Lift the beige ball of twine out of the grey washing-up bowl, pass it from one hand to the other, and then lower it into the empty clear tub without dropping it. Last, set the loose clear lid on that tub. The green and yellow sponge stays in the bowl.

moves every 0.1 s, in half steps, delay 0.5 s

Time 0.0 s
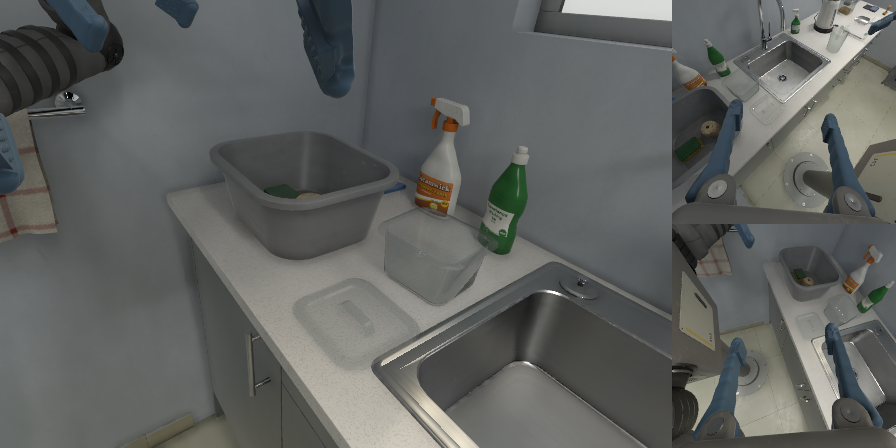C530 R482513294486564576591477535124e509535194 L454511363578560481470509405124e396525439

hold
L515510507499490503500
L541524516498476505495
L562538530496464509500
L571546539495458512500
L572548547495456512500
L568552554494454510495
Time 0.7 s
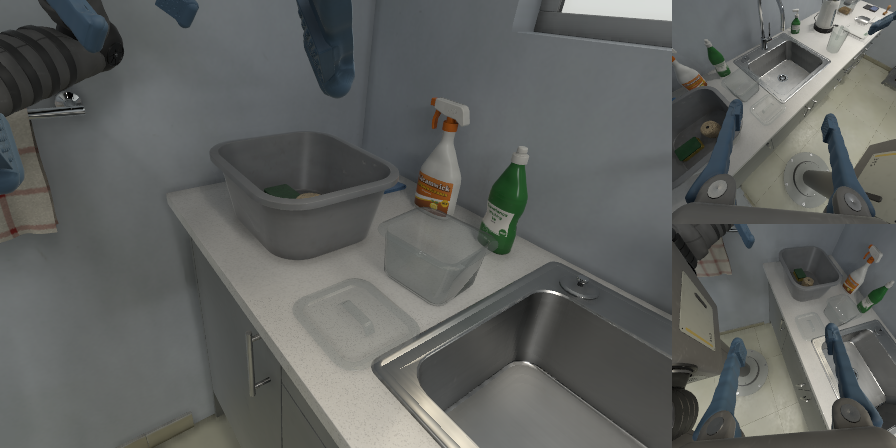C530 R482513294486564576591477535124e509535194 L454512363578560482471509405124e396525439

L565554560494454510500
L560556568494452510500
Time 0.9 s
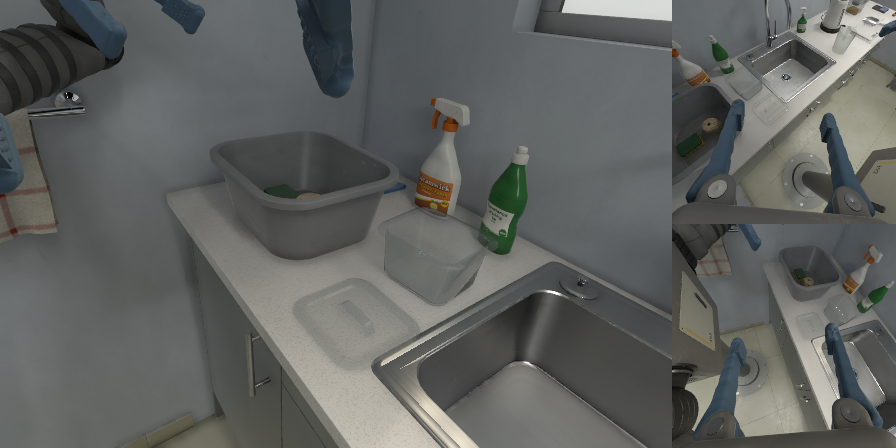C530 R482513294486564576591477535124e509535194 L457513365578562487477508403119e396525439

L555558572493454508500
L553562576493454508496e498498501
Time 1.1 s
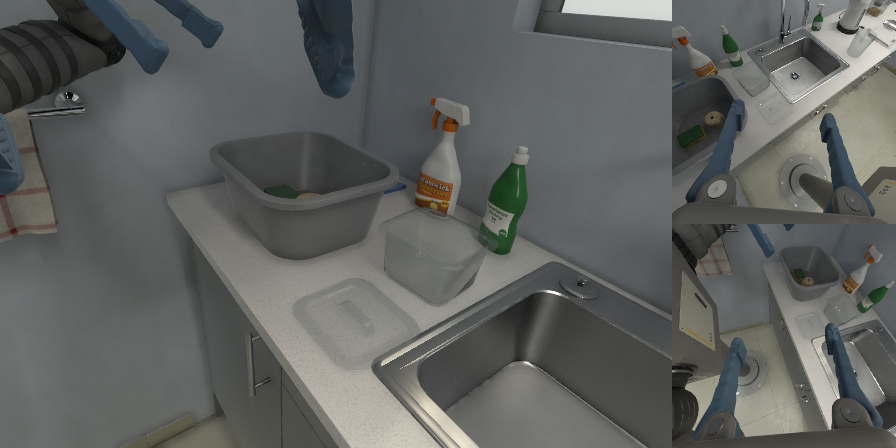C530 R482513294486564576591477535124e509535194 L465518369576565497491506401119e398522438

L549566581493454508500e489494501
L544568585493452508497e488492502
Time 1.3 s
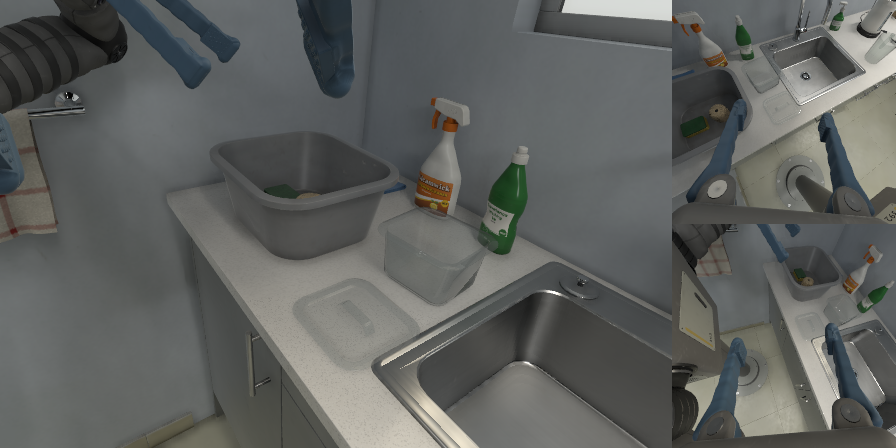C530 R482513294486564576591477535124e509535194 L469522372574567503501504400114e399522438

L539570588492452507500e486492503
L535572593492452507500e489500504
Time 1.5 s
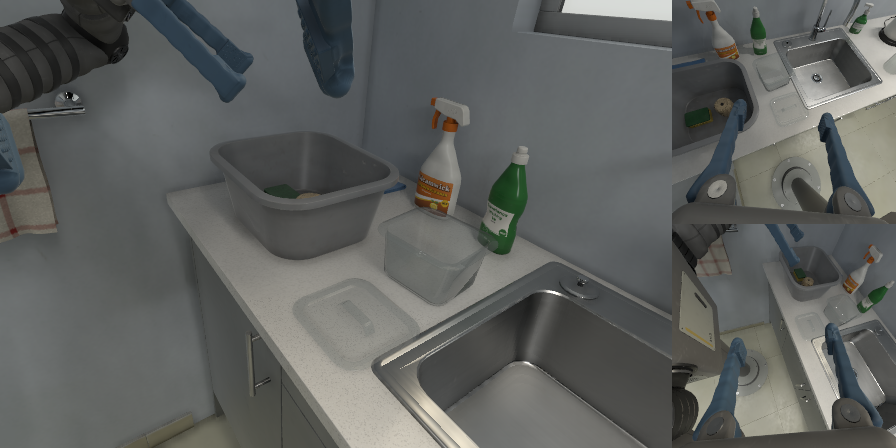C530 R482513294486564576591477535124e509535194 L475527379570570514517502401114e400522437

L530576593489454506500e489500504
L527580595489454506497e490502503
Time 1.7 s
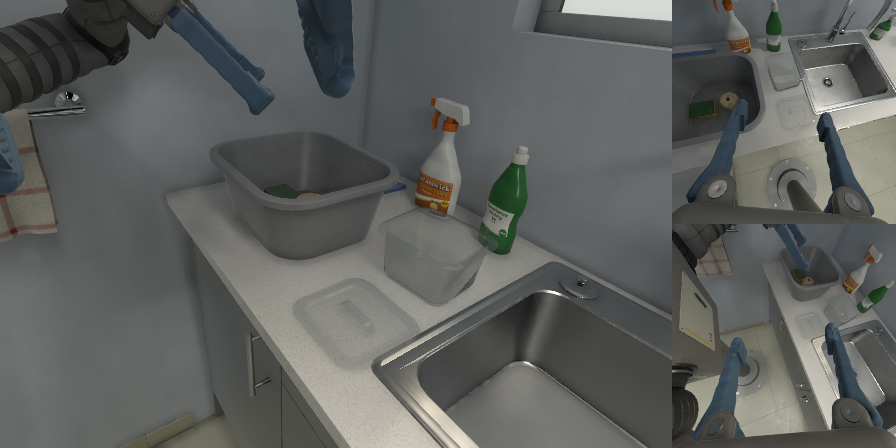C530 R482513294486564576591477535124e509535194 L479533385566572521529501404110e400522437

L522584595489454506500e492504502
L518588595490454503500e495506503
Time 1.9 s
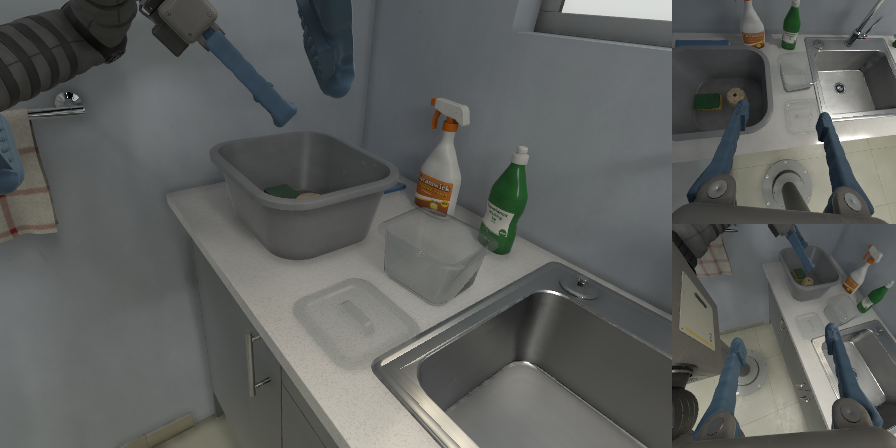C530 R482513294486564576591477535124e509535194 L483538392561574528542500409107e399521438

L514592593490454503500e497514504
L510598590490454503500e499514503
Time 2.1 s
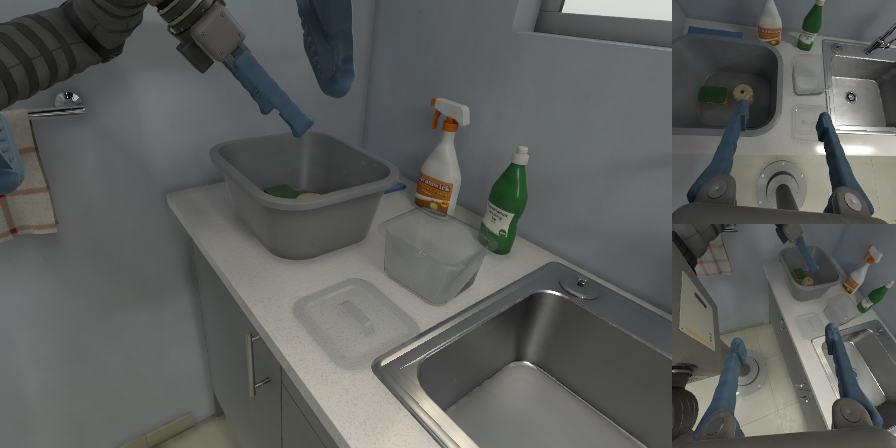C530 R482513294486564576591477535124e509535194 L486544399556576534553498415107e398521438

L507602587488454502500e504520503
L503606585488454502500e504520503
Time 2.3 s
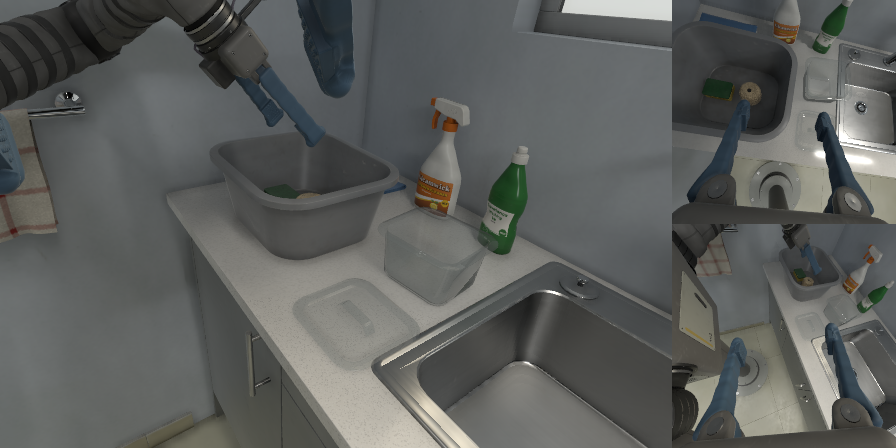C530 R482513294486564576591477535124e509535194 L488551407550578538564497423104e397521438

L498610581489454501500e506532503
L494614576489454501500e508538502
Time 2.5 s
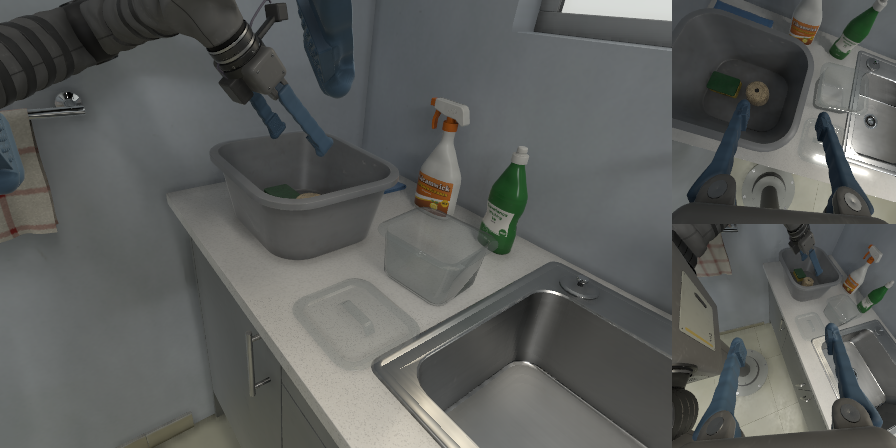C530 R482513294486564576591477535124e509535194 L490558415544580542573495432104e397522438

L493594558491464500500e506534503
L494558535
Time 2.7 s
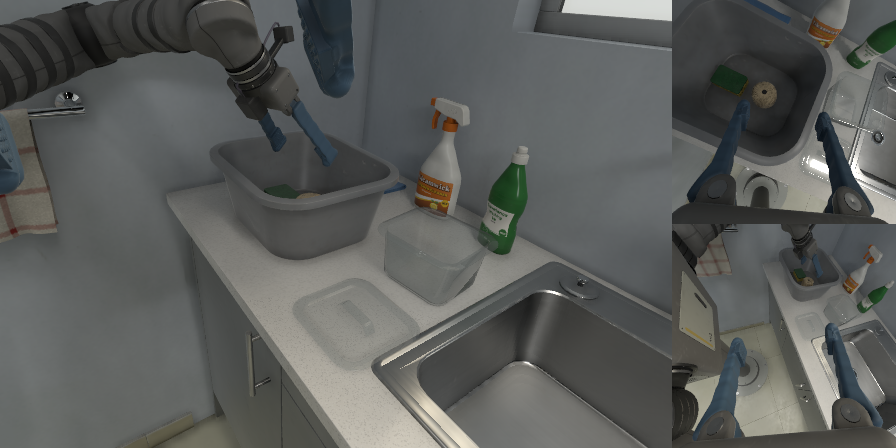C530 R482513294486564576591477535124e509535194 L490567422537582544582494443104e397523439

hold
hold
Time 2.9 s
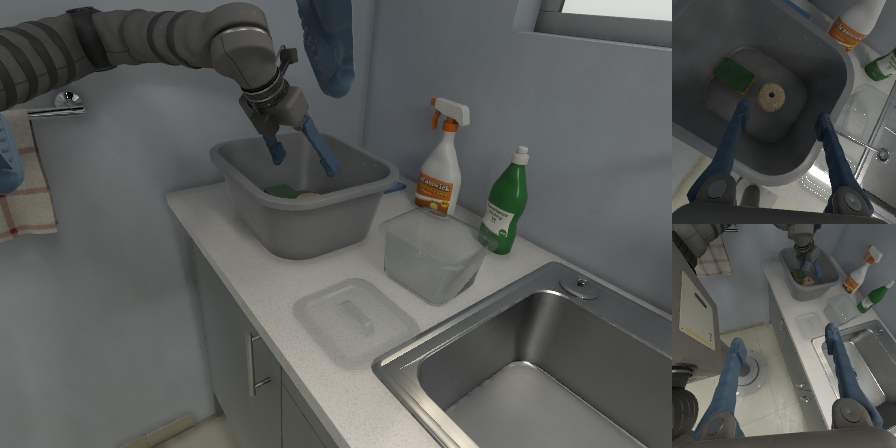C530 R482513294486564576591477535124e509535194 L491573427532583545587493451104e397524439

L500500500500498500500
L500500500
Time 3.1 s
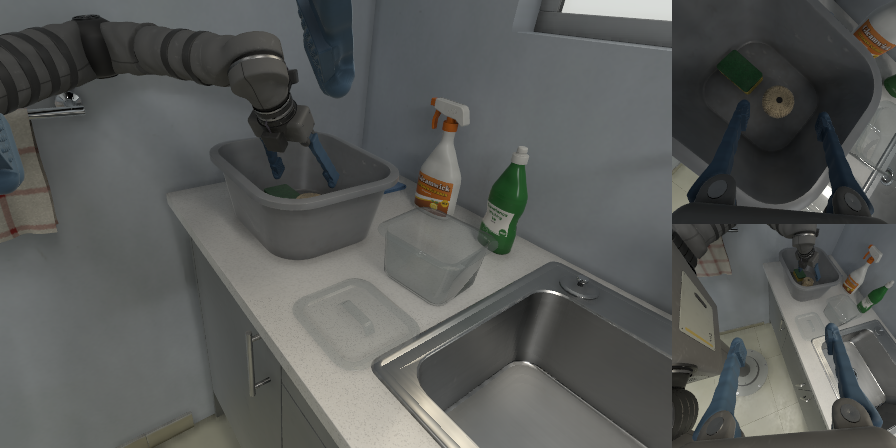C530 R482513294486564576591477535124e509535194 L490585434524585547594492466104e398529439

hold
L502508504498500501500
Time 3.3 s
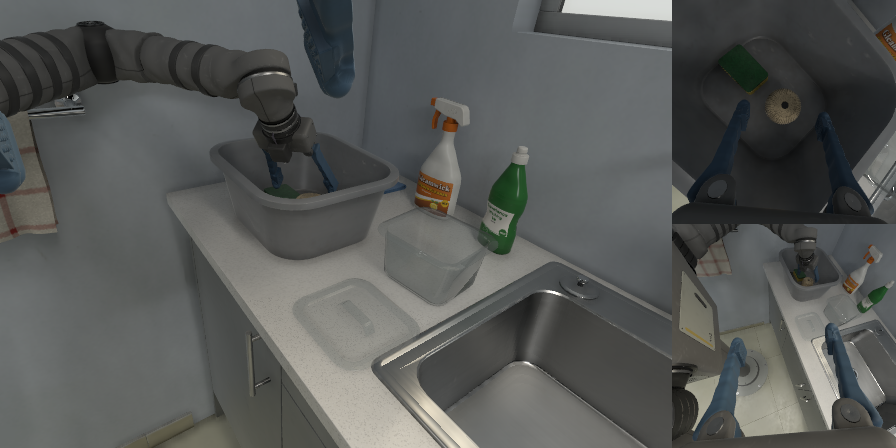C530 R482513294486564576591477535124e509535194 L490587436523585547595492469104e398530439

L508542511489496501500
L513576520479492503500
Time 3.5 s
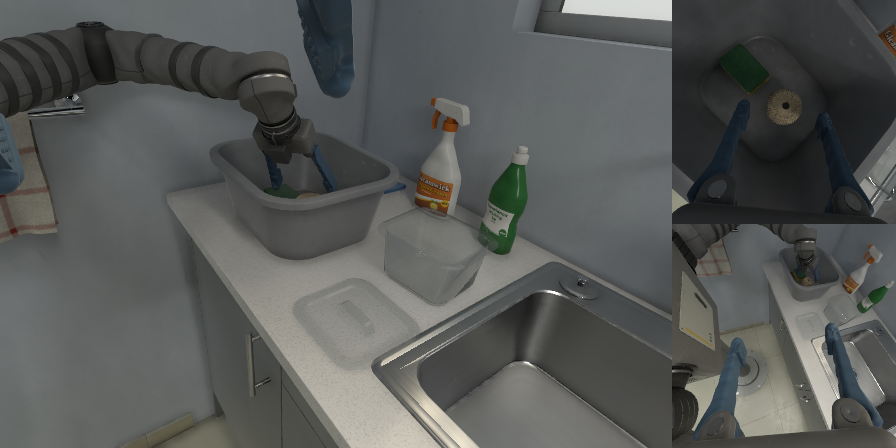C530 R482513294486564576591477535124e509535194 L490588436523585547595492469104e398530439

L517598523472490504500
L515594524474490503500
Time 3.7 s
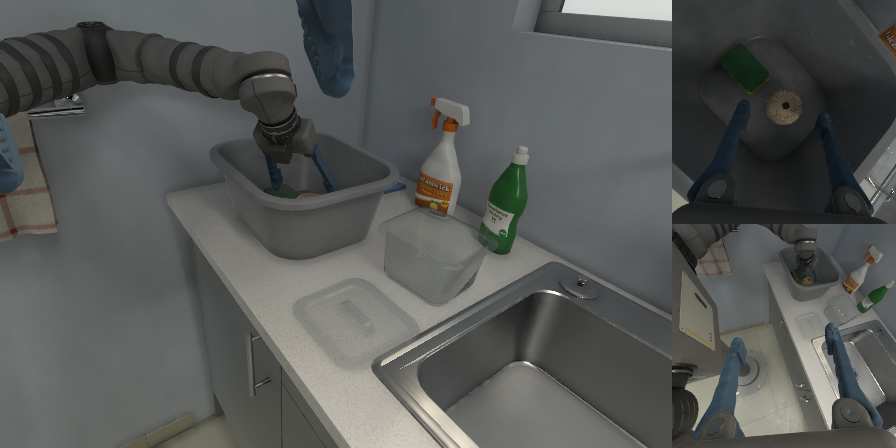C530 R482513294486564576591477535124e509535194 L490588436522585547595492470104e399530439

L512572518480492502500
L509550513487496500500
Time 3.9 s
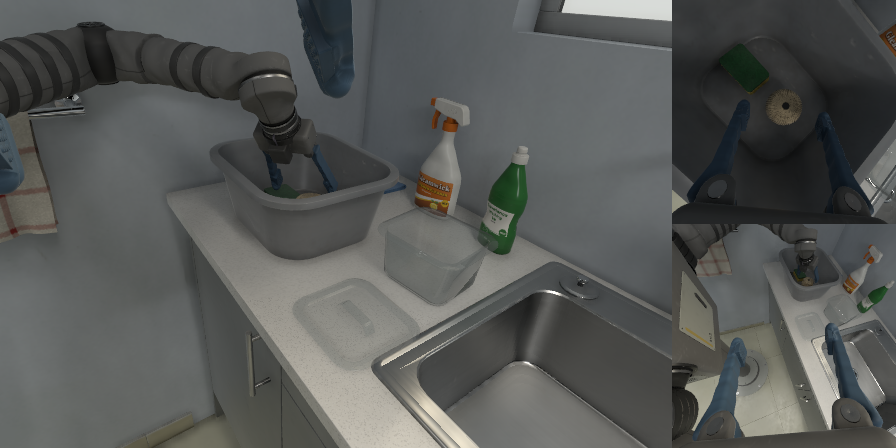C530 R482513294486564576591477535124e509535194 L490589437522586546595491470104e399531439

hold
hold
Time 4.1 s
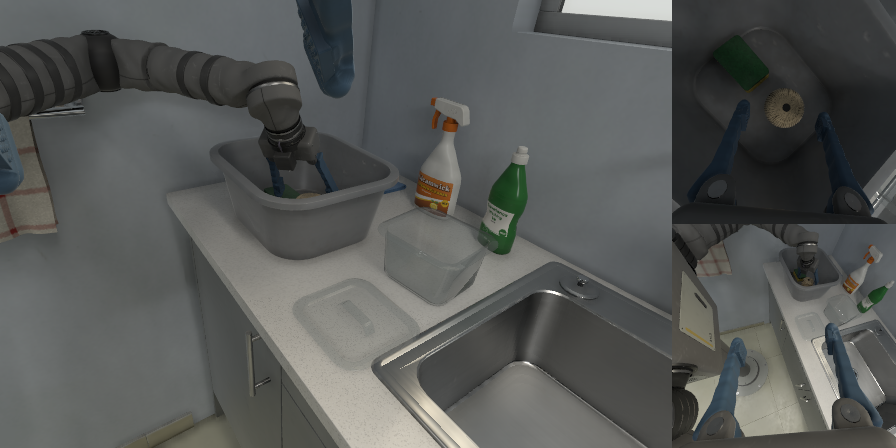C530 R482513294486564576591477535124e509535194 L492597439519590539596491474104e400536439

hold
L500502500500498500460
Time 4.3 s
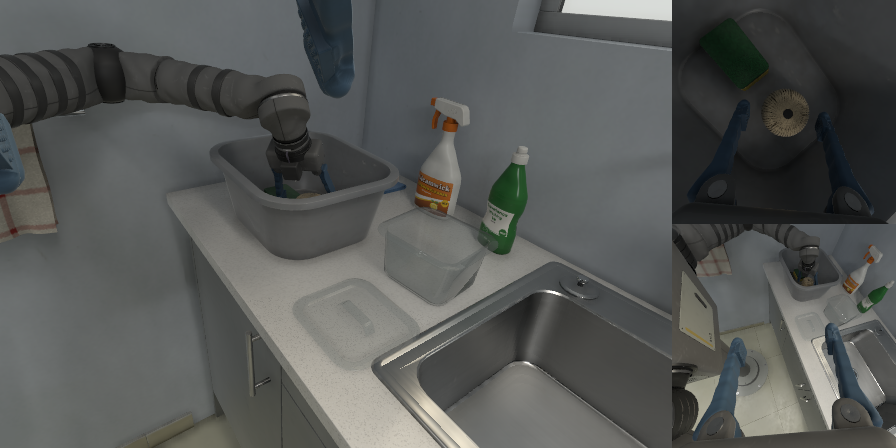C530 R482513294486564576591477535124e509535194 L493604440517592534597490477104e400540439

L500502500500498500460
L500500500500500500460
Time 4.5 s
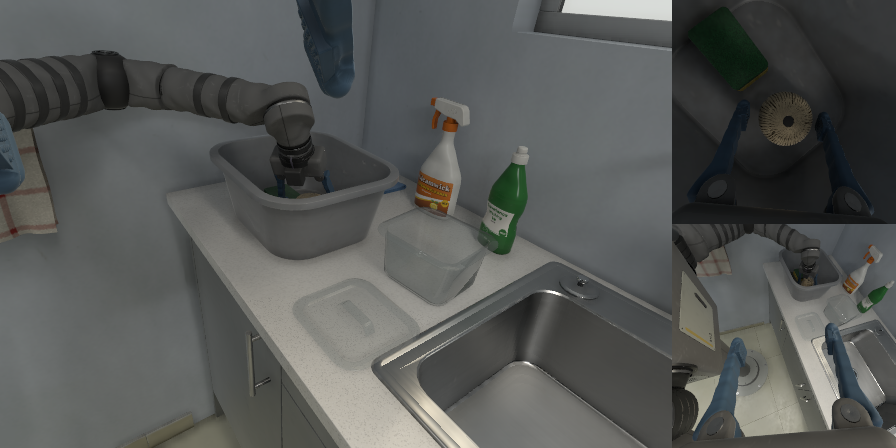C530 R482513294486564576591477535124e509535194 L493607441517593531597490478104e401542439

L500500500500500500460
L500500500500500500480
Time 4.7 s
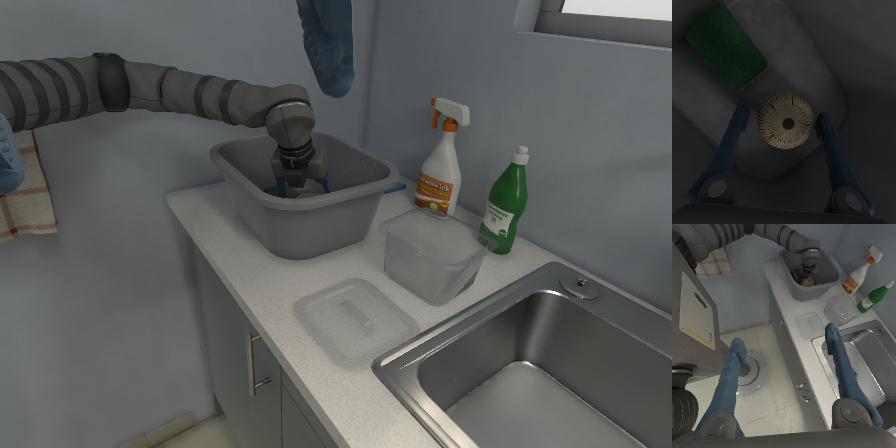C530 R482513294486564576591477535124e509535194 L493607441517593531597490478104e401542439

hold
hold
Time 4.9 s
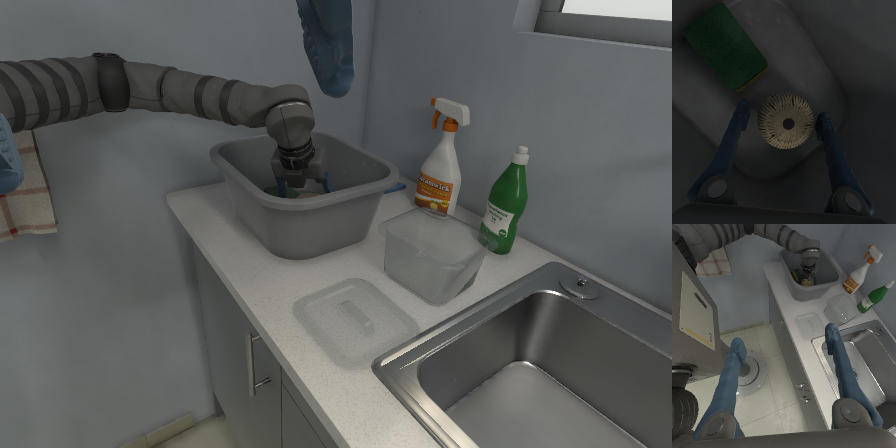C530 R482513294486564576591477535124e509535194 L493607441517593531597490479100e401542439

hold
hold
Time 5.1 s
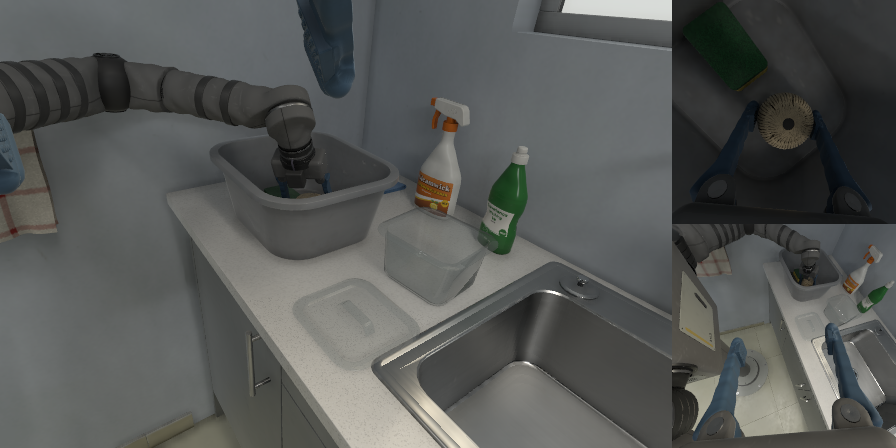C530 R482513294486564576591477535124e509535194 L493607441517593531597490479072e401542439

hold
R513508525500500504500 L495468491509504500500
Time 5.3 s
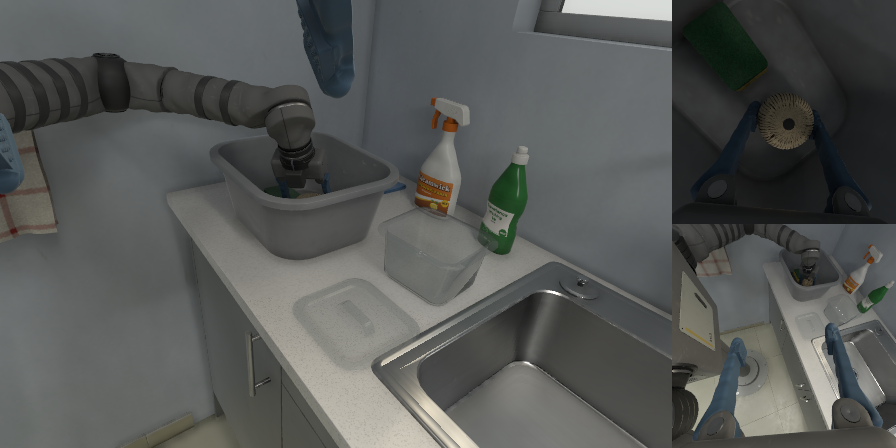C530 R482513294486564576591477535124e509535194 L493608441517593531597490479071e401542439

R527518549500498509495 L490436482519508497500
R537526568500498513500 L489400472525514496500
R540528574499498514493 L492382465524516494500
R541528575500500513500 L507374458511522492500
R540528576500500513500 L521374450497526490500
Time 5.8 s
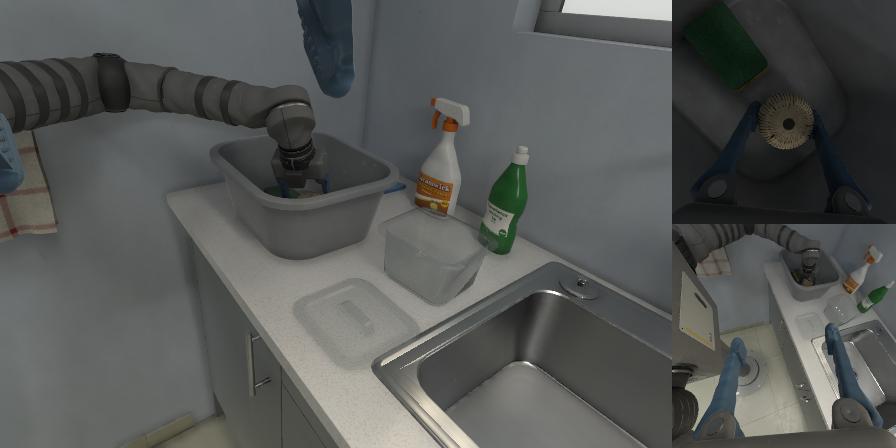C530 R482513294486564576591477535124e510535194 L493607441517593531597490479071e401542439

R539528579500500513500 L532382442484532491500
R539528579500500513495 L538390431476534490500
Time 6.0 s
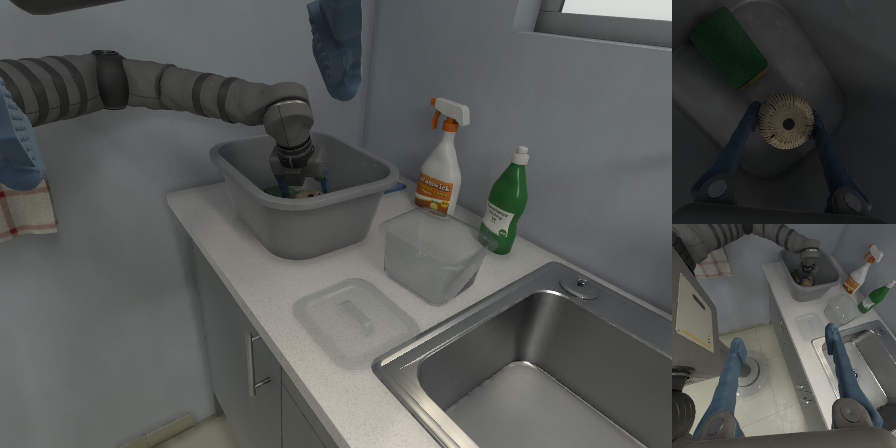C530 R484514299484563576591480536124e512536198 L493602440519591536596490475071e400538439

R538530577500500513500 L538402420473536488500
R538530577501500515500 L535410410470536487500
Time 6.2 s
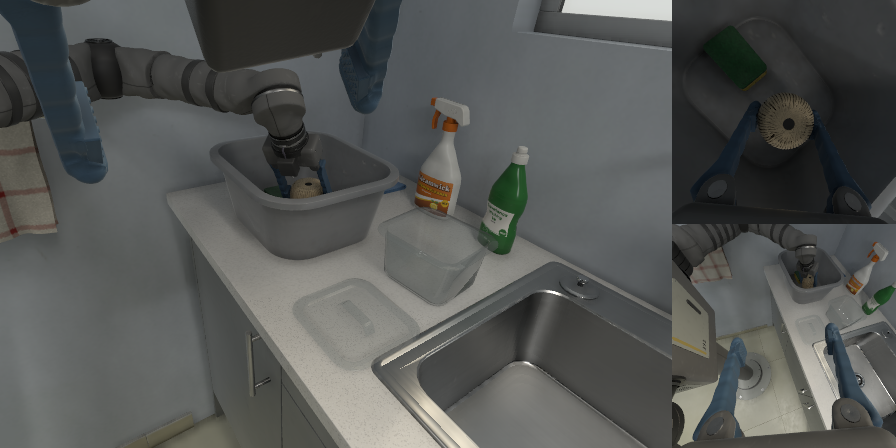C530 R488517305481563576592484537122e515538203 L492592437523588541595489470071e399532439

R536530578501500515500 L531422403470536487500
R536528578500500513496 L528430398469536485500
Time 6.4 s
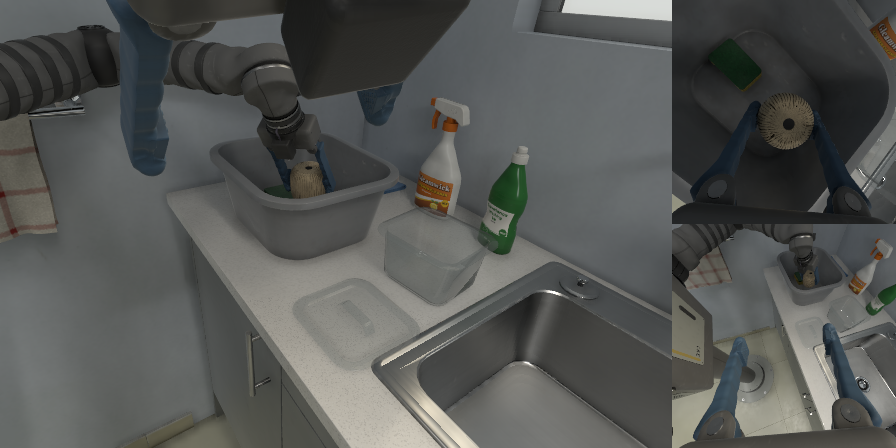C530 R491519311478562576592487537117e518540207 L494582433528588538592487463071e398529439

R536530578500500513500 L526442393469536485500
R534530579500500513500 L523448387471536484500
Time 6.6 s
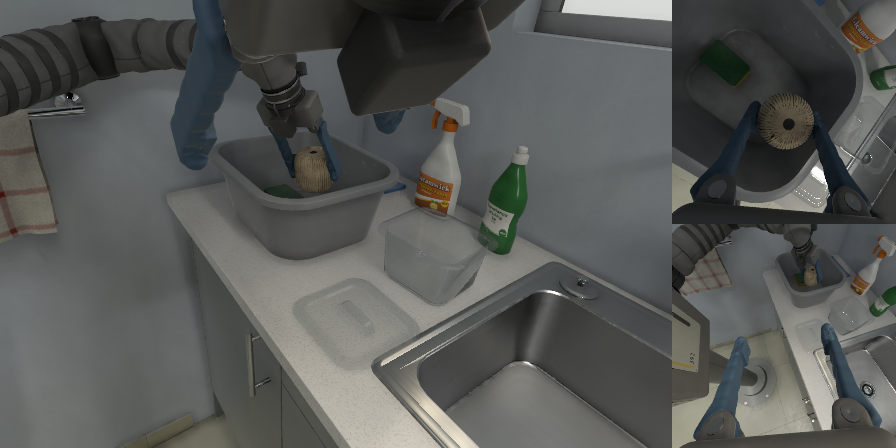C530 R494521318475561575592491537112e520542212 L497573427534589529588482455071e398526439

R534530579500502513500 L521454384471538484500
R534530579500502513500 L520460382470536482500
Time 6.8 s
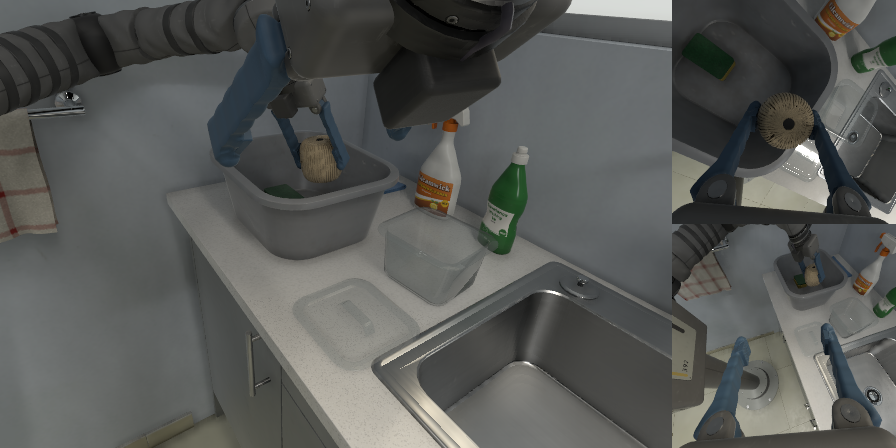C530 R497524324472560575592495538112e522544217 L499566419539590518582475448071e399526438

R534530579500502513500 L519466380470536482500
R534532579501502515500 L519470380470534482500
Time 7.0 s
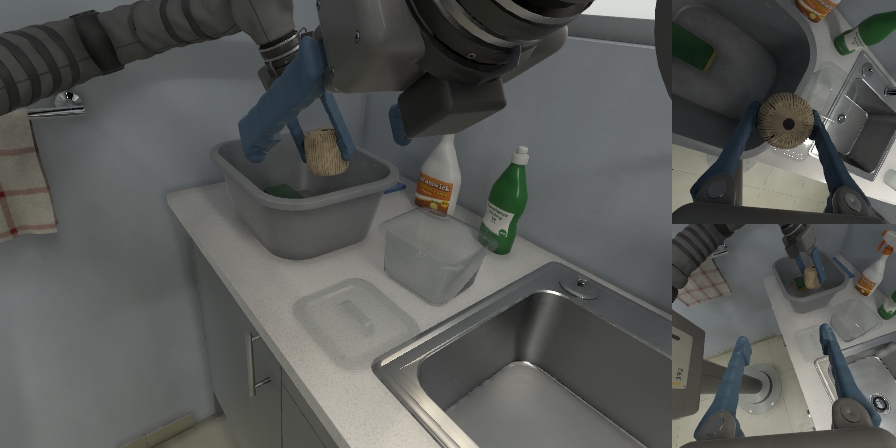C530 R500526329470559575593498538108e523545219 L501561413543590509577469444071e400526438

R534532579501502515500 L519474380470534482500
R531530574500502513500 L518476387470534482500
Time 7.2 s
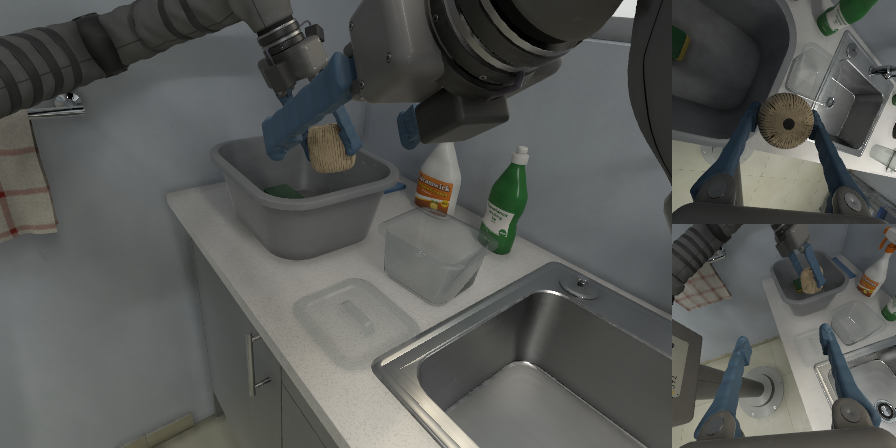C530 R503529337467557575592503538108e525548227 L503556402548588495568459439071e402528438

R523520554 L513484420477524487500
R514512529500500504500 L507490455
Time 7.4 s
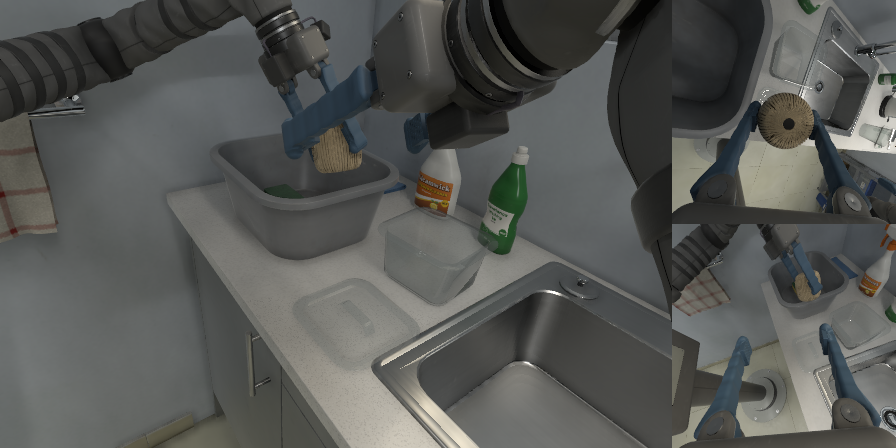C530 R506531343465556575592507538108e526549232 L505552392550585482559451436071e404531437

L503496485
L500500496499502498500
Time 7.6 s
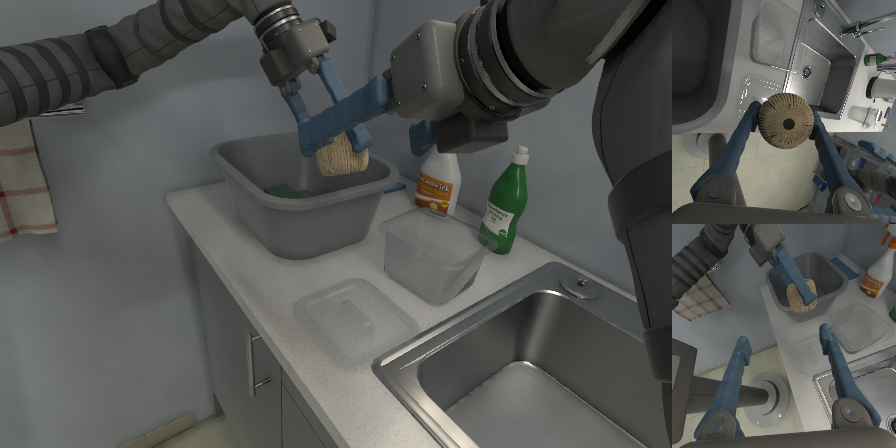C530 R509534350463554575592511538108e526551237 L506550382552580471550444435071e406534437

hold
L500500500
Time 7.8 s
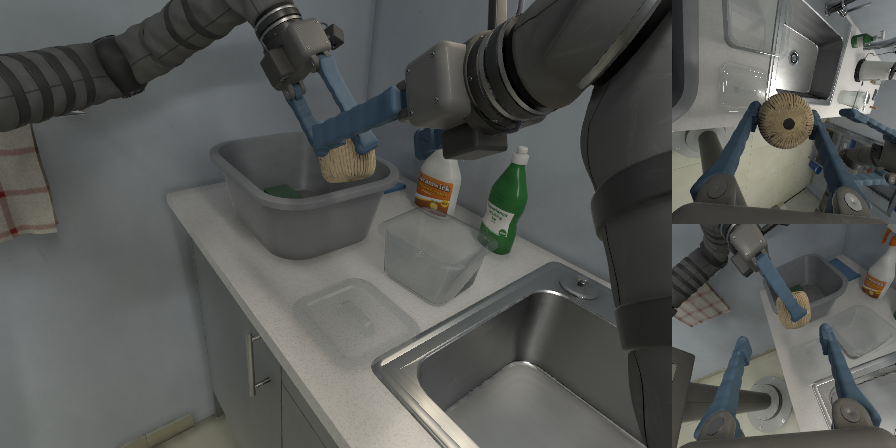C530 R511536355461553575592514538108e526552240 L507549375552576462544438435071e408536436

hold
R492510514
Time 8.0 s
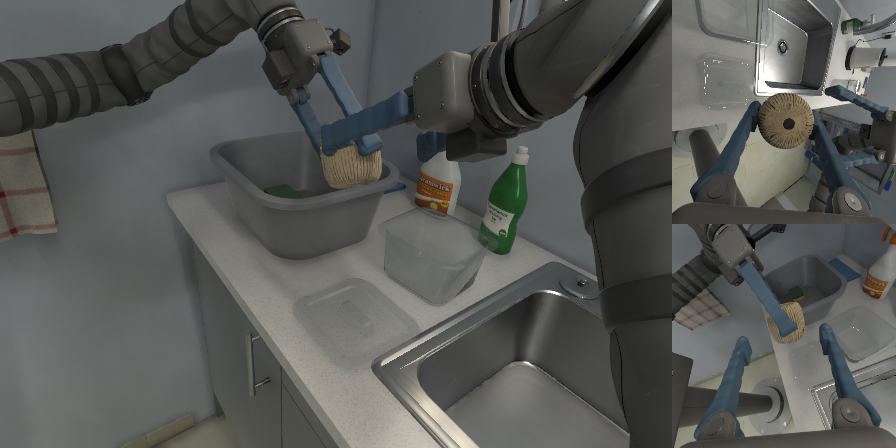C530 R513537358460552575591515538108e527553243 L508547369552573455538433436071e410538435

R476528543
R463544566
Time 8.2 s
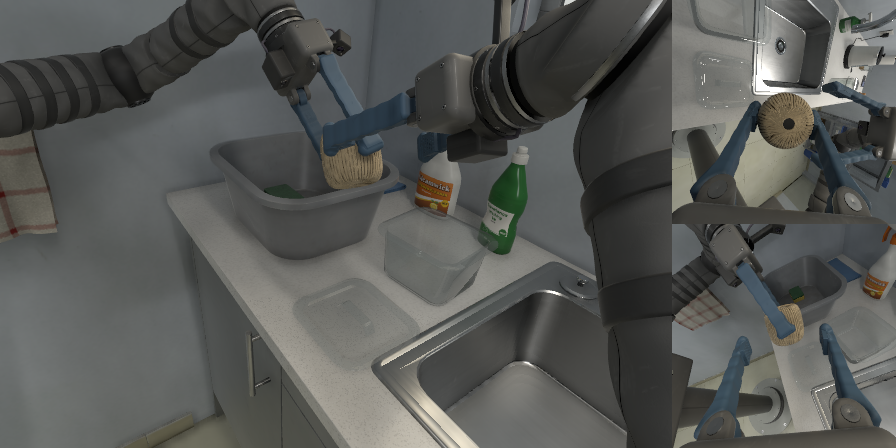C530 R513537358460552575591516538108e527553243 L508548369552572455538433436071e410539435

R459552575
R465546565
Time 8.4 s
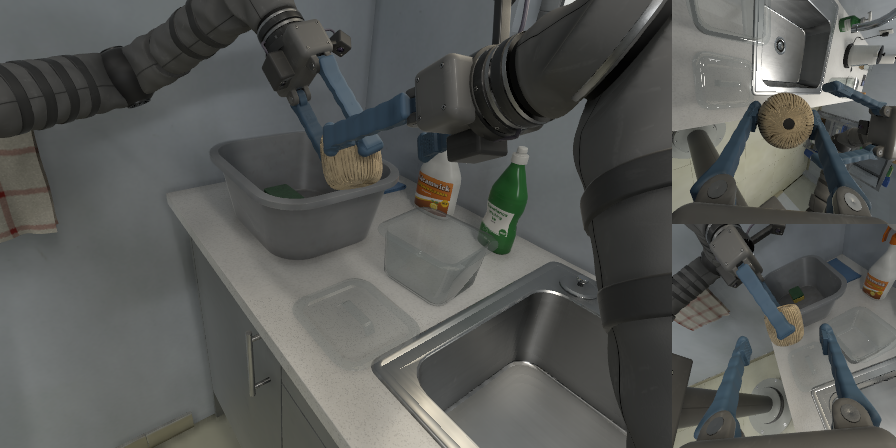C530 R513537358460552575591516538108e527553243 L508548369552572454537433436071e410539435

R474534548
R482520530
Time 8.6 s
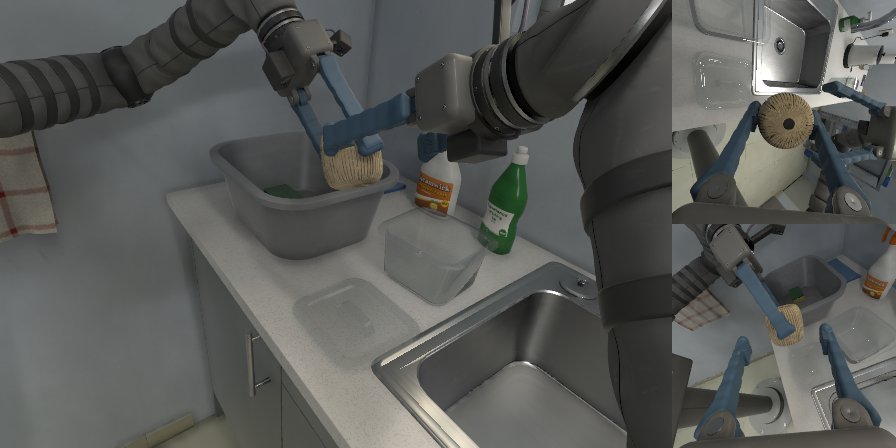C530 R513538359460552576591516538108e527553244 L508547369552572455537433436071e410539435

hold
hold
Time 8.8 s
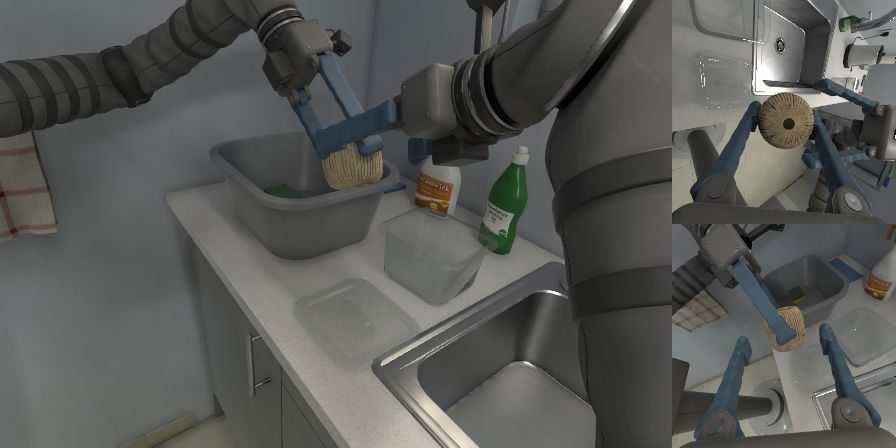C530 R510542365460552575591516538108e526556249 L508548369552572455538433436071e410539435

hold
R500500500500500500460
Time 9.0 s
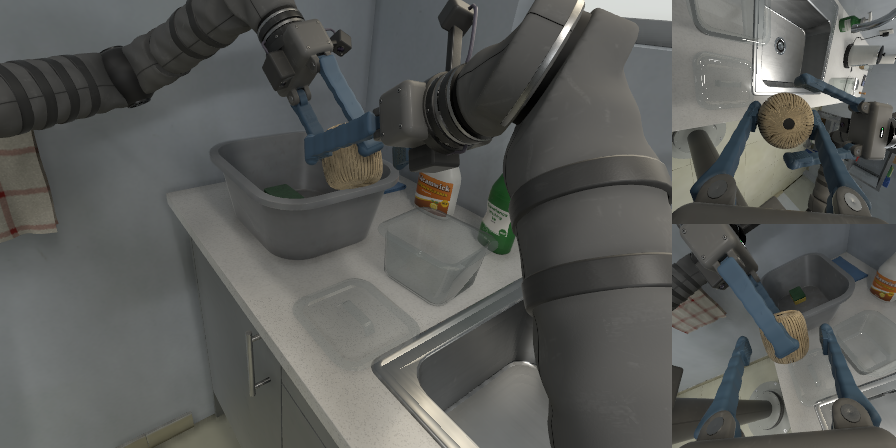C530 R507545369460552575591516538108e526557251 L508547369552572455538433436071e410539435

R500500500500500500460
R500500500500500500460
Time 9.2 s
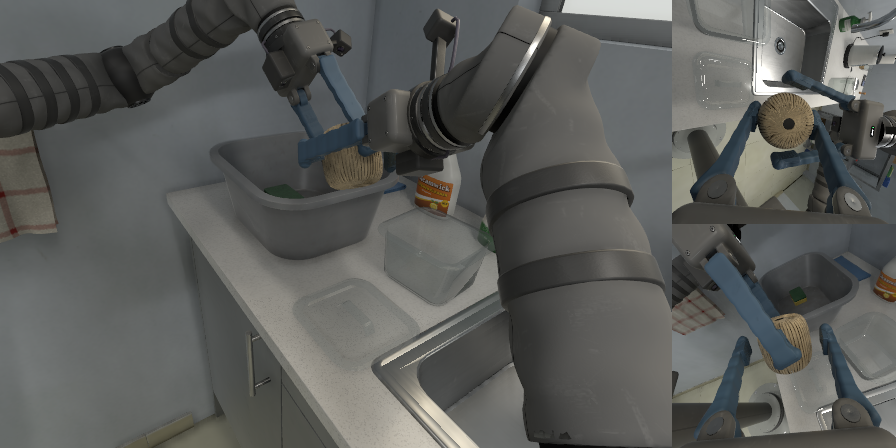C530 R505547373460552575591516538108e526558254 L508547369552572455538433436071e410539435

hold
R500500500500500500460
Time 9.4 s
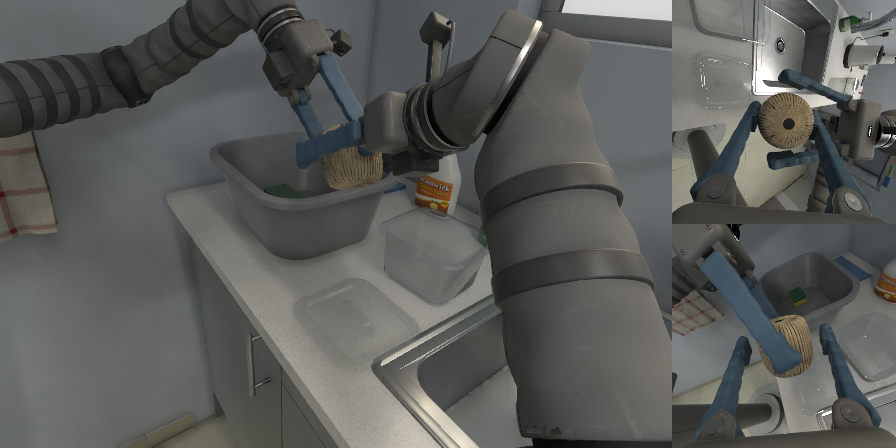C530 R505547373460552576591515538108e526558254 L508547369552572455537433436071e410539435

R500500500500500500484
hold
hold
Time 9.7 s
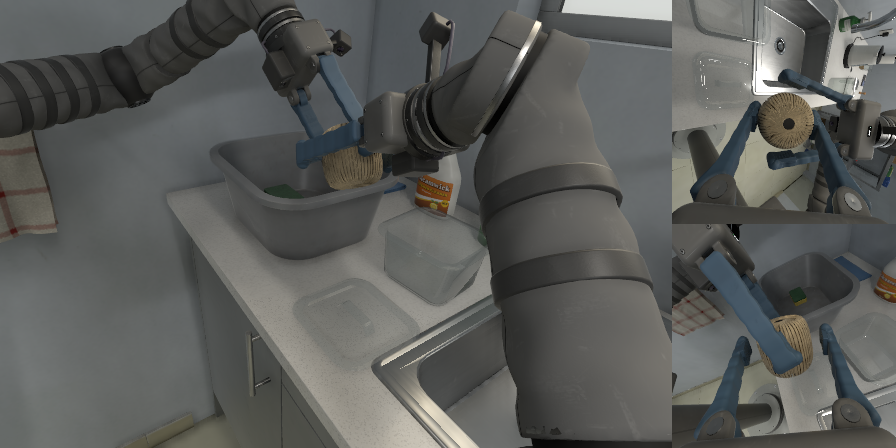C530 R505547373460552575591515538099e526558254 L508547369552572455538433436071e410539435

hold
hold
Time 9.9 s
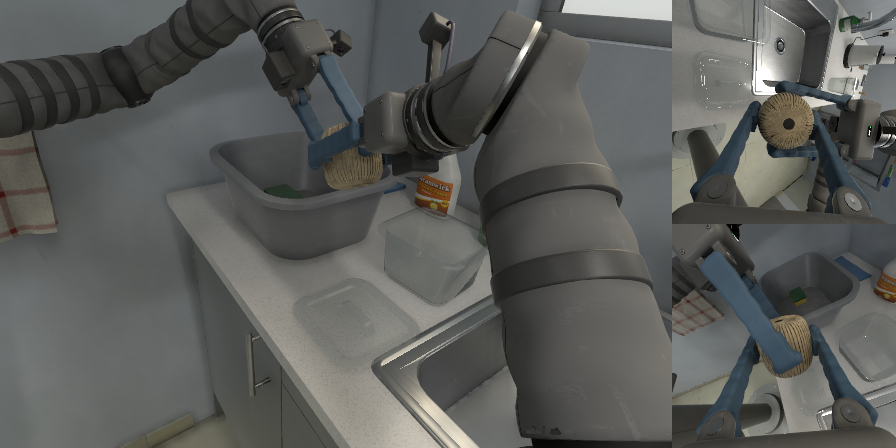C530 R505547373460552576591515538070e526558254 L508547369552572454538433436071e410539435

hold
hold
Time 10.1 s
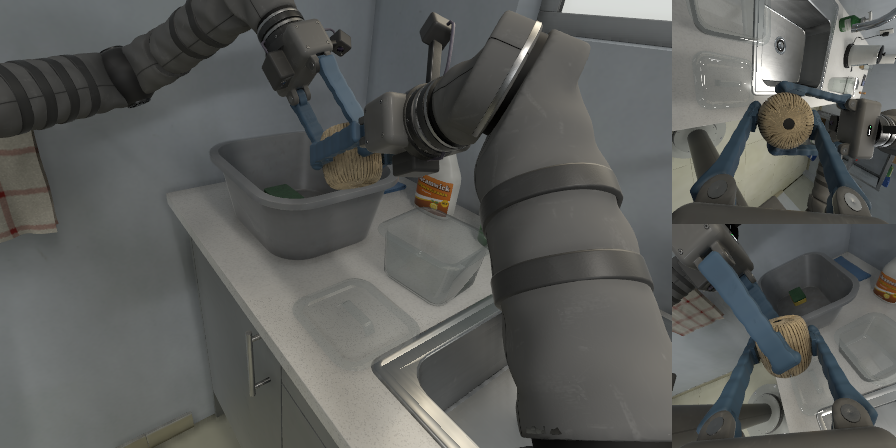C530 R505547373460552576591515538070e526558254 L508547369552572454538433436071e410539435

L501500502500500500537
hold
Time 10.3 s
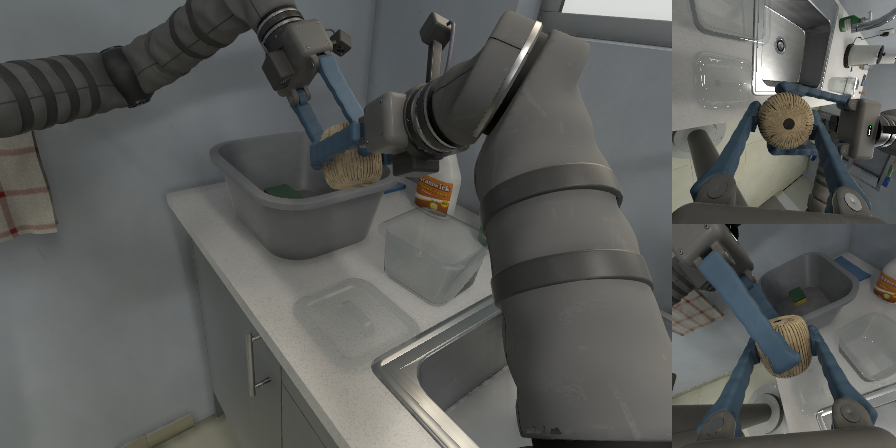C530 R505547373460552576591515538069e526558254 L508547369552572454538433436071e410539435

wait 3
R500500500
hold
hold
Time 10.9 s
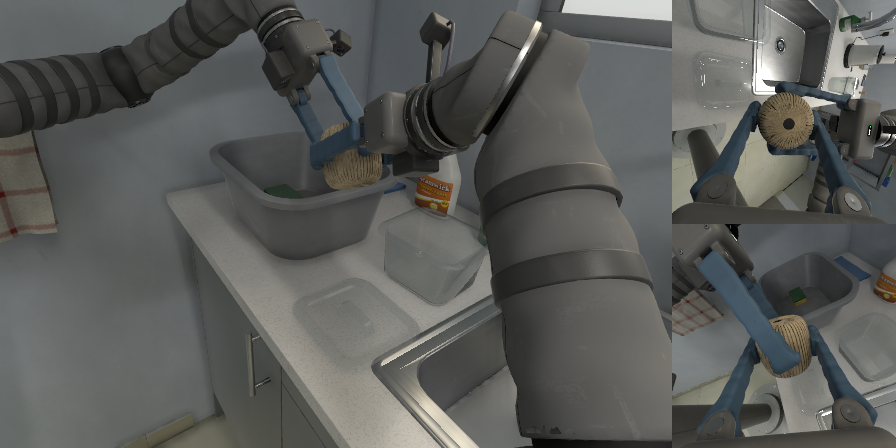C530 R505547373460552575591515538069e526558254 L508547369552572455538433436075e410539435

L489484508
L467456527
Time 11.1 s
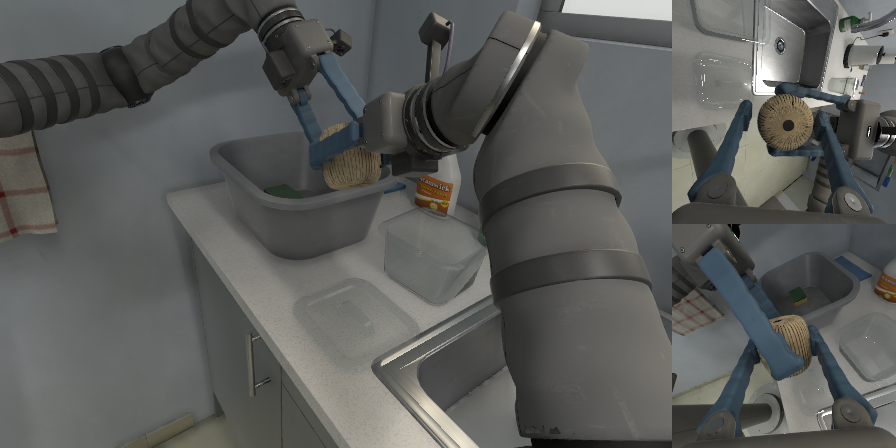C530 R505547373460552575591515538069e526558254 L508547369552572455538433436108e410539435

R511506508497504499500 L450432541504504498500
R532520521489510497500 L447428545508514493500
R557538537480518493500 L459444534515524490500
R578552551474524489500e502462549 L477468520518532488500
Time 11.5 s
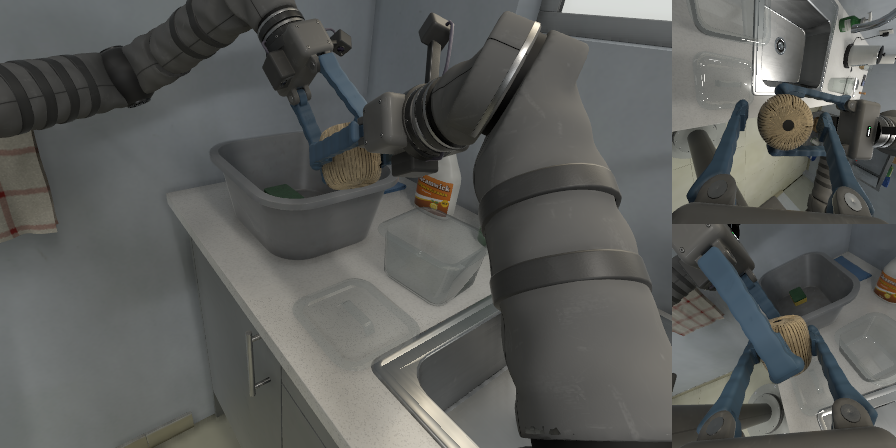C530 R505547373460552576591515538069e526558254 L508547369552572455538433436108e410539435

R588558557468528488500 L489486508522534486500
R592560559467530486500 L495498503523536488500
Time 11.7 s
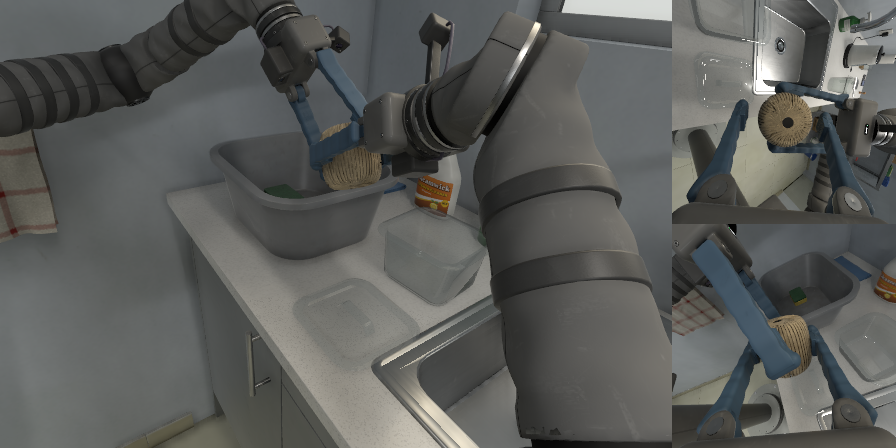C530 R505547373460552576591515538069e526558254 L506544372552572455538433436108e406536437

R593560558466530487500 L498500501522536486500
R590560556466530484500 L500500500522536486500
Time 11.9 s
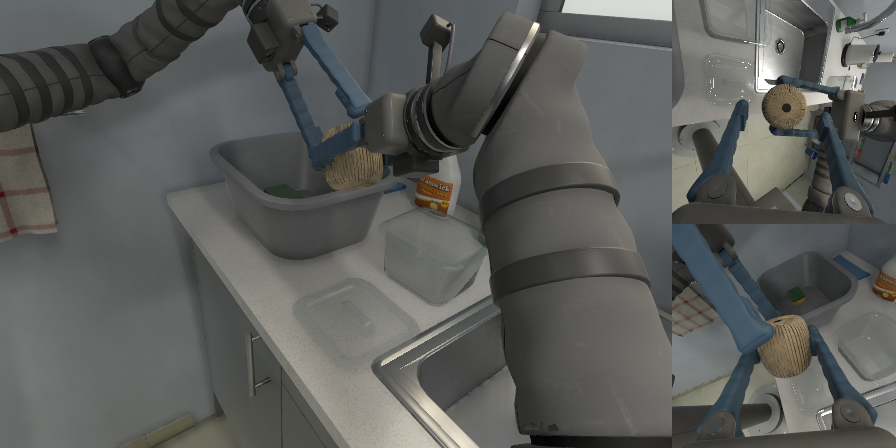C530 R507548374461553575592516536069e526557254 L502539375552572455535433434108e404534437

R588558552466532484500 L500500500524536485500
R584558550466532484500 L499502498524538485500
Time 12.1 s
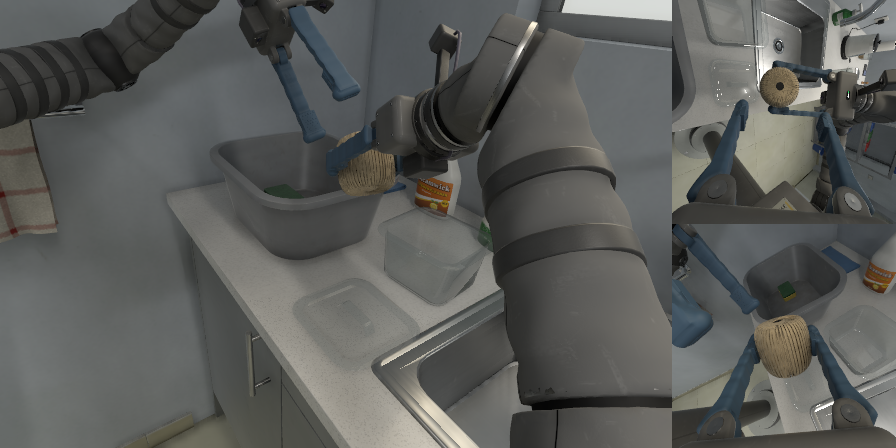C530 R512552378467559573594516530069e526554258 L500535377551573454527436428108e403532438

R580556547467532486500 L497502499524538485500
R575554546467532486500 L498500501522536486500
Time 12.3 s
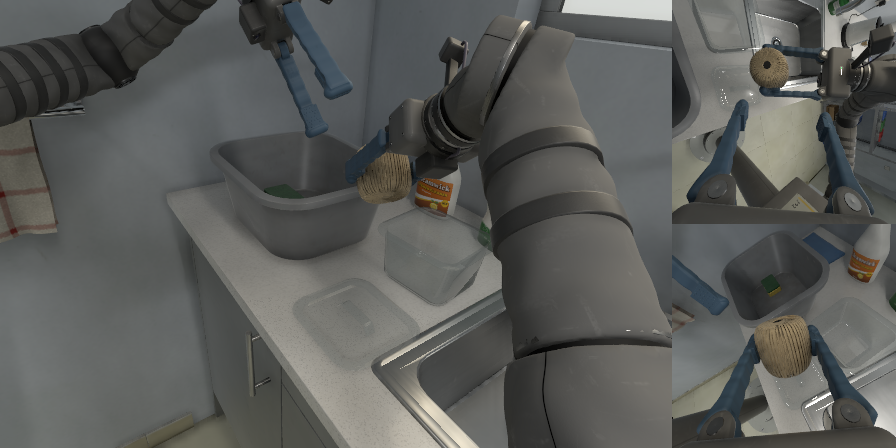C530 R520557383474567570597516521069e526551263 L499535377549574453517440422108e403531438

R570550541466532484500 L498500501518530488500
R566546537468532483500
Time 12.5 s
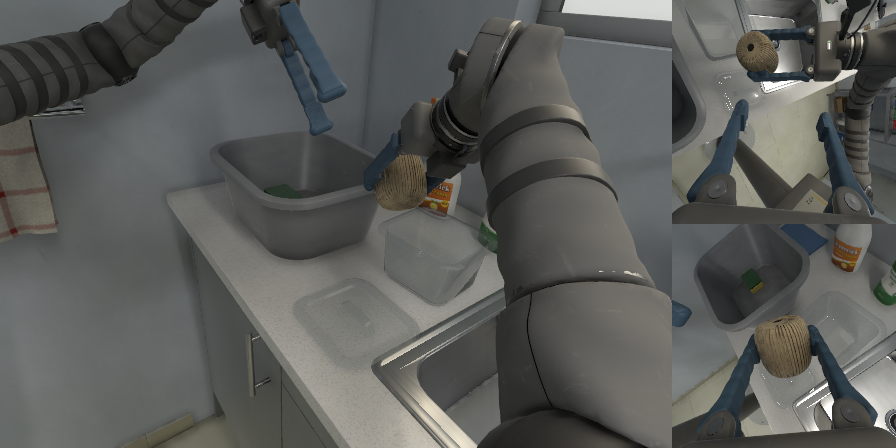C530 R527562388482574565598514512069e525546270 L499535377547575453506444417108e403530437

R551536527473526485500
R531522515 L500500500502502499500
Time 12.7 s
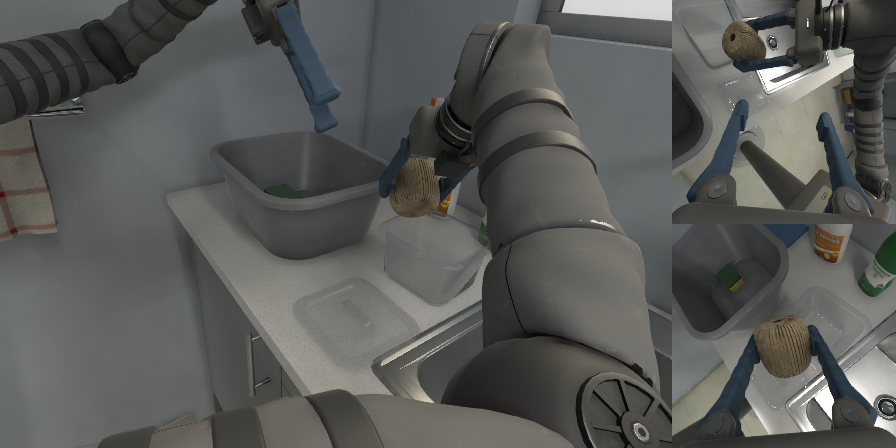C530 R536569393492582557599510499069e522540280 L499535377545576453492451413108e404528437

R513508507493508495500
hold
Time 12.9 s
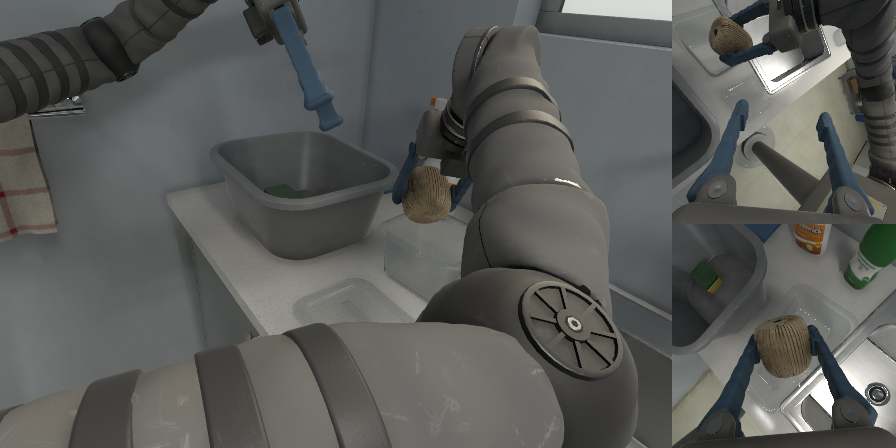C530 R541572395497586551599508492069e521538285 L499535377544577453483456412108e404528437

hold
R500500500
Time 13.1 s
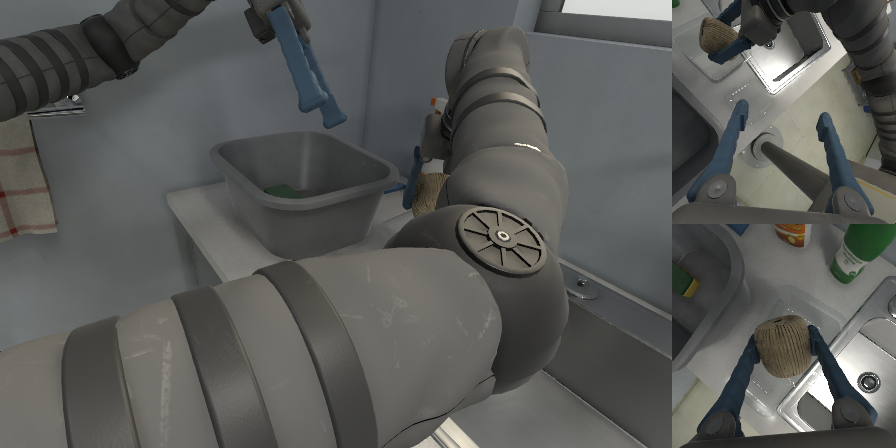C530 R548577399506591541598502481069e514533298 L499535377543578454475461411108e405527437

R500506500
R501540497
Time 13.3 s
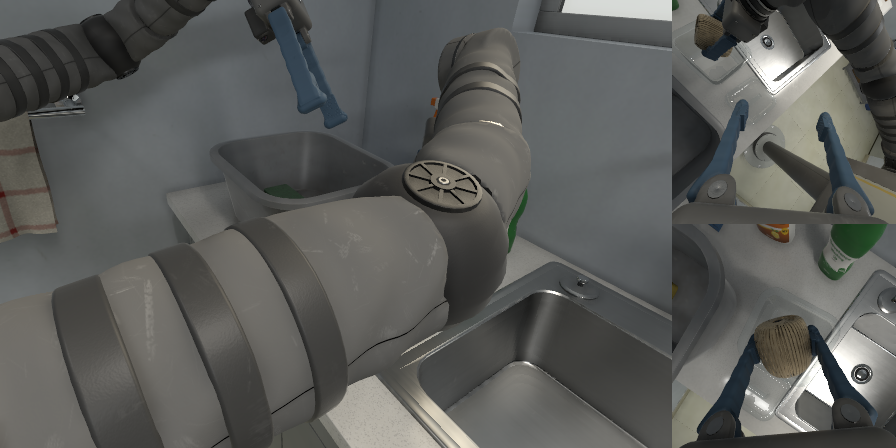C530 R550579400510593536597499477069e512532300 L499535377543578454475461411108e405527436

R499580498
R499612498
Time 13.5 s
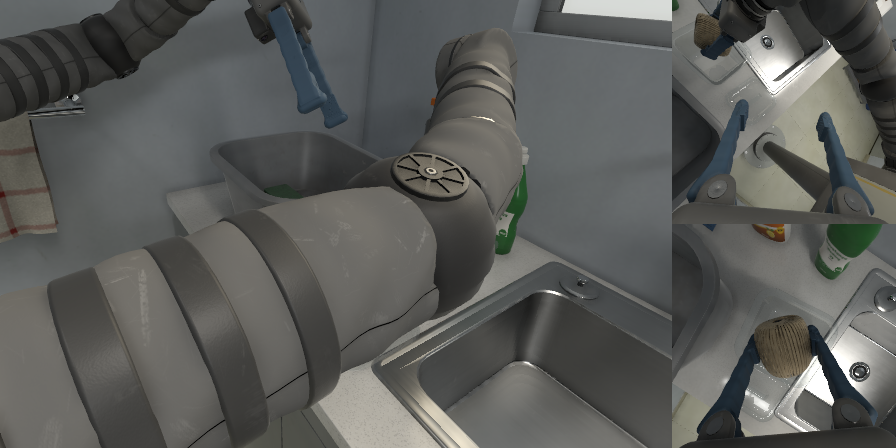C530 R550579400511593535597498476069e511532301 L499535377543578454475461411108e405527436

R500620500
R500604500
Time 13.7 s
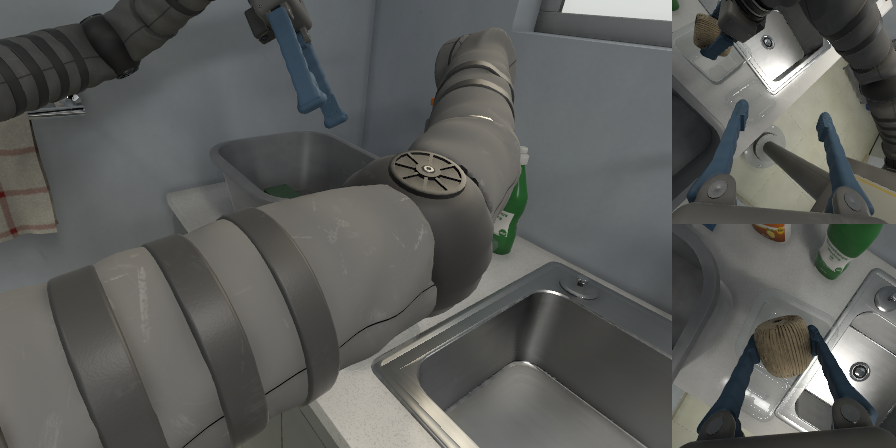C530 R550579401511593535597498476069e511532301 L499535377543578454475461411108e405527436

R500584500
R499558498
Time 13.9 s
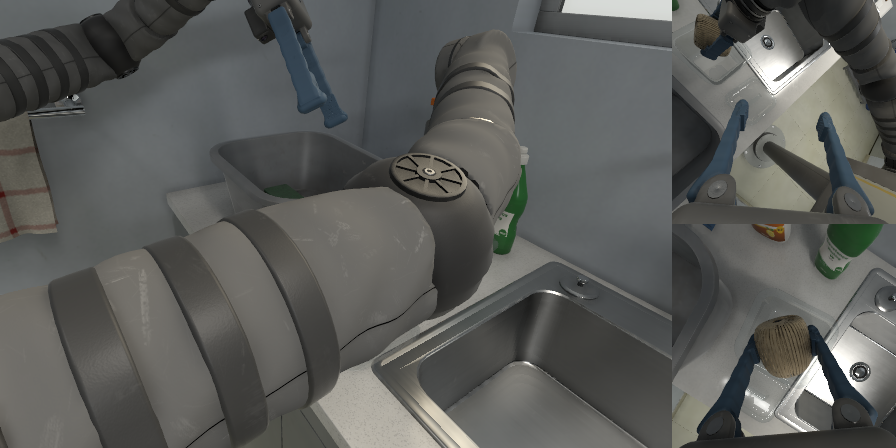C530 R550582400511593535597498476069e512535301 L499535377543578454475461411108e405527436

R499538498
R500520500
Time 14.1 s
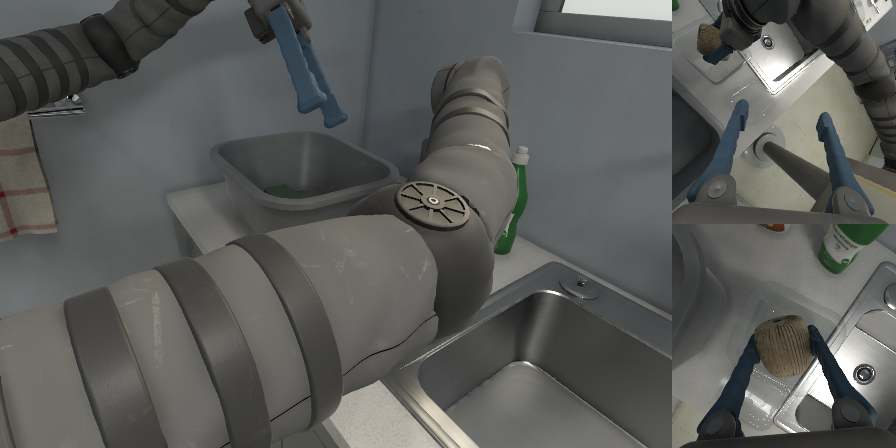C530 R550592400511593535597498476069e512541300 L499535377543578454475461411108e405527436

R500508500e496512502
hold
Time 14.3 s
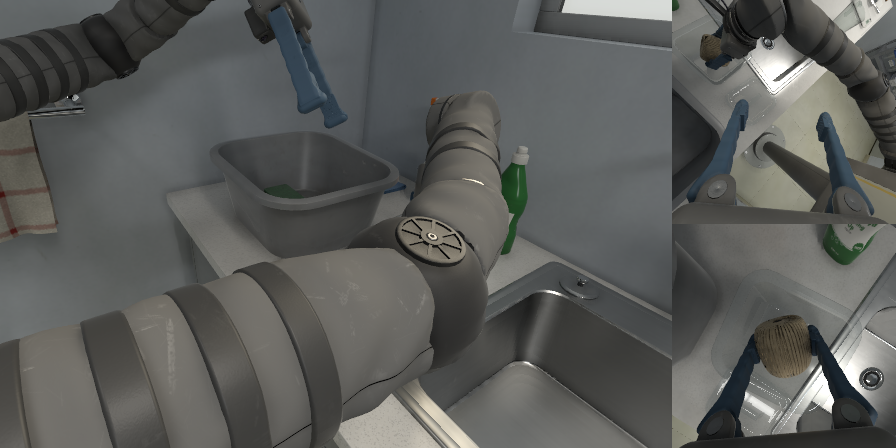C530 R550600400511593535597498476069e512545300 L499535377543578454475461411108e405527436

hold
hold
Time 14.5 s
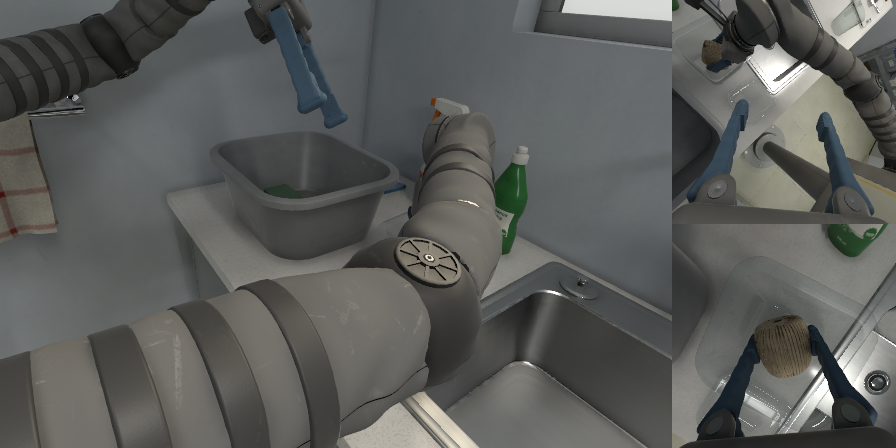C530 R550604400511593535597498476069e512547300 L499535377543578454475461411108e405527436

hold
R500500500499500498515
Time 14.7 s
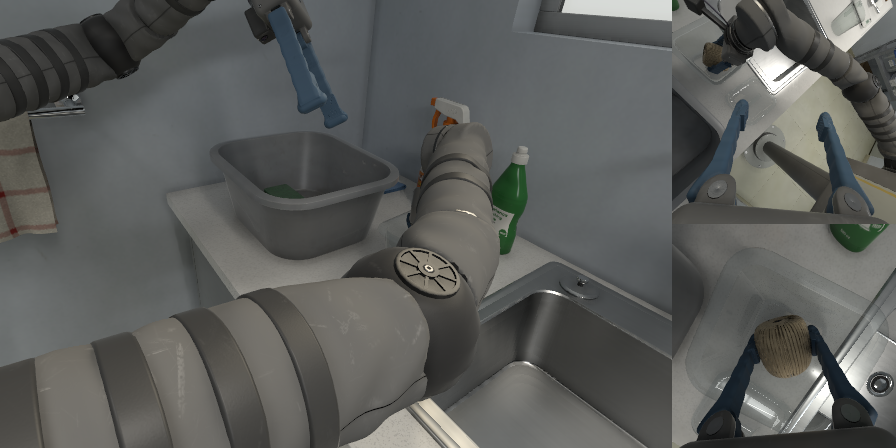C530 R550607400511593535597498476069e512548300 L499535377543578454475461411108e405527436

hold
hold
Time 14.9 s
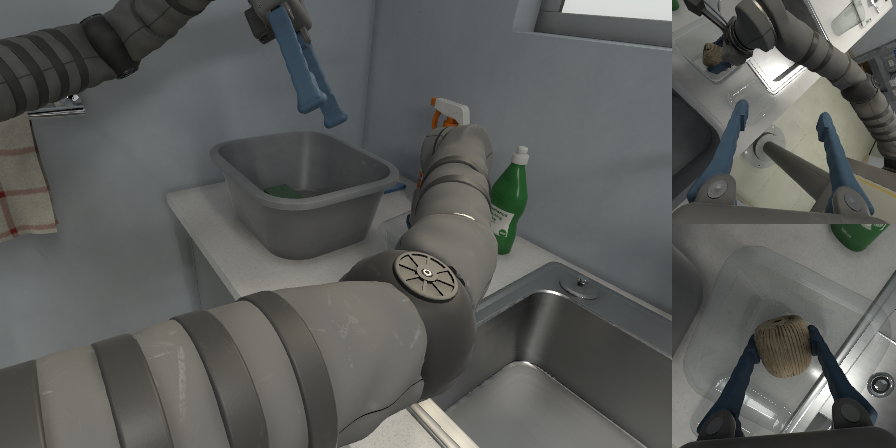C530 R550607400511593535597498476069e512549300 L499535377543578454475461411108e405527436

R500498500500500500500
hold
hold
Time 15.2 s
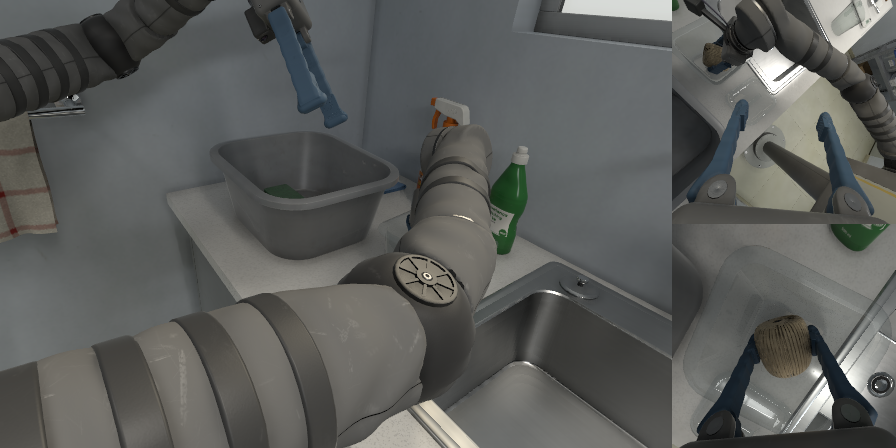C530 R550607400511593535597498476069e512549300 L499535377543578454475461411108e405527436

R502476499 L503522501504508498479
R502434499 L510560501511520496500
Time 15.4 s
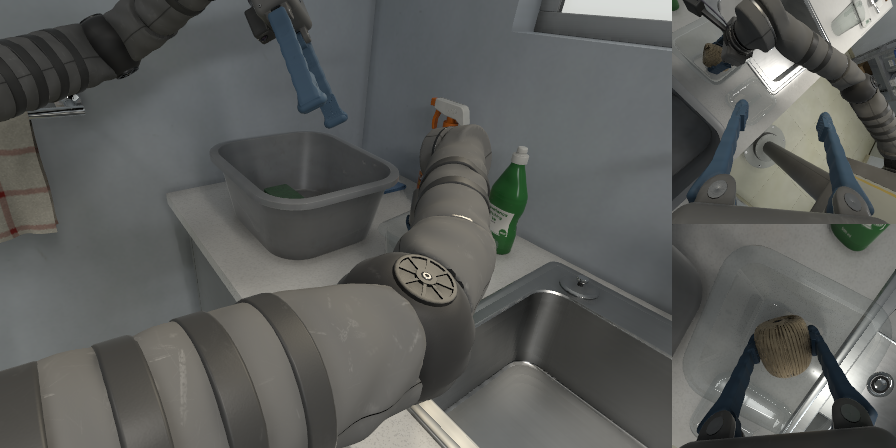C530 R550607400511593535597497476069e512549300 L499535377543578454475461411108e405527436

R503392496 L514596501518532495460
R504370491 L521618500522538495460
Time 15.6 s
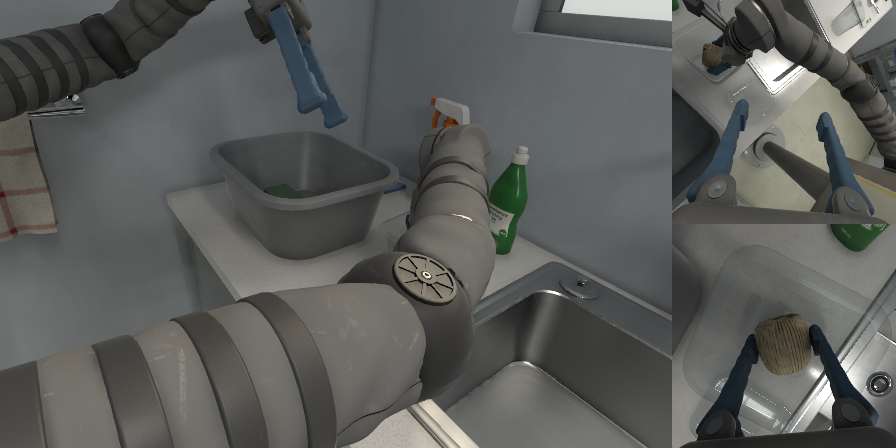C530 R550607400512593535597497476084e512549300 L499535377543578454475461411108e405527436

R511378466 L523624496524540494460
R523406433 L526626497524540494460
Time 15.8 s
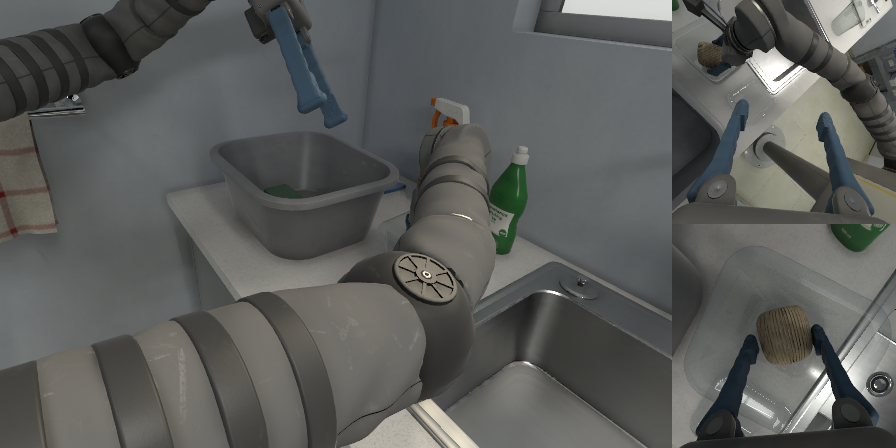C530 R550607400511593535597497476084e512549300 L499535377543578454475461411108e405527437

R533438398 L528624494523540492478
R540460378 L528624494523540492500
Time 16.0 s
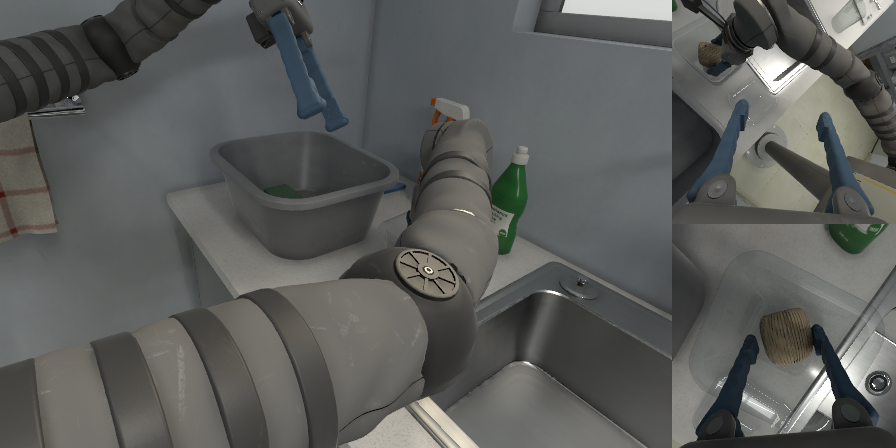C530 R550601400512593535597497476084e512544300 L500540377541579454469464412108e406529437

R543472370 L528622494523540492500
R543476367e543502374 L526620493523540492500
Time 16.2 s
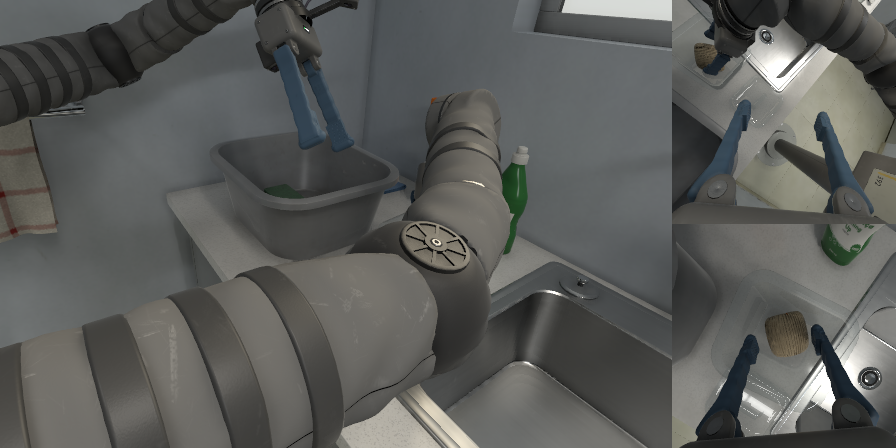C530 R551593400512593535597497476084e513541299 L501547377538580454461469413090e406531436

R544480364 L526616493525540491500
R544480364 L522614495524540489500
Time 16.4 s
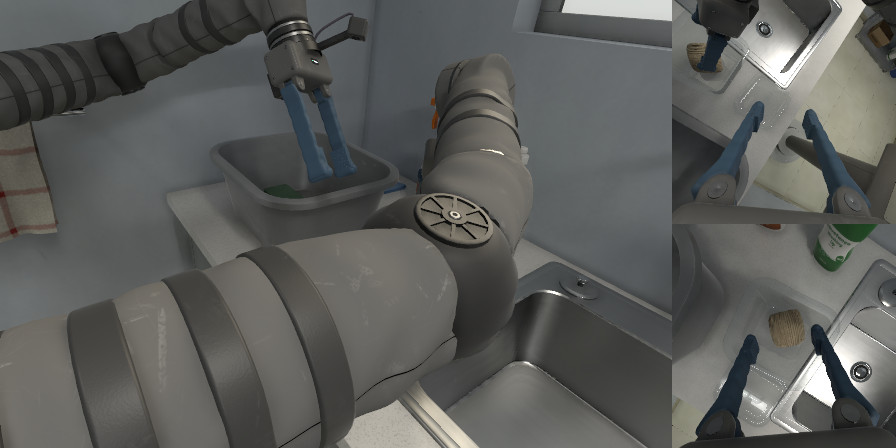C530 R552584396512593535597497476084e515536295 L503558377534583456451476416052e408534436

R536484387 L516592496520534491500
R523488430 L509558500
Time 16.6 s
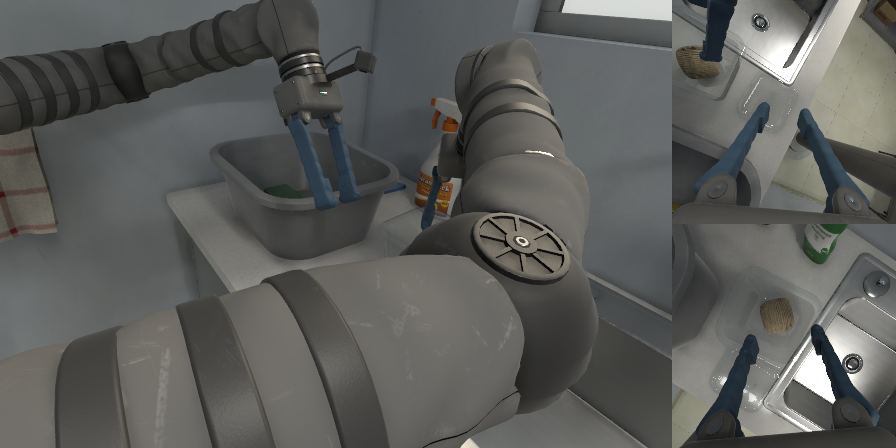C530 R555580386512593535597497476084e520534286 L505568376531585457441482421046e411537435

R509496470
L501506502502502499500
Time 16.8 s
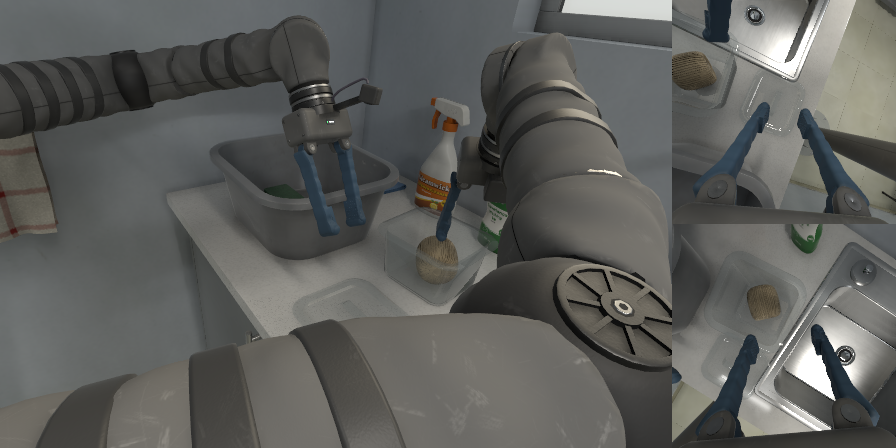C530 R559577373512593536597497476084e525535270 L508580376528587460430490430046e415542433

hold
hold
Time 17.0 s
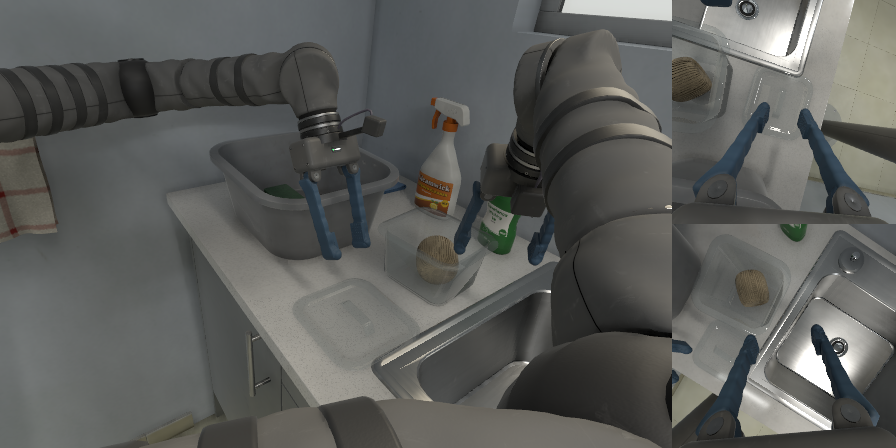C530 R563576362512593536597497476084e527534260 L510590375526589463422496438046e417544431

R500500500 L508532486
L517564473
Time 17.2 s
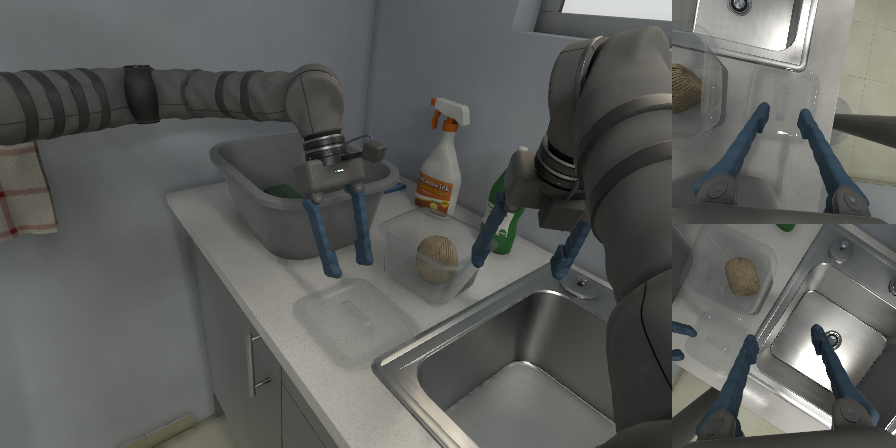C530 R565575356512593536597497476084e527534257 L511594375525590464418500443046e418545431

L522584465
L519578469
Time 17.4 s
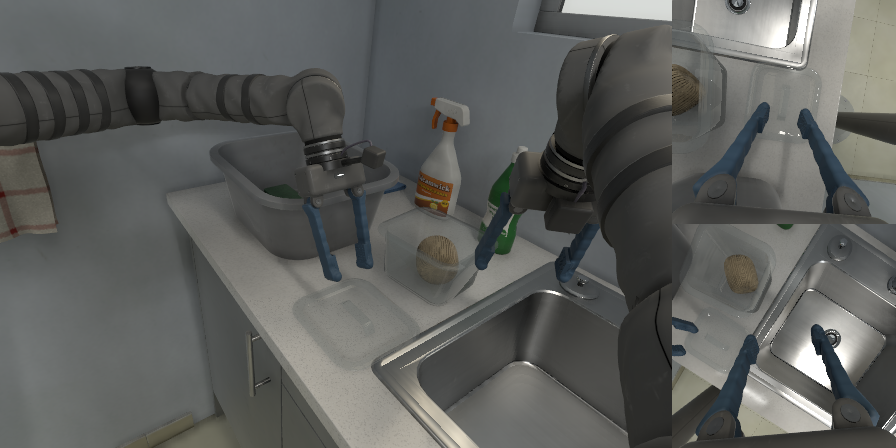C530 R564575356511593535597497476084e527534257 L511595375525590464418500443046e418545431

L515556478500500500500
L510538485
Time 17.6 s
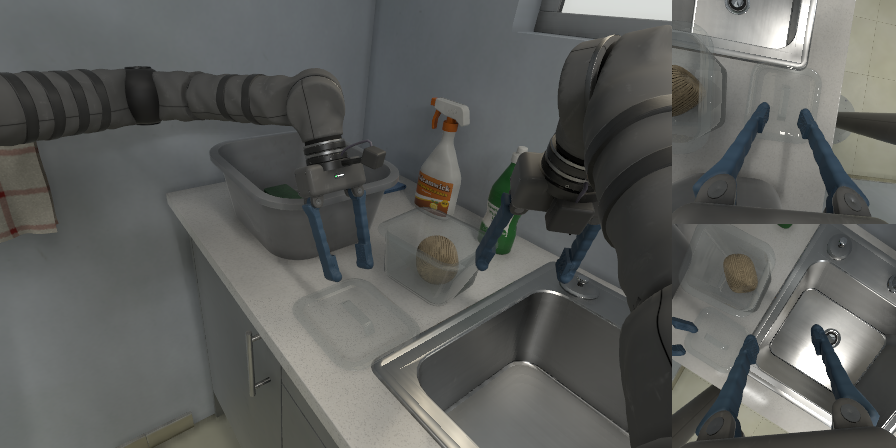C530 R565575355511593535597497476084e527534257 L511595375525590464418500443046e418545431

L505520493
hold
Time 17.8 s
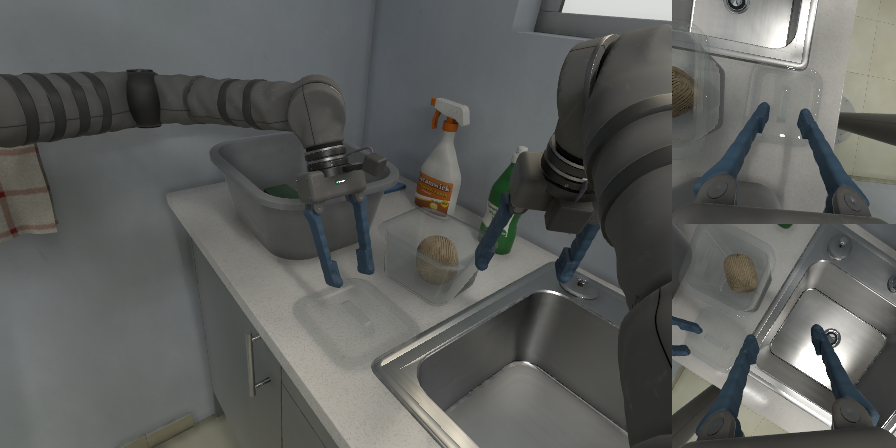C530 R564575355511593535597497476084e527534257 L512599373525590464418500443046e419547430

hold
L502500499500500500460
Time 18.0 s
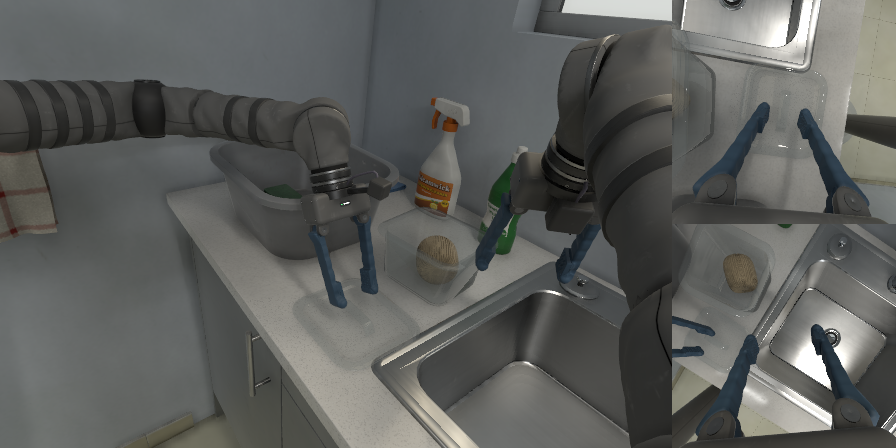C530 R565575355511593535597497476084e527534257 L514607370524590464418500443046e422552428

L500500500500500500460
L500500500500500500460
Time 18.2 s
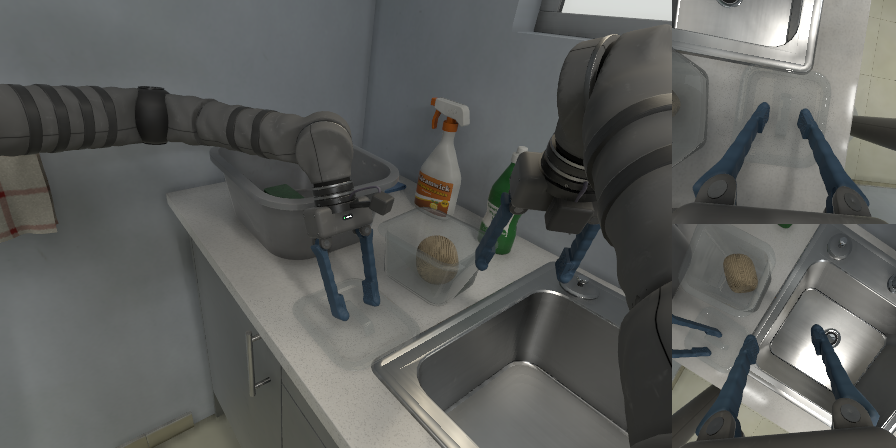C530 R565575355511593535597497476084e527534257 L515610369524590464418500443046e423553427

L500500500500500500460
L500500500500500500478
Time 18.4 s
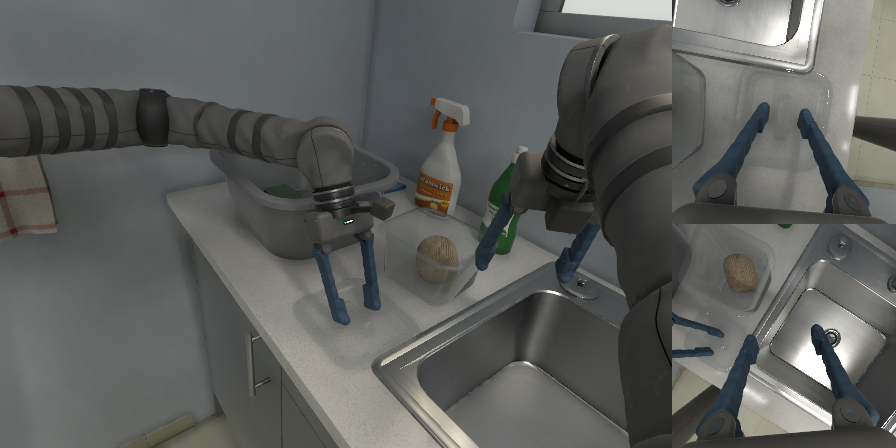C530 R565575355511593535597497476084e527534257 L515611369524590464418500443046e423553427

hold
hold
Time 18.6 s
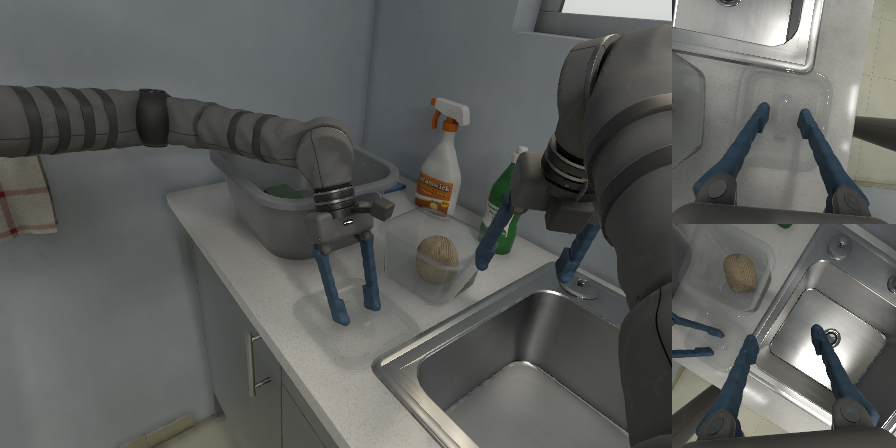C530 R565575355511593535597497476084e527534257 L515611369524590464418500443044e423553427

hold
L499472498
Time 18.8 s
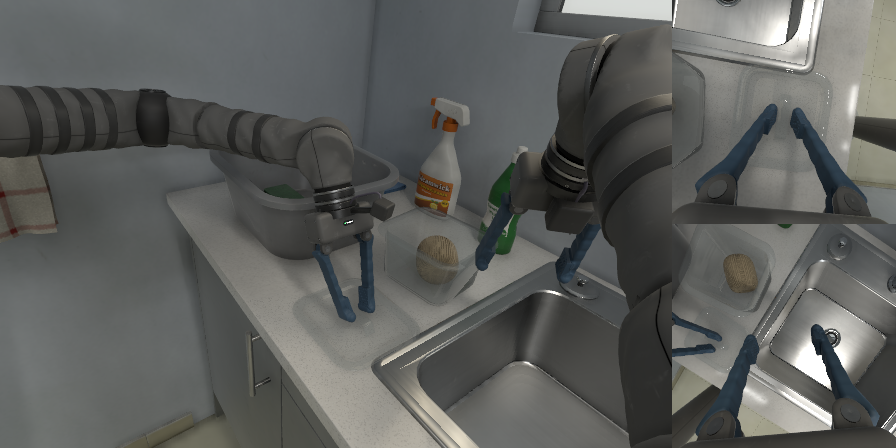C530 R565575355511593535597497476084e527534257 L515611369524590464418500443016e423553427

L500442496
L502406487500502504500
L506386478500502509500
L523374476500502512500
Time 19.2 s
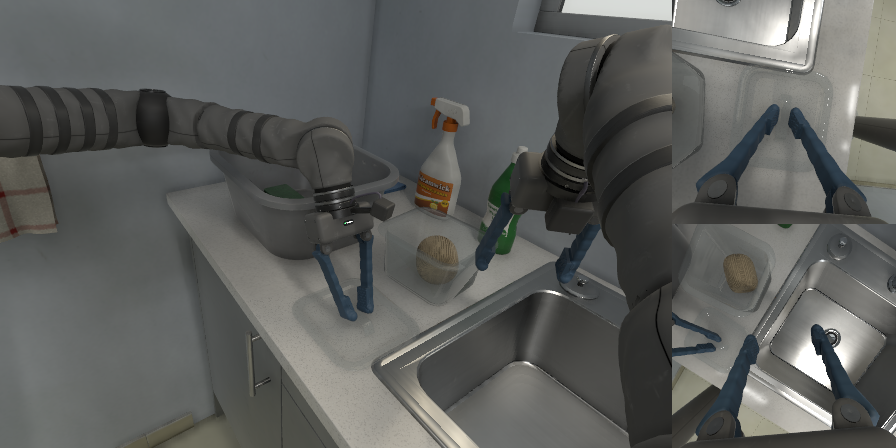C530 R565575355511593535597497476084e527534257 L515611369524590464418500443016e423553427

L540376481500500512500
L567392498499498510500
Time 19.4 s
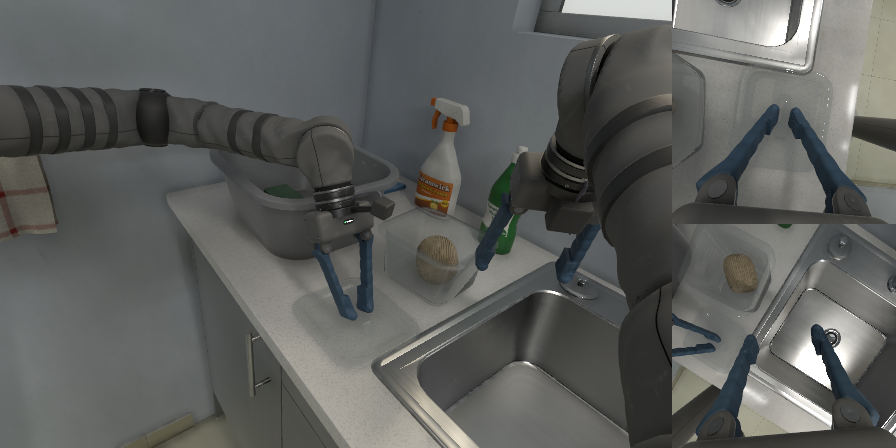C530 R565575355511593535597497476084e527534257 L515609368524590464418500443016e423553427

L587414518499496507500
L603444542500494504500
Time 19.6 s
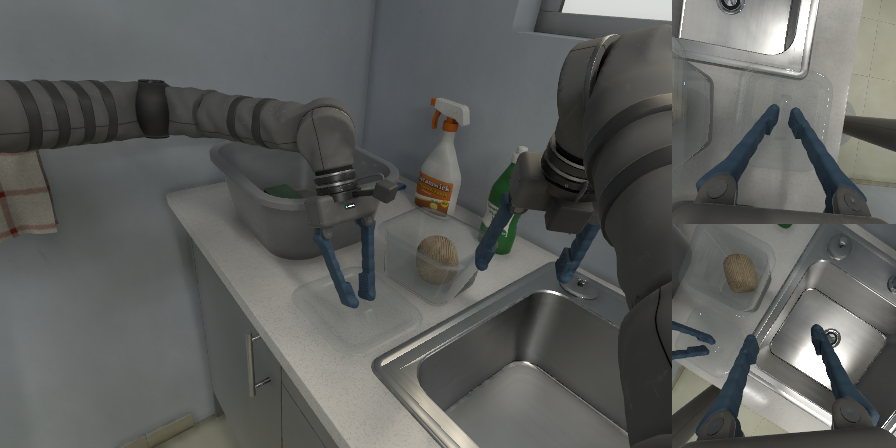C530 R565575355511593535597497476084e527534257 L515601368524590464418499443016e423549427

L607470562500494500500
L602492583503492496500
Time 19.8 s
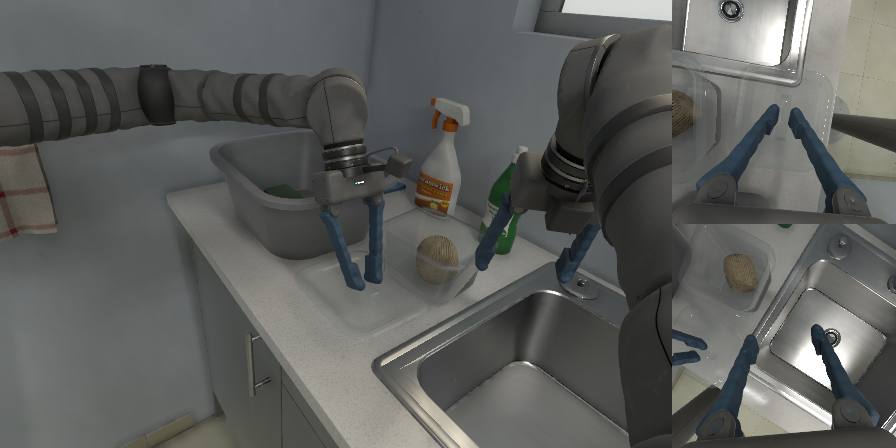C530 R565575355511593535597497476084e527534257 L517588365519591464417495444016e430539423

L595508599502490492500
L579518612503488489500
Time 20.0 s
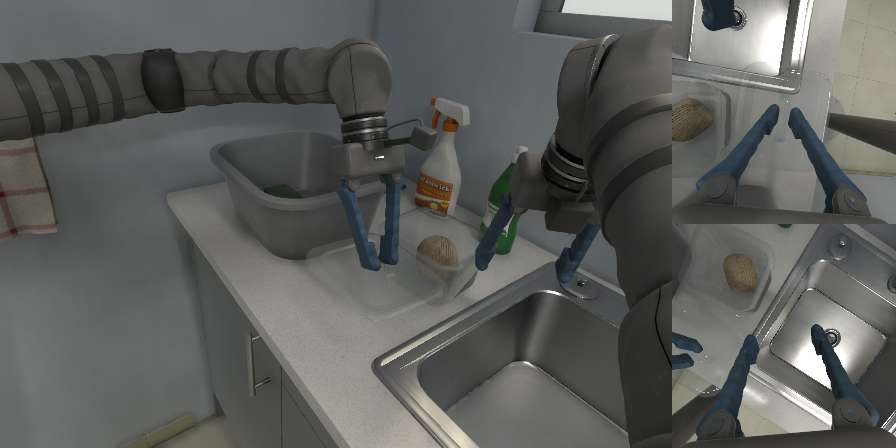C530 R565575355511593535597497476084e527534257 L524580366517592464418493443016e435533418

L566526617504488486500
L547524607504490486500
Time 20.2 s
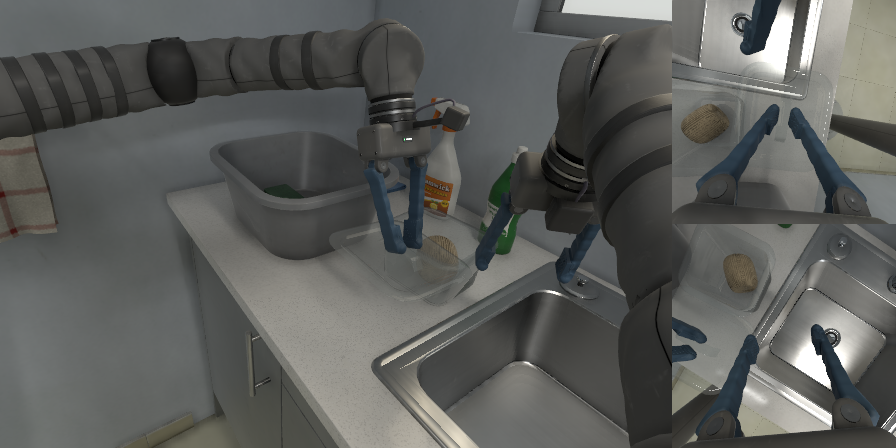C530 R565575355511593535597497476084e527534257 L533577370516592463419491442016e442530411

L530522588503492489500
L517514559503494494500
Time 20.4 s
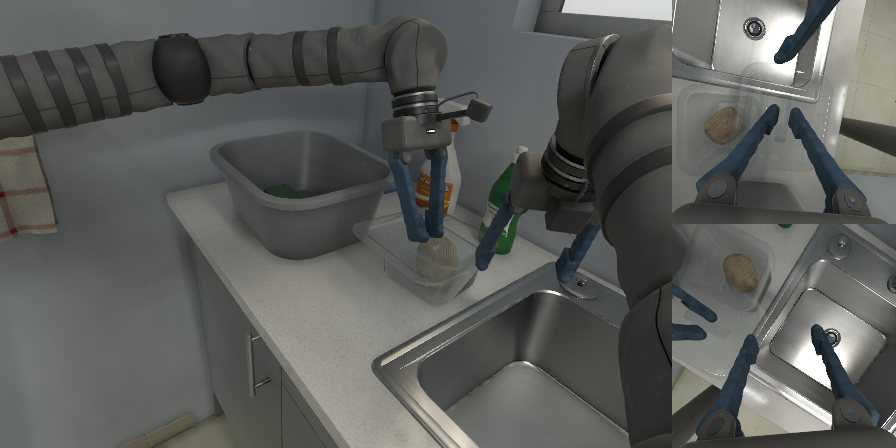C530 R565575355511593535597497476084e527534257 L539577375517591463420492441016e444529408

L508508532503496496500
hold
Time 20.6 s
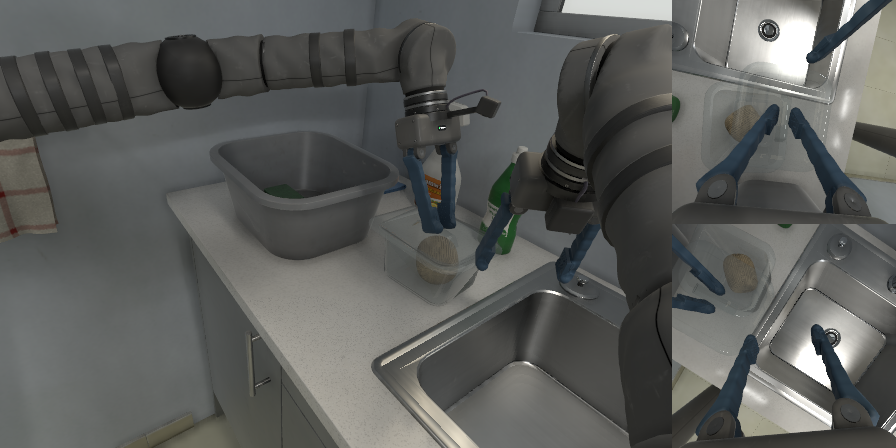C530 R565575355511593535597497476084e527534257 L546578384521591464421494439016e449529402

hold
hold
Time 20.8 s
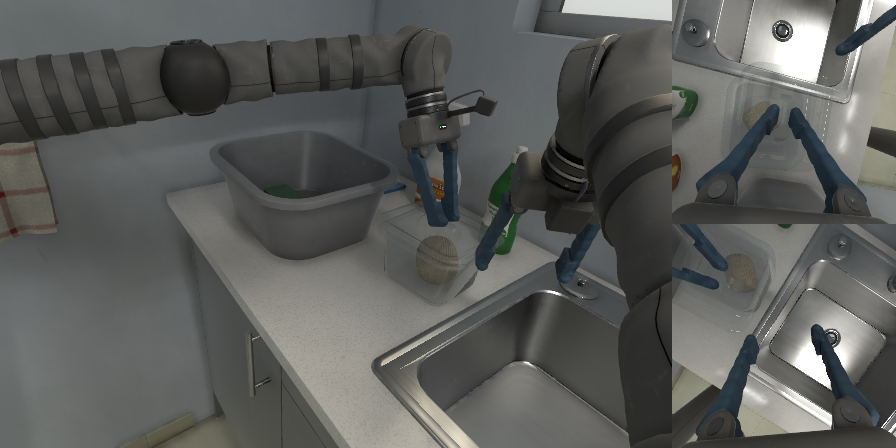C530 R565575355511593535597497476084e527534257 L549580392525590465423497437016e452530397

hold
L498512501
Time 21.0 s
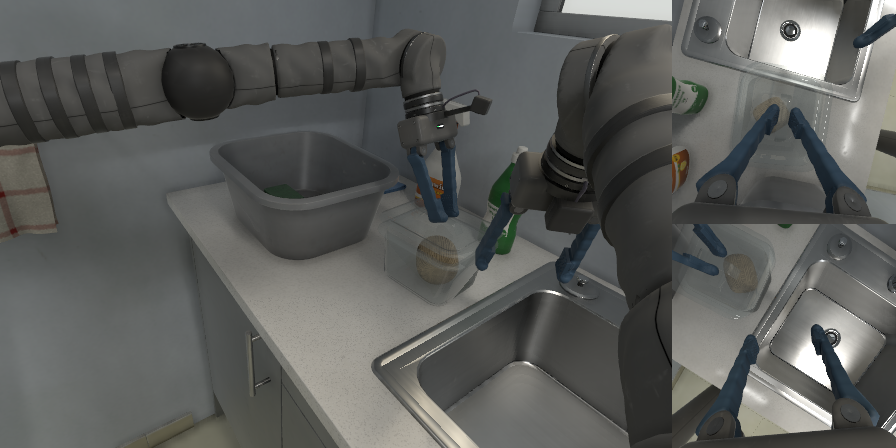C530 R565575355511593535597497476084e527534257 L551581397528590466424499435016e454530392

L498522501
L498528501
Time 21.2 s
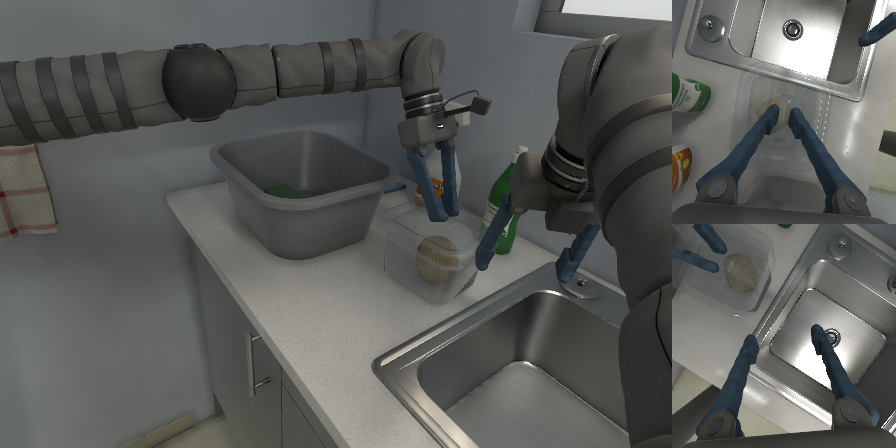C530 R565575355511593535597497476084e527534257 L551581398528590467424499435016e454530392

L499524498
L500518500
L500512500
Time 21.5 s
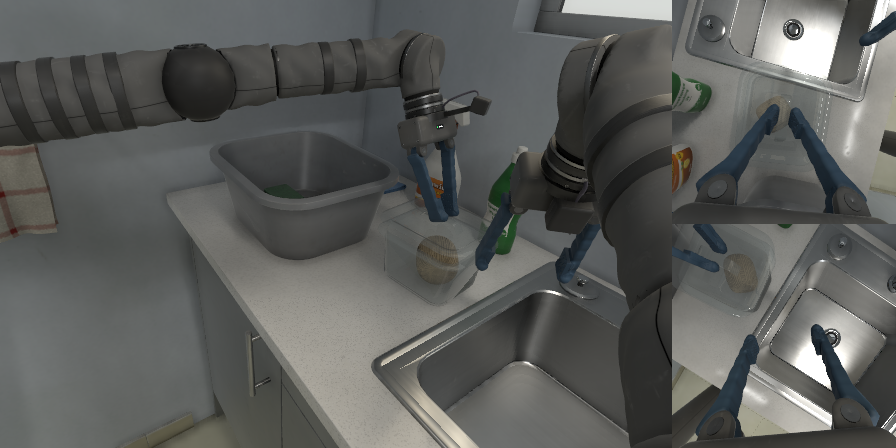C530 R565575355511593535597497476084e527534257 L551581398528590467424500435016e454530392

hold
hold
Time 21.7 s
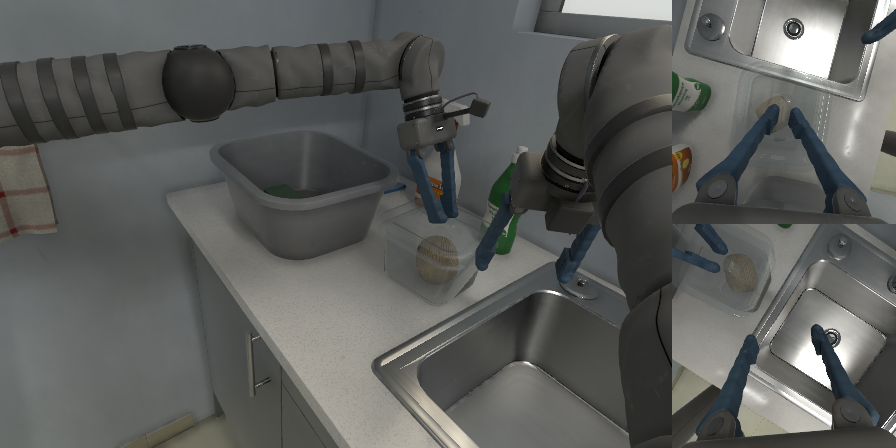C530 R565575355511593535597497476084e527534257 L551583398528590467424500435016e453532394

hold
L500500500500500500524
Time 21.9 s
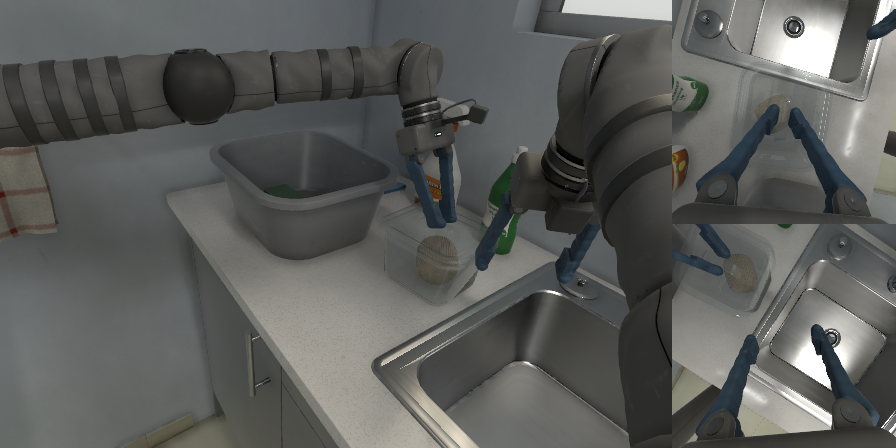C530 R565575355511593535597497476084e527534257 L551585398528590467424500435016e453533395

hold
hold
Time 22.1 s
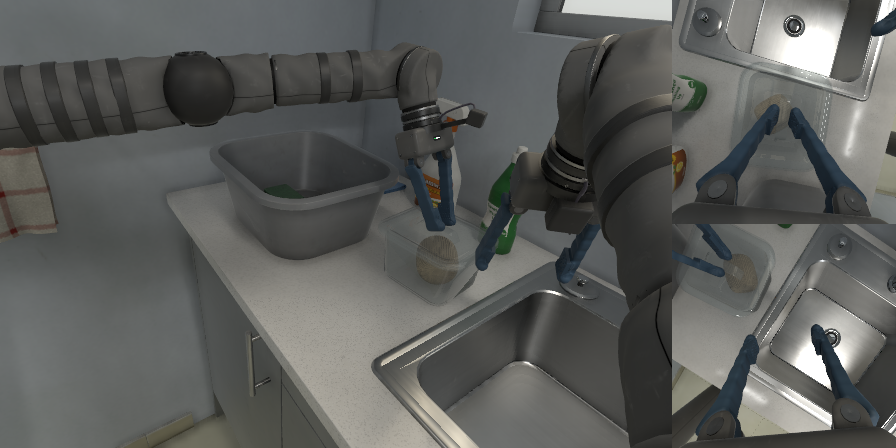C530 R565575355511593535597497476084e527534257 L551586398528590467424499435016e453533395

hold
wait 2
L500494500
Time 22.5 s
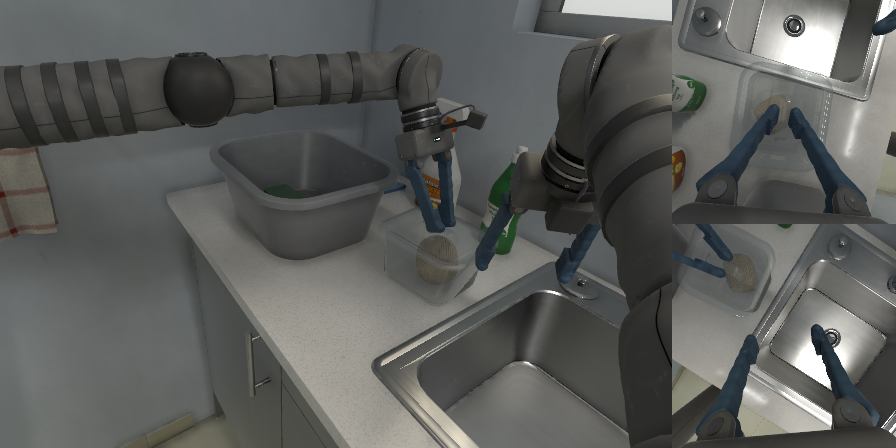C530 R565575355511593535597497476084e527534257 L551586398528590467424499435016e453533395

L495456498
L486412496500500500528
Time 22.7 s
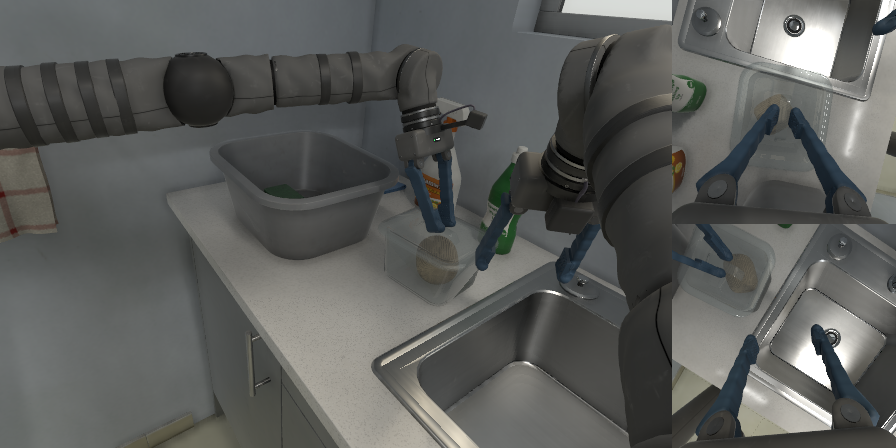C530 R565575355511593535597497476084e527534257 L551586398528590467424499435032e453533395

L467378490
L449370487500500500524
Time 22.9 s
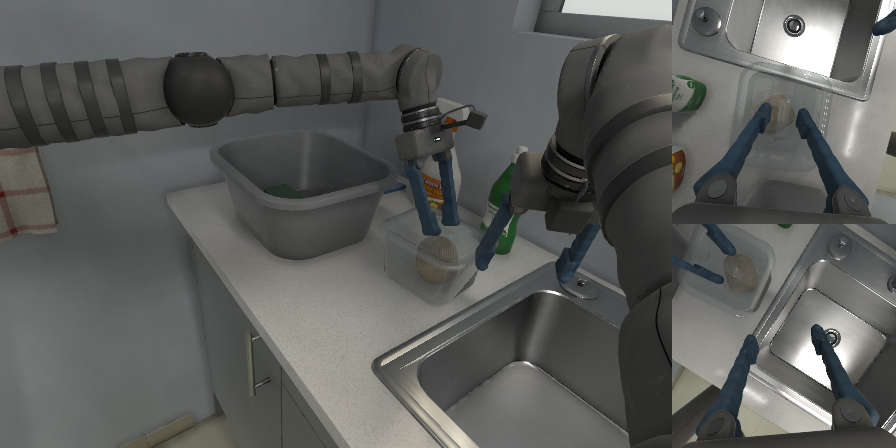C530 R565575355511593535597497476084e527534257 L551586398528590467424499435040e453533395

L433372482
L430382481
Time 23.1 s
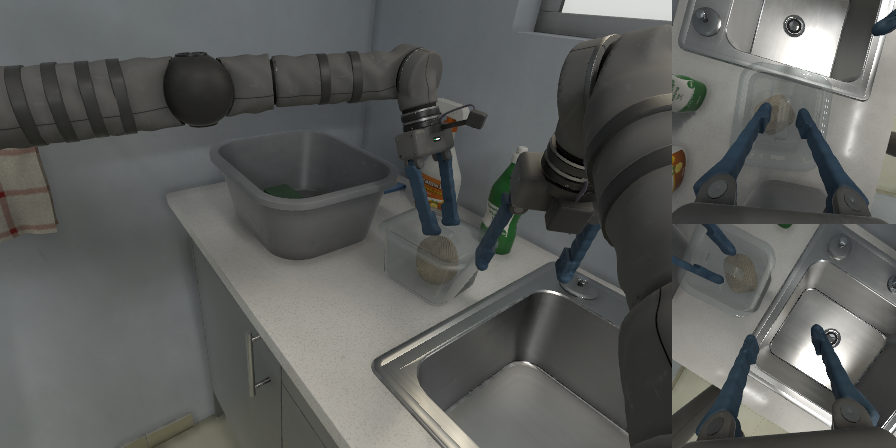C530 R565575355511593535597497476084e527534257 L551586398528590467424499435040e453533395

L447416486
L470454491
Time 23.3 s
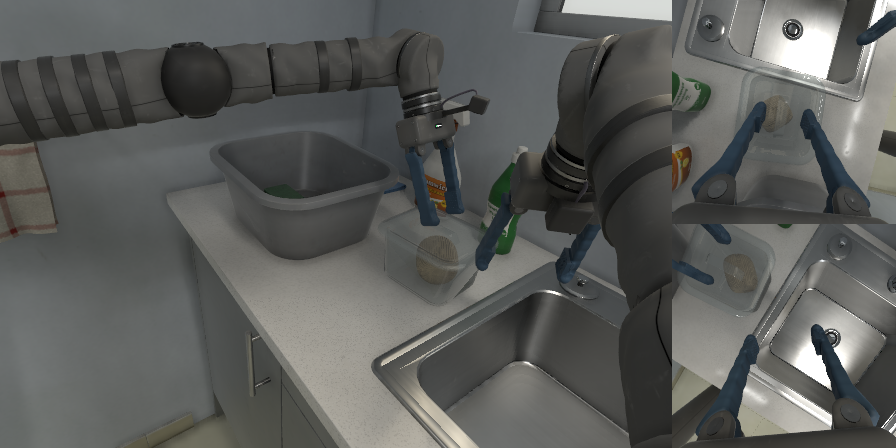C530 R565575355511593535597497476084e527534257 L549575397528590467424500435068e450528399

hold
hold
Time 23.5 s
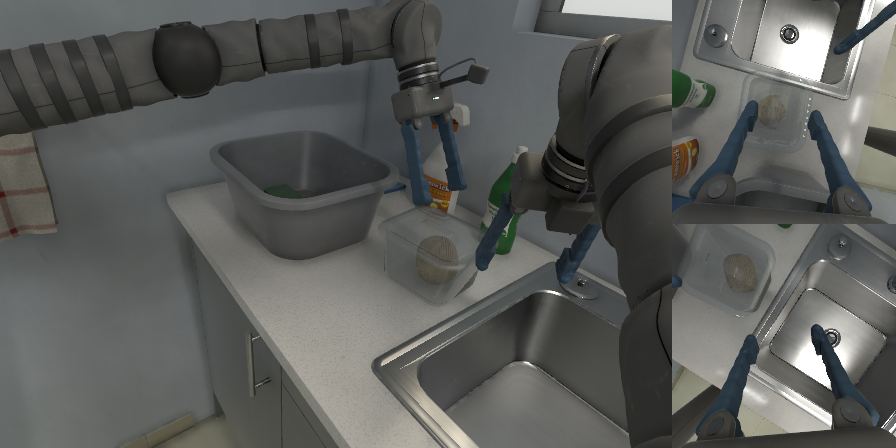C530 R565575355511593535597497476084e527534257 L544565396529590467424500435080e445522406

hold
hold
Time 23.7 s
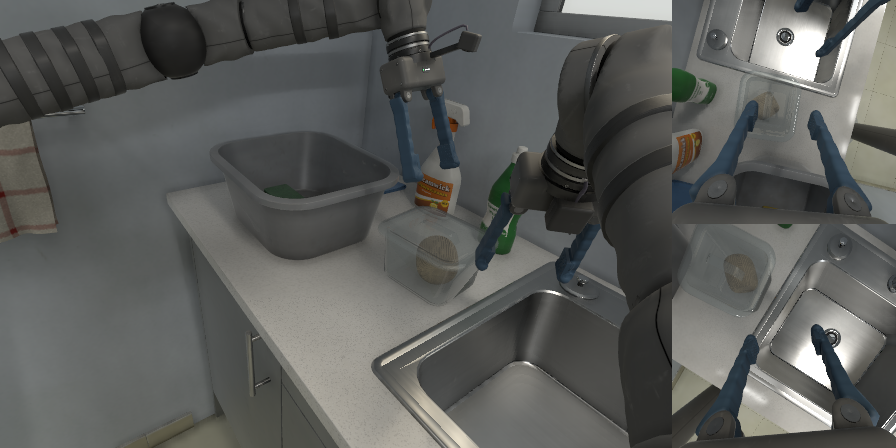C530 R564575355511593535597497476084e527534257 L539556395529590468424501435080e439518411

hold
hold
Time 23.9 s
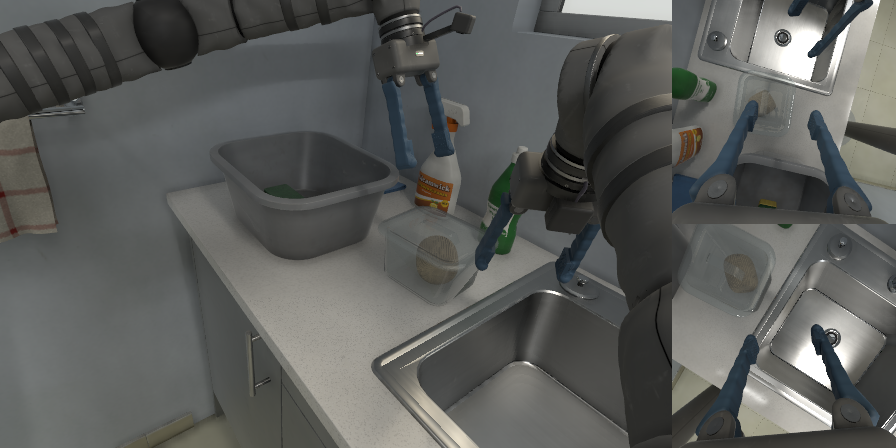C530 R565575355511593535597497476084e527534257 L538554394528590467424500435080e439517411

hold
hold
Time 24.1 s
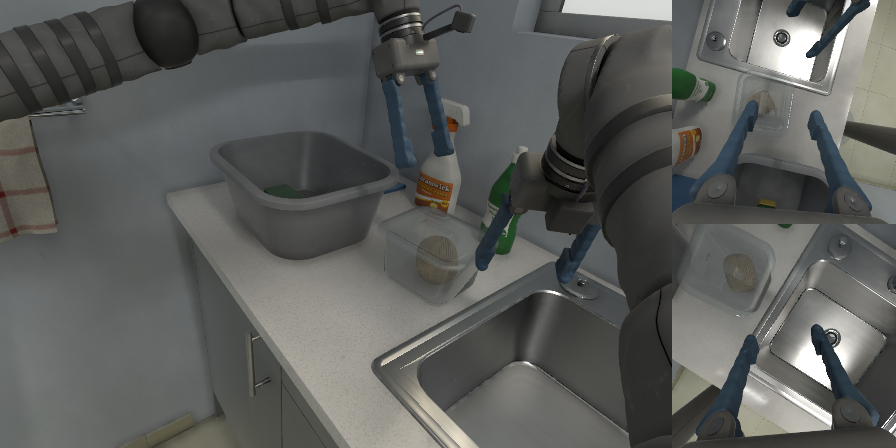C530 R565575355511593535597497476084e527534257 L538554394528590467424500435080e439517411

hold
hold
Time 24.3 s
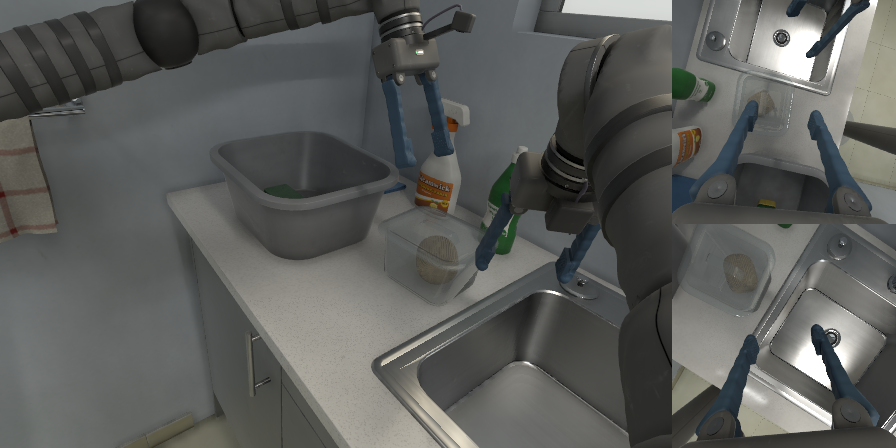C530 R565575355511593535597497476084e527534257 L538554394528590467424500435080e439517411

hold
hold
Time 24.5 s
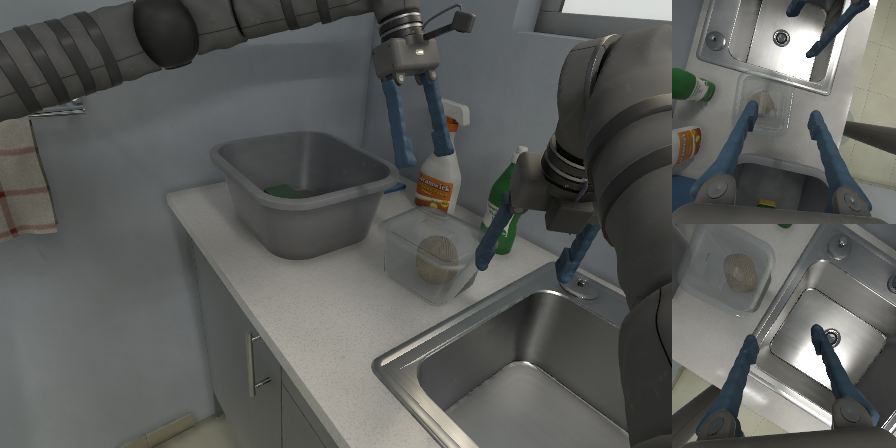C530 R565575355511593535597497476084e527534257 L538554394528590467424500435080e439517411

hold
hold
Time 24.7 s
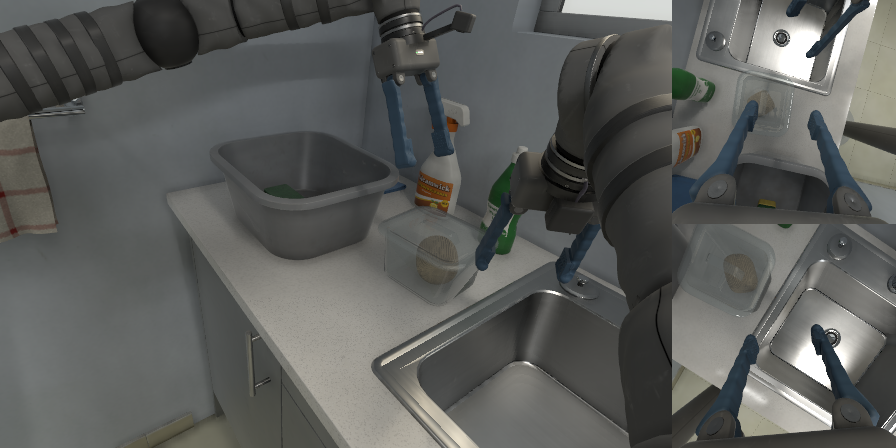C530 R565575355511593535597497476084e527534257 L538554394528590467424500435080e439517411

done
